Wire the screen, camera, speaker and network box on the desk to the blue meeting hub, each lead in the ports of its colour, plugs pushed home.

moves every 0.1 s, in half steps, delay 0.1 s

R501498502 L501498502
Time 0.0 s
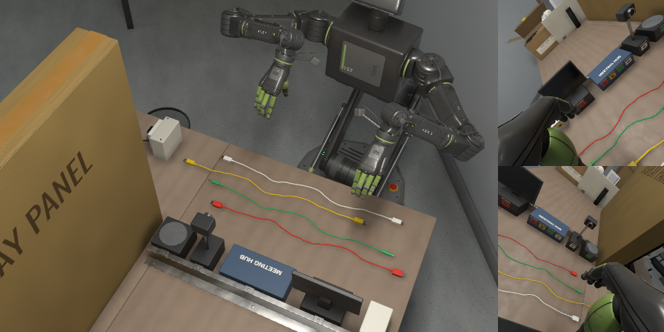C552 R520851592500600500444500417096t515488623i521606624m504606625r487607622l472604602e484827667 L585859521500600500556500583096t515512623i521394624m504394625r487393622l472396602e665850547

R501494502 L501494502
R499484503e500486500 L501484502e500486500
R499470503e500472500 L499470503e500472500
R501458502e500462500 L499458503e498460501
R501450502e502458499 L499450503e494458499
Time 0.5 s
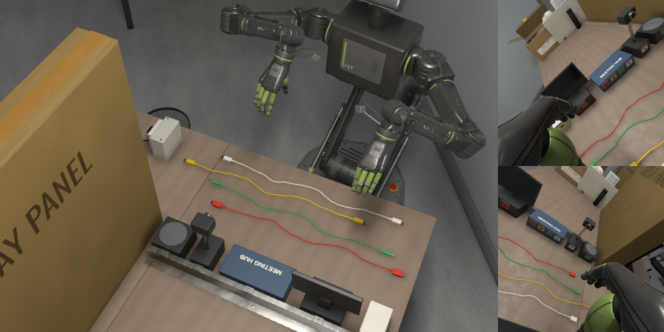C552 R520846592500600500444500417096t515488623i521606624m504606625r487607622l472604602e484823667 L585855521500600500556500583096t515512623i521394624m504394625r487393622l472396602e665846547

R501452502e502460499 L501450502e494460499
R502462503e499466498 L502460503e498466501
R502460503e499464498 L502460503e500462500
R501460502e500462500 L501460502e500460500
R501464502e500466500 L501464502e500466500
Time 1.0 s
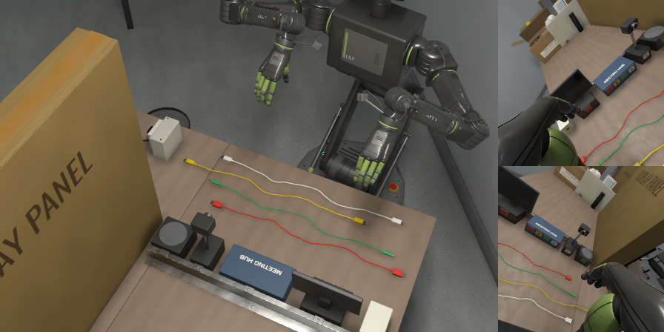C552 R520834592500600500444500417096t515488623i521606624m504606625r487607622l472604602e484812666 L585843521500600500556500583096t515512623i521394624m504394625r487393622l472396602e664835546

R501466502e500468500 L501466502e500468500
R501466502e500468500 L499466503e498468501
R500468504e498470501 L501466502e498470501
R500464504e497466499 L501462502e498466501
R501458502e499460498 L500458504e500460500
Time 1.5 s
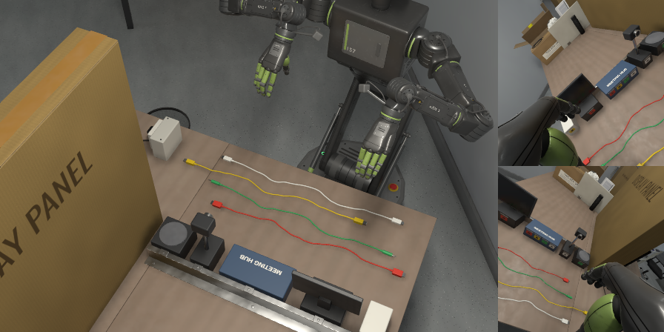C552 R520825592500600500444500417096t515488623i521606624m504606625r487607622l472604602e484803667 L585834521500600500556500583096t515512623i521394624m504394625r487393622l472396602e664826546

R501458502e500458500 L500458504e500458500
R501464502e498464501 L501466502e501464502
R500478504e498474501 L501476502e503472501
R499490503
hold
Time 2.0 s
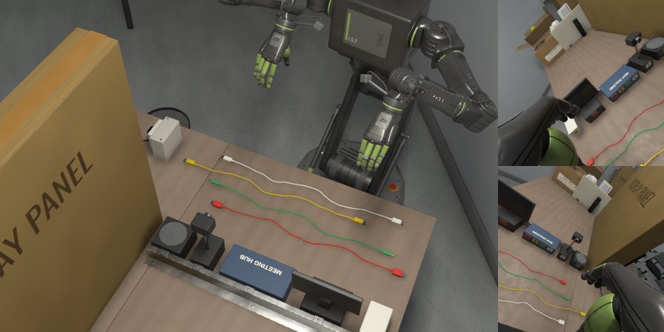C552 R520817592500600500444500417096t515488623i521606624m504606625r487607622l472604602e484793667 L585825521500600500556500583096t515512623i521394624m504394625r487393622l472396602e665816547

hold
R502496503
hold
hold
Li499500500m500508500r500503501
Li497500500m500530494r500525500l501510505
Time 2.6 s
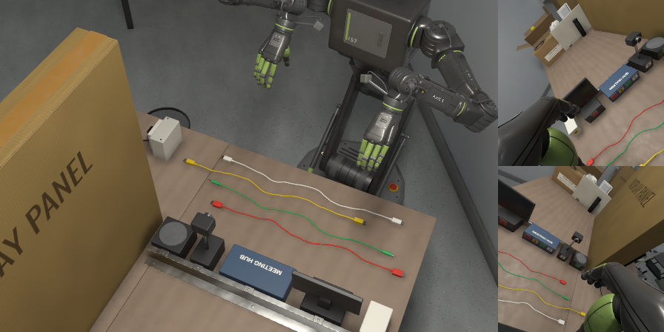C552 R520817592500600500444500417096t515488623i521606624m504606625r487607622l472604602e484793667 L585825521500600500556500583096t515512623i521394624m504394625r487393622l472396602e665815547

Li495500500m501553474r501555484l504540505
Li495500500m502552453r502560458l507562484
Lm502531456r502539446l506553457
Lm501510474r501514461l503526455
Ll500503472
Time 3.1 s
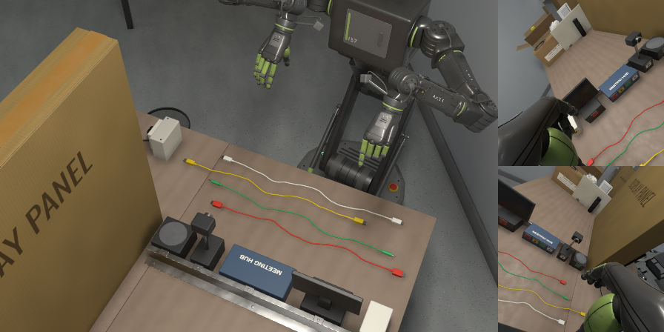C552 R520817592500600500444500417096t515488623i521606624m504606625r487607622l472604602e484793667 L585825521500600500556500583072t515512623i516395624m506455583r489459584l478458589e665815547

Lm500501498r501500495l500500493
Ll501500498
Ll501500498
Ri499500500m500493500r500499500
Ri497500500m500467494r500480501l501492504
Ri495500500m501444473r501448487l503463506
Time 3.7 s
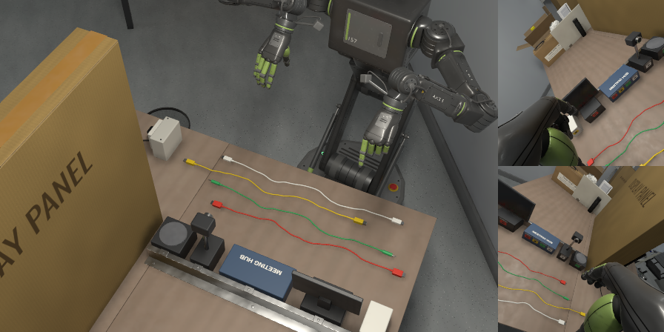C552 R520817592500600500444500417096t515488623i521606624m504605625r487607622l472604602e484793667 L585825521500600500556500583072t515512623i515395624m506457574r491460566l479461560e665815547

Ri495500500m502448456r502437457l507439486
Rm501471460r502457447l507445457
Rm501491478r502485459l504472453
Rm501498493r501498486l501496471
Rm501499494r500500498l500501493
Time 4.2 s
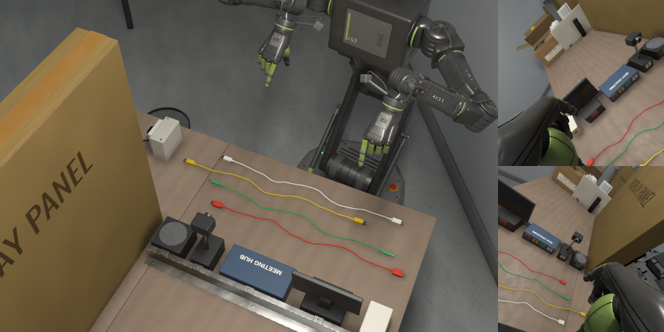C552 R520817592500600500444500417072t515488623i515605624m506544580r490540572l479538570e484793667 L585825521500600500556500583072t515512623i515395624m506457574r491460566l479461560e665815547

Rm500500495r500500498l501500498
Rr500500498l500500498
Rr500500498l500500498 B505498502
Rr500500498 B514495506
B525491510
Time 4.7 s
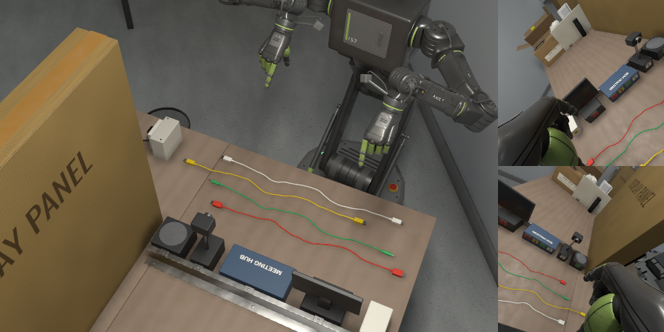C552 R520816591500600500444500417072t515488623i515605624m506544574r490540568l479539560e484793666 L585825521500600500556500583072t515512623i515395624m506457574r491460566l479461560e664815546

B534487512
B541485515
B546483518
B549482519
B551481519
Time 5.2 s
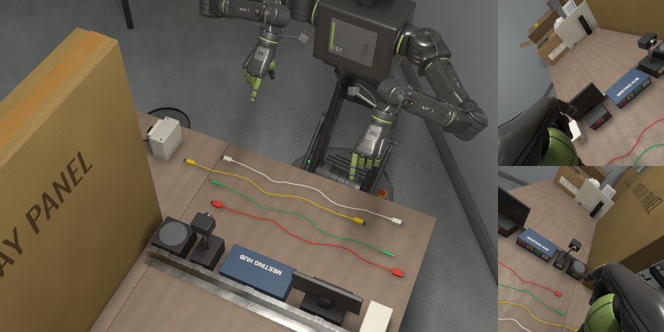C552 R506817574500600500449500414072t515488623i515605624m506544574r490540566l479539560e467793647 L575825507500600500552500586072t515512623i515395624m506457574r491460566l479461560e654815537

B550482519
B547483518
B542485516
B535488513
B526491510
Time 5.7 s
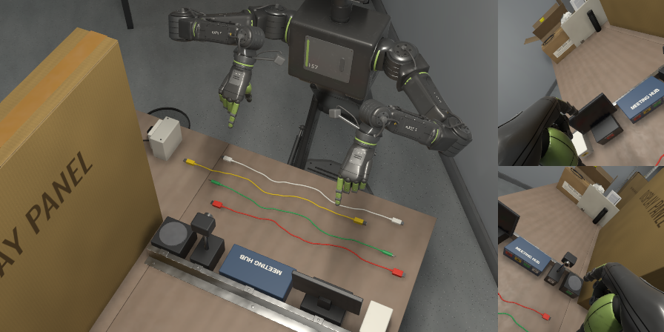C552 R490817550500600500455500411072t515488623i515605624m506544574r490540566l479539560e446793621 L563826488500600500546500589072t515512623i515395624m506457574r491460566l479461560e640815524

B517494507
B507497503
hold
hold
hold
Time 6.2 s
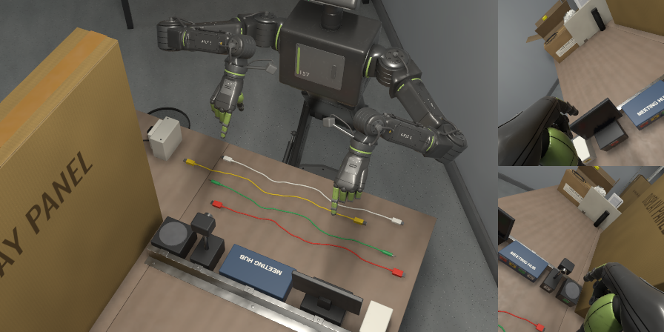C552 R486817543500600500457500410072t515488623i515605624m506544574r490540566l479539560e440792612 L561825482500600500544500590072t515512623i515395624m506457574r491460566l479461560e637815519

hold
hold
hold
hold
hold
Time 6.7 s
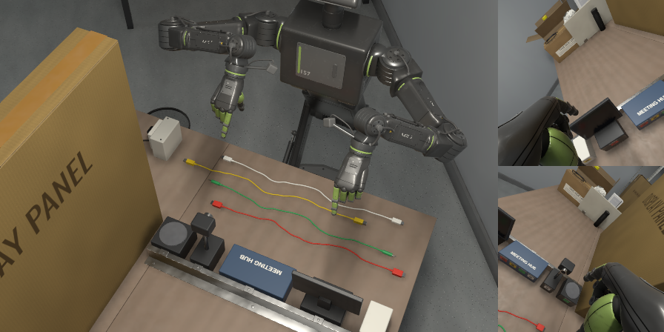C552 R486817542500600500457500410072t515488623i515605624m506544574r490540566l479539560e440793612 L560826482500600500544500590072t515512623i515395624m506457574r491460566l479461560e636815519

hold
hold
R498502501t500501501i500498501 L501502502t500499501i500502501
R496524500502500503500t500512502i500483502 L513520501498500497500t500488502i500517502
R492548505504500510500t500512501 L529540501496500490500t500488501
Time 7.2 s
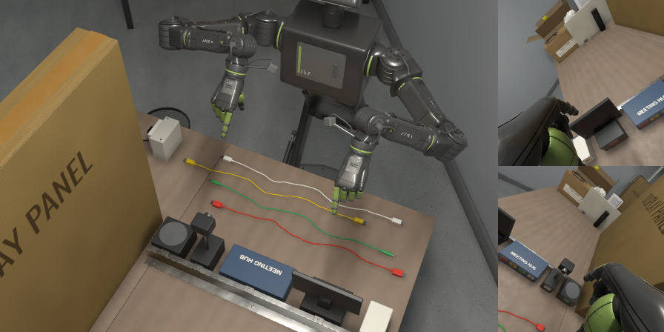C552 R486817543500600500457500410072t515488623i515605624m506544574r490540566l479539560e440793612 L561826482500600500544500590071t515512623i515395624m506457574r491460566l479461560e636816519

R488572508507500515500t500514501i500487500 L544562503493500485500t500486501i500513500
R485590507508500516500t500508500i500491499 L554580503491500482500t500492500i500509499
R484600505509500518500i500489500 L559588503491500482500i500511500
R484600505509500518500t500502498i500487500e498536489 L559588503491500482500t500498498i500513500
R484600505509500518500t500508499i500489500e500532488 L556588502491500482500t500492499i500511500
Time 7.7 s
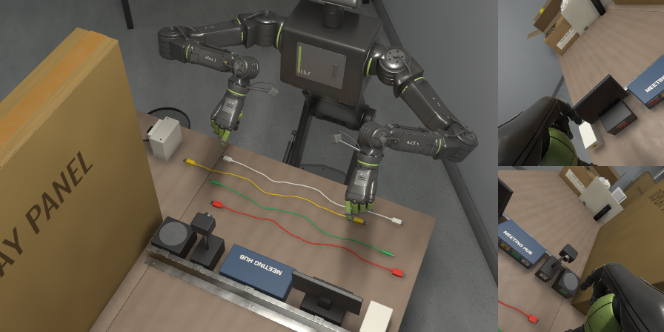C552 R482838543487599507457500410044t515504625i515583625m506544574r490540566l479539560e439801611 L573844482513599494544500590044t515496625i515417625m506457574r491460566l479461560e648822525

R483600506507500519500t500511500i500495500 L554588503491500482500t500489500i500505500
R484600505507498519500t500511500i500497500 L554590503491500482500t500489500i500503500
R484600505508498516500t500511500 L554590503491500482500t500489500
R484600505508500516500t500502500i500494499l500500499 L552590503491500482500t500498500i500506499l500500499
R484602505507500519500t500502500i500499500e518544472 L550590504491500482500t500498500i500501500
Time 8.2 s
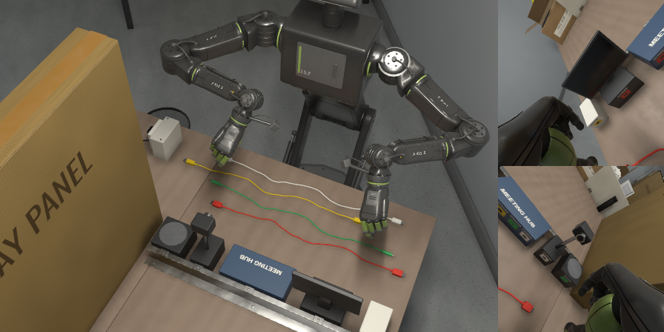C552 R477866544470594515457500410027t515516624i515573625m506543574r490540566l479539560e440813606 L589869481530594485544500590027t515484624i515427625m506457574r491460566l479461560e659828534

R487602506507500519500t500502500i500497500e519542471 L550592504491498482500t500498500i500503500e512514516
R487600506509500518500t501511498i501492498m500500498r500500498l500501498e521546473 L549592502491498482500t501489498i501508498m500500498r499500498l500499498
R486602504509500518500t500503500i500498500m500501500r500501500l501500500e525552472 L546594501491500482500t500497500i500502500m500499500r499500500l500499500
R486600504506500517500i499503500m500500501r500500501l500500501e527554476 L543594504491502482500i500496500l500500501
R489588505504500514500r500500501e528550480 L535584504492500484500m500500501r500500501
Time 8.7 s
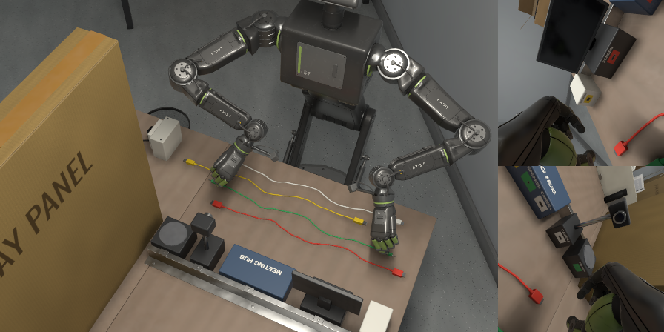C552 R472895545454586522457500410015t516524624i516566624m506543573r490540565l479539558e446826599 L604896481546586478543500590015t516476624i516434624m506457573r490460565l479460558e663833538

R493572504505500511500e524542485 L528570503495500489500
R495552503e517528489 L517552504497500495500i499499500
R495534503 L511532502
R498514504 L504514502
R499504503
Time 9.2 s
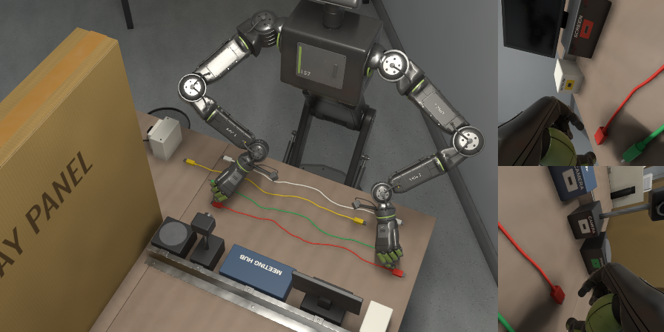C552 R470913546447581526457500410021t515521624i515572625m506543575r490540566l478539560e451836595 L611913481553581475543500590022t515479624i515427625m506457574r490460566l478461560e661839540

hold
hold
hold
hold
R499496503 L499494503
R498496504 L498492504
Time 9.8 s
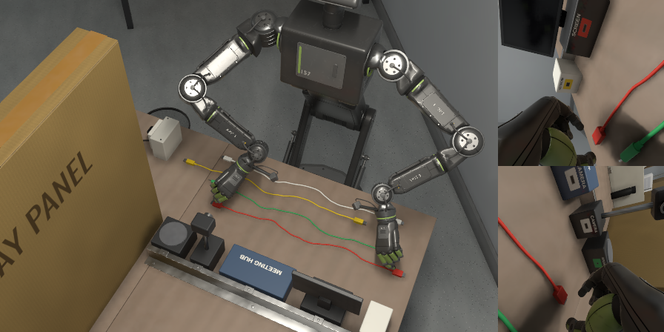C552 R470914546447581525457500410021t515521624i515572625m506543575r490540566l478539560e451836595 L611914481553581475543500590022t515479624i515427625m506457574r490460566l478461560e661840540

R498496504
hold
hold
R510504489505498511500 L502508492495500489500
R518512477510496522500 L505520485490500478500
R518522479512494526500 L502530489488500474500
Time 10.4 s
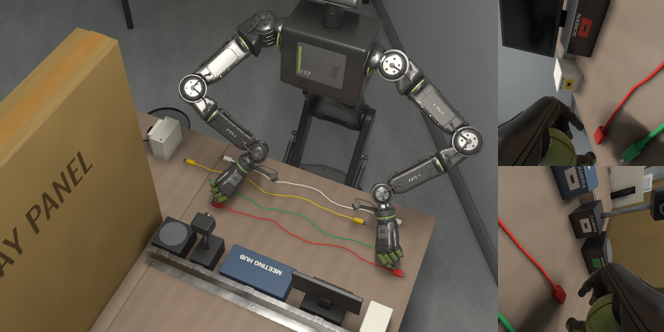C552 R470914545444579526457500410021t515521624i515572625m506543575r490540566l478539560e453837594 L611914480555579473543500590022t515479624i515427625m506457574r490460566l478461560e660841539

R511530488511496524500 L498534494488502474500
R505532497508498516500 L498532501492502484500
R501528502503498508500t500506500i500496500 L498526504496500493500t500494500i500504500
R498522504 L499520506
R499518503t500506500 L499516503
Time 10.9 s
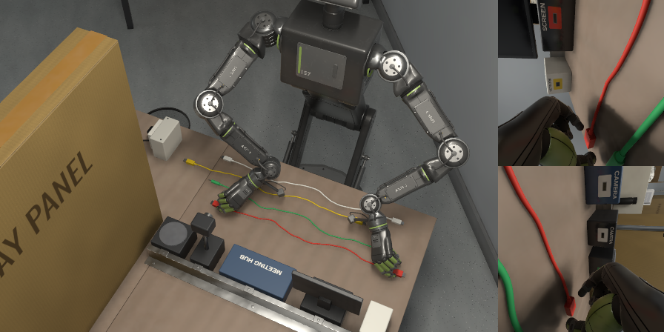C552 R473921542431565531460500408020t515522624i515571625m506543575r490540566l478539560e464844586 L612923478568566468543500590021t515478624i515428625m506457574r490460566l478461560e652849538

R501510502t500505500i500496500 Lt500495500i500504500
Rt500504500i500496500 L499504503t501496500i500504500
R498498501t500504500i500496500 Lt501495500
Rt500504500i500496500 Lt501495500i500505500
Rt500505500i500496500 L502502503t501495500
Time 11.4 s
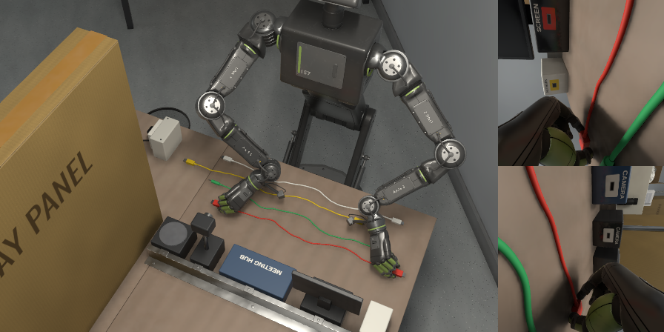C552 R473924542430565530460500408009t515530625i515566625m506543574r490540566l478539560e465846586 L612925478568565467543500590012t514471625i515432625m506457574r490460566l478461560e651851538

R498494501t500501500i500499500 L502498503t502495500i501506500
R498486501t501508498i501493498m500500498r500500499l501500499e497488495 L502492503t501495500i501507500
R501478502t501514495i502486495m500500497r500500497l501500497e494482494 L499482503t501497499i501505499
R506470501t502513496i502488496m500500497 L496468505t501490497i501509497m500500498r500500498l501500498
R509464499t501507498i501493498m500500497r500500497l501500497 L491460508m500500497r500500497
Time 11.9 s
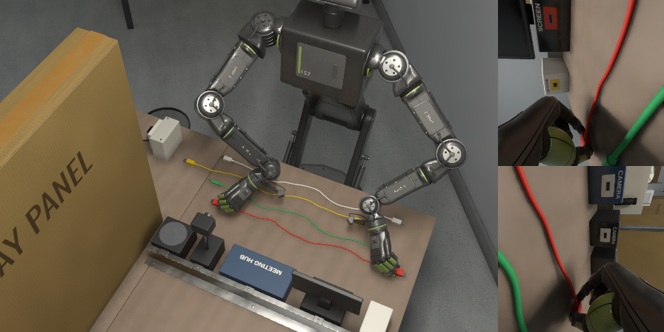C552 R473921541430565530460500408006t515532625i515564625m506543573r490540565l479539559e465844585 L612923478568566467543500590007t515468625i515435626m506457574r490460566l478461560e652850538

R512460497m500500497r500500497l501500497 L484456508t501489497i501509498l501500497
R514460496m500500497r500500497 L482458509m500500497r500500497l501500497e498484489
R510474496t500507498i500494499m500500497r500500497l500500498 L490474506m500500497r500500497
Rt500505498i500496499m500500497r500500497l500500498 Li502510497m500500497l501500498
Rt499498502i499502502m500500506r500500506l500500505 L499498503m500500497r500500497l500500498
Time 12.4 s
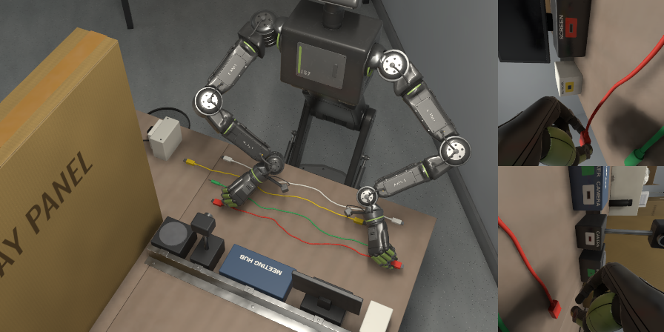C552 R476912540431565530460500408000t516539623i516557623m506543568r490540560l479539555e464840584 L609914480568566467544500590006t515467625i515435626m506457570r490460562l479461556e653846536

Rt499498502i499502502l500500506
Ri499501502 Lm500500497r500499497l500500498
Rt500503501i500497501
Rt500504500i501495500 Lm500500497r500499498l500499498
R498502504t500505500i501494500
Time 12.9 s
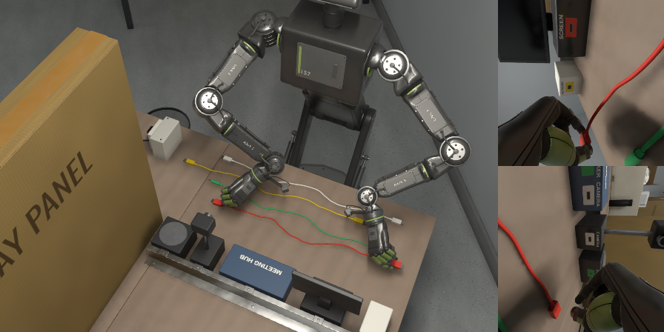C552 R476912540430565530460500408000t515538624i516558626m506543574r490540566l479539560e464840584 L609914480568566467543500590006t515467625i516435626m506457566r490460558l479461553e653846536

R488516508t500504498i501494498
R483522511t501511496i502488495m500500498r500501498l500500498 Lm500499499r500499499l500499499
R488512508t502515495i503485494m500500497r500500497
Rt501506499i501495499m500500497l501500497
Rt500504499i500496499m500500497r500500497l501500497 Lm500499500r499498499l500499500
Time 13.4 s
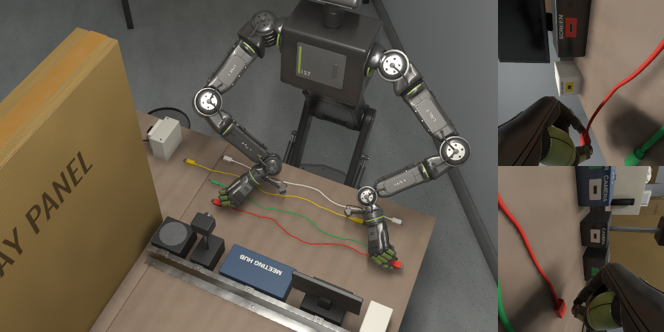C552 R474916541431565530460500408000t515543624i517552625m506544573r490540565l479539558e463841585 L609914480568566467543500590006t515467625i516435626m506456563r490458556l478459551e653846536

Rt500503499m500500497l501500498
R502490506498500497500t500499499i499500499m500500499 L495488503500506500500
R503480512496498490500t500489500i499510500m500500502r500500502l500500502 L488478503500512500500
R504468517493498485500t500480500i499518500m500500505l500500503 L482472502500522500500
R504462517492498479500t500480500i499518500m500500502 L477470505500532500500
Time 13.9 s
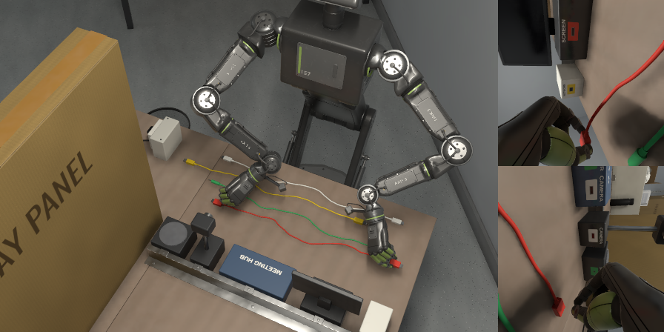C552 R474914542432568529461500408000t515540624i516555625m506544570r491540562l479539556e461840587 L608912480567566465547500588006t515467625i516435626m506455563r490457556l478458551e654845536

R500478512492498479500t500487500m500500502r499500502l500500502 L475472506500536500500
R499504506494498483500m500500501 L474476507500536500500
R498516501495498489500 L471480507500536500500
R498514501497500492500r500500501 L470482505500536500500
R498508501t501501500 L469484503501536502500
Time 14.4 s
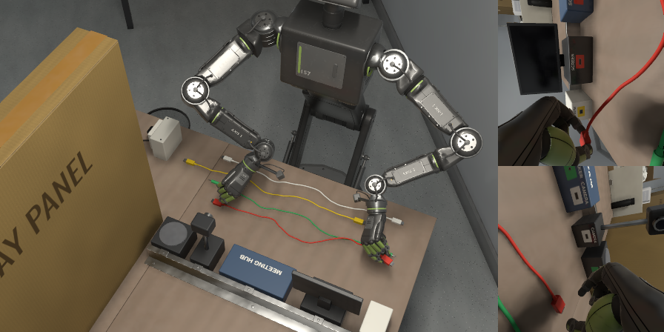C552 R475912544444579522463500407023t515520624i515573625m506543574r490540565l479539559e453837593 L600906480552566445573499568006t515467625i516435626m506455563r490457556l478458551e660839539

R498502501499500498500 L469486503501536502500
Ri500499500 L469488503498536501500t501489497
L469490503498536501500
R499498503 L469490503501536502500t501490497
L468492502501536502500
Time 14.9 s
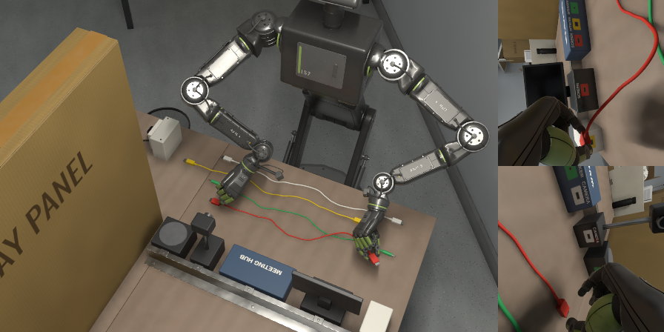C552 R475913544445581522463500407022t515521624i515572625m506544574r490540566l479539559e453837594 L591903480529566431592500539006t515467625i516435626m506455563r490457556l478458551e664834540

L468492499500536500500t501488496i501511497
L467494497500536500500
L469496496500536500500
L468496494500536500500t501489497i501510497
L467496493501536502500t501490497
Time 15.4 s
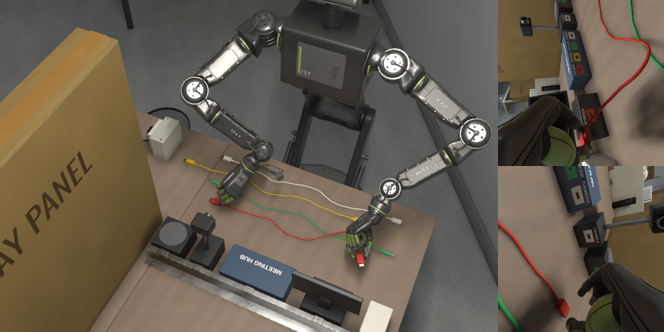C552 R475913544445581522463500407021t515521624i515572625m506544574r490540566l479539559e453837594 L581901479504566425600500505006t515466624i515435626m506455563r490457556l478458551e665832540

L467498490501536502500
L471498488500536500500
L471496485500536500500i501510498
L474496486501532502500
L480498487500528500500
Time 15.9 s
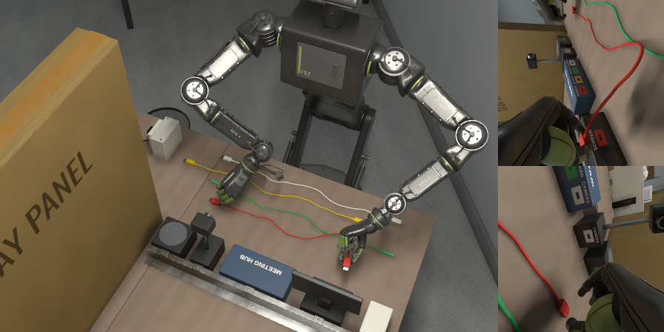C552 R475913544445581522463500407021t515521624i515572625m506543574r490540566l479539559e453837594 L571901475478566428596500471006t515466624i515435625m507455563r490457556l478458551e659827533

L485498488502520499500
L488496489502512499500
L491496496500506500500
hold
L499498503
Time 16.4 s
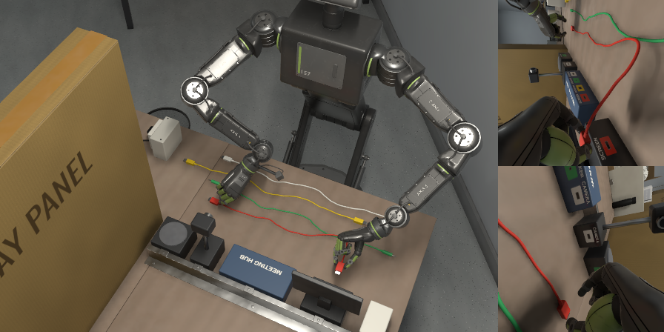C552 R475913544445581522463500407021t515521624i515572625m506543574r490540566l479539559e453837594 L567901471466566433590501455006t515466624i515435626m507455563r490457556l478458551e653824528

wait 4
L498498504
hold
hold
R487506506504504510500 L501516497499502498500
R477514508508508521500e524510478 L501536494501506497500
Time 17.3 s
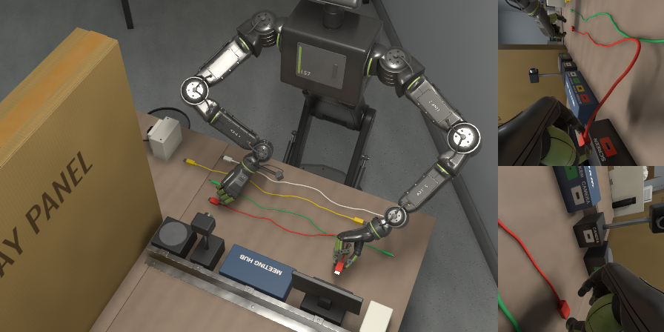C552 R475913544445581522463500407021t515521624i515572625m506543574r490540566l479539559e453837594 L567901472466566433590501456006t515466624i515435626m507455563r490457556l478458551e653824528

R482524505512510526500 L501548490501506497500
R489530502511510524500 L500548488500506496500
R498534504507506515500 L497540492
R499528503503502508500t500505500i500495500 L494526494
R499524503 L493510497
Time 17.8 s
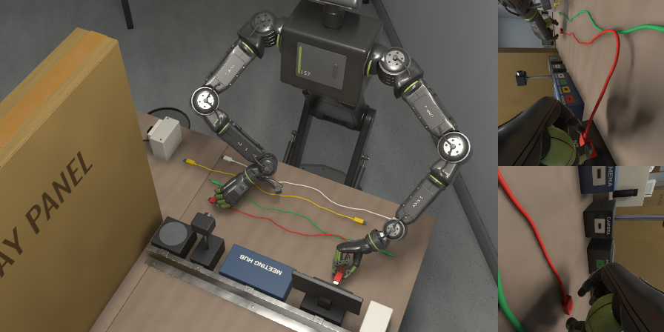C552 R471920545433567533455500411021t515521624i515572625m506543574r490540566l479539559e461843588 L567914469465567435587498451006t515466624i515435626m507455563r490457556l478458551e647831526

R498518504i500495500 L493500497
R499510503t500504500i500495500 L492498498
Rt500504500i500495500 L493498497
Rt500504500i500494500 L495500496
Rt500504500i500494500 L496500498
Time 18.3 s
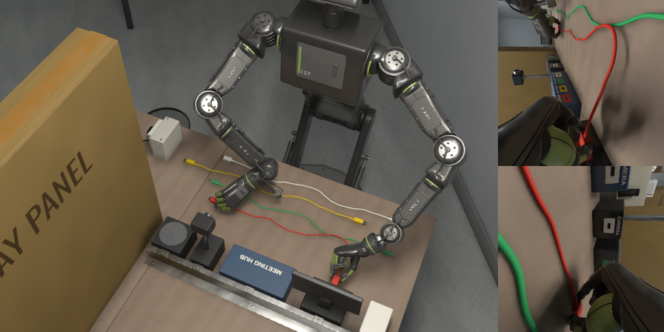C552 R470924545432566534455500411012t515528624i515566626m506544574r490540566l479539559e464846588 L565915467465567435587498451006t515466624i515435626m507455563r490457556l478458551e644833525

R499498503t500504500i501493500 L494498499
R499496503i501495498 L496496498t500491498i502511497
R499488503t501509497i502489496m500500498r500501498l500500498 L496496498t500490497
R498478501t501511496m500500497r500500497 Lt500488497i502514496
R502468499t501509497i501493498l501500497 Lt500486496i502515496
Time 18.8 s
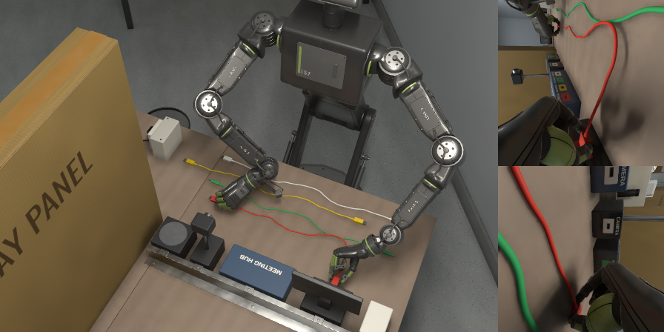C552 R471923545433566534455500410008t515529625i516561625m506544574r490540566l479539559e463846588 L565916466465568435587498451006t515466625i515435626m507455563r490457556l478458551e643834525

R508462497m500500497r500500497e496478490 Lt500484495i502516495
R514460496m500500497r500500497l501501497e498478489 Lt500482494i503518494
R515462493m500500497e502482489 Lt500480493i503520493
R510476496m500500497r500500497l500500498
Rm500500497l500500498
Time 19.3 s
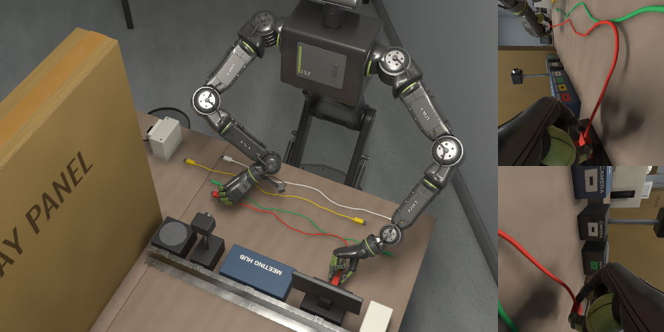C552 R473914544433566533455500410008t515530624i516561625m507544569r490540561l479540555e462841586 L564916466465568435587498451006t515466625i515436626m507455563r490457556l478458551e643834525

R499498503
Rm500500497r500501498l500501498
hold
hold
R512488492500496500500m500501498r500501499l500501499 L497496495501504497500
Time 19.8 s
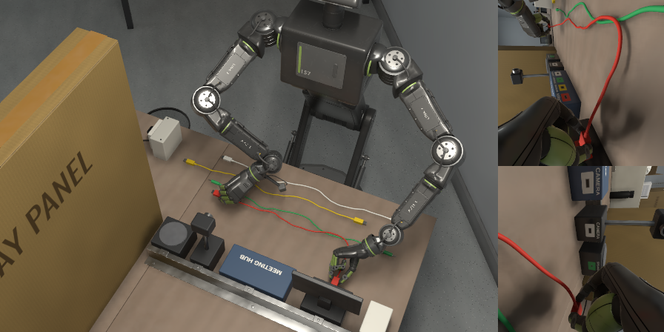C552 R474912543433566534455500411008t515530624i516561625m507544564r490541558l479541552e462840586 L564916466465568435587498451006t515466625i515436626m507455563r490457556l478458551e643834525

R526476481500488500500 L496494490501506494500
R539472475500478500500 L495492489500504496500
R547474473500470500500r499501499 L494494487499502498500
R552478469501464502500e520478475 L493494485
R553482468499464503500e522478474 L492494484500502500500
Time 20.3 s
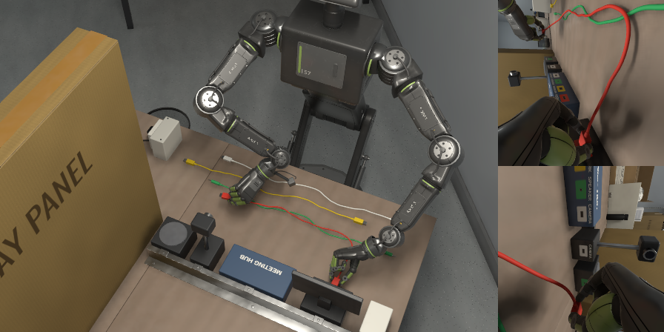C552 R483907537427565520473500404008t515530624i516561625m507545563r490542557l478542551e465837582 L565916465465569437585496448006t516466625i515436625m507455563r490457556l478458551e640832523

R553486468500464500500e521480477 L491492482503502498500
R553488468500464500500e518488484 L492488479508502495500
R552488467500464500500e515506493 L490486478512500492500
R552492469501466502500e510510496 L493490485512500492500
R552492469501466502500t502510498i501492498r500501499e509514499 L497492492500500500500t498481493
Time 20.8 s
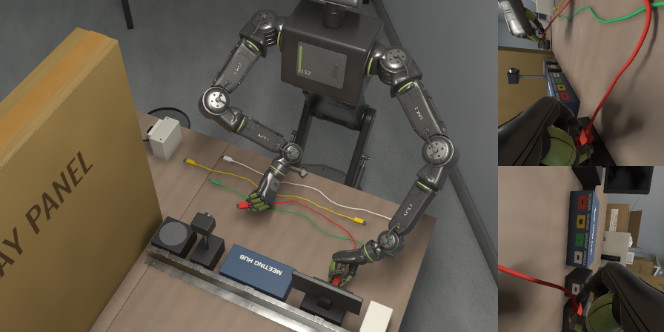C552 R498903526423564495507500400008t515530624i516561625m507545563r490542556l478542551e470834577 L564915463467576444584497446005t516466625i515436625m507455563r490457556l478458551e635829521

R553492468500464500500t502509498i501493498e509512499 L498498494487502506500
R552494467500464500500e510498494 L500504496480502510500
R551496465500464500500t501510497i501490497e508500495 L498506497477502512500
R547494463500464500500t501512496i501488496e504506500 L500504496484500508500
R545496462500464500500t501514496i502487496 L498498494494500502500
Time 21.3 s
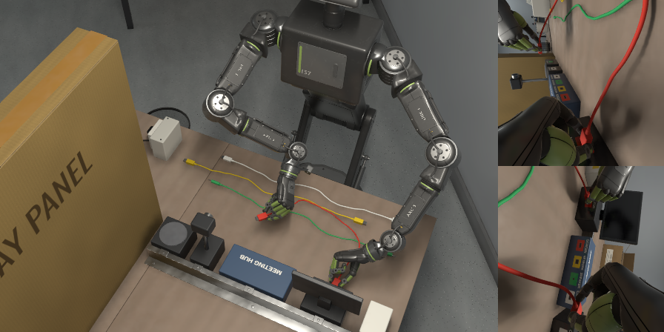C552 R514902516428563470540502408008t516530624i515562626m507545563r490543556l478542551e473836576 L564916463460566436583496444005t516466624i515436625m507455563r490457556l478458551e638833523

R545496462500464500500t502515496i503485495 L495492492508500495500
R544498460500464500500t502517495i503483494 L494488490517500489500
R542498459500464500500t502518494i503482493 L494486490517500489500
R540496455500464500500e515482486 L495488492510498494500
R536498453500464500500e512488490 L497496495497498502500
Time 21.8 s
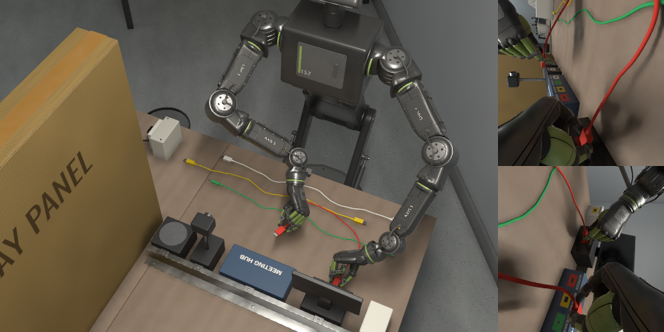C552 R527901503442562448569503427007t516531624i516561625m507545563r490543556l478542551e475834574 L564915463464575444582497443005t516466624i515436625m507455563r490457556l478458551e635830521

R531498452500466500500e508504497 L498500497484500508500t497481493
R523498454500470500500e506504498 L498500497485500507500
R516498459500474500500 L497498495
R510496467500482500500
R504498476499490498500t502515495i502486495
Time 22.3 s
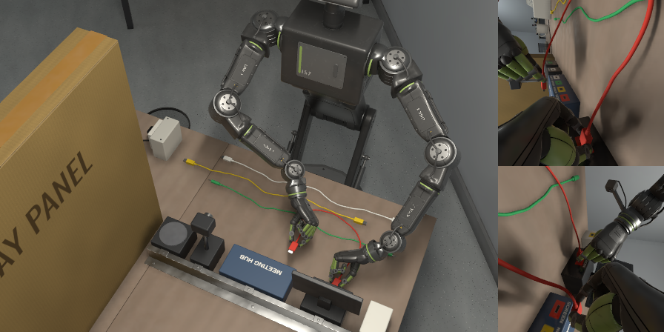C552 R535901490458562434586504449007t516531624i516561625m507545563r490543556l478542551e478832572 L564916463461569439582496443005t515466624i515436625m507455563r490457556l478458551e637832522

R500498488t501509497i501491497l500500499
Rt501507498i501493498
R498498501500500500500
R498498501t501508498
hold
Lt498477491i504524491
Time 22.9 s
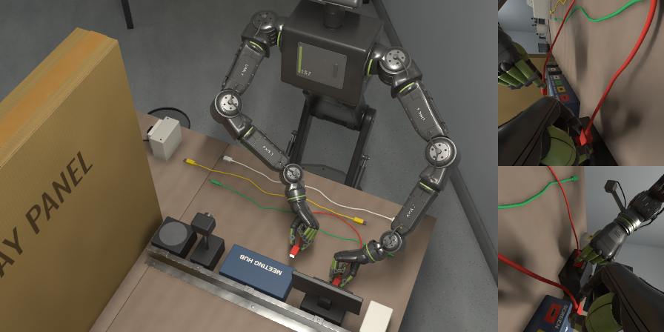C552 R535901487460562433588504452008t516530624i516561625m507545563r490543556l478542550e479832571 L564916463461569439582496443005t515466624i515436625m507455563r490457556l478458551e637832522

R499498503 L498496497t500467484i506533484
L497496499t501466483i507535483
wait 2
R494516502501500497500 L497496499
R488536500502500496500
R486546497501498494500
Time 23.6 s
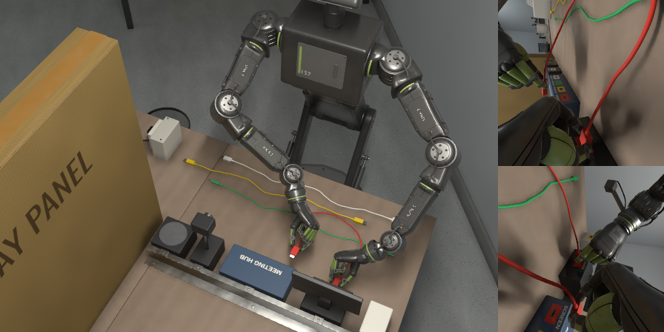C552 R535903487461563433588503452008t516530624i516561625m507545563r490543556l478542550e479833572 L564916463461569439582496444005t514465624i515436625m507455563r490457556l478458551e638832522

R488548496500498493500
R490540495
R494526494502500499500
R498512494
R498502494
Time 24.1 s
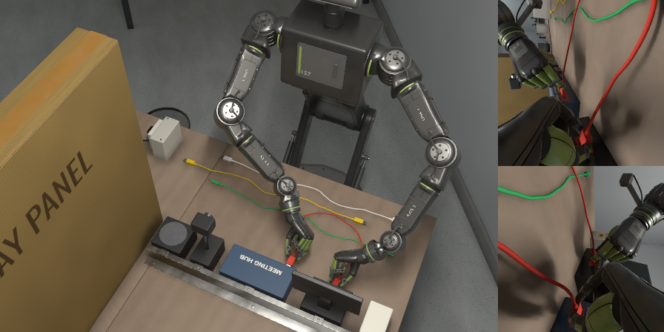C552 R532914485464565434588501452008t516530624i516561625m507545563r490543556l478542550e481843574 L564916463462569439582496444005t514465624i515436625m507455563r490457556l478458551e638832522

R497498495
R497498495
R497498495
R497500495t500509498i500492498l501500501
R494498494t500511497i501490497
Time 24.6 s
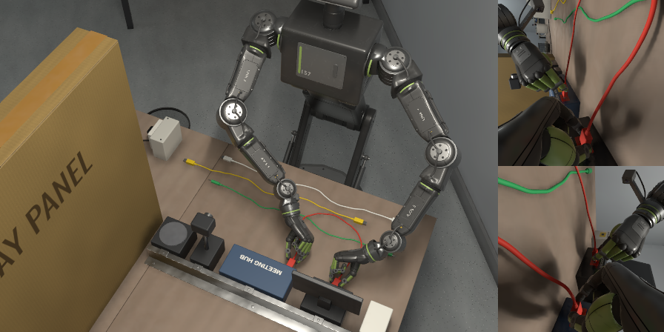C552 R532915483464566434588501453008t516530624i516561625m507545563r490543556l478542550e483843574 L564916463462569439582496444005t514465624i515436625m507455563r490457556l478458551e638832522

R494498494t500513496i501488496
Rt500514496i502486495
R497498499t501516495i503484494
Rt501518495i503482494
Ri503483494
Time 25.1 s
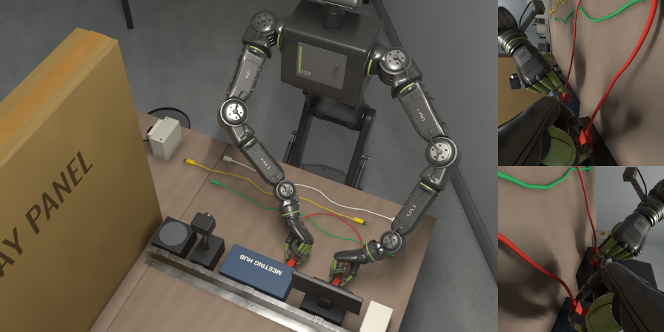C552 R532916482464565434588501453007t517531624i515561625m507545563r490543556l478542551e484843574 L564916463462569439582496444005t514465624i515436625m507455563r490457556l478458551e638832522

Rt500518494
hold
hold
R491496501506486498500t500521493i503479492 L494498499498492501500
R487494501515476498500t502531486i506469485 L493498500500484500500
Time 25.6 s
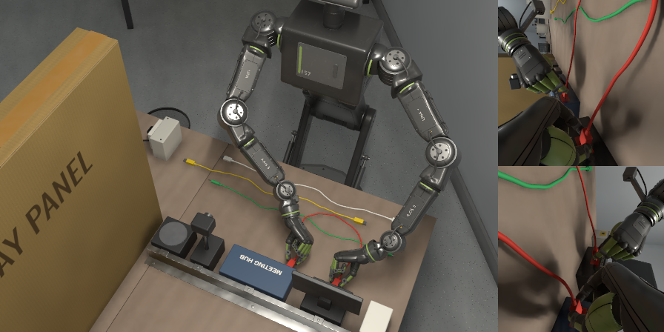C552 R532916482464565434588501453007t517531624i516561625m507545563r490543556l478542551e484843574 L564916463462569439582496444005t514465624i515436625m507455563r490457556l478458551e638832522

R486492497512482500500t502533485i506468484 L491496496
R488494493i507467484 L492496491
R488498493i507466483 L490496488503498498500
R487498491500500500500 L489494483508498495500
R485498488 L489492483512500492500
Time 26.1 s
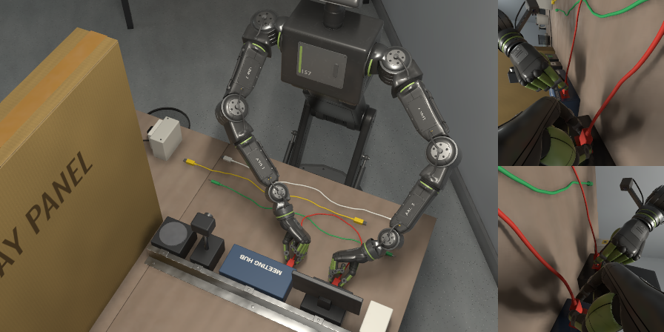C552 R531915482473570435593503465006t517532624i515561625m507545563r490543556l478542551e484836571 L564916463466571438586497450005t514466624i515437625m507455563r490457556l478458551e638832522

R484498486500498500500 L489490483512500492500
R480498484503498498500 L490494485502498499500
R479494482510500496500 L492500488487498506500
R480490480513500494500 L494504490478498510500t504465483
R478490481511500495500 L494506490476498511500
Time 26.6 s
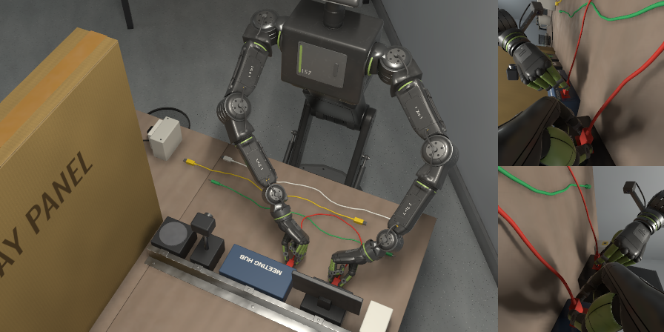C552 R530915481477574437595502467006t518532624i515561625m507545563r490543556l478542551e486833569 L563915463468574441586497449005t515466624i516437625m507455563r490457556l478458551e635830521

R479496485501500502500 L494504487484498505500
R481504489488502508500t498532486
R482510490479500508500 L491494487507500496500
R482510490476500511500 L490490485518500491500
R481506489482502509500 L492490484518498491500
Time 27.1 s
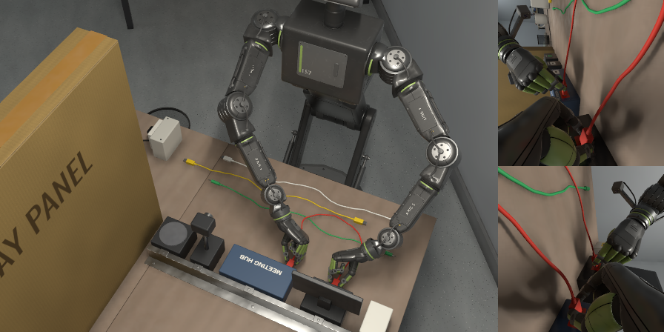C552 R530915481478573435595502470006t519532624i515561625m507545563r490543556l478542551e485834570 L563916463465568436586496449005t517466624i516437625m507455563r490457556l478458551e638833523

R480500487493502504500 L493492485511498495500
R480496484508502497500t497531485 L495500489497498502500
R479492482519504493500 L497504492483498506500
R479490482517504494500
R479490482511502498500 L496500490494500502500
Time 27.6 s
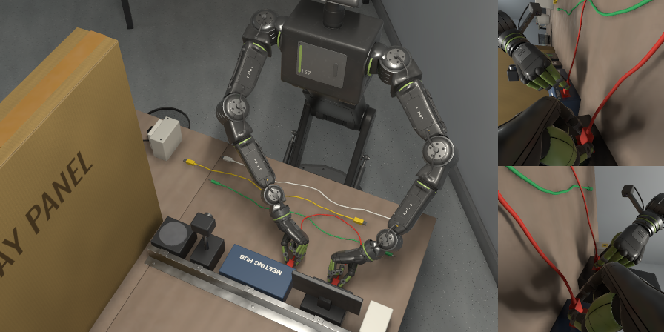C552 R530915481478573436595502470006t518533623i515562625m507545563r490543556l478542551e485834570 L563915462467571438586497449005t517466624i515437625m507455563r490457556l478458551e636832522

R481498486495502503500
R484502489482504509500 Lt501465483
R483504492485502507500t502532486
hold
hold
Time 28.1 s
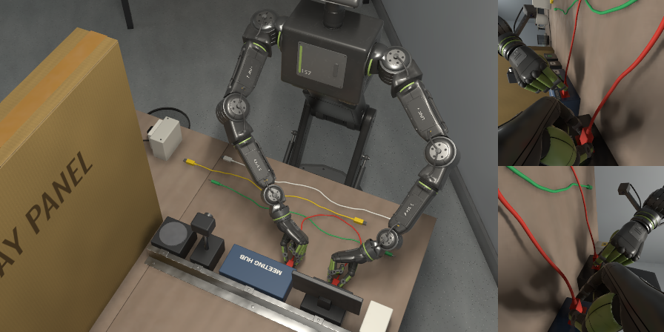C552 R530915480477571434595502470006t517533623i515562625m507545563r490543556l478542551e484835571 L563916462466570437586496449005t517466624i515437625m507455563r490457556l478458551e637833522

hold
hold
R485498488507506500500 L492496488502494496500
R484496486513508499500 L490494485507490493500
R487498487504506502500 L489494483509492492500t500466483
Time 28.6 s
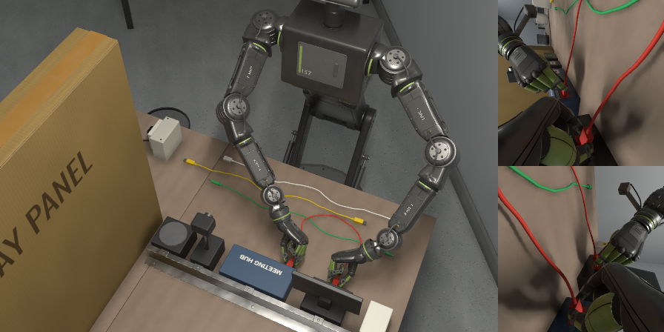C552 R530915480477573435595503469006t519533624i515561625m507545563r490543556l478542551e485834570 L563916462467571437587496450005t517466624i515437625m507455563r490457556l478458551e637832522

R485502488493504507500 L490494480508496495500
L491498482497498499500
R481500489500504500500 L492500484489500505500
R483498487 L494498483494500502500t502465483i506534484
L494496483502498499500
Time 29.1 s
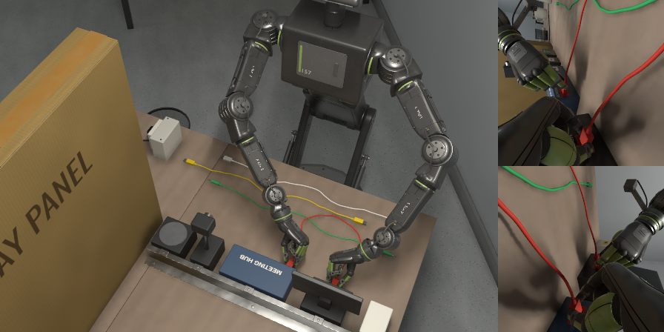C552 R530914480475573436595504468006t519532624i515561625m507545563r490543556l478542551e487833569 L562915462471573438588495452005t517466624i516437625m507455563r490457556l478458551e635830521

R483500487501502502500
hold
L494498483
hold
R484500489t500525490i505474489 Lt501473489i504527489
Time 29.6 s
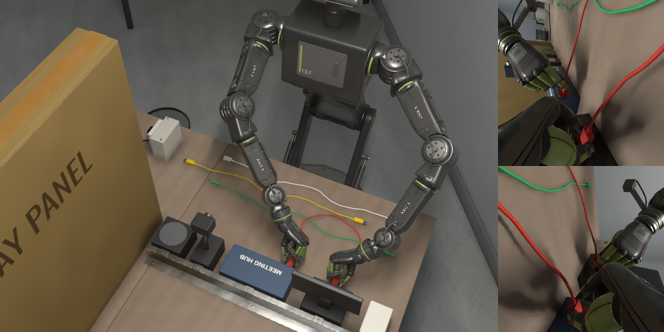C552 R530914480476574437595504468006t519532624i515561625m507545563r490543556l478542551e488831568 L562915462471574440588495452005t518465624i516437625m507455563r490457556l478458551e634829520

R490498492t500509497i502491497 L494498490t500491497i501510497
R496498498t500499500i500501500 L497498495t500501500i500499500
R497498499t500497500i500503500 L499496498t500503500i501497500
R499498503t500495500i499505500 L498498501t500504500i501495500
R500496507t498490500i500510499m500499505r500498504l500499501 L500496504t498513500i500490500m500501505r500502504l501502502
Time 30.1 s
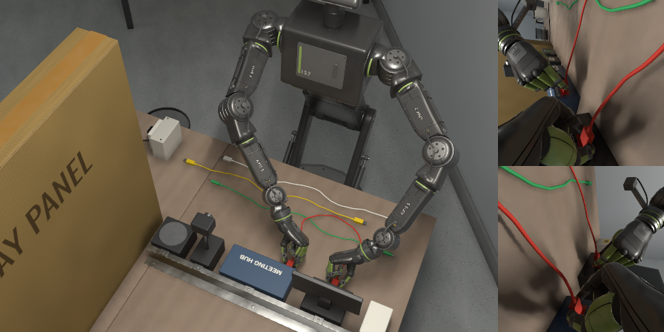C552 R529915479474574437594505467010t519530624i515564626m507545563r490543556l478542551e487831568 L562915461471574439588495453009t519469624i516434625m507455563r490457556l478458551e635829521

R502492511t497491501i500509500m500499504r500499504l501498505 L502490511t497512500i499492500m500500506r500501503l500501503
R503478512501504497500t497495500i500505500m500500506r500498507l500499504e488494503 L505476516502498499500t498508500i499497500m500500506r500502507l501502506
R506466517504508495500m499500506r500500504l500499503e484484501 L507464519507498500500t498501500i499501500m500500506r500500504
R507456526509510492500m499500506r500500503l500500502e476468503 L513454527512496500500m500501505l500500503
R509450532510510489500t499500500m500499505r500500502e475460502 L518450536513494499500r500500502l500500502
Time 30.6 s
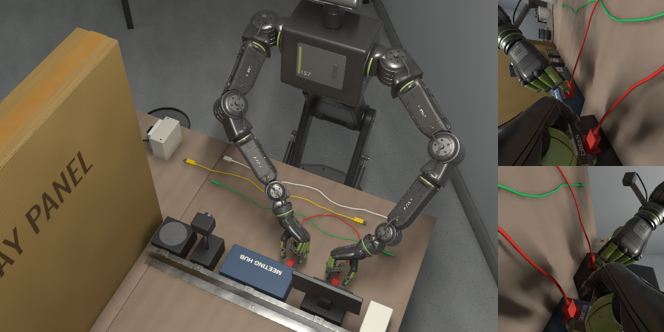C552 R531910482474576440593503463022t516521624i515573625m506544571r490541562l478540555e483829569 L564910465472576441589497454023t516479624i515427625m507456571r490459562l478461557e638825521

R507456533509510492500m500500502r500500502l500500502e479466501 L518458536512494500500r500500502
R507468529507508493500m500500501r500500502e487474501 L515468531510496501500m500500501r500500502l501501502
R505484518m500500501r500500502l500500502 L507482519r500500502l501500501
R500492507502502499500 L500492507502500499500l501500501
R499500503r500499501l501500501 Lr500501501
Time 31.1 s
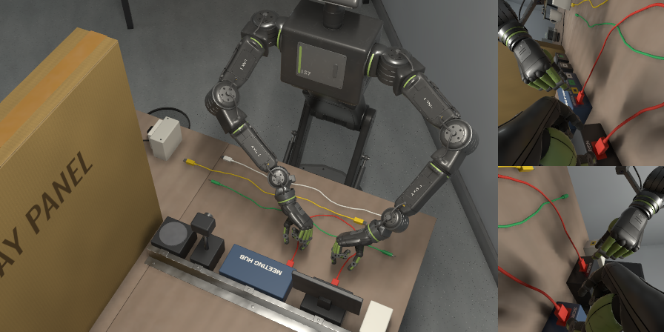C552 R533902489475581447590500457022t515521624i515573625m506543574r490541565l478540558e477822570 L568902472474581447590500457022t515479624i515427625m507456574r490459565l479461559e645814523

L498498501
R499498503
Rl500499501 Lt500504501i500495501
Lt499514502i499485502
Lt500525501i500474500
Lt500528498i500473497
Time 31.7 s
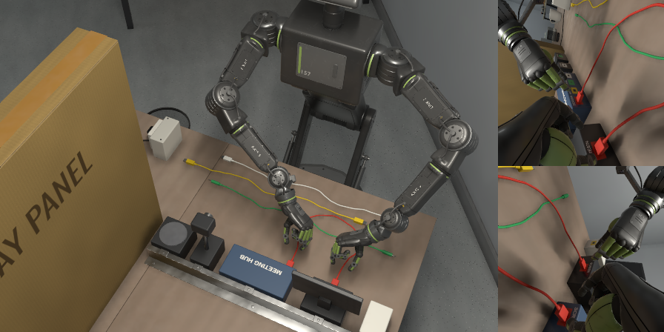C552 R533902489475581447590500457022t515521624i515573625m506543574r490540566l478539560e477822570 L568902472475581447590500457029t515483626i515422627m507456574r490460566l479461560e645814523

Lt501521496
Lt500511497
hold
hold
hold
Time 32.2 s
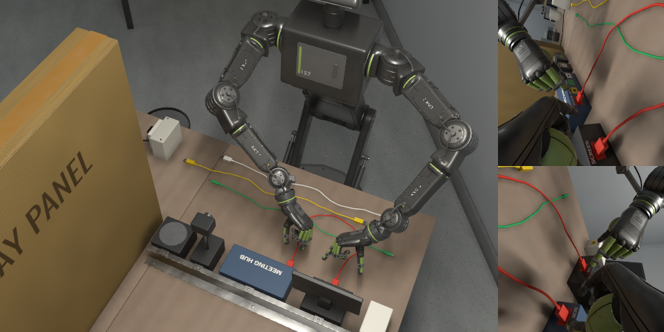C552 R533902489475581447590500457022t515521624i515573625m506543574r490540566l478539560e477822570 L567902472475581447590500457071t515512623i515395624m507456574r490460566l479461560e645814523

Rt500497501i500505501
Rt499487502i499515502
Rt500475501i500526500
Rt500472498i500527497
Rt501479497
hold
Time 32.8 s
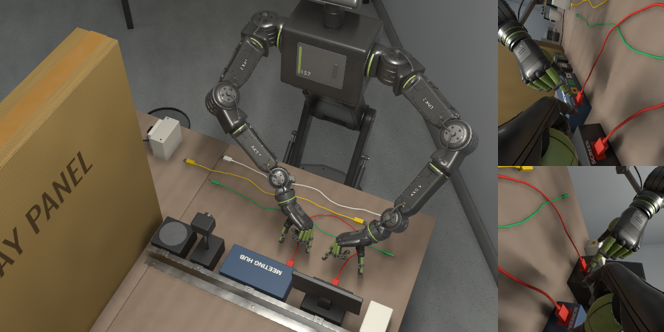C552 R533902489475581447590500457057t515499626i515597626m506543574r490540566l478539560e477822570 L567902472475581447590500457072t515512623i515395624m507456574r490460566l479461560e645814523

hold
hold
hold
R498498527t499503501i500495502 L508496516500496500500t500494501i500503501
R496500553500504500500t499511501i500482498 L517496530500490500500t500484501i500511502
R484502565498516501500i500483498 L522496534499478503500t500484498i500511501
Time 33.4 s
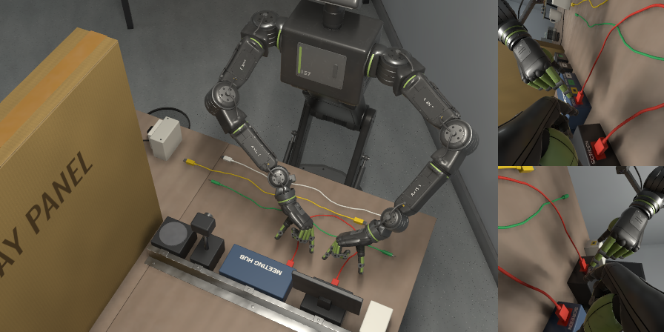C552 R533902491475581447590500457071t515488623i515605624m506543574r490540566l478539560e476822571 L568903473475581447591500458071t515511623i515395624m507456574r490460566l479461560e646814523

R472500563497528499500t500512500i500488495 L524496530498468504500t500486494i500513497
R463502561496534498500t500509496i501488484 L526500526499466503500t500488487i500510492
R459502559497536499500t500511490i501489486 L528502525499464503500t501489485i501514482
R456504557497536499500t501513483i501491489e474528531 L528502522499464503500t501488488i501511485
R453504553496536500500t501511486i501492497 L532502520499464503500t502488494i502510491
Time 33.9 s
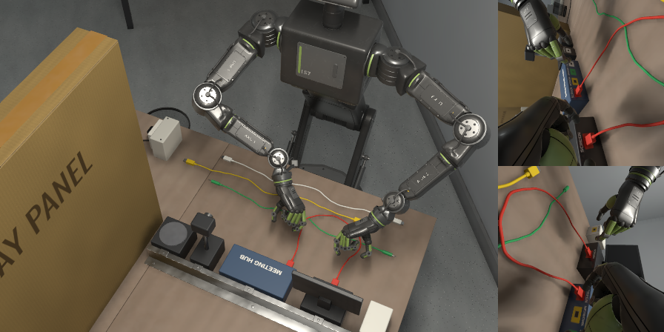C552 R524903508463580454577498436039t515507621i516577611m506543574r490540566l478539560e463834582 L576903480489580441599502485036t515487613i515417617m507456574r490460566l479461560e657816530

R453504553496536500500t501511491i501494499 L532502520497464502500t501491498i501510498
R453504553498536501500t501510497i501495500 L532504520497466502500t501496500i501505500
R451506553498536501500t500502499i501496499 L532504517499466503500i501505500
R451506553497536499500t500505498i501491497m500500497r500500498l501501498e485520529 L531504516499464503500t500501500
R451506553497536499500t500501500i500499500m500501500r500501500l501500500e486516526 L531506516498464504500i500502500
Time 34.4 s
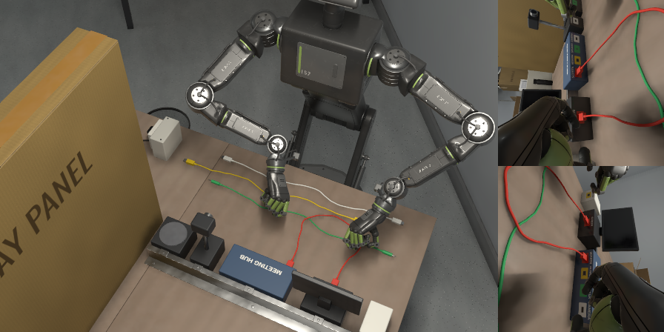C552 R511904522449579466550495414019t517523607i517569608m506543574r490540566l478539560e457841592 L586904485508580440598505519018t517476607i517430608m507456574r490460566l479461560e664822537

R450506551497536499500r500500501 L531506516497464502500t500500499i500502499
R450508551497536499500t501503499i500499500m500500501r500500501 L532508513498464501500t500494498i501507497m500500498r500500498l500500498
R450506551498536501500t501502500i500501500m500500501 L530510514499464503500t500498499i500502499m499500500r500501500l500501500
R448508549498536501500e490514525 L530512514499464503500t500494499i500504499m500500498r500500498l500500498
R448508549497536499500e490512525 L530512514498464501500t500501501i499496502m500500501r500500501l500500501
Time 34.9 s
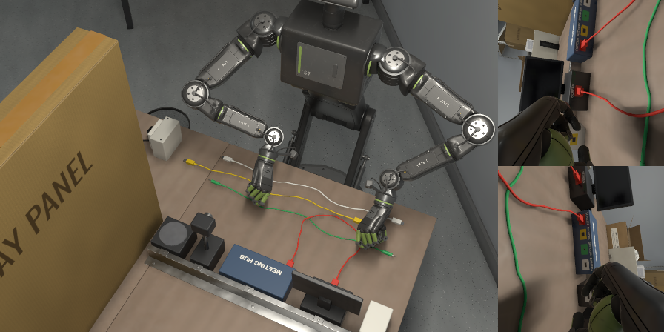C552 R496907537441579483518492402014t517526606i518566607m506544574r490540566l479539560e453847600 L595907488526579445585508551012t517473605i518436606m506456573r490460565l479461559e666825539

R448510549497536499500e491514530 L530514514498466501500r500500501
R451510550497534499500e491514530 L529516515499466503500
R451510550498534501500e491512530 L526518512498464504500
R448512549498536501500e492512531 L524518511497464502500
R450514548497536499500e492512531 L521518510498468501500
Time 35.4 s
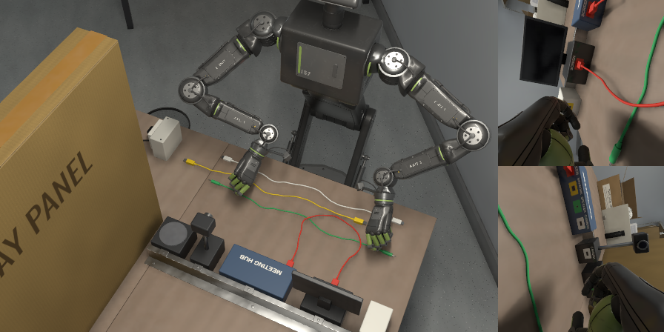C552 R482910551439580501484490402015t517526606i517567607m506544575r490540566l479539560e450850609 L604912492540580456563511577015t517474606i517432608m506456574r490460566l478461559e663830537

R450516548497536499500e492512531 L516518511500474500500
R459516543497532499500e494510528 L513516509500484500500
R467516538498524501500 L509514506500492500500
R473514529500514500500 L503508505500496500500
R481512522500506500500
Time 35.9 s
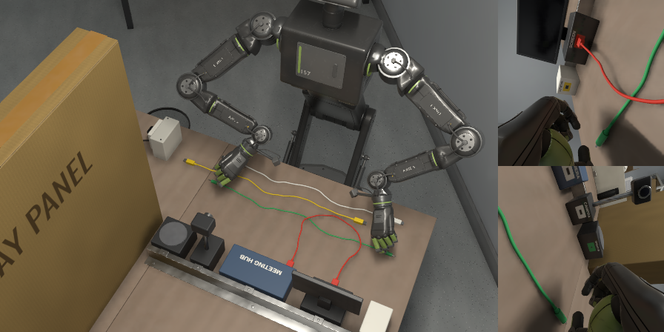C552 R470915564443580518455488411015t517526606i517567607m506544575r490540566l479539560e448853617 L609917494548580464546512588015t517474606i517432608m506456574r490460566l478461559e659834536

R490506514
hold
hold
hold
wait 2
L503498501
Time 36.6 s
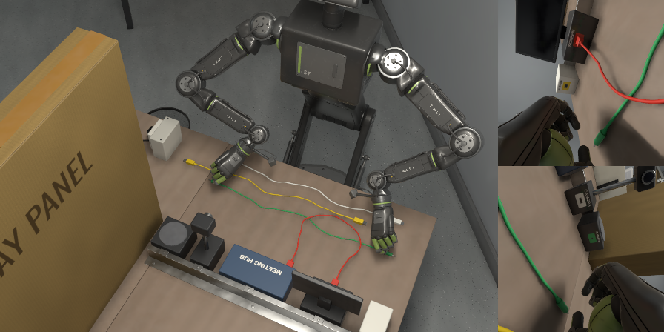C552 R468916566444580519453488413015t517526606i517567607m506544575r490540566l479539560e447853620 L609918494548580465545512588015t517474606i517432608m506456574r490460566l478461559e659835536

hold
hold
hold
R493520504 L498516504
R489540505 L496534505498502501500
R492542503 L497536507e484516494
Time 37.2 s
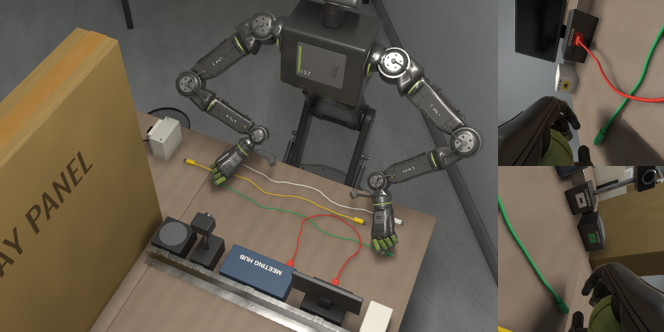C552 R467918566443580519453488413015t517526606i517567607m506544575r490540566l479539560e447854620 L609919494548580465545512588015t517474606i517432608m506456574r490460566l478461559e658836536

R498536501t500505500i500496501 L498530504501502502500t501495500i501505500
R499530503 L499526503
R499522503i500495500 L499522503t500496500i500505500
R499512503i501495500 L499510503t500498500i500505500
Rt502501501i501495500 Li501505500
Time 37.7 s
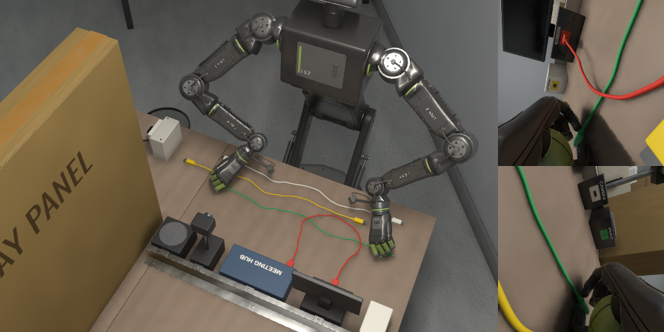C552 R466927567443580519453488413008t515531605i518564608m506544575r490540566l479539560e449857620 L609927495547581464546512588008t516469605i518436608m506456574r490460566l478461559e655839535

Ri501495500 L502506499t502500502i501505500
Rt502502502i500495500 Lt502498502i501505500
R499508503t502503501i500495500 Lt502497501i500505500
Rt502504501i500495500 L501506502t502496501i500505500
Ri501495500 Li500501500
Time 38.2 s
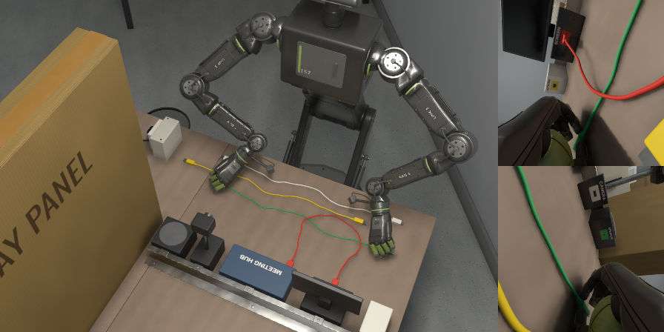C552 R466927566444580519453487413004t515533606i518559608m506544575r490540566l479539560e449857620 L609927495547581464546512588003t515467606i519442608m506456574r490460566l478461559e655840535

Rt502499501i500499500 Lt502499500i500502499
Rt502500500i500498499m500500499r500500499l500500499 Lt503498499i501504498m500500497r500500497l501500498
R500510504502498499500t503502499i501496498m500500497r500500497l500500497
R500508504 Lt503497499m500500497r500500497l501499497
Rm500500497r500500497 Lm500500497r500500497l501500497
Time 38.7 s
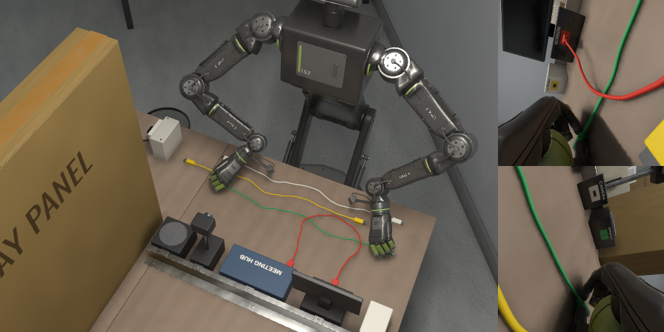C552 R466927566443580518453487413001t515535605i518558607m506544574r490540565l479539559e449857621 L609927495547581464546513588001t516466606i519443608m506456572r490460564l479461558e655840535

Rt502502500m500500497r500500497l501501497
Lt502498499m500500497r500500497l500500498
Rt502503499i500494498m500500497r500500497 Lt502497499i501506498m500500497l500499498
Rt502507497i501491496m500500497r500501497l500501498 Lt503493497i502509496m500500497r500499498
Rt503509496i502489495m500500497 Lt503491496i502511495m500500497r500499498l500499498
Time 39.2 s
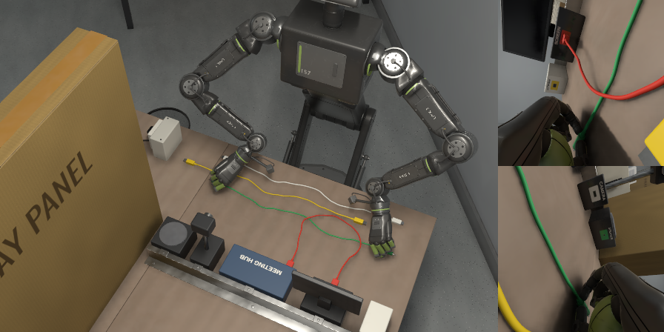C552 R466927566444581518453487412001t515535605i518558607m506544569r490540561l479540555e449857621 L609927495547581464546513588001t516465606i519443608m507456568r490460560l479460554e655840535

R500506504m500500497r500501498l500501498e500498493 Li502511494m500500497r500499498
R500502504m500500497r500501498l500501498 L500502504t502490495m500499498r500499498l500499498
R500494504m500500497 L500494504m500499498
R500484504 L500484504
R504470500t502508496i502491495m500501498r499501499 L496468505t502490495r499499499l500499499
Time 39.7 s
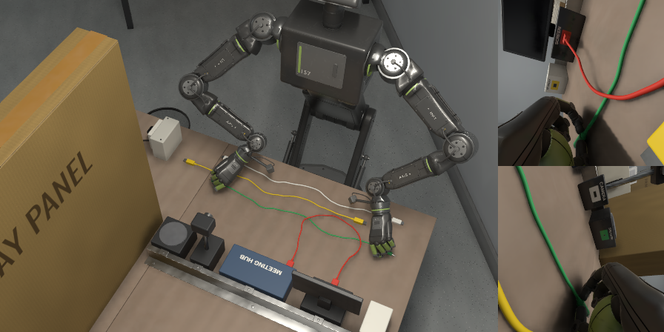C552 R466927566444581519454488412001t516535606i518557608m507544564r490541557l479541552e449856620 L609927495547581464546512588001t516465606i522444607m507455564r490459557l478459552e656839535

R509460499t501505497i501494497 L492460505t502493497i498507496
R512456497t501504498i501495498r499501499 L487458509t502496499i498505498
R515460493r500501499 L485460510r500499499
R510476494 L490474506t502496498
Li500505497
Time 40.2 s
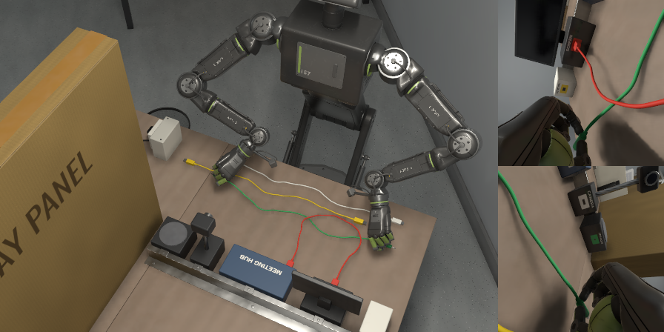C552 R469918565444581519454488412002t517534606i519557608m507545562r490543556l478542551e448854619 L606918496547581464546512588001t517466607i519444608m507455563r490458556l478458551e658836535

hold
L499498503
hold
R499496503 L497496502e494496494
R496488498500494500500 L482488505499504498500e488496489
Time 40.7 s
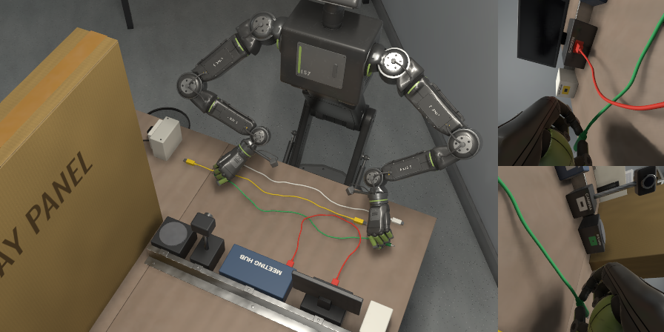C552 R469917565444580519453488412002t517534606i519557608m507545562r490543556l478542551e448854618 L606917496547581464546512588002t518466607i519444608m507455563r490457556l478458551e658836535

R491480489500484500500 L461476506499512498500
R488478484503474501500 L444474509502522499500t500495497
R485476481503466501500e472458516 L433472510502532499500
R484478479503462498500e471452521 L428476513503538498500
R483480477503462498500t500504497e471454525 L428480513503538498500
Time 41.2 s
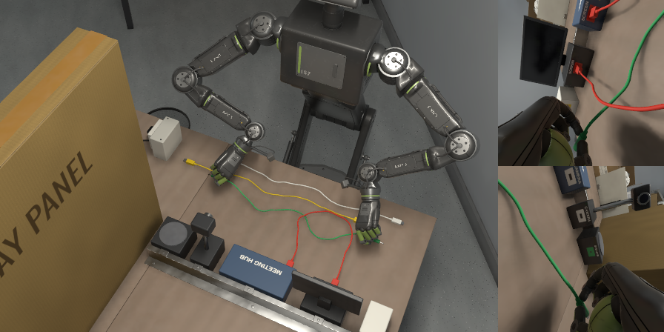C552 R467912561441580509471489405002t517534606i519557608m507545562r490543556l478542551e443847621 L594912497542580457560511579002t517466607i519444608m507455563r490457556l478458551e655835532

R483484477502462499500t500505497i501495497 L426484514503538498500
R482486476502462499500 L426484514503538498500
R481486474503462498500t500506497i501494497 L428486513502538499500e471490481
R481486474503462498500t500507496i501493496 L427488511502538499500
R482488476502462499500t500508495i501492495 L427488511503536498500
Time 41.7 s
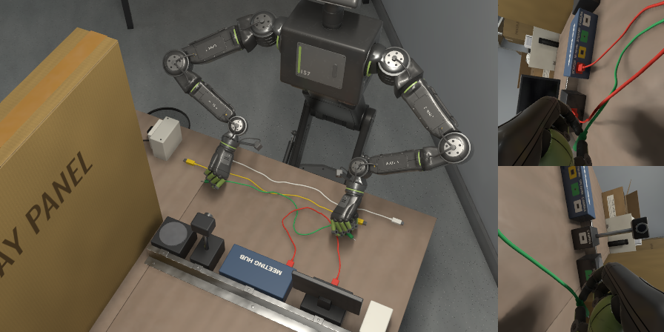C552 R462908553441580490506493400002t517534606i519557608m507545562r490543556l478542551e437836628 L573907500526581447585507553002t517466607i518444608m507455563r490457556l478458551e648833528

R482490476502462499500t501509495i502491494 L425490512503536498500
R483492473503464498500t501510495i502490494 L427490511502538499500
R482492471503462498500 L427490508502538499500e460482478
R483492473502462499500 L426492507503538498500t499494496
R483494473502462499500 L425494505503538498500
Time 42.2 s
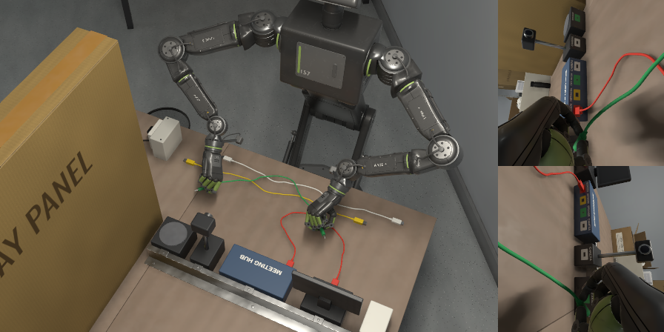C552 R457906544448581473541496409001t516535606i518557608m507545562r490543556l478542551e434828634 L551905503508581443598504520002t517466607i518444608m507455563r490457556l478458551e638830522

R484496472503462498500 L428494506503536498500t500493496i501506497
R486494471503462498500 L427494504503536498500t501492496i502508496
R484494472503462498500 L426494500504538500500t501494497i501507497
R484496472503462498500 L427494497504538500500t501495497i501506497
R484496472503464501500t501507496i501492495 L427494494502538499500t501494496i501507496
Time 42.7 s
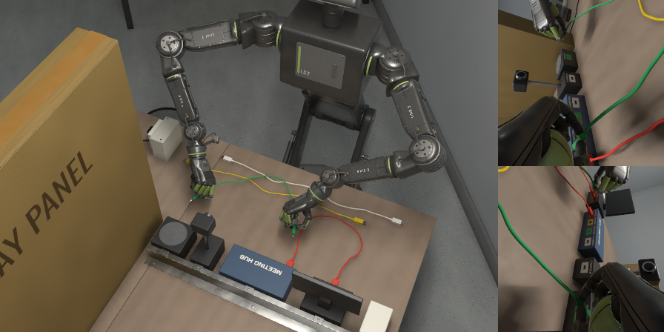C552 R452905536462583459571498430001t515535606i518557608m507545562r490543556l478542551e433818629 L529904504490583446599501484001t516466606i519443608m507455563r490457556l478458551e623824517

R484496472503464501500t501504498i501495497 L430494490502536499500t501493496
R487496475503468498500 L439496487503532498500t502491495i502509495
R490496480503472498500e514494458 L448496486502526499500t501493496i501508496
R495496484503480501500 L463494486500518500500t501496497i501505497
R497498488503490501500 L476494489
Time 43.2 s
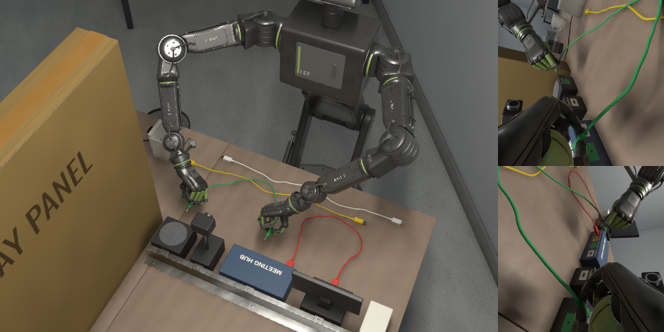C552 R448904528477584451590499456002t516534606i518557608m507545562r490543556l478542551e437811614 L510904500475585453589500454001t516465606i519443609m507455563r490457556l478458551e601813515

R498496494500496500500 L490498495501502502500
L500498500t501496498
hold
hold
R503498501
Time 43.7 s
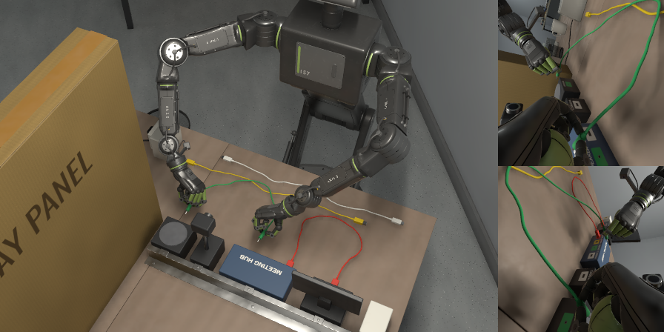C552 R447904526479584451592500460002t516534606i518557608m507545562r490543556l478542551e438811612 L507903499473585454587501450001t516465606i519443608m507455563r490457556l478458551e596812516

hold
R504498500 L503500501
R506498498 L506500501
hold
hold
hold
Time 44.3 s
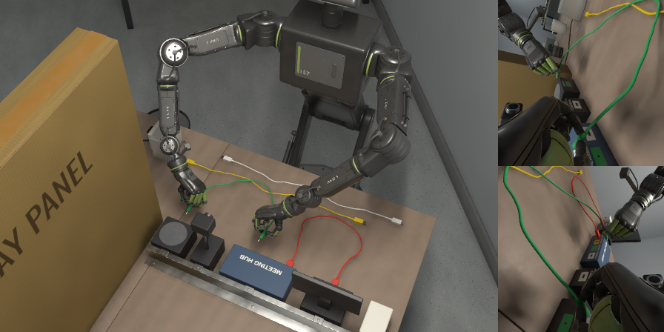C552 R448905525479584451592500460002t516534606i518557608m507545562r490543556l478542551e438811611 L507904499473585454587501450001t516465606i519443608m507455563r490457556l478458551e596812516

R498516504500502500500e500522500 L504514500501496497500e496502500
R493536504503506501500e502538499 L505528497501492497500
R490548504504508500500e505548492 L503538498500490500500
R492546498503506501500e507548493 L504538495500490500500
R495536496 L505540492499490498500
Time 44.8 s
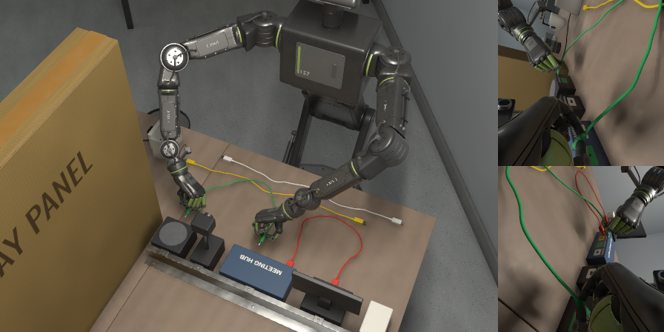C552 R446912526478585453590500457002t516534606i518557608m507545562r490543556l478542551e438818611 L507909498476585453589500455001t516465606i519443608m507455563r490457556l478458551e596817516

R497522495500502500500 L500536493500492500500
R499508498 L500526496500494500500
L501516494
hold
L503500501
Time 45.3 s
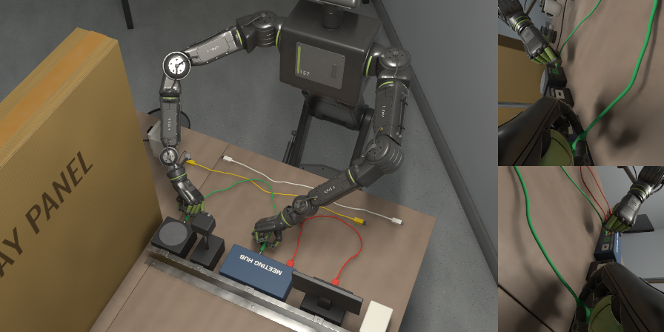C552 R444918525477586454589500455002t516534606i518557608m507545562r490543556l478542551e439824610 L507918496480586452592499461001t516465606i519443608m507455563r490457556l478458551e595826517

L503498501
hold
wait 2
L501496502
hold
hold
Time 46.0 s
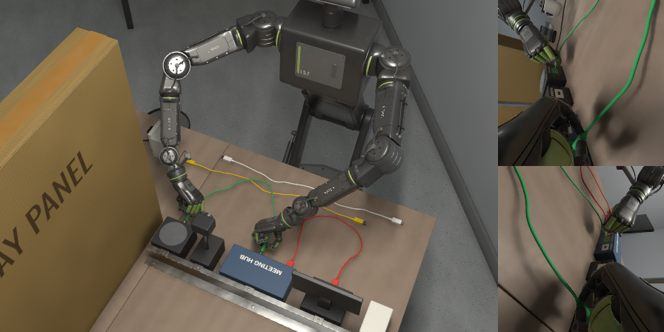C552 R444918525477586454589500455002t516534606i518557608m507545562r490543556l478542551e439824610 L507919496480585452592499461001t516465606i519443608m507455563r490457556l478458551e594826517

hold
R501494494498500501500 L500496496
R498494489497502502500 L499494491
R499498491 L497496492
R502500492 L497500495
R503500493 L498500497
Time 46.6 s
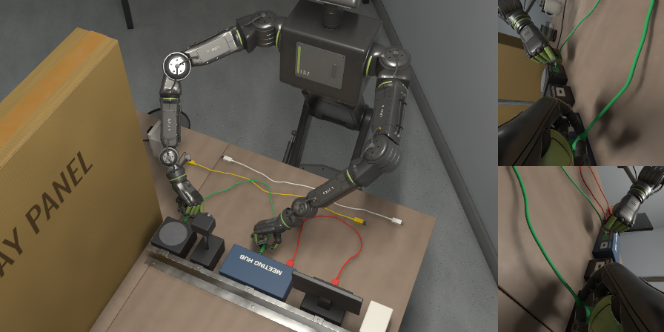C552 R444918523476585453589500455002t516534606i518557608m507545562r490543556l478542551e439824610 L506918494480585452592499461001t516465606i519443608m507455563r490457556l478458551e593825518

R501500494 L499500498
R501498494 L499500498
R501498494 L498500497
hold
Ri501494497
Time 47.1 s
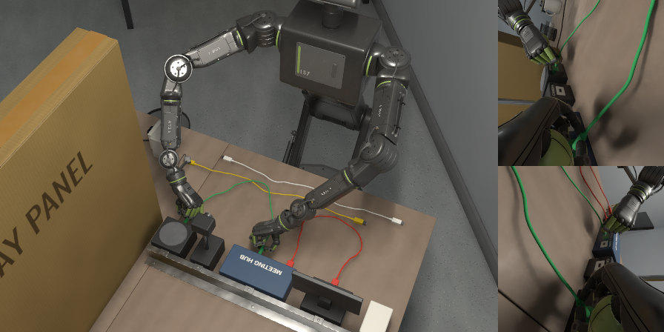C552 R444918521476585453589500455002t516534606i518557608m507545562r490543556l478542551e440825608 L505919493480585452592499461001t516466606i519443608m507455563r490457556l478458551e591826518

Rt499506497i501493496
Rt500507496
Rt500508496i502491495
Rt500509495i502490494 Li500506497
Rt500510494i502489493 Lt501494497i501507497
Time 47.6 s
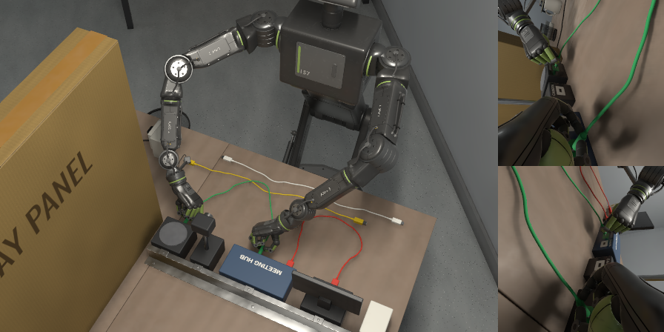C552 R444918521476585453589500455002t516534606i518557608m507545562r490543556l478542551e441825608 L505919493480585452592499461001t516466606i519443608m507455563r490457556l478458551e591826518

Lt501493496i501508496
Lt501495497i501506497
Rt501510495i502490494 Li500505497
Rt501507496i502492495 Lt500494497i500506497
R504496502i502493496 L504496500t500493496i501508495
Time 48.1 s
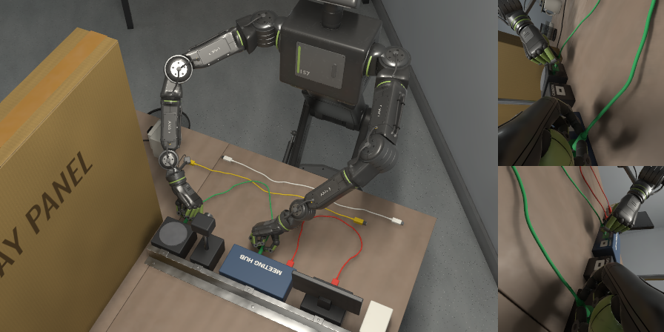C552 R444918521476585453589500454002t515534606i518557608m507545562r490543556l478542551e441825608 L505919493480585452592499461001t517466606i519443608m507455563r490457556l478458551e591826518

R505494504 L506494501
Lt501492496i502509495
Ri501492495 Lt501493496i502508495
R503498501t501509495i501490494 L502496499
Rt501511494i501489493 L501496497
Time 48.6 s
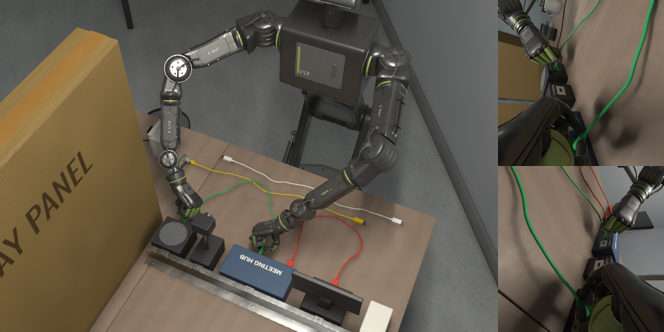C552 R444918521476585453589500454001t515535606i520557608m507545562r490543556l478542551e440825608 L505919493480585452592499461001t517466606i519443608m507455563r490457556l478458551e591825518

R501496497t501507496i501492495l500500499 L501498497t500492496i501509495
L500498496t500490495i501510494
R500498496 Lt500488494i501512493
Lt501487493i503513492
Rt500508496i500491495 Lt501485492i501514491
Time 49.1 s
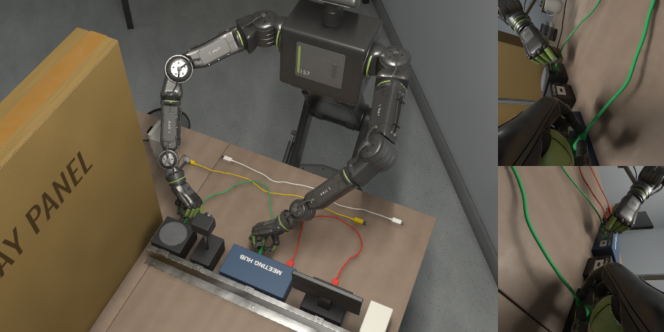C552 R443918521476585453589500455001t516535606i520557608m507545562r490543556l478542550e441825607 L505918492480585452592499461001t517466606i520444608m507455563r490457556l478458551e590825518

R502496499t500510495i500490494 Lt502483490i498513491
Rt501512494i501488493 L502498499i503515490
Rt501514492i503486491
Rt502516490i503484489 Lt503483489
Ri501486490 L502496496
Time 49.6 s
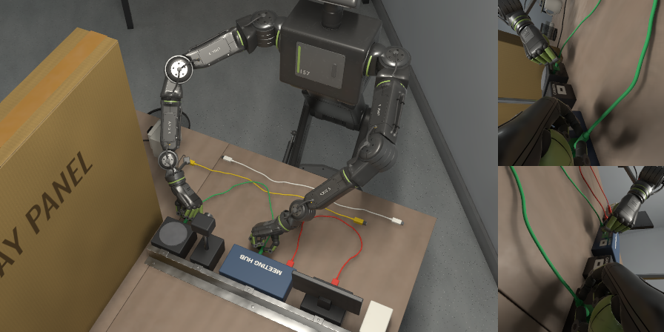C552 R443918520476585453589500454001t516535606i521556608m507545562r490543556l478542550e441825607 L505918492480585452592499461001t516466607i519444608m507455563r490457556l478458551e590825518

R501498497i502485490 L501496494
hold
R500496496
L501498494
hold
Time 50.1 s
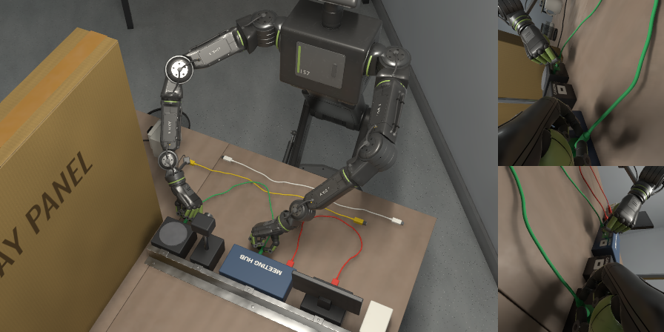C552 R443918520476585453589500455001t515535606i519557608m507545562r490543556l478542550e441826607 L505918492480586452592499461001t516466607i519444608m507455563r490457556l478458551e590825518

hold
R498496494 L501496494
L500496493
R500498496 L500496493
R500498496
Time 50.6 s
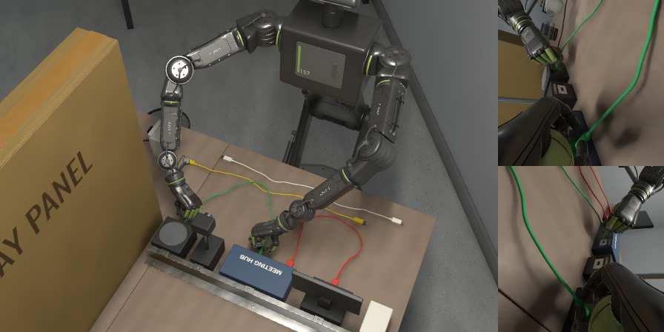C552 R443918520476585453589500455001t516535606i518557609m507545562r490543556l478542550e441826607 L505918492480585452592499461001t517466607i519445608m507455563r490457556l478458551e589824518

hold
hold
R502496499t501508496i502491495 Lt500491495i501508496
Rt500500499i500499500 L502498499t501500500i500501500
R501496502t500498500i500502500 L503498501t500502500i500498500
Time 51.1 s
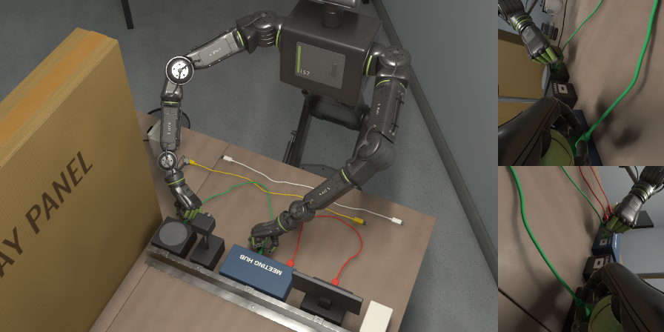C552 R443918520476585453589500455001t516535606i519557609m507545562r490543556l478542550e441826607 L504918491480586452592499461001t517466607i519445608m507455563r490457556l478458551e589824518

R503496505t500495500i499505500 L505498504t500505500i499495500
R506498513497498502500t500493502i499509499m500499503r500499502l500499501 L509504513497502502500t500506501i499491500m500501503r500501502l500501501
R507500519493496504500t501497500i499507499m500499506r500500504l500499503 L513506520493506504500t500503500m500501507r500503503l501502505
R508500523492496505500t501500500i500503499m500500507r500499504l501498506 L515506524492506505500m500502507r500502506l500502504
R510498522492496503500m500500506r500498506l501499504 L513504520490506504500m500501507r500501504l501502506
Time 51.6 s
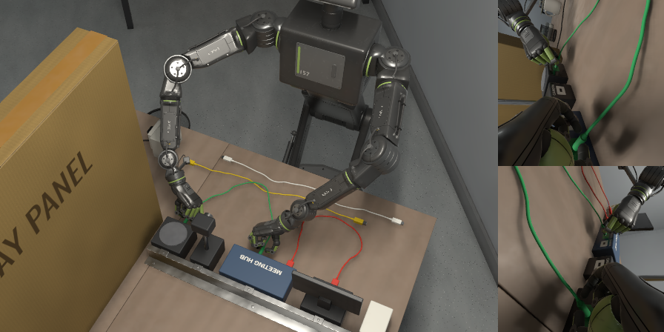C552 R443918522475583450590500456011t516528607i518564608m507544565r490542558l478541551e440826610 L506919493478584450591499459010t517471607i518437608m507456566r490459557l478459552e593827518

R507498515i500499500m500500506r500498505 L510502512m500500505r500500503
R503498505498500501500r500500503l500500502 L505500504498500501500r500500502l501501504
Rr500500502 Lr500500502
Rt500504500i500495500m500500502r500500502l500499504 Lt500495499i500505500m500500501r500500504
Rr500499502
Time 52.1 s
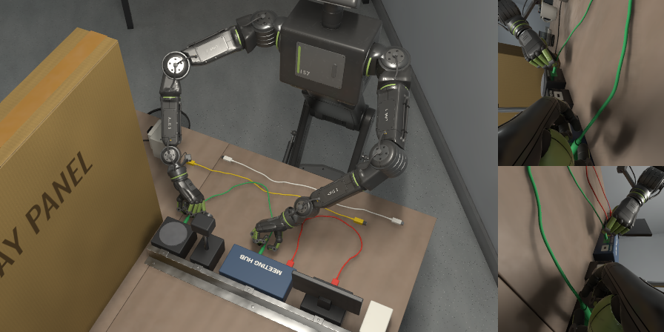C552 R444918525475581447590500457009t517530606i518564608m507544573r490541564l478539557e438827614 L507920496476581447590499457010t517471607i518436608m507457573r490460563l479461559e598832518

Rt500504500 Lt500495500
Ri500495500 Li501505500
Rt500502500i500495500 Li500505500
Rt500502500 Lt500499500i500505500
Rt500502500i500495500 Lt500498500i500505500
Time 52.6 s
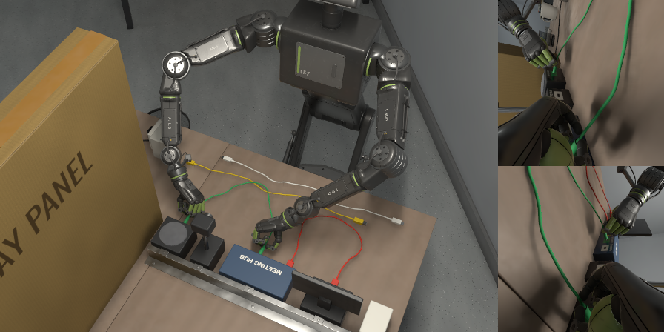C552 R444918525475581447590500457001t517535606i518557608m507544575r490540566l478539560e438827614 L507920496475581447590499457000t517465607i518443608m507457574r490460566l479461559e599832518

Rt500503500i500495500 Lt501497500i501505500
Rt500503500i500500499 Lt500497500i500501500
Rt500503500i500501499 Lt501498498i501504498r500500499
Rt500500499i500498499 Lt501494496i501507496m500500497r500500497l500499498
Rt501502498i501493498m500500498r500500499l501501499 Lt501491495i502510494l501500497
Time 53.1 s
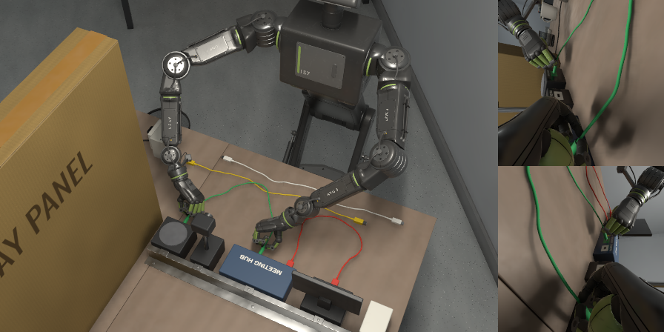C552 R444918525475581447590500457000t517538607i519556608m507544575r490540566l478539560e438827614 L507919496475581447590499457000t517464607i519446609m507457574r490460566l479461559e599832518

Rt501506496i502490495m500500497r500500497l501501497 Lm500500497r500500497l501500497
Rm500500497 Lm500500497r500500497l501499497
Rt501509495i502490494m500500497r500500497l501500497 Lt500494497i501506496m500500497r500500497l501500497
R498498497m500500497r500500497l501500498 L500496496t500496498i501505498m500500497r500500497l500500498
R495498492m500500497l501500498 L498496489m500500497r500500497l500500498
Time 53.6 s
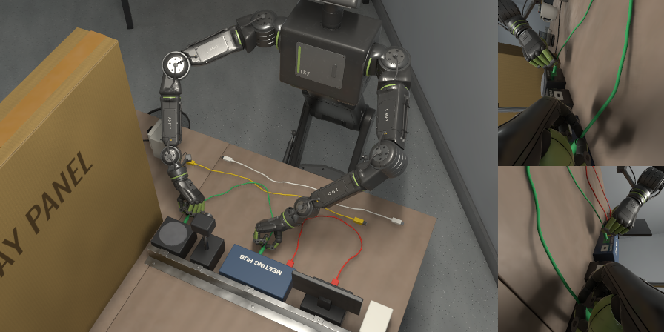C552 R444918524475581447590500457000t518537606i519554608m507544571r490540563l479539557e438827614 L507920496475581447590499457000t518463606i519447608m507457569r490460561l479460555e598832518

R490498485i501490494m500500497r500500497l500500498 L495498482i501505497m500500497l500499498
R489498479 L494498475t500494497i501506496m500500497r500499498
R486498474m500500497r500501497l500500498 L493498471498500501500t500493497i501507496m500500497l500499498
R482494471 L495498465t500492497m500499498r500499499
R479494471m500500497r500501498l500501498 L497498462t500491497i501508496r500499499l500499499
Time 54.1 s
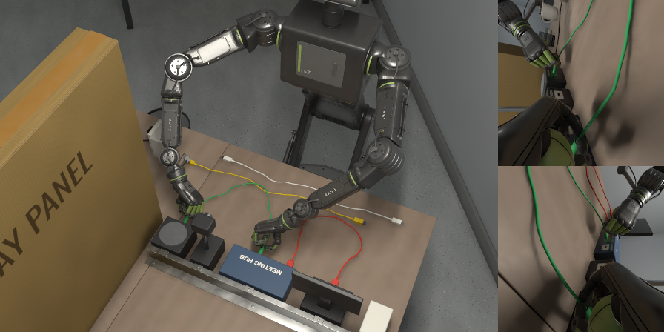C552 R444919523476581447591500458000t518538605i519553607m507544567r490540559l479539554e440829611 L506920494475581448590500456000t518464605i519448607m507457565r490459558l479460552e595831518

R477492472 L498498463t500490497i502509496m500499499l500499499
R477490472m500501498r499501498 L496496464m500499499r499499499
R479490471 L496496467t500491497r499499499
R482492471m500501499r499501499l500501499 L494496468
L494498468
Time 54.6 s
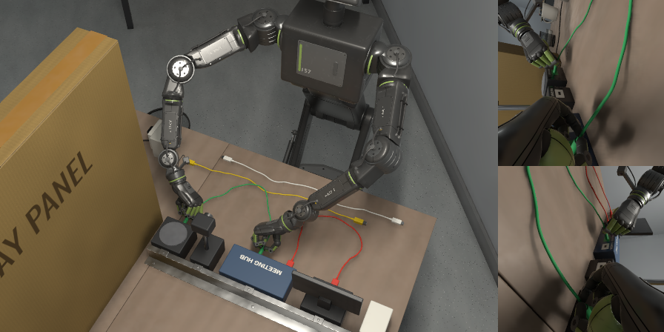C552 R443919522476582447591500458000t519538604i519553606m507545564r490541556l478540552e441830609 L505920493474581448589500455000t519463604i519447607m507455563r490458556l478458551e594831519

R480494472 L496500467
R481494474i501491497r500501500 L498500471r500499500
R489492486t500504500i501496499m500499502r500500501l500500501 L501498483t499495499i501504498m500501502r500500501l500501501
R496490498t499497502i499504501m500500506r500499506l501499503 L503496498t498502501i499495500m499501506r500501503l501502505
R500492500t498492503i496510501m500497509l500499505 L506496501t498507504i498489501m500503509r500502508
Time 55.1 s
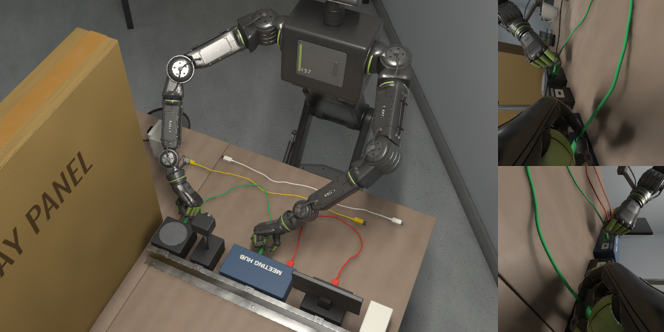C552 R443919522475581447590500457000t519538604i522553606m507545563r490542556l478541551e440829610 L505920493474581447590500456000t520463604i519447607m507455563r490458556l478458551e594831519

R501490502t498493502i497508501m499499508l500499504 L505494504t498506502i498491501m500501508r500501505l501502507
R506480510t498489502i496513501m499500505r500500502 L506482510t499510502i498486501m500500503
R511464517i498508500m500501503r500500502l500500502 L509464518i499492500m500500502r500500502
R509448518t500495500i499505500 L514450517t500505500i500496500m500499502r500500502
R509444518m500500501r500500502l501500502 L517444515r500500502
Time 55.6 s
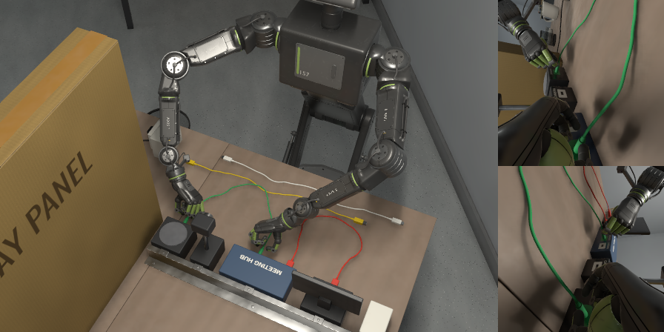C552 R443915523474581447590500457014t517527607i517568608m506544574r490541563l478540556e438825614 L506916494475581447590499457014t517473607i517432608m506457572r490459563l479461559e598828517

R507450515r500500502 L515450512t500500499i500501500r500500502
R506462513 L510464508
R504478507l500499501 L506480506
Rr500499501 L504492502
hold
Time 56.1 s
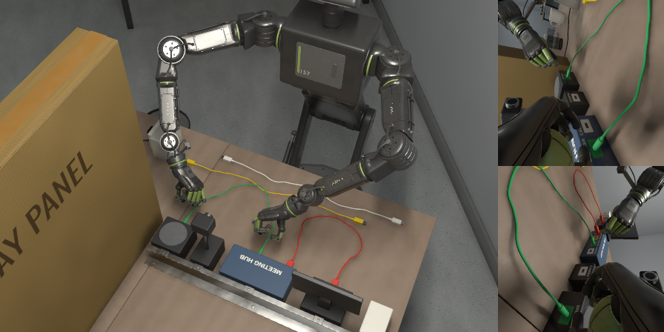C552 R445904527474581447590500457015t517526607i517568608m506544574r490541565l478540559e435815619 L509905497475581447590499457015t517474606i517432608m507456574r490460566l479461559e603819515

Rl501500501
hold
Lt500502504i499496506
Lt501512514i498485515
Lt500526518i498471517
Lt500532513i499469509
Lt499527504
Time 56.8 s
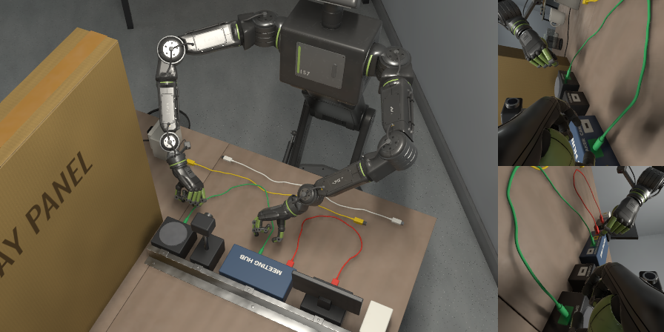C552 R445904527475581447590500457015t517526607i517568608m506544574r490540566l479539560e435815619 L509905497475581447590499456035t518486620i515415623m507456574r490460566l479461559e603819515

Lt498514499i501491498
Lt498506498
hold
hold
Rt500498504i499503506
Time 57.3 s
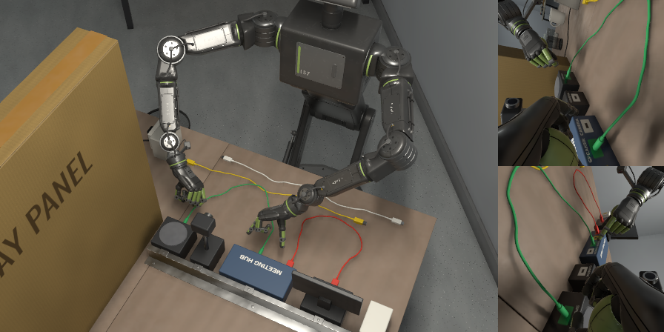C552 R445904527475581447590500457015t517526607i517568608m506544574r490540566l479539560e435815619 L509905497475581447590499456072t516512623i515394624m507456574r490460566l479461559e603819515

Rt501488513i498515515
Rt500474517i498529516
Rt500468513i499532509
Rt498474504
Rt498486499
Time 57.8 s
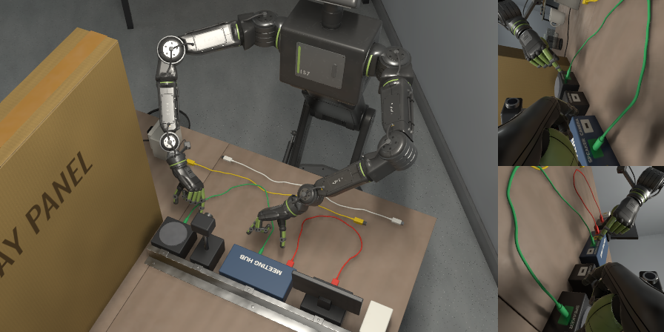C552 R445904527475581447590500457061t517497625i514602625m506544574r490540566l479539560e435815619 L509905497475581447590499456072t516512623i515394624m507456574r490460566l479461559e603819515

hold
hold
hold
R513490520500502500500t499503501i500497501 L520490516t500494502i500503501
R521486541500508500500t499511501i500488501 L538484533500498500500t500482502i500512502
R528486551500520500500i500488501 L556484540501486502500
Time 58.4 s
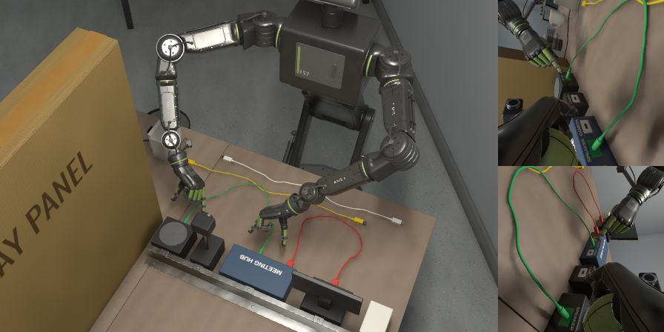C552 R446903530474581447590500456069t515489624i515602625m506544574r490540566l479539560e435814620 L511904499475581447590499457069t516510624i515396624m507456574r490460566l479461559e604819515

R531488552500530500500t500513500i500489500 L569490541500472500500t499488500i499514500e571526504
R531494552500536500500t500511500i500490500 L574494534500466500500t499491500i499511500
R529500550500538500500t500512500i500489500 L573498529500466500500t500488500i500511500
R529502550500536500500t500513500i500489500 L575500525500466500500t500487500i500512500
R528502551501536502500t500511500i500489500 L577502524500464500500t500490500i500511500
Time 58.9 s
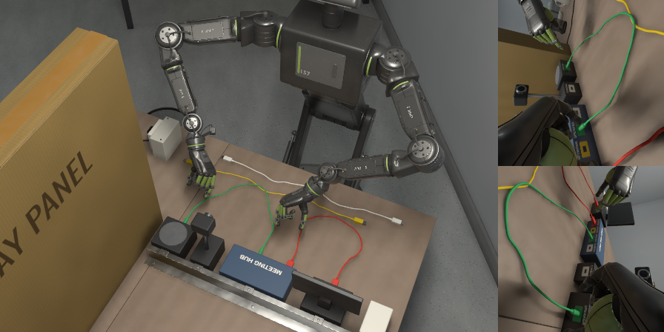C552 R453902544459581458572500431039t515509624i515582626m506544574r490540566l479539560e432814634 L531903509490581442598500482036t515487625i515416626m507456574r490460566l479461559e624826517

R528502551501538502500t500510500i500490500 L577504524500464500500t500491500i500511500
R527504549500538500500t500509500i500494500 L576504523500466500500t500498499i500504499
R525506550500538500500t500499500 L577506520499466498500t500499500i500504500e538518519
R527506549499536503500t501505499i501490498m500500498r500501499l500500499 L577508520499464498500t500497499i500505499e532516517
R527508549501536502500t500501499i500496499m500500499r500501500 L577510520500464500500t501490498i502512498m500500498r500500498l500499498e535518521
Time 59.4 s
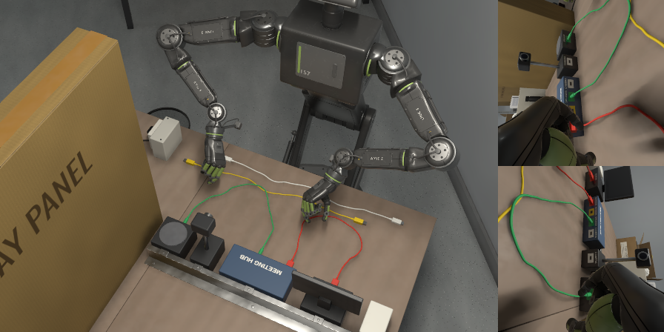C552 R460904559447581475543500410023t515520625i515572626m506544574r490540566l479539560e432821642 L553904515510581442599500516022t515479624i515428625m507456574r490460566l479461559e638833523

R524508549500538500500t501509498i501491498m500500498r500500498 L576508518500464500500t500498500i500502500m499500500r500501500l500499500e535516521
R525510550501538502500t500501500i500501500m500500501r500500501 L577508517499464498500t501493499i501506499m500500499r500500499l500500499e532514520
R525510550501536502500t500506499i500495499m500500499r500500499l500500499 L577510517499466498500t499504501i499494501m500500501r500500501l500500501e530512521
R524510549501536502500t499498501i499506501m500500502r500500501l500500501 L577510517500466500500m500500501
R524512549501538502500i499505501 L576510518500466500500r500500501
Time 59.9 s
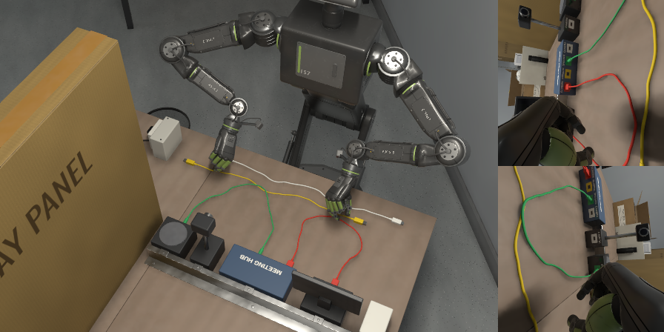C552 R466907573442581494509500400013t515526623i516565624m506543573r490540565l478539559e434830637 L574907520528581449588500548014t515473624i516433625m507456573r490460565l478461559e648837529

R522512550501538502500 L577510517499464498500
R521512548501538502500 L576510515499464498500
R522512550501538502500 L576510515500466500500
R522512550500536500500t500499500 L577512517500466500500e526496519
R518512543500532500500 L577512517499464498500
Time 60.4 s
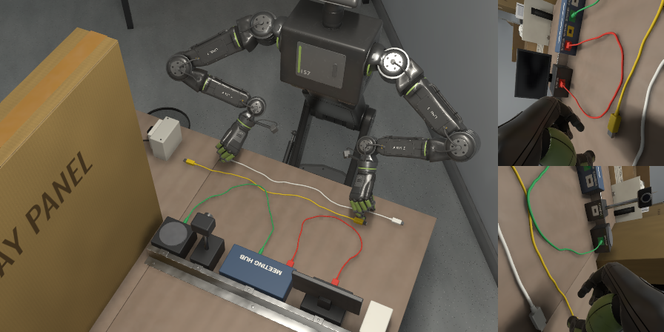C552 R473911588444581516473500404018t515524624i515570625m506544574r490540566l478539560e439843631 L597910524543581461567500574019t515477624i515430625m506456574r490460566l478461559e657839536

R515510535501526502500e519534485 L575510517499466498500
R513508532501516502500e515524490 L566510515500470500500
R512506526500508500500 L558508513500474500500
R507502515 L544506510
L531504508500496500500
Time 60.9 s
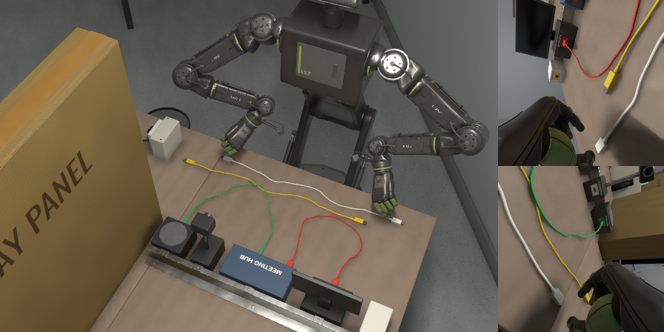C552 R477914597447581525457500410019t515523624i515570625m506544574r490540566l478539560e443851629 L615913529552581474544500590019t515477624i515430625m506456574r490460566l478461559e664837541

L516502506
hold
hold
hold
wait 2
R497500502 L497498502
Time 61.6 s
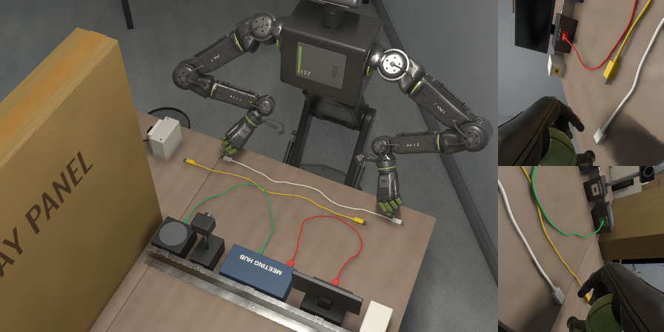C552 R477914597447581525457500410019t515523624i515570625m506544574r490540566l478539560e443851629 L618914529552581475543500590019t515477624i515430625m506456574r490460566l478461559e667835543

R497502502
hold
hold
hold
R523504488499496498500e523542535 L501502497498500497500
R529506479498496501500e545578578 L500504496497500492500
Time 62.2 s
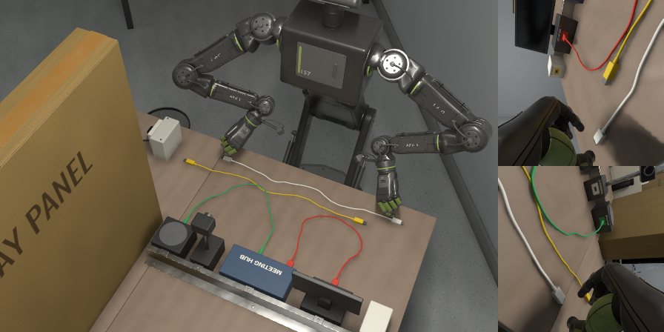C552 R477914597447581525457500410019t515523624i515570625m506544574r490540566l478539560e443851630 L618914529552581475543500590019t515477624i515430625m506456574r490460566l478461559e666835543

R503502493503500508500e557580604 L500504496497500492500
R483500506506502513500e547554584 L501504497496500493500
R488502503504502514500e531532537 L500504496496500493500
R500502493502500511500e521520503 L501504494497500492500
R505508490504498510500e524524497 L500508493496502490500
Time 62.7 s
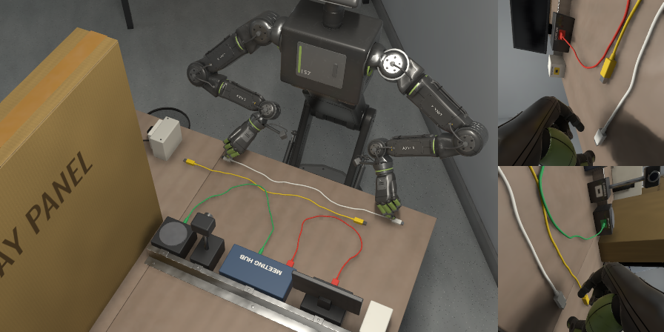C552 R478915595442577528457500410019t515523624i515570625m506544574r490540566l478539560e454868648 L618916528558577472543500590019t515477624i515430625m506456574r490460566l478461559e663839541

R506522491508498516500e540536503 L500520496492502484500
R507532496507500519500e549540507 L497528499490502480500
R504530500506500513500e537528510 L497528502494502487500
R500526500t500504500i500496500e521516510 L498526501497500495500t500495500i500504500
R500522500e515508512 L501520502
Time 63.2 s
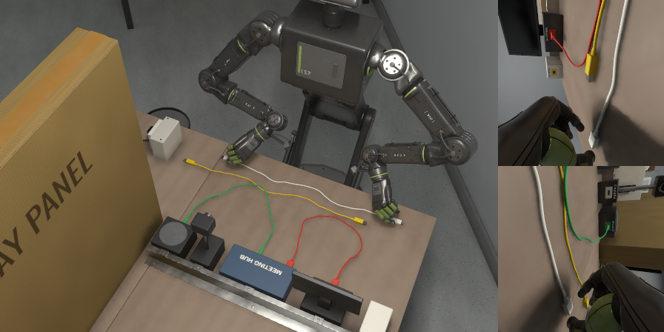C552 R479921593433567532458500409019t515523624i515570625m506544574r490540566l478539560e464876649 L618921527566567467545499590019t515477624i515430625m506456574r490460566l478461559e656846539

R501518502t500504500i500496500e512506511 L501514502t500495500
Rt500504500i500495500 L498506501t500496500i500504500
L498502501t501496500i500504500
Rt501503500i501495500 Lt501496500
Rt501503500i501494500 Lt501496500i501505500
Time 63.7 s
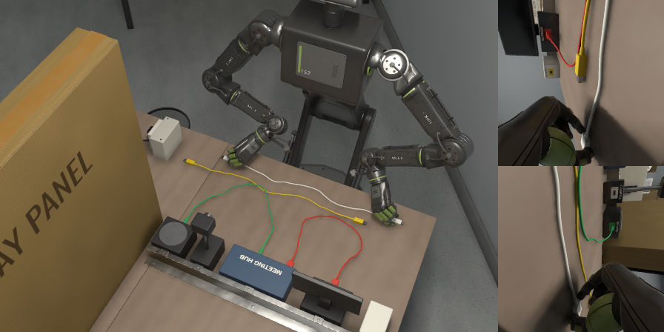C552 R479925593432567531458500409011t515529624i515565626m506543574r490540566l478539560e466877651 L618925527567566467544500590010t514471624i515434625m506456574r490460566l478461559e654848539

R498500501500500500500t500503501i501494500 L501500502t501495500i501505500
R498496501t500503500i501493499e506504510 L501496502i501506500
R499488503t500504500i501492499e510504515 L501490502t501495500i501507500
R503478501t501505498i501494498e508502512 L499480503t500498499i500504499
R506468498t501511497i501490497m500500497r500500497l501500498e514506510 L495468503t501491497i501509497m500500498r500500498l501500499
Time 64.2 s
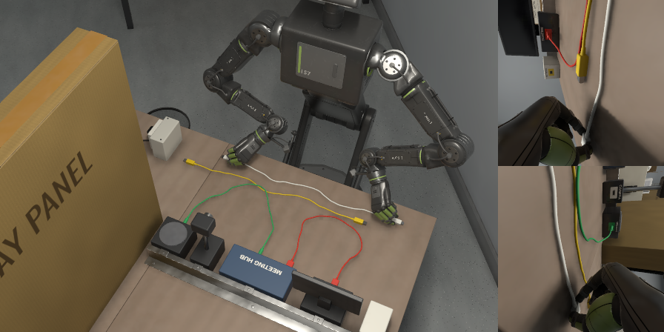C552 R479923593432567532458500409006t515531625i516560626m506543574r490540566l478539560e468878653 L618924527567567467544500590005t515467625i515437626m506456574r490460566l478461559e655848539

R510462496t501510497i501492497e519510511 L489460505t501490496i501510496m500500497r500500497l501500497
R513460494m500500497r500500497l501500497e524514508 L484458508
R515464493m500500497r500500497l501500497e525514503 L484462508t501490497m500500497r500500497
R508478497m500500497r500500497e514508500 L492480505m500500497r500500497l501500498
Lm500500497l501499498
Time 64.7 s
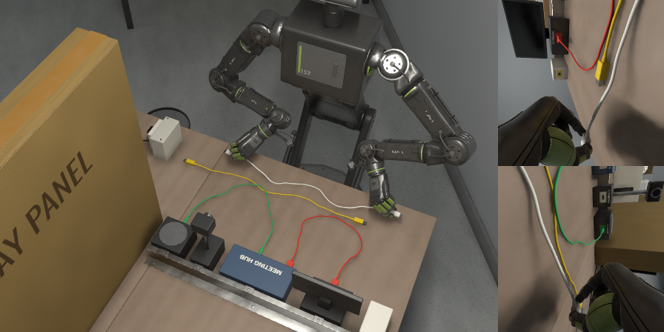C552 R482914592433567532458500409005t515532624i516560626m506544571r490540563l479539557e473881655 L615914528567567467544500590004t515466624i515439625m506456571r490460563l479461556e656845538

Rm500500497r500500497l500500498 Lm500500497r500500497l500499498
hold
R498498497500498500500 L493496500m500500497r500499497l500500498
R495494482500492500500m500500497r500501498l500501498e506504501 L472492497500504500500
R492490469500486500500e509504506 L446488494500512500500m500500497l500499498
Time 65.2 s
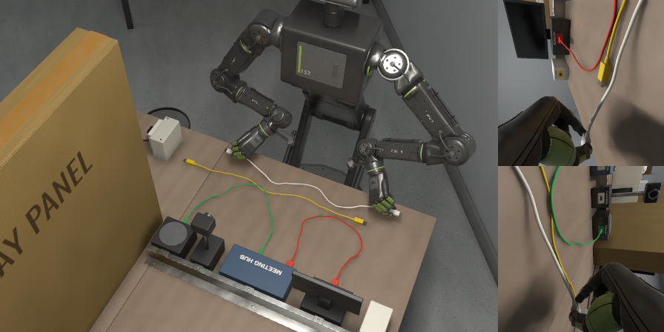C552 R482913591432567531458500409005t515532624i516560626m506544567r490540559l479539554e473881655 L615914528567567467544500590004t515466624i515439625m506456567r490460559l479460554e655845538

R491486460500476500500e500498507 L425486493500524500500
R489484457498466501500m500501498r500501499l500501499e485490507 L411486495500532500500m500499498r500499499
R488484455500464500500t501510497i502490497m500501498e469482503 L407486495500536500500
R488484455500464500500t501512496i502488496r500501499l500501499 L407486495500538500500
R488486455500464500500t501514496i502486495r499501499 L409486494501536502500m500500499r499499499e452496476
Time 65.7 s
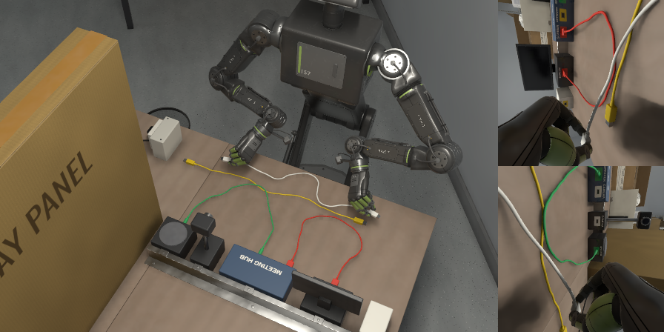C552 R480910580427566514482501402005t515532624i516560626m507545564r490541557l478541552e471879656 L594910526558567453564500577004t515466624i515439625m507455564r490458557l478459552e644849532

R489488457500462500500t501515495i502484494 L410488493501536502500e453494475
R489488457500462500500t502517494i503482493r500501499 L410488493501536502500e455492479
R488486455500464500500t502518494i503482493r500501499 L410488493501538502500t501489497i502510497e459488481
R488486455500464500500 L411486490498538501500t501487496i502512496e459484481
R486488456500464500500t502518494 L411488490498536501500t501485496i502514496r500499499e459482481
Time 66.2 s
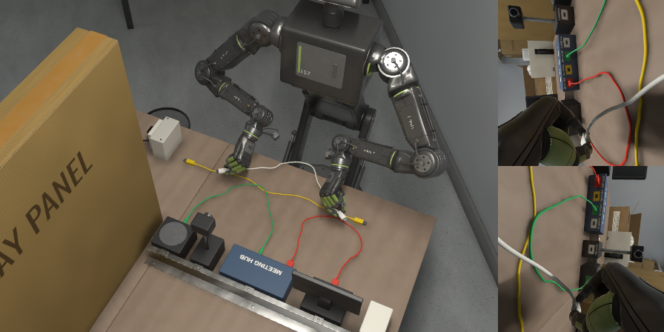C552 R476906566426566489516501401004t515533624i516559625m507545563r490542556l478542551e459871654 L568907523537567436586500550004t515466624i515439625m507455563r490458556l478459552e631847526

R486488456502464499500 L411488490501536502500t501484495i502516495e462478481
R486488456502464499500 L411488488501536502500t502482494i503518494e465476482
R486490456500464500500 L413490487501536502500t502481493i503519493l500499499e466476484
R485490455500464500500 L413488487501538502500e467472485
R484490456500464500500 L414488484501538502500e468472487
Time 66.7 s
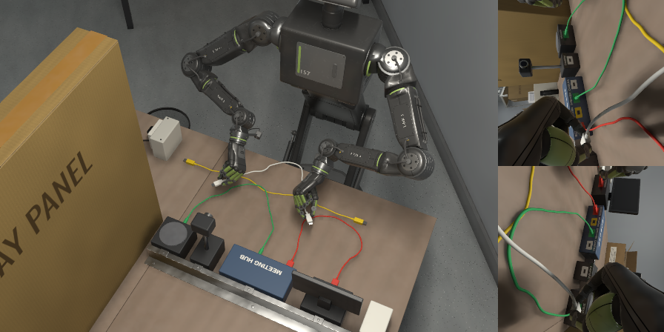C552 R473904552434566465549503413004t515533624i516559625m507545563r490543556l478542551e448860651 L542905519513567427598500518003t514465624i515439626m507455563r490457556l478458551e620842521

R484490456499464498500 L413490479501536502500e468472487
R484492456501464497500 L415492478501536502500e465472489
R483492454502464499500 L416490476501538502500e463470490
R483492454500462500500 L418492472501538502500e460470493
R482494457500464500500 L421494470501534502500e459474495
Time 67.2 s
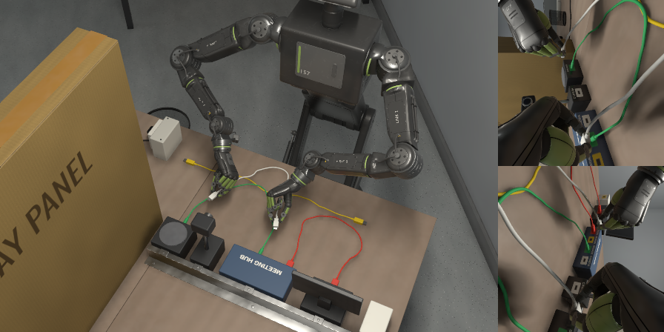C552 R468902538450567445576503435004t515533624i516559625m507545563r490543556l478542551e441848645 L516903513487567427598500482003t514465624i515439626m507455563r490457555l478458551e609834518

R485494462500470500500 L433494469501530502500e463478498
R487496468501476497500t502516495i503484494 L447496472501524502500
R491496475501484497500t502514496i502486495 L463496479501516502500
R491494482500492500500t502516495i503484494 L477496486t503482494
R497496492t502513496i502487496m500500499 L491498494t502488496i502513496
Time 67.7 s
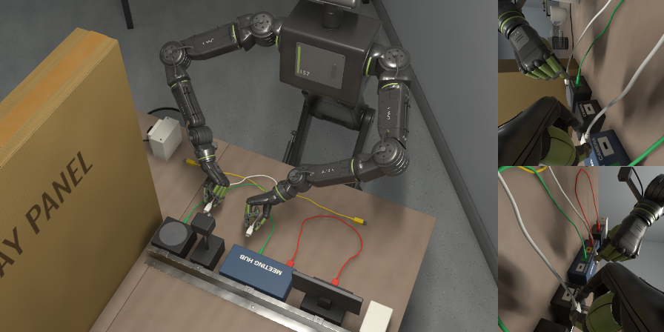C552 R464901527466567434590503456004t515533624i516559625m507545563r490543556l478542551e435833632 L498902505469568433591501458003t514465624i515439626m507455563r490457555l478458551e599828517

Rt501508498i501492498 Lt502492497i502509497
hold
R506498501
hold
hold
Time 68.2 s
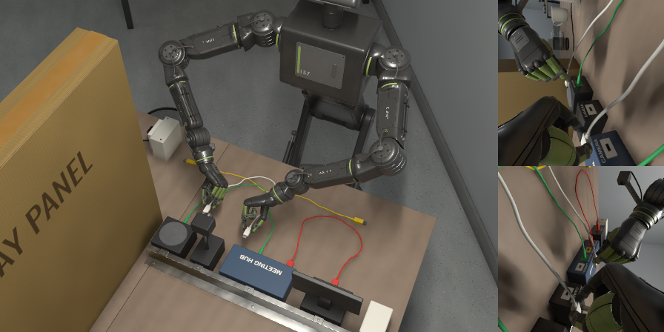C552 R463901526467567433591503458005t515532624i515560626m507545562r490543556l478542551e435830630 L496902505468568434591501458004t515466624i516439625m507455563r490457555l478458551e598829517

R506498501 L504498500
R507496500 L506498498
hold
R504498502
hold
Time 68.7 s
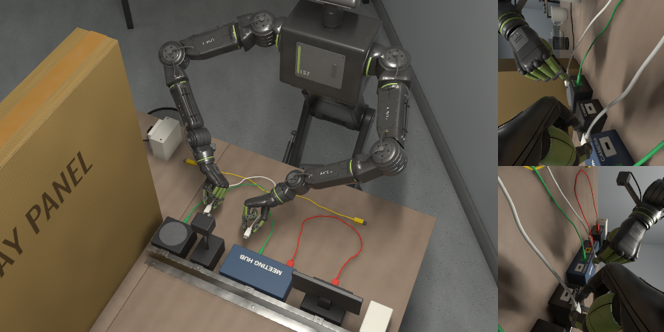C552 R464901526467567433591503458005t515532624i516560626m507545562r490543556l478542551e435831630 L497902504468568434591501458004t515466624i516439625m507455563r490457555l478458551e598829517

hold
hold
L504514500500502500500
L507532496501504497500
L506544491502502496500
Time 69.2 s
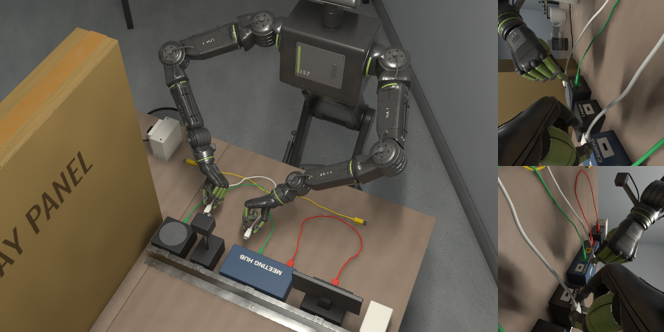C552 R464901526467567433591503458005t515532624i516560626m507545562r490543556l478542551e435831630 L497905504468568434590501457004t515466624i516439625m507455563r490457555l478458551e598830517

L502546492502502496500
L500536493
L498524494
L497512495
L496500493
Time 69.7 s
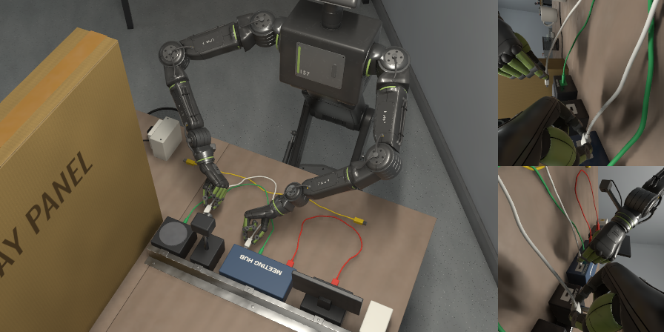C552 R464901526467567434591503458005t515532624i516560626m507545562r490543556l478542551e435831630 L496915502469570435590499456004t515466624i516439625m507455563r490457555l478458551e596837520

L497498495
L498500497
L498500497
L498498497
L498498497
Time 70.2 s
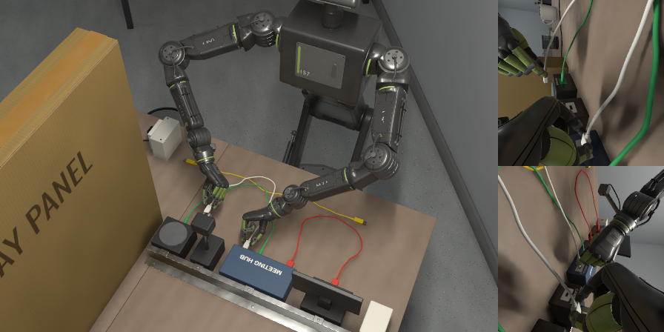C552 R464901526467567434591503458005t515532624i516560626m507545562r490543556l478542551e435831630 L495915500469570435590500456004t515466624i516439625m507455563r490457555l478458551e594838520

L498498494
Lt501489497
Lt500488497i501511497
Lt500486496i501513496
Lt500485495i502516495
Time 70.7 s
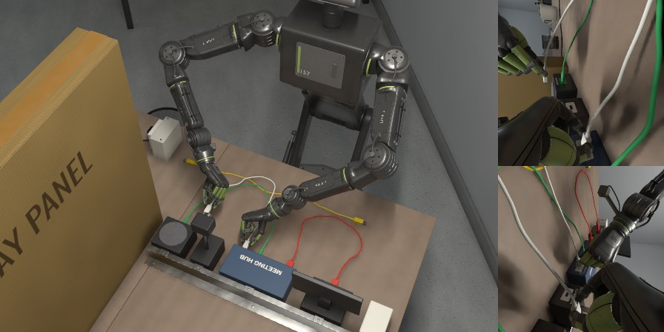C552 R464901526467567433591503458005t515532624i516560626m507545562r490543556l478542551e435831630 L494915500469570435590500456003t517465624i516438626m507455563r490457555l478458551e594838521

Lt501483494i503518494
L502498496500502500500t501478492i504523491r500500501
L502496492495506496500t502468485i506533484l501501501
L500496488493510493500t503466484i507534483
L498496485496508493500
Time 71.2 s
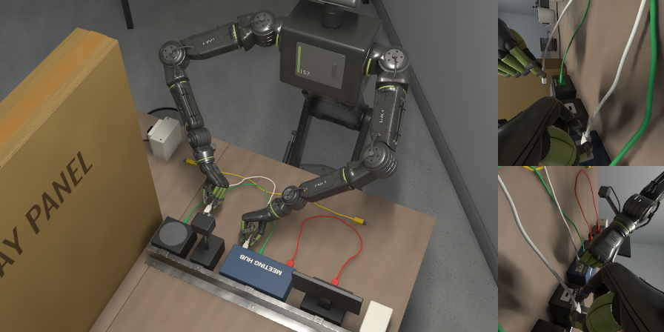C552 R464901526467567433591503458005t515532624i516560626m507545562r490543556l478542551e435831630 L494915500468569435588497453002t517464624i515439625m507455563r490457556l478458551e593837520

L498494482498504497500r500500499
L499494479503502498500
L498492478508500495500t499467483i507534482l500500499
L499490477512500492500
L500488478511500495500t497468484
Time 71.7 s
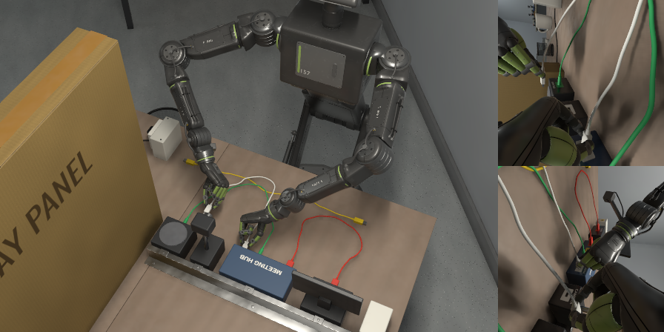C552 R464901526467567433591503458005t515532624i516560626m507545562r490543556l478542551e435831629 L494915499469574440586495449001t520463624i515439625m507455563r490457556l478459551e588831520

L500494481500500500500
L502500485487500506500
L503506486479500511500
L503508486476500511500
L504502483484500508500t496469485i507536482
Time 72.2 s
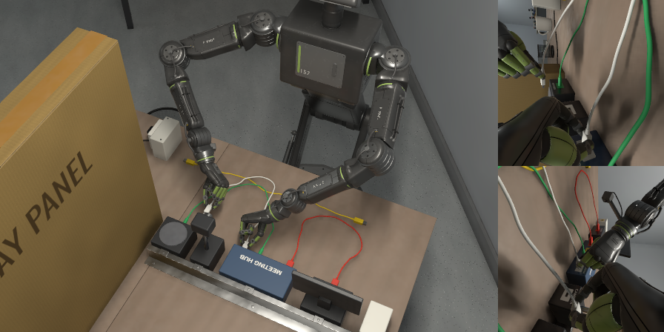C552 R464901526467567433591503458005t515532624i516560626m507545562r490543556l478542551e435831629 L494915498465570437585495447001t520463624i515438626m507455563r490457556l478459551e590833520

L503498482493502504500
L500492481505502497500
L500488478515500490500
L499486479516498492500t495470485i507536481
L499490479510498494500
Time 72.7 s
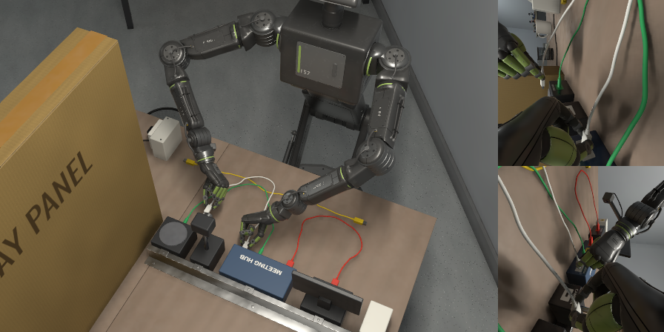C552 R464901526467567433591503458005t515532624i516560626m507545562r490543556l478542551e435831629 L494915498465573441583495445001t519463624i515438626m507455563r490457556l478459551e590832520

L501496483496498500500
L502502485482498509500
L503502486484498508500
L501498487
hold
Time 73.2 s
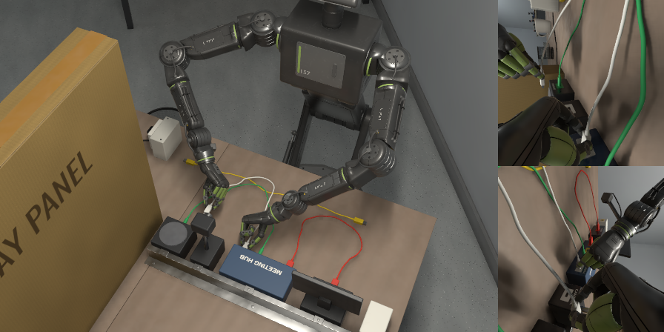C552 R464901526467567433591503458005t515532624i516560626m507545562r490543556l478542551e435831629 L494915498464570438584494446001t517463624i516438626m507455563r490457556l478459551e591834520

hold
L500496493
L503496498
L505496504
L505496511
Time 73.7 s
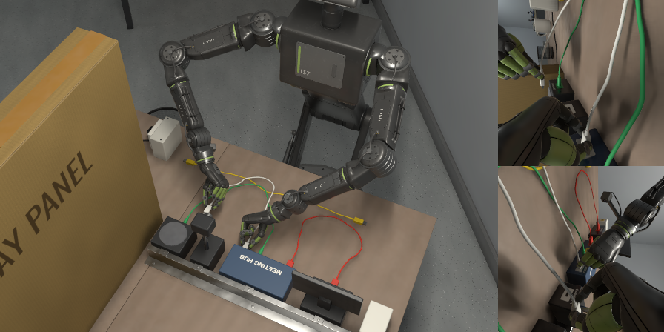C552 R464901526467567434591503458005t515532624i516560626m507545562r490543556l478542551e435831629 L494915498465569437584494446001t517463624i515438626m507455563r490457556l478459551e592834520

L505496511t497470485i507537480
hold
hold
L501496502
L497496495
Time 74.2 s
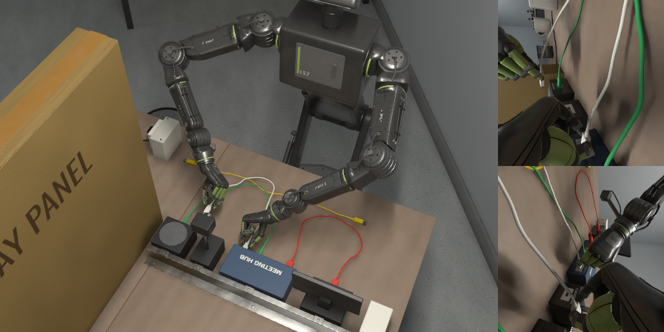C552 R464901526467567434591503458005t515532624i516560626m507545562r490543556l478542551e435831630 L495915498465569437584494447002t515464624i515438626m507455563r490457556l478459551e593835520

L496496490
L495498489t497475489i505528487
L497498492t498491497i501510497
L500498496t500501500i500499500
L501498497t500503500i500497500
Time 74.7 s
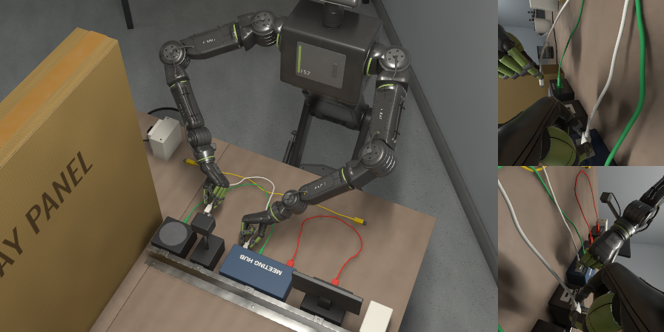C552 R464901526467567433591503458005t515532624i516560626m507545562r490543556l478542551e435831630 L494915498464569437584494446003t516465624i515439625m507455563r490457556l478459551e591835520

L502496499t499504500i500495500
L502496503t499511500i500489500m500501505r500501504l500501503
L504492507t499512500i500493500m500501504r500501503
L506480510504496500500t499507500m500500506r500502507l501502506
Rt502509497m500500501 L508466512512492500500i500501500m500500506r500501504l501501503
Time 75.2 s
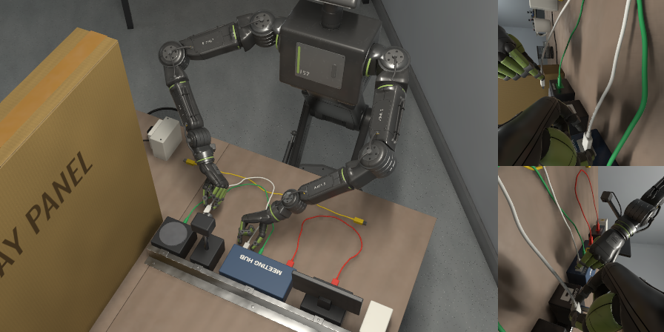C552 R464901526467567434591503458005t515532624i516560626m507545562r490543556l478542551e435831630 L494914498465569437584494447019t515477624i516429626m507456567r490458559l478460553e592834520

L510454520518490498500t500499500m500500506
L514450526521488496500m500501505r500500502l500500502
L517456527518486495500m500500502r500500502
L515468524514490496500m500500501r500500502
L509482513508494497500r500500502l500500502
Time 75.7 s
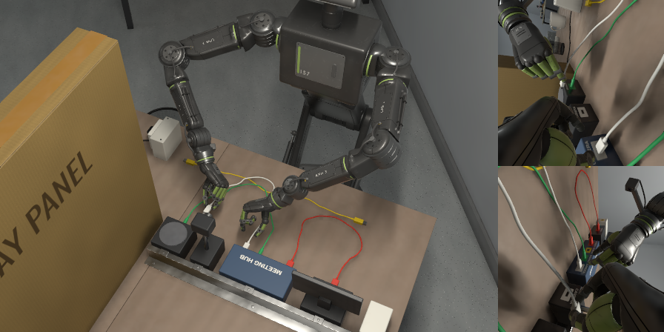C552 R464901526467567434591503458005t516533624i515560626m507545563r490543556l478542551e435831630 L497904504473579445589500455019t515477624i516430626m507457574r490459564l478461558e592819517

Lr500500502
hold
L503498501l501500501
L505496504t500499500i499502500
L521492518i499501500
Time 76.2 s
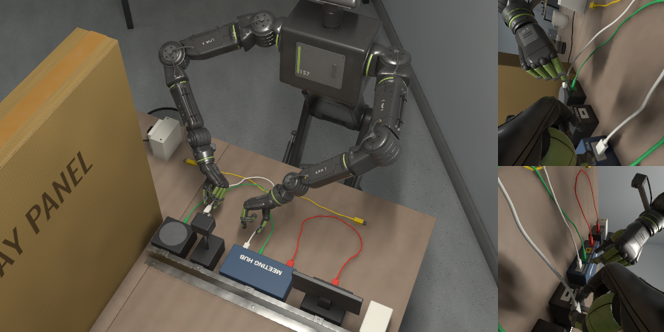C552 R464901526467567434591503458005t516533624i515560626m507545563r490543556l478542551e435831630 L498903506475581447590500457019t515477624i516430626m507456574r490459566l479461559e591816517

L537488531500494500500e533496493
L551490536500480500500e541508493
R507496500t500508498 L561494532500468500500e542518495
R523498488 L565498527500464500500e543522496
R540498477 L564502523500462500500e535526499
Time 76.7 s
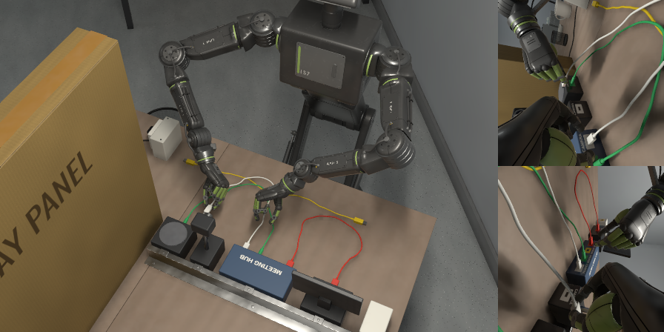C552 R465901525467567434591503458005t516533624i515560626m507545563r490543556l478542551e435831630 L510901513484581443596500473017t515476624i515430626m507456574r490459566l479461560e601818515

R550498466 L566502517498462501500e532528501
R550498463 L567506516500462500500e527526502
R535498466 L567506516500462500500e525526503
R519498474 L568506514500462500500e522526505
R509496487498500501500 L567506512500462500500
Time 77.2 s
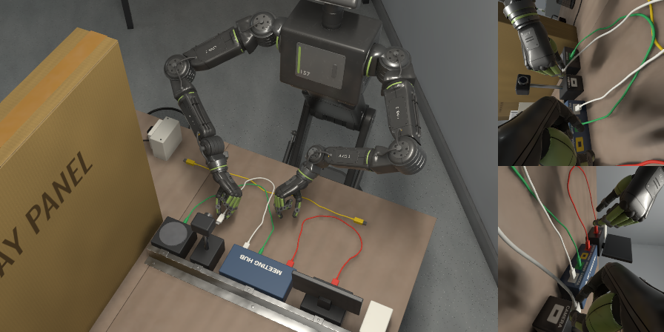C552 R475901516467567434590503458005t515532624i515560626m507545563r490543556l478542551e439839622 L529902518505581442600500509017t515476624i515430626m507456574r490459566l479461560e610825516

L567508512499462498500
L567508512499462498500
L566508510499462498500e516526506
L568510509500462500500e513524509
L568510509500462500500e515524509
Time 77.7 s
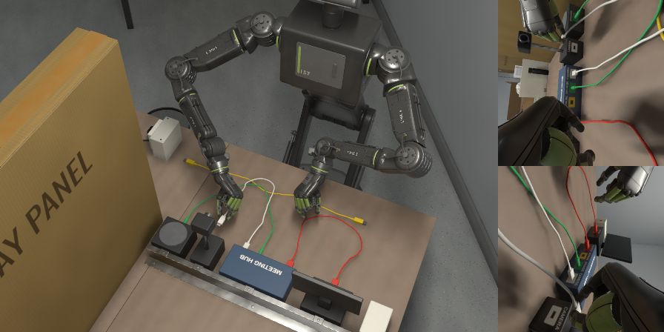C552 R476901515466567433590503458005t515532624i515560626m507545563r490543556l478542551e440840621 L548905521526581447590500544017t515476624i515430626m507456574r490459566l479461560e616833518

L568510509499462498500e520524509
L568512506499462498500e521524510
L566512507500462500500e522524512
R503498501 L566514507500462500500e525522513
L569516508499462498500e527522513
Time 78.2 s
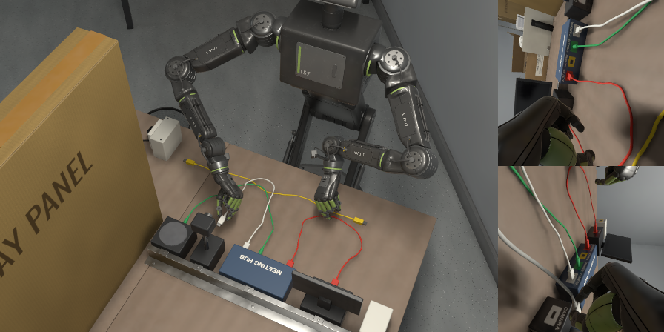C552 R476901515466567433590503458005t515532624i515560626m507545563r490543556l478542551e440840621 L567909523542581460568500573017t515476624i515430626m507456574r490459566l479461560e622839520

L566516507499462498500e526522514
L558514508500466500500e525518513
L549514507500472500500e521512510
L538512507500484500500
L528510506500494500500
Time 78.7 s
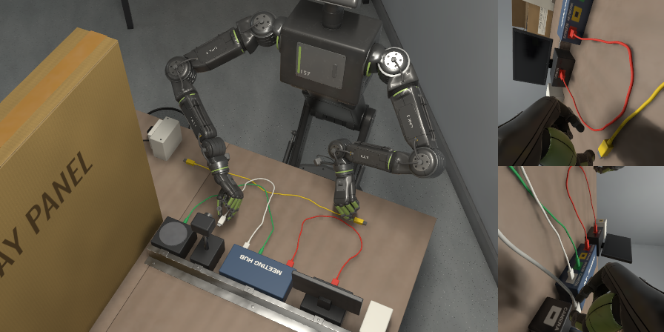C552 R476901515466567433590503458005t515532624i515560626m507545563r490543556l478542551e440840620 L584913525553581475543500590017t515476624i515430626m507456574r490459566l479461560e630844524

L517506504
Ri502490497
L501498502
hold
hold
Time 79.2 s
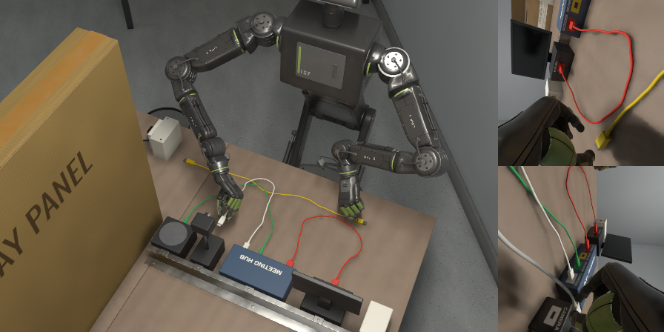C552 R476901515466567433590503458005t515532624i516560626m507545563r490543556l478542551e440840620 L586914526553581476541500591017t515476624i515430626m507456574r490459566l479461560e632845525

hold
R499498503 L499498503
R498498504
hold
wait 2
R497516499502500503500
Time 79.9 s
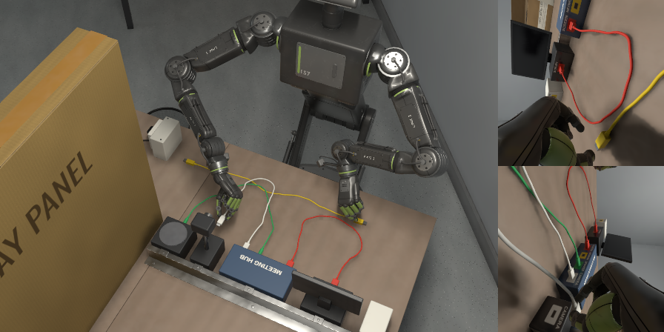C552 R476901515466567433590503458005t515532624i516560626m507545563r490543556l478542551e440840621 L586914526553581476542500591017t515476624i515430626m507456574r490459566l479461560e632845525

R495536496505502504500
R494546494506502506500
R493546493504502507500
R495538492503500505500
R497528492
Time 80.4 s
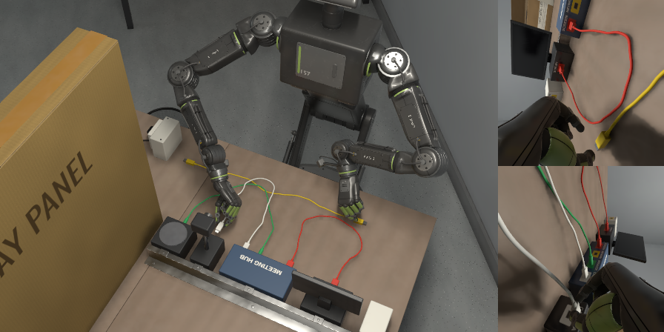C552 R474911514463568436590509457005t515532624i516560626m507545563r490543556l478542551e442843617 L586914526553581476542500591017t515476624i515430626m507456574r490459566l479461560e632845525

R499512491
R501502494
R501498494
R501500494
R501500494
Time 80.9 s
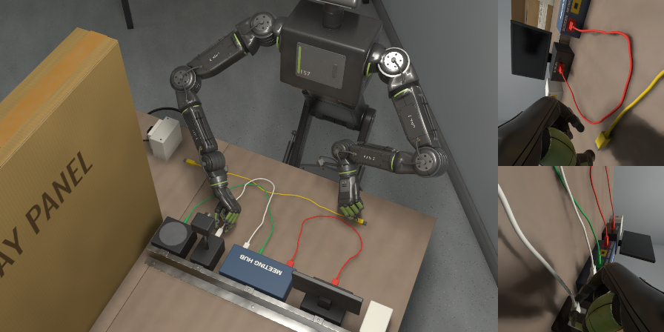C552 R473915511462568437590510457005t515532624i516560626m507545563r490543556l478542551e444844614 L586914526553581476542500591017t515476624i515430626m507456574r490459566l479461560e632845525

R500500496
R500498496
R497496495
Rt501510497i501489496
Rt501512497i501487496 L500498500
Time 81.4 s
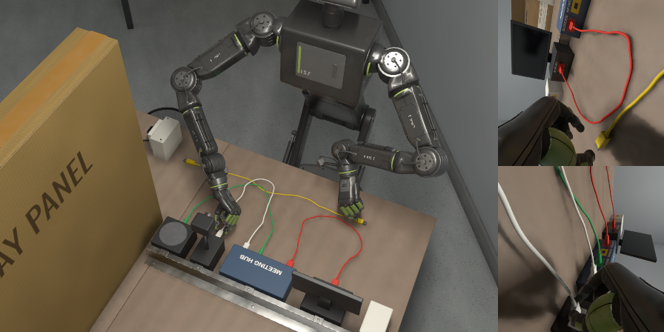C552 R473915510462568437590510457005t516532624i516559626m507545563r490543556l478542551e445844612 L586914526553581476542500591017t515476624i515430626m507456574r490459566l479461560e632845525

Rt501514496i502486495
R499498498t501516495i503485494
Rt502521492i504479491
R498498497499496498500t503532486i506470484r500500501
R495498496495494496500t503534484i506468482
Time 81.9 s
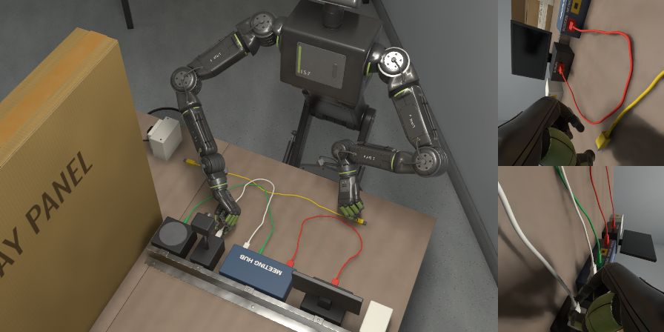C552 R473915510463568437590510457005t517532624i517558625m507545563r490543556l478542551e445843612 L586914526553581476542500591017t515476624i515430626m507456574r490459566l479461560e632845525

R491496494496496498500
R490496492r500501499
R491496489
R491496489
R490496488500500500500
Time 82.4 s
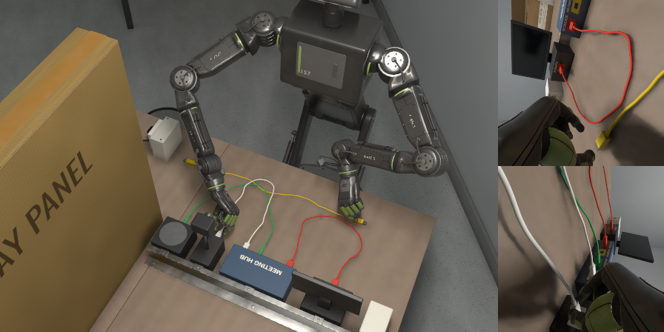C552 R472915509466568435591507460003t518533624i516558625m507545563r490543556l478542551e444839609 L586914526553581476542500591017t515476624i515430626m507456574r490459566l479461560e632845525

R491496489503498498500t501532485i507467482
R492492491508498495500
R491490489511500495500
R492496491501500502500
R494500494488500508500t500533485m500500499
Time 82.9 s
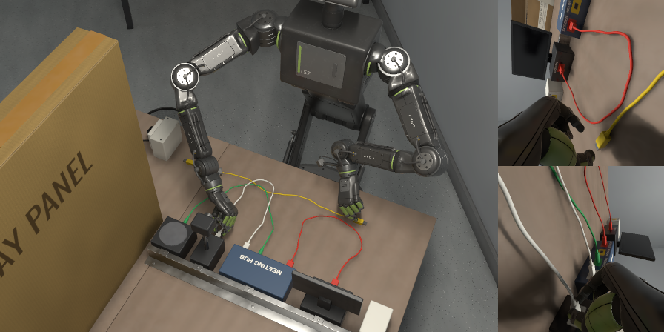C552 R472915508470573438592507462003t518533624i516558625m507545563r490543556l478542551e446827599 L586914526553581476542500591017t515476624i515430626m507456574r490459566l479461560e632845525

R494502494484500508500
R491502494483500506500
R491500494487500506500
R493500493495500503500t499533485
R498496489505500497500
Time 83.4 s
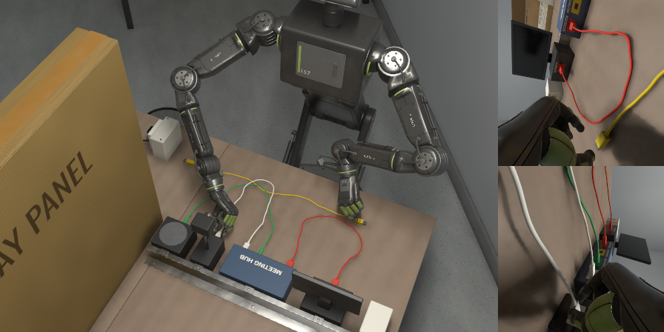C552 R472915508466564431592507462003t518533624i516558625m507545562r490543556l478542551e444841609 L586914526553581476542500591017t515476624i515430626m507456574r490459566l479461560e632845525

R495494489513500494500
R495492489513500494500
R494492490510502496500e517434444
R499498491500500500500t498533484e505492490
R493498493490500506500e493548538
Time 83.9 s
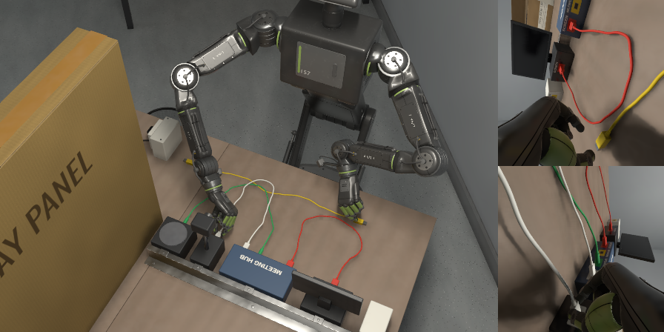C552 R472915508470572437593507463004t518533624i516558625m507545562r490543556l478542551e446827599 L586914526553581476542500591017t515476624i515430626m507456574r490459566l479461560e632845525

R490498495489502505500
hold
hold
hold
R500498504t497528488i505471485
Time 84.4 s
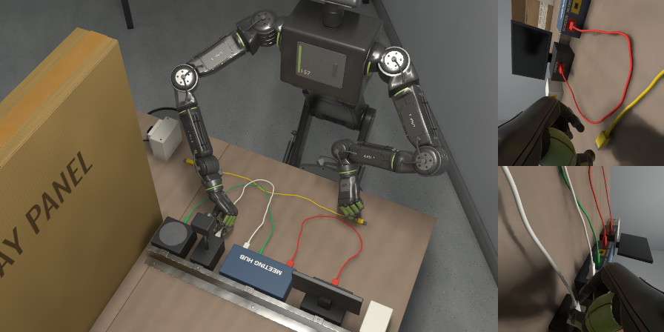C552 R472915508468568434592507462003t517533624i516558625m507545562r490543556l478542551e444835605 L586914526553581476541500591017t515476624i515430626m507456574r490459566l479461560e632845525

R507498515t496525490i505474488
R509498513t497523491i504476489
Rt498522492i504477490
Rt499521493i504478491
Rt499520493i504479491
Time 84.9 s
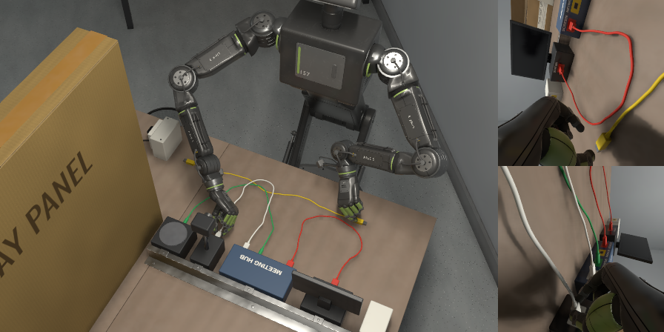C552 R472915509467567434592507462004t515533624i516559625m507545562r490543556l478542551e443838609 L586914525553581476541500591017t515476624i515430626m507456574r490459566l479461560e632845525

R508496512t499519493i504480492
R514498526
R524498542i501481492
R518498543500508500500t505514495
R507502533498516497500i500492496
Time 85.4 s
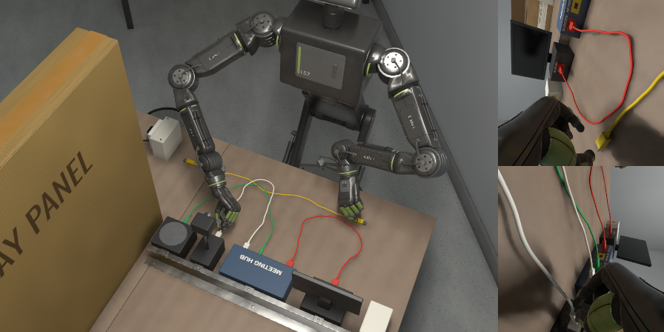C552 R474915513467567434592507462000t511542621i519548622m507545562r490543556l478542551e443841614 L586914526553581476542500591017t515476624i515430626m507456574r490459566l479461560e632845525

R506506532495524496500t506510497
R508510535495532496500t504498503i499505504m500498512r500497510l501497509
R511516540495532496500
R513518539495526496500t504500502i499502502
R515520535496516498500t502504501i500496500
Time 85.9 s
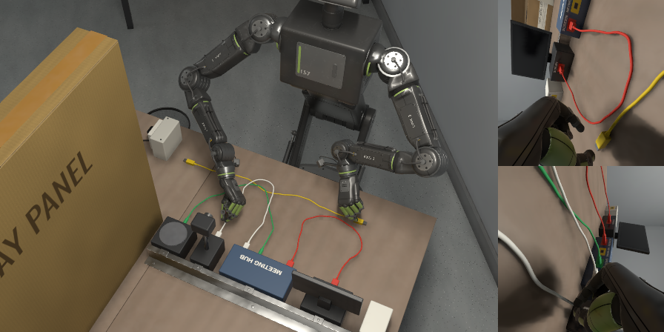C552 R476918524455567441581502441000t513539624i517553625m507543571r490541563l479539558e450862632 L586914526553581476542500591017t515476624i515430626m507456574r490459566l479461560e632845525

R513518527i501495499r500500501
R507508515t501505500i501495499
Rt501507499i501495498
Rt501508497i501493498l500501499
R501490502502496499500t501505498i500496499
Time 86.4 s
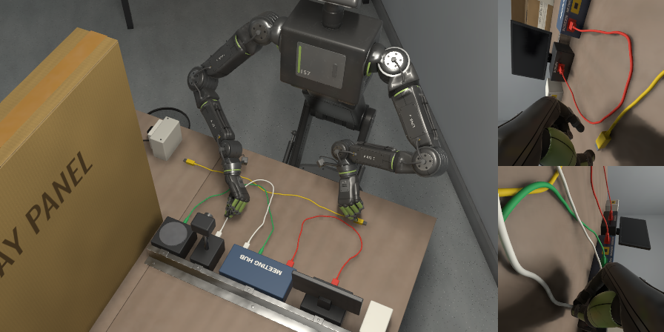C552 R478922529452567443576500435000t514541625i517551626m507543574r490540566l479539560e455868639 L586914526553581476542500591017t515476624i515430626m507456574r490459566l479461560e632845525

R503474501505488497500t501495499i499505500
R501464490508482495500t501485500i498515501
R496460472511476495500t501483500i498519500l500500501
R491466463511474495500
R490476469508480495500
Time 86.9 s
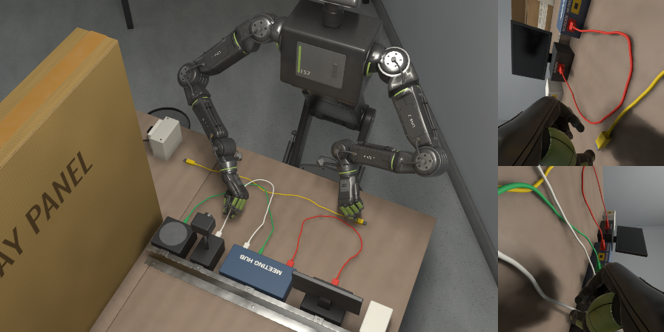C552 R479915526461571441584501446008t515530625i515562627m507543574r490540566l479539559e446856632 L586914526553581476542500591017t515476624i515430626m507456574r490459566l479461560e632845525

R492486477507486496500t500498499
R497490481507488496500
R500490481507488496500e493440445
R496490479505490497500e498438444
R490494480506492498500e503456456
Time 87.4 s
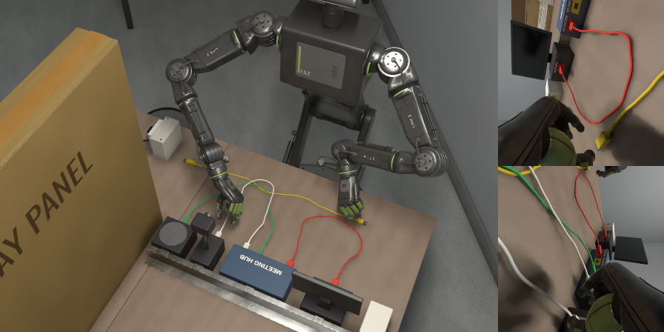C552 R477912519473576441592501460018t515524624i515570626m507543574r490540566l478539560e440838616 L586914526553581476542500591017t515476624i515430626m507456574r490459566l479461560e632845525

R491500482506492498500e507478470
R498500482503492498500e510502479
R498498482502490496500e511522491
R499502487502490496500e512534497
R498510489503490498500e515536498
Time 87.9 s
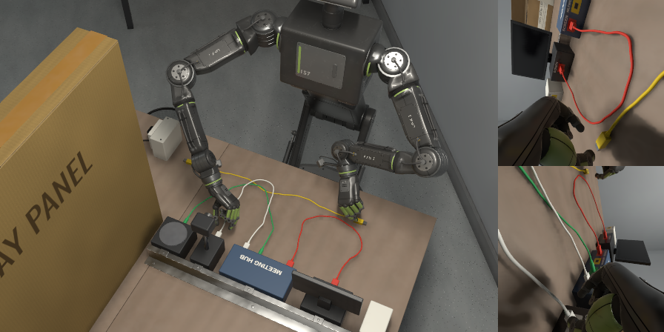C552 R475911513479579442595501468018t515523624i515570626m507543574r490540566l478539560e442834609 L586914526553581476542500591017t515476624i515430626m507456574r490459566l479461560e632845525

R498512494503492498500e514532496
R502508499
R501502502500498500500
hold
hold
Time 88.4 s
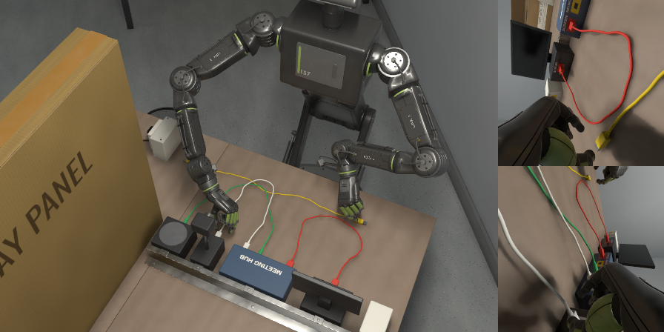C552 R475914511484581443596500473018t515523624i515570626m507543574r490540566l478539560e444840608 L586914526553581476542500591017t515476624i515430626m507456574r490459566l479461560e632845525

R500484504504500500500
R501470509511500498500
R499456513512500497500
R498452515514500496500
R495456515514500496500
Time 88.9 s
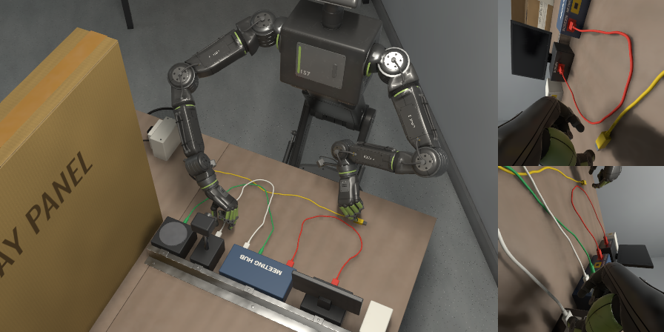C552 R475909513486584448596500473018t515523624i515570626m507543574r490540566l478539560e443835608 L586914526553581476542500591017t515476624i515430626m507456574r490459566l479461560e632845525

R495468515511500498500
R499482510506500498500
hold
hold
hold
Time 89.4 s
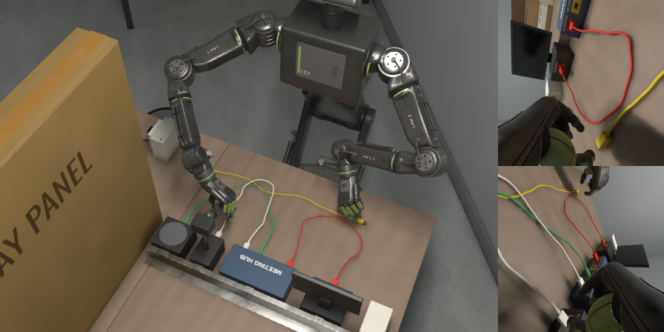C552 R474902515487589455596500473018t515523624i515570626m507543574r490540566l478539560e441829609 L586914526553581476542500591017t515476624i515430626m507456574r490459566l479461560e632845525

R504494521500502500500i500499500e491486513
R506490543500506500500e482474528
R502490556499518503500
R497494554498528504500
R495496544499528503500
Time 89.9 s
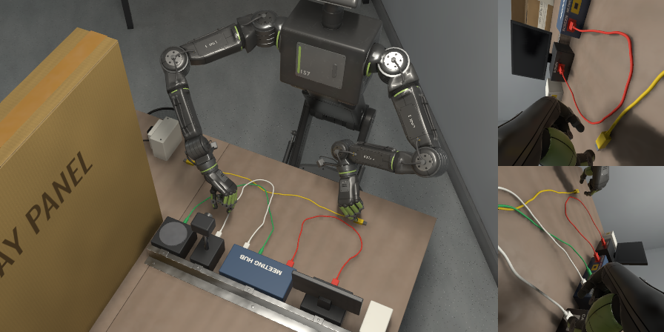C552 R474901524482588456593502464018t515523624i515570626m507543574r490540566l478539560e438824614 L586914526553581476542500591017t515476624i515430626m507456574r490459566l479461560e632845525

R496498535500522500500e493462512
R499500532500518500500e492488521
R498502534500520500500e491516534
R494500542500528500500e488546562
R486502549499534503500
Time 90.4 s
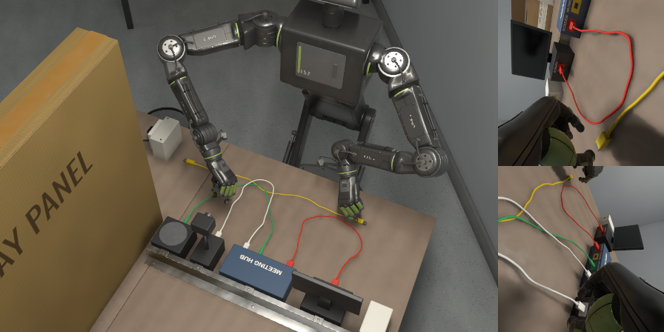C552 R472901534472588461584502445018t515523624i515570626m507543574r490540566l478539560e435817621 L586914526553581476542500591017t515476624i515430626m507456574r490459566l479461560e632844525

R480502551499536506500
R478500547498536504500
R480502546498536504500
R480504546498536504500
R480506546498534504500
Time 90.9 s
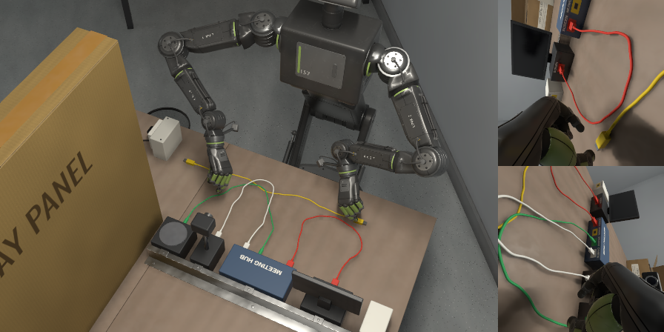C552 R466902548458586472560503420018t515523624i515570626m507543574r490540566l478539560e434829639 L586914526553581476542500591017t515476624i515430626m507456574r490459566l479461560e632845525

R481506548498534504500
R481506548499536503500
R480508546500536504500
R477508546500534504500
R477508546498534504500
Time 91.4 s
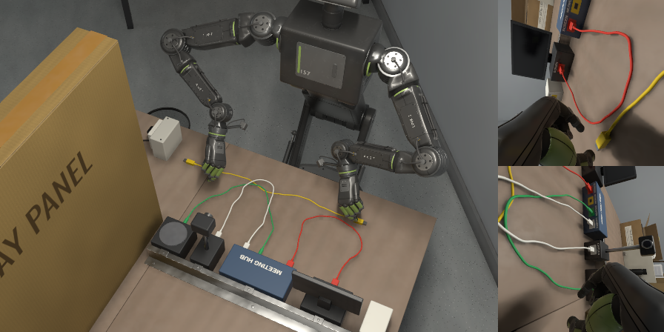C552 R459905562448584487530503405018t515523624i515570626m507543574r490540566l478539560e435832648 L586914526553581476542500591017t515476624i515430626m507456574r490459566l479461560e632845525

R478508547498536504500
R478508547499536503500
R479508545499534503500
R479510545500534504500
R476512544500534504500
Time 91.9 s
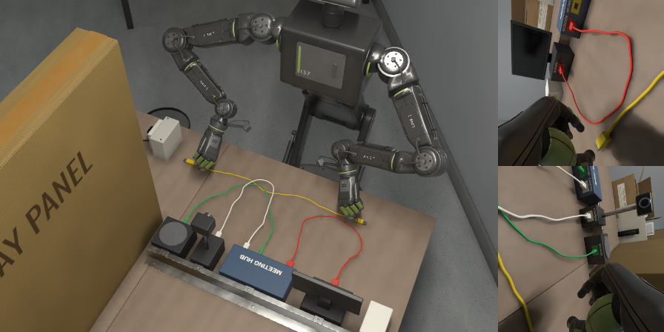C552 R452907575444583504497502400018t515523624i515570626m507543574r490540566l478539560e436834652 L586914526553581476542500591017t515476624i515430626m507456574r490459566l479461560e632845525

R476512544498536504500e503506501
R477512546498536504500e502504499
R479512542500532504500
R481514538500528504500
R484512531499522503500
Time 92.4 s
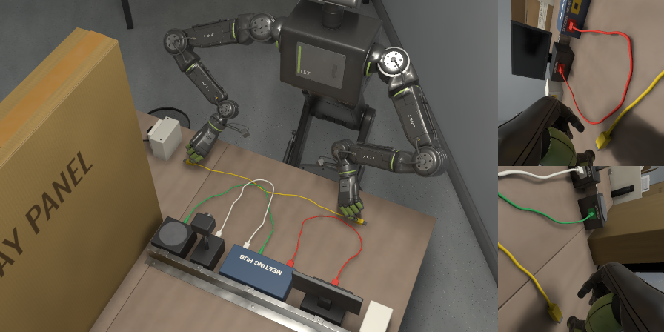C552 R445911587446581521465500406018t515523624i515570626m507543574r490540566l478539560e436836653 L586914526553581476542500591017t515476624i515430626m507456574r490459566l479461560e632845525

R488510526500514500500
R492508521
hold
R502498503
hold
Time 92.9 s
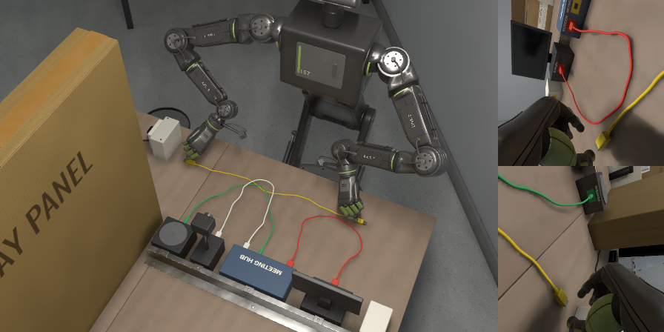C552 R443914593447581525457500410018t515523624i515570626m507543574r490540566l478539560e437836655 L586914526553581476542500591017t515476624i515430626m507456574r490459566l479461560e632845525

hold
R505506490 L500516504
R509514480501496502500 L501532509
R508522483 L502536506
R506528491498496501500 L501532502t500496500i500506500
R504528500 L504526502
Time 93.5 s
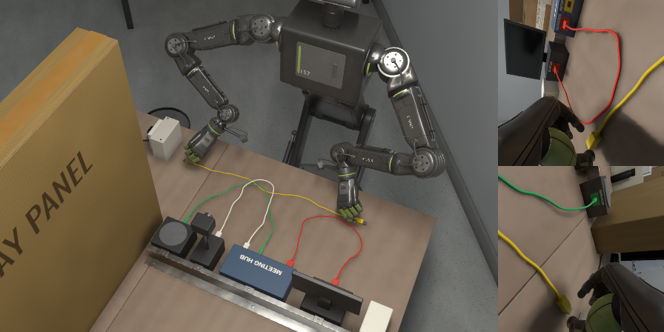C552 R444917589446581525458500409018t515523624i515570626m507543574r490540566l478539560e437839652 L586920527553581476541500591017t515476624i515430626m507456574r490459566l479461560e631848526

R504526502500498500500t500504501i500494500 L502518503t500496500i501507500
R503520501 L501508502t500496500i501507500
R501516502t500504500i500493500 L501504502500500500500i501506500
Rt500506500i501493500 Lt500496500i501507499
R503504501t501506500i501494500 L502504503t500496500i501509499
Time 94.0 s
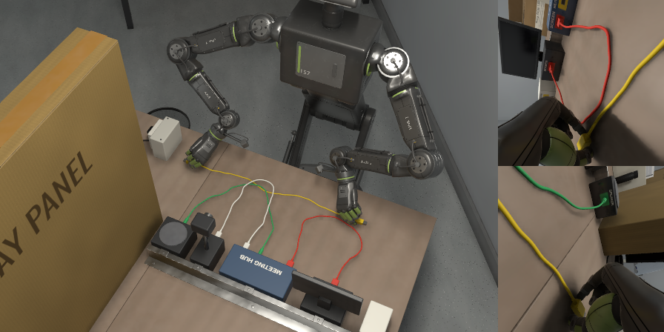C552 R444924589446581523460500408012t514527625i515564626m507543574r490540566l478539560e438843651 L586924527553581475541501591008t515470624i515438626m507456574r490459566l479461560e630850527

Ri501493500 L502502503t500496500
Rt500506499i501492499 L502500503t500496500i501509499
R503502505t500504499i501491499 L503494505t501496499i502508497
R503500505t501508498i502490497r500500499l501500499 L502484503t501488496i502514494m500500498r500500498l500500498e498488494
R503494505t502514496i503483494m500500497r500500497l501500497 L497470502t502482494i503517493m500500497r500500497
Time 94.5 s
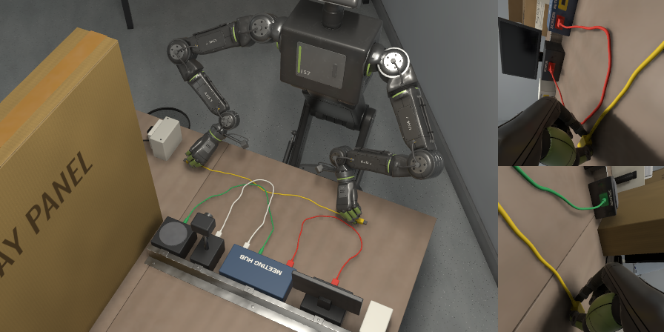C552 R444924589445580523460499408004t515532625i515560627m507543574r490540566l478539560e439843651 L586924527553581475542500591005t515469625i516442627m507456574r490459566l479461560e630850527

R502484503t502520493i504478490 L492462505t501487496i501510496m500500497l501500497
R504470500t502515495i503485494m500500497r500500497 L488458508t501490497i501508497m500500497r500500497
R511460498t501510497i501491497m500500497r500500497l500500498 L487460509m500500497r500500497l501499497
R516458495m500500497l500500498 L492474505t501491497m500500497
R517460494m500500497r500500497l500500498 Lm500500497r500500497l500500498
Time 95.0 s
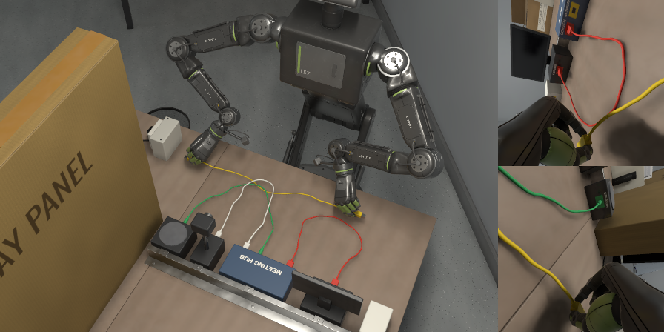C552 R445919589446581524460500408003t515532625i516558626m507543571r490540562l479539557e438841652 L583914528553581476542500591004t515468624i516441626m507456569r490459562l479461556e629847525

R514474496m500500497r500500497l501501498 Lm500500497l500500498
Lt501491498m500500497r500499497l500500498
Rm500500497r500501497l500501498
Lm500500497r500499498l500499498
B500501500
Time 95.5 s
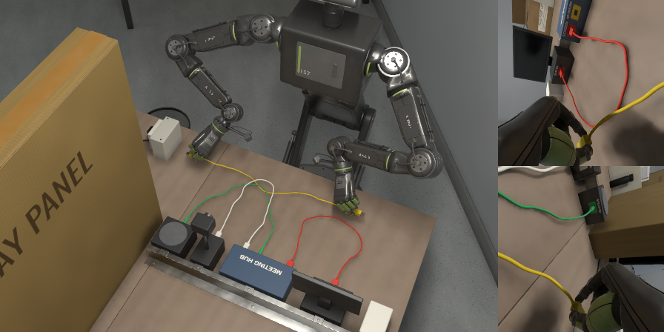C552 R448913588446581524460500408004t515532625i516559626m507543566r490540559l479541553e437840651 L583913528553581476541500591004t515468624i516442626m507456565r490459558l479460553e629847525

Rt502510497m500501498r499501499l500501498 Lm500499498r499499499 B500509500
B500524500
B500538500
Rm500501499r500502499 B500546500
B500547500
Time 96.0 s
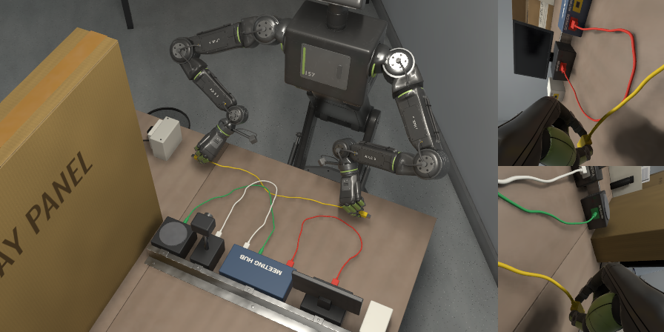C552 R455914584446581523460500408004t515532624i516559626m507544564r490542557l478542551e446841647 L590913525554581475542500591005t515468624i516442626m507455563r490458557l478459551e638846521

B500539500
B500525499
R487504509
L487494509
hold
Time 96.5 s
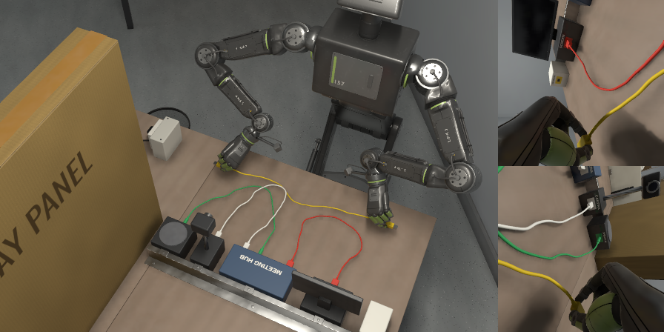C552 R473913576445580524460500408005t515532624i516559626m507545563r490543556l478542551e462840640 L608914516553581476542500591005t515468624i516442626m507455563r490458557l478459551e652847513

hold
hold
hold
hold
hold
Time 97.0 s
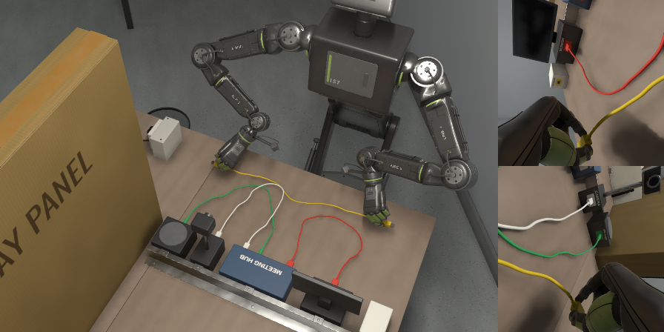C552 R471913576446581524460500408005t515532624i516559626m507545563r490543556l478542551e461840640 L606913517553581476542500591005t515468624i516442626m507455563r490458557l478459551e652847514

Lt502490497i501509498r500499499l500499500
hold
hold
hold
hold
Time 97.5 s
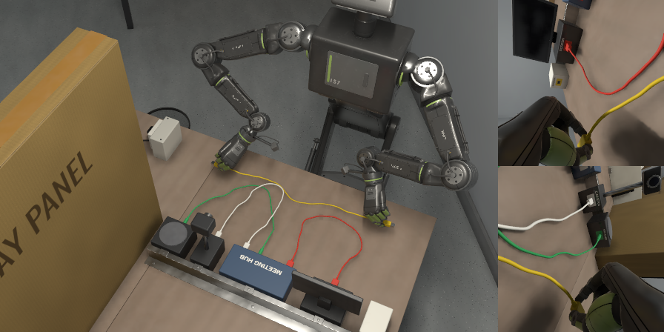C552 R471913577446581524460500408005t515532624i516559626m507545563r490543556l478542551e461840640 L606913517553581475542500591004t515467624i516441626m507455563r490457556l478458551e652847513

R514490484500496500500t501511497i502488496 L501490487500506500500t501490497i502512496
R526482467500488500500t501513496i502486495 L500482474500514500500t501488496i502514495
R538478455500478500500 L502480466500524500500
R547478447498468501500t502514496 L504482462500530500500
R551480446497464499500 L505482459498534501500
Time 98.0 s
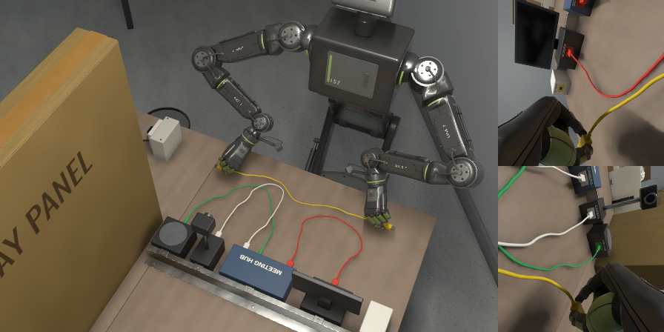C552 R476911570444581519468500405004t515532624i516558626m507545563r490543556l478542551e461842636 L606910512551581470551500586004t515467624i516442626m507455563r490457556l478458551e656841512

R549484447499464498500 L504482457498536501500t501486496i502514495
R548484446500464500500e501502468 L504484457500536500500t502483495i503517494e550448504
R548486446497462499500e500500467 L504486457500536500500t502480493i503519492
R547488444497462499500e501500468 L504488457501536502500t502478492i504522491e557464523
R546490445499464498500t502515495i503485494e503502467 L504488457501536502500t503476490i505525489e560474531
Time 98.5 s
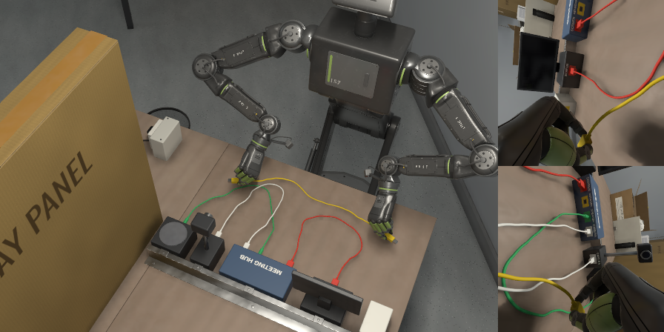C552 R489906553441581498503499400004t515532624i516558626m507545563r490543556l478542551e462843628 L606906499538581454577500564004t516467624i516442626m507455563r490457556l478458551e669828514

R546488445499464498500t502514496i502486495e502498466 L503486456498536501500t503473489i505527488e552474529
R546490445497462499500t502515496i502485495 L501488457498536501500t503474489e542476525
R544490443497464499500t502514496i502487495 L501490457500536500500e534480523
R543492442499464498500t502515495i503485494 L500492455500536500500i505527487e531486523
R541492441499464498500t502518494i503482493 L500492455501536502500
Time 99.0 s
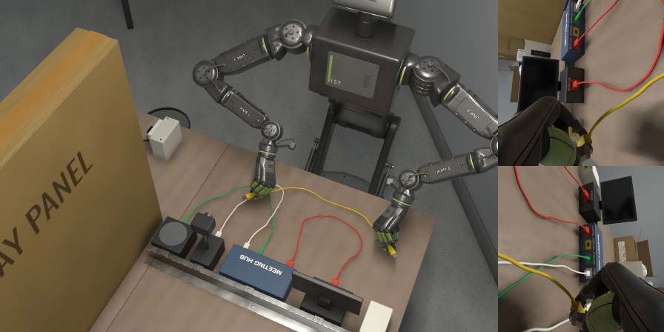C552 R502904537446581477537498407004t515533625i516558626m507545563r490543556l478542551e463843619 L606904486520580444594500535003t516466624i516442626m507455563r490457556l478458551e683821521

R539492442499464498500t503520493i504480492 L501492457501536502500
R539492442499462498500t503523492i504477491 L498490456500536500500
R535492440497462499500t503525490i504475489 L496492457500536500500
R534494438497464499500t504527489i502472487 L494492457499536503500
R531496437499464498500t505527489i505473487 L494494454499536503500
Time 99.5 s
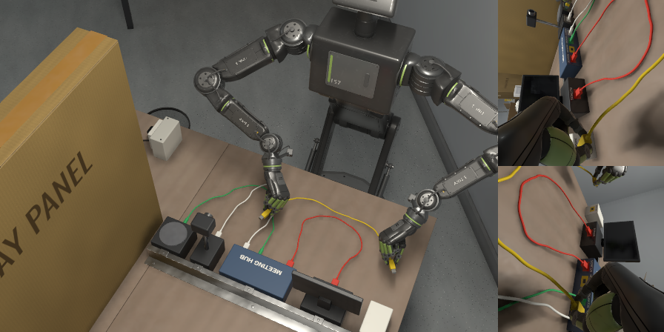C552 R514902519458581459567498426003t514533624i516558626m507545563r490543556l478542551e464840607 L605902473500580441600500501003t516466624i516442626m507455563r490457556l478458551e685816522

R527496435499464498500 L493494455500536500500t502478491i504524489l500500499
R525494434499464498500 L493494455500534500500t501486495i503516494
R517496442499468498500 L492494462500530500500t501489497i501513496
R509496451499474498500 L493496471500526500500e469506482
R504494462500484500500t504524490i504476489 L493496478500518500500e477512486
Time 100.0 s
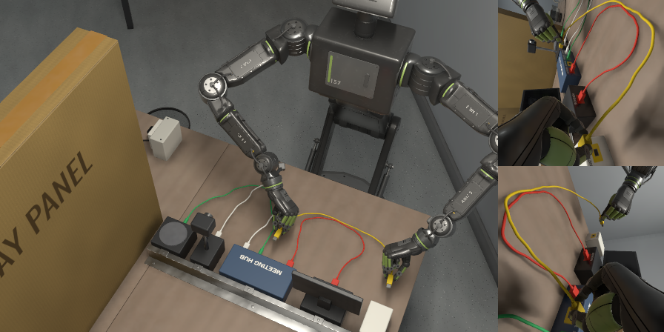C552 R522902500474581447588497452003t515533624i516558626m507545563r490543556l478542551e469830589 L602901460481580443595501469004t515467624i517442626m507455563r490457556l478458550e676812516

R502494473500492500500t503516495i503484494m500500499 L495496484500510500500t502487496e483512492
R500496488t503513496i502487495 L495494492e488508493
R499498498 L497498499499500498500e492504495
Rt502513496i501486495
hold
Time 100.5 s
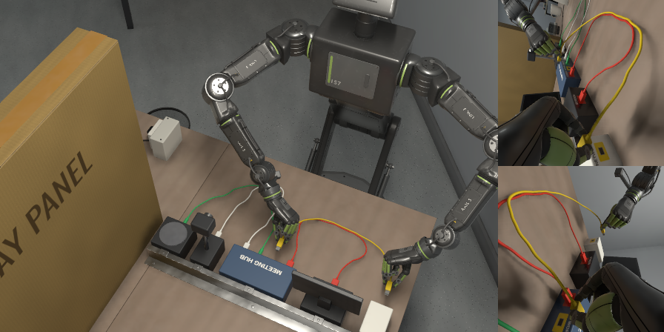C552 R523901493479581445592497460004t516533624i517559626m507545562r490543556l478542551e473822581 L601901456476580445592501460004t515467624i516442626m507455563r490457556l478458550e673814514

hold
L501496502
R497508502t501512497i501487496 L502506499501502502500t501489497i502512496
R492526503501498502500t501511497 L502524496501504502500
R488540500504498502500t501510497i501488496 L503540493504506502500t502490497i502511496
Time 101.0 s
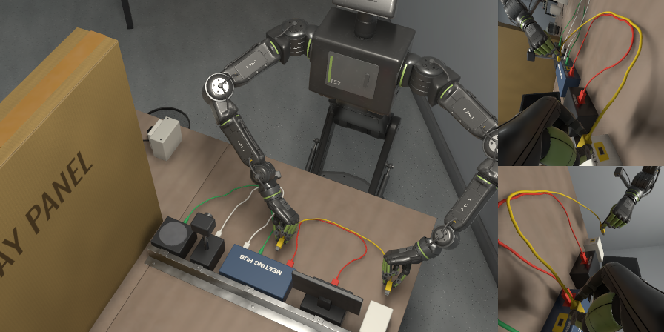C552 R522902493479581445591497460004t516533624i516559626m507545562r490543556l478542551e473823581 L601902455475580446591501460004t515467624i516441626m507455563r490457556l478458550e673815514

R487546494506498501500i502489496 L501546490504506502500
R488542493 L499542491501506502500t501490497i501510497
R494532494 L497532495
R498520497i501490497 L493518497500500500500
R500506496 L492504498
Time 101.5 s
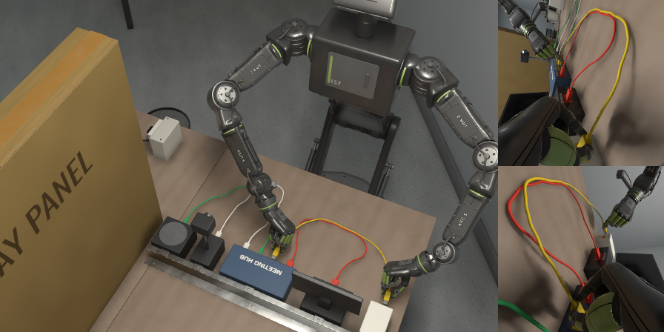C552 R520914491478582447592499461004t516532625i516558626m507545562r490543556l478542551e478826576 L601914453471581449589504455004t516467624i516441626m507455563r490457556l478458550e667825512

R500502496t501510497 L493500497t501491498
R500500493 L493500497
R498500494 L495500496i502510497
R500500496m500500501 L496498498
R498500497 L494498499
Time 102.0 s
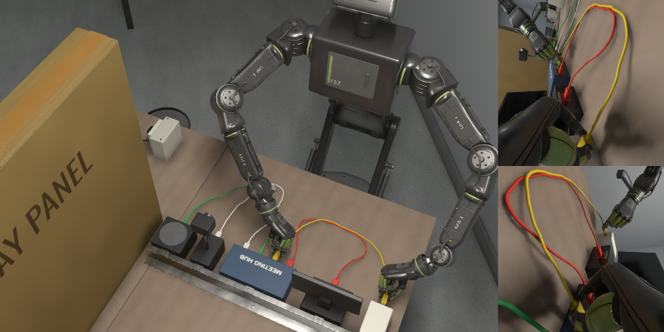C552 R520915488479582447592499461004t516533624i516559626m507545562r490543556l478542551e481826574 L600915451471581449590504456004t516468624i516441626m507455563r490457556l478458550e664827511

R496498498 L496498498
L496496498
R497498499t500511497i502487496 L497496499
Rt500513496i503485495
Rt500514496i503483494 Lt500489497i501512496
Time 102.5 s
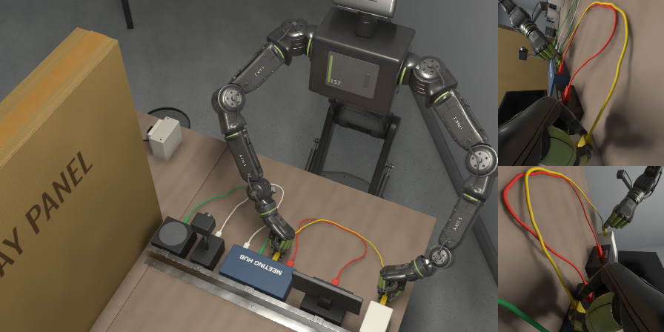C552 R520915488479582447592499461004t517533624i516559626m507545563r490543556l478542551e482826573 L599915450471581449590504456004t516467624i516441626m507455563r490457556l478458550e663827511

Rt500516495i503482493 Lt500487496i502514495
Rt500519494i503479492 L498498501t500485495i502516494
Rt500519493i503480492 Lt501483494i503518493
L496500500t501481493i503519492
L496498498
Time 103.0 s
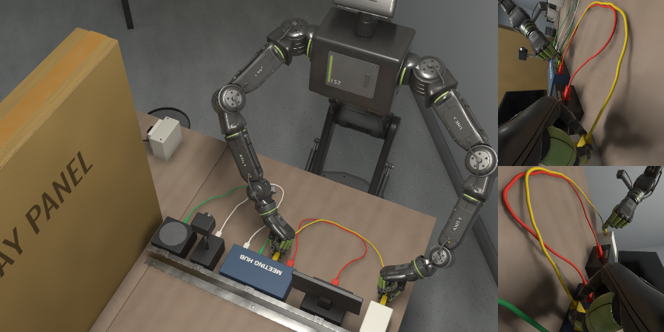C552 R520915488479582447592499461004t516533624i516558626m507545563r490543556l478542551e482826573 L599915450471581449590504456004t516467624i516442626m507455563r490457556l478458550e663827510

L496496498
hold
hold
R496498498504494507500t500522492i504476490 L500496496495508492500t500479491i504523490l501500501
R493498493509488511500t502533485i507466482 L501496494493514485500t502468485i507533483
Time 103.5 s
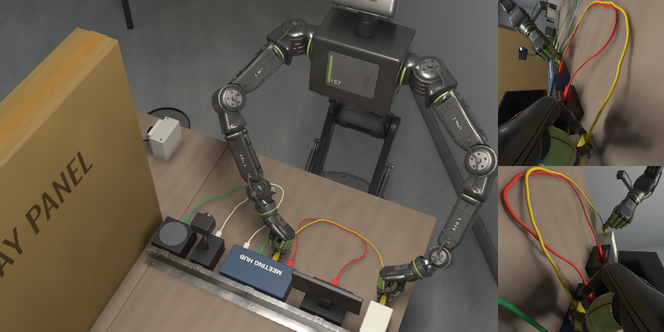C552 R520915488479582447592499461004t516533624i516558626m507545563r490543556l478542551e482826573 L598916450471581449590504456003t516466624i516441626m507455563r490457556l478458550e663828510

R491496489508492509500t502534484i507465481 L500496493495510489500t502467484i506535481
R488496489i505465480 L497498492i505535481
R488498489t500535483 L495496489497502499500
R484498486e507504496 L493496485
R485498484 L494498483
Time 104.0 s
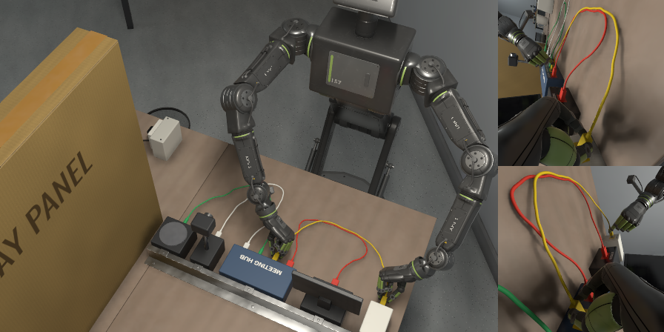C552 R519915486477584450594506467003t518534624i516558626m507545563r490543556l478542551e490818565 L599916450473582449586496449002t517466623i516442626m507455563r490457556l478458551e659826509

R482500483 L494498483
R480498480 L493496481
R479498478t501534484 L490498478
R481500481 L491498475
L490496473t501469485i507536480
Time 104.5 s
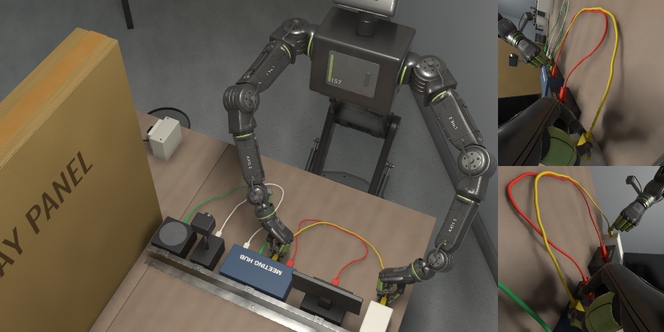C552 R518915485478584450594505467003t519534624i517558626m507545563r490543556l478542551e492818564 L598916448473582449585496448002t518465623i516441626m507455563r490457556l478458551e657827508

hold
hold
hold
R493502493t500518493i503481492 L496498490t500483494i503520492
R500500500t500499500i500499500 L499498498t499500500i500501500
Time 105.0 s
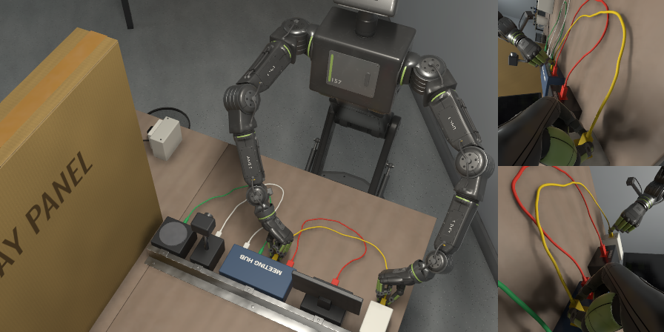C552 R518915485478584450594506467003t519534624i517558626m507545563r490543556l478542551e492818564 L598915447473582449585496448002t519465623i516442626m507455563r490457556l478458551e656828508

R501500502t500498500i499502500 L500498500t500502500i500498500
R500500504t499497500i498504500 L501498502t500504500i499496500
R503500512497504499500t498494500i498508499m500499503r500499502l500499501 L504498510501496502500t499506500i499493499m500500502r500501502l500501501
R507500519493506497500t497494500i498508499m500499507r500500504l501497503 L505498518501492502500t498507501i499493499m500503504r500500504l500500503
R510500522493508497500t497497500i499504499m499498507r500499504l501498505 L507496522499492503500t497503500i499496499m500500505r500501505l500501503
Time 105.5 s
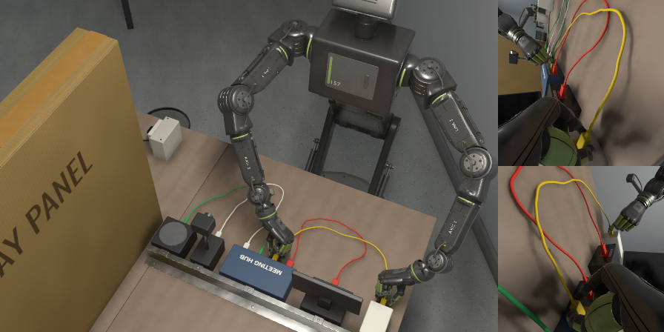C552 R519915485476583449593505464011t518528624i516564626m507545564r490543557l478541551e488819566 L598916447474581448587497451011t518471624i516436626m507455564r490458557l478459552e659827508

R508498523495508496500t497501500i499501500r500497504 L507498522500492504500i499500500m499501507r500501503l501503504
R508500521495508496500m500499504r500497504l500500502 L507500522500492504500t498499500m499500506r500503504l501502505
R506500517493508497500m500500502r500499504l500500502 L506500517502494503500m500500502r500502504l500500503
Ri500499500m500500502r500500504 L503500512501496502500i500501500m500500502r500501504l500499503
R499498506497502499500m500501502r500500502l500500502 Lm500500502l500500502
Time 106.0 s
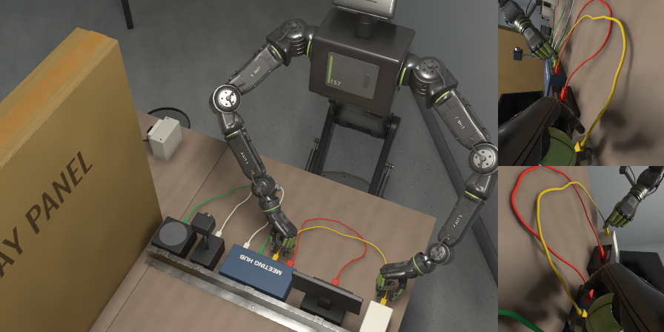C552 R521916491475581447590501457012t515528624i515567626m507543572r490540564l479539556e479830577 L600916452475581447590500457013t515473624i515433626m506457571r490460564l478460558e665826511

Rr500500502l500500502 Lm500500502r500500502
Rt500505500i500494500m500501502l500500502 Lt500496500i501506500m500499503
hold
Ri500494500 Lt500496500i501506500
Rt500504500i501494500 Lt500496500i501506500
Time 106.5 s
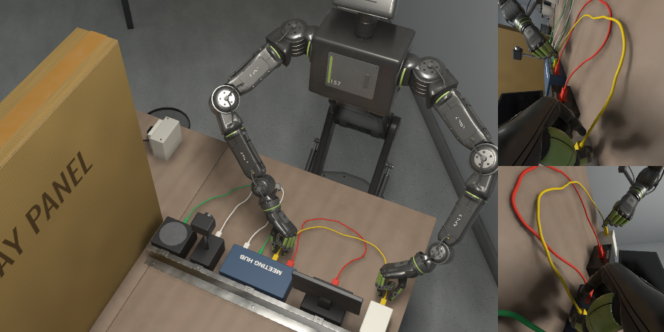C552 R521916491475581447590500457006t515532624i515562626m507544574r490540566l478539559e478832578 L600916453475581447590500457007t515469624i516439626m506456574r490460566l478461560e666826511

Rt500504500i501494500 Lt500496500i500506500
Rt500504500i501494500 Lt500496500i500506500
Rt500504500i501494500 Lt500496500i501506499
Rt500504500i501495499 Lt500496500i501505499
Rt500505500i501494499 Lt500496500i501506499
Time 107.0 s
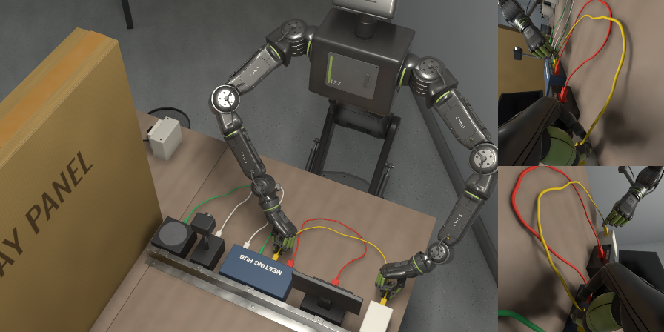C552 R521916491475581447590500457000t515536625i517554626m506544574r490540566l478539559e478832578 L600916453475581447590500457000t515464624i517446626m506456575r490460566l478461560e666826511

Rt500506500i501493498 Lt499496500
Rt500503499i501494498 Lt499495500i500504499
Rt500505498i500494498 Lt500494498i501506498m500500499r500500499
Rt501512496i502488496m500500498r500500498l501500499 Lt501490496i502511496m500500497r500500497l501500497
Rt501519494i503482493m500500497r500500497l501500497
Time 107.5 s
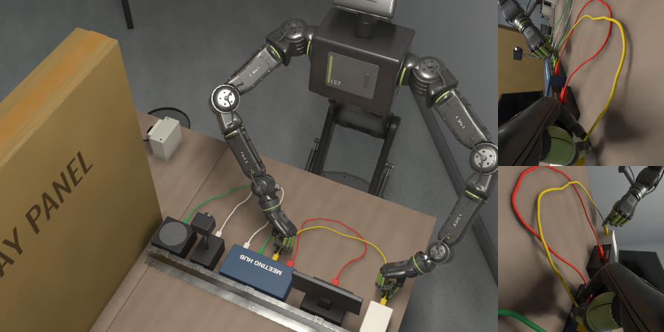C552 R521916491474581447590500457000t515538625i516553626m506544574r490540566l478539559e478832578 L600916453475581447590500457000t515462625i516447626m506456574r490460566l478461559e666826511

R498498501t502521493i504480492m500500497 L498498501t500490497m500500497r500500497
R497498495i503481492m500500497r500500497 L497498495m500500497r500500497l501499498
R491500487m500500497r500500497l501501498 L494498487m500500497l501499498
R487500480500500500500t501516494i503485494m500500497l501501498 L490498478t500489497i501511496m500500497r500500497l500500498
R480500472t500510497i501491497m500500497r500500497l500500498 L487500468t500488496i501513495m500500497r500500497l500500498
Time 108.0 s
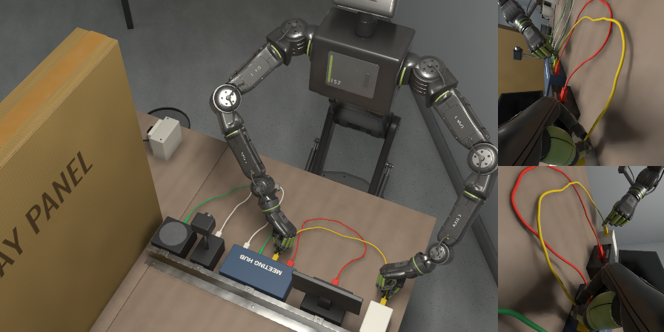C552 R520916490475581447590500457000t516539625i517552626m506544569r490540562l479540555e479831577 L600916452475581447590500457000t516462624i517448626m506456569r490460561l479460555e665827511

R476502466m500500497r500501498l500501498 L484500460t500486495i502515494m500500497l500500498
R474504462t497511496m500500499l500500499 L484498456t499484494i503517493m500500497r500499497l500499498
R467502459t496512496i501486495 L486494456t498483494i503517493m500500497l500499498
R465504460t493514496i503485495r499501500 L488496451t498481493i503518492m500500497
R465504460t492515495i503484494m500500499r499501499 L488496455m500499498r500499499l500499499
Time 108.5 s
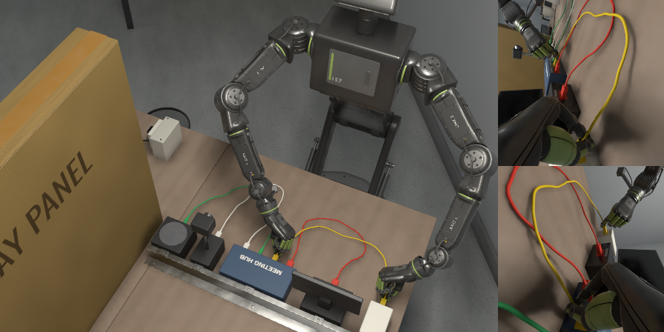C552 R520915488477582447591499459000t525539625i516554626m506544567r490541559l479540553e483827572 L599917450474582449590501456000t521460624i519449626m506456565r490460557l478459552e659829510

R468502461 L486494456l500499499
R473506461t491517494i502481493m500500498l500501499 L484494456
R473508461t491517494i502480492m500501498r500501498 L483494454r499498499
R471508462t491519493i503479492l500501499 L485496455
R469508466t493519493l500500499 L489496457t497482493
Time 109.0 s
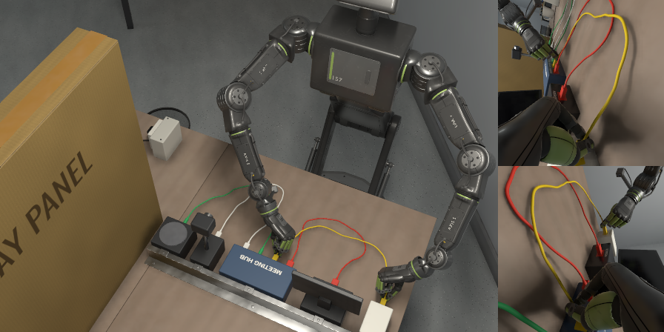C552 R520915488477582448591499459000t526539625i516553626m507544565r490542558l478541553e485826570 L598917450474582450589500455000t520462625i517452625m506455563r490458556l478458551e657830509

R482506483t493512495i502488495m500499502r500500501l500500501 L497494476t496488495i501508496m500501502r500501502l500501501
R496502500t491499499i500502499m500499505l500500503 L502490496t495501498i499494500m500500506r500501503l501501503e536476508
R499502506t490490500i499514500m500500506r500498507l500499504 L504490502t495510500i498484501m500503509r500502508l501502507e530478507
R500498507t490495500i500506499m500500506r500499504 L503486505t495505500i498489501m500501509r500501505l501502506
R502482511t492486500i498517499m500500502l500499502 L504472510t495516501i498477501
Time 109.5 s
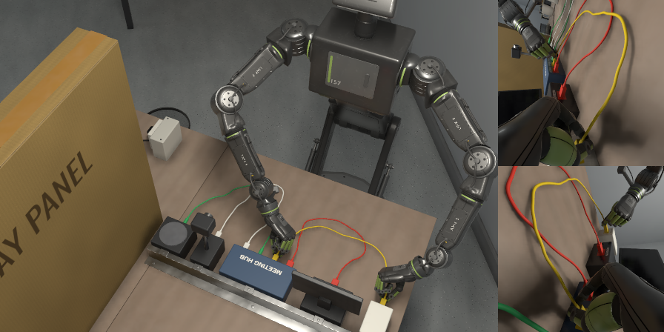C552 R519916488475581447590500457002t518534624i516559625m507544570r490541561l478541555e480829575 L599918450475582448590500457000t518464623i517447624m507457570r490459561l479460556e662827510

R505464516t497490500i499511499m500500502r500500502l500500502 L503458512t497513501i498478501r500500502l500501502
R504450521t499492500i499508500m500500502 L509450518t499508500i499485500l500500502
R505446523t501498500i500501501r500500502l501500502 L512444519t501502500i500499500r500500502
R506452520r500500502 L511450514t501499500r500500502
R504464517m500500501 L508462509i500505500
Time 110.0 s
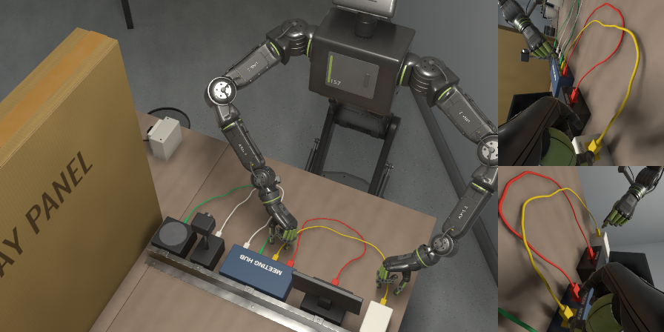C552 R521905492474581447590500457019t514524624i515571625m507544573r490541564l478540558e475825579 L601906454475581447590500457020t515477624i515426625m507457574r490459565l478461559e670819512

R501480509l500499501 L503480505e512494507
hold
L499498503
Rl501500500
hold
hold
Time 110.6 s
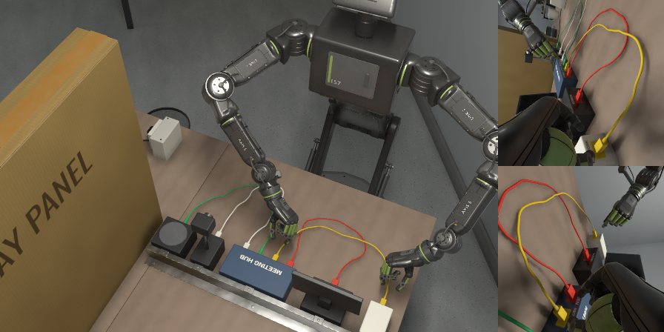C552 R521902493475581447590500457018t515524624i515570626m507544574r490541566l479539559e474821581 L602903455475581447590500457018t515476625i515429625m507457574r490460566l478461560e673816514

L500496504
hold
L498496504
hold
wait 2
R501484513t501488500i500512500 L506484510t500513500i500488500
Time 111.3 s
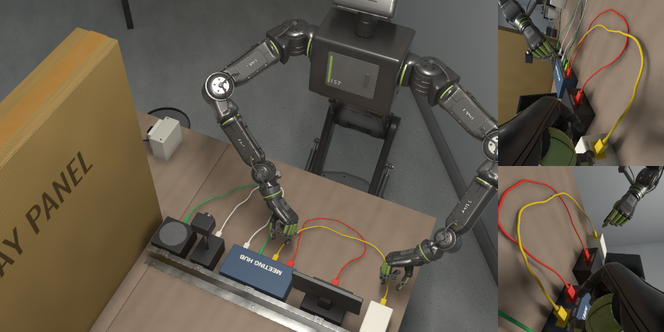C552 R521902493475581447590500457018t515524624i515570626m507544574r490541566l479539559e474821581 L602902455475581447590500457018t515476625i515429625m507457574r490460566l478461560e673816514

R504470528t501487500i500513500 L516468521e531490518
R500462545t500489500 L531458530e547488529
R497462559 L544458536e555488538
R494468558e474482541 L547466532e554498539
R492478550t500499500e478482536 L543476527
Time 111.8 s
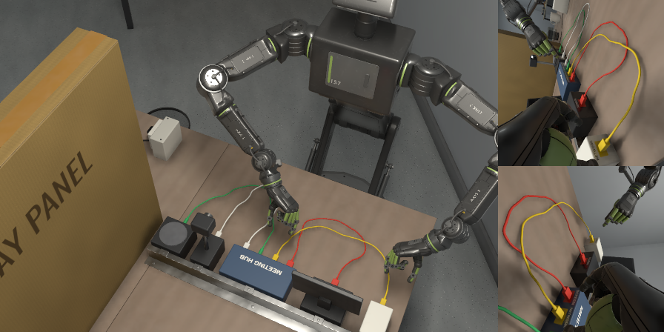C552 R521895502474581447590500457037t515512624i515583626m507544574r490541566l479539559e468818588 L609895460475581447590500457037t515489625i515418625m507457574r490460566l478461560e683813520

R492484536 L531484518
R494492525 L519490511
R497496514 L510494505
hold
hold
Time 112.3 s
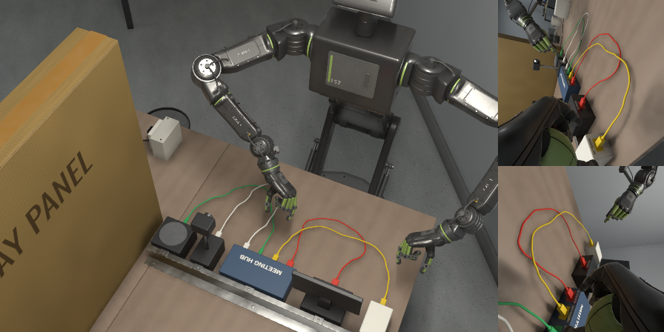C552 R520891511474581447590500457038t515510624i515583626m507544574r490541566l479539559e464816595 L617891465475581447590500457037t515489625i515418625m507457574r490460566l478461560e690812527

hold
hold
hold
hold
hold
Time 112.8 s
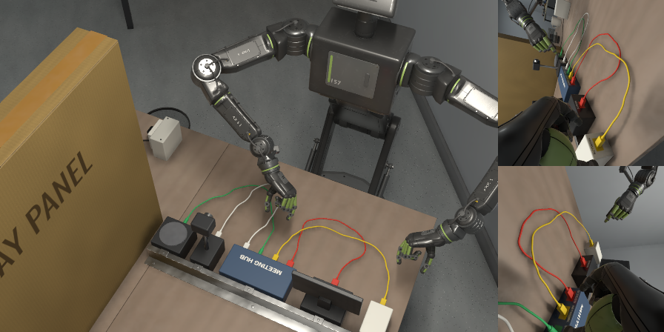C552 R520891511474581447590500457038t515510624i515583626m507544574r490541566l479539559e464816595 L617891464475581447590500457037t515489625i515418625m507457574r490460566l478461560e690812527

hold
hold
hold
hold
hold
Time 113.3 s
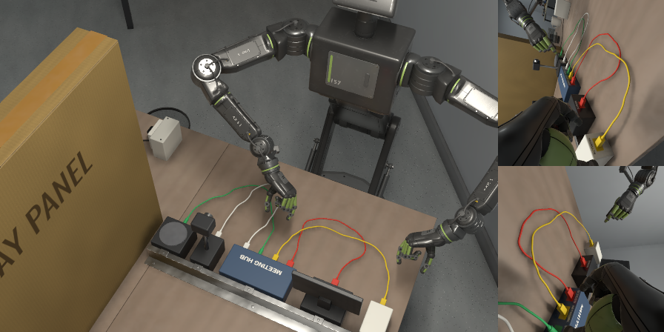C552 R520891511474581447590500457038t515510624i515583626m507544574r490541566l479539559e464816595 L617891464475581447590500457037t515489625i515418625m507457574r490460566l478461560e690812527

done
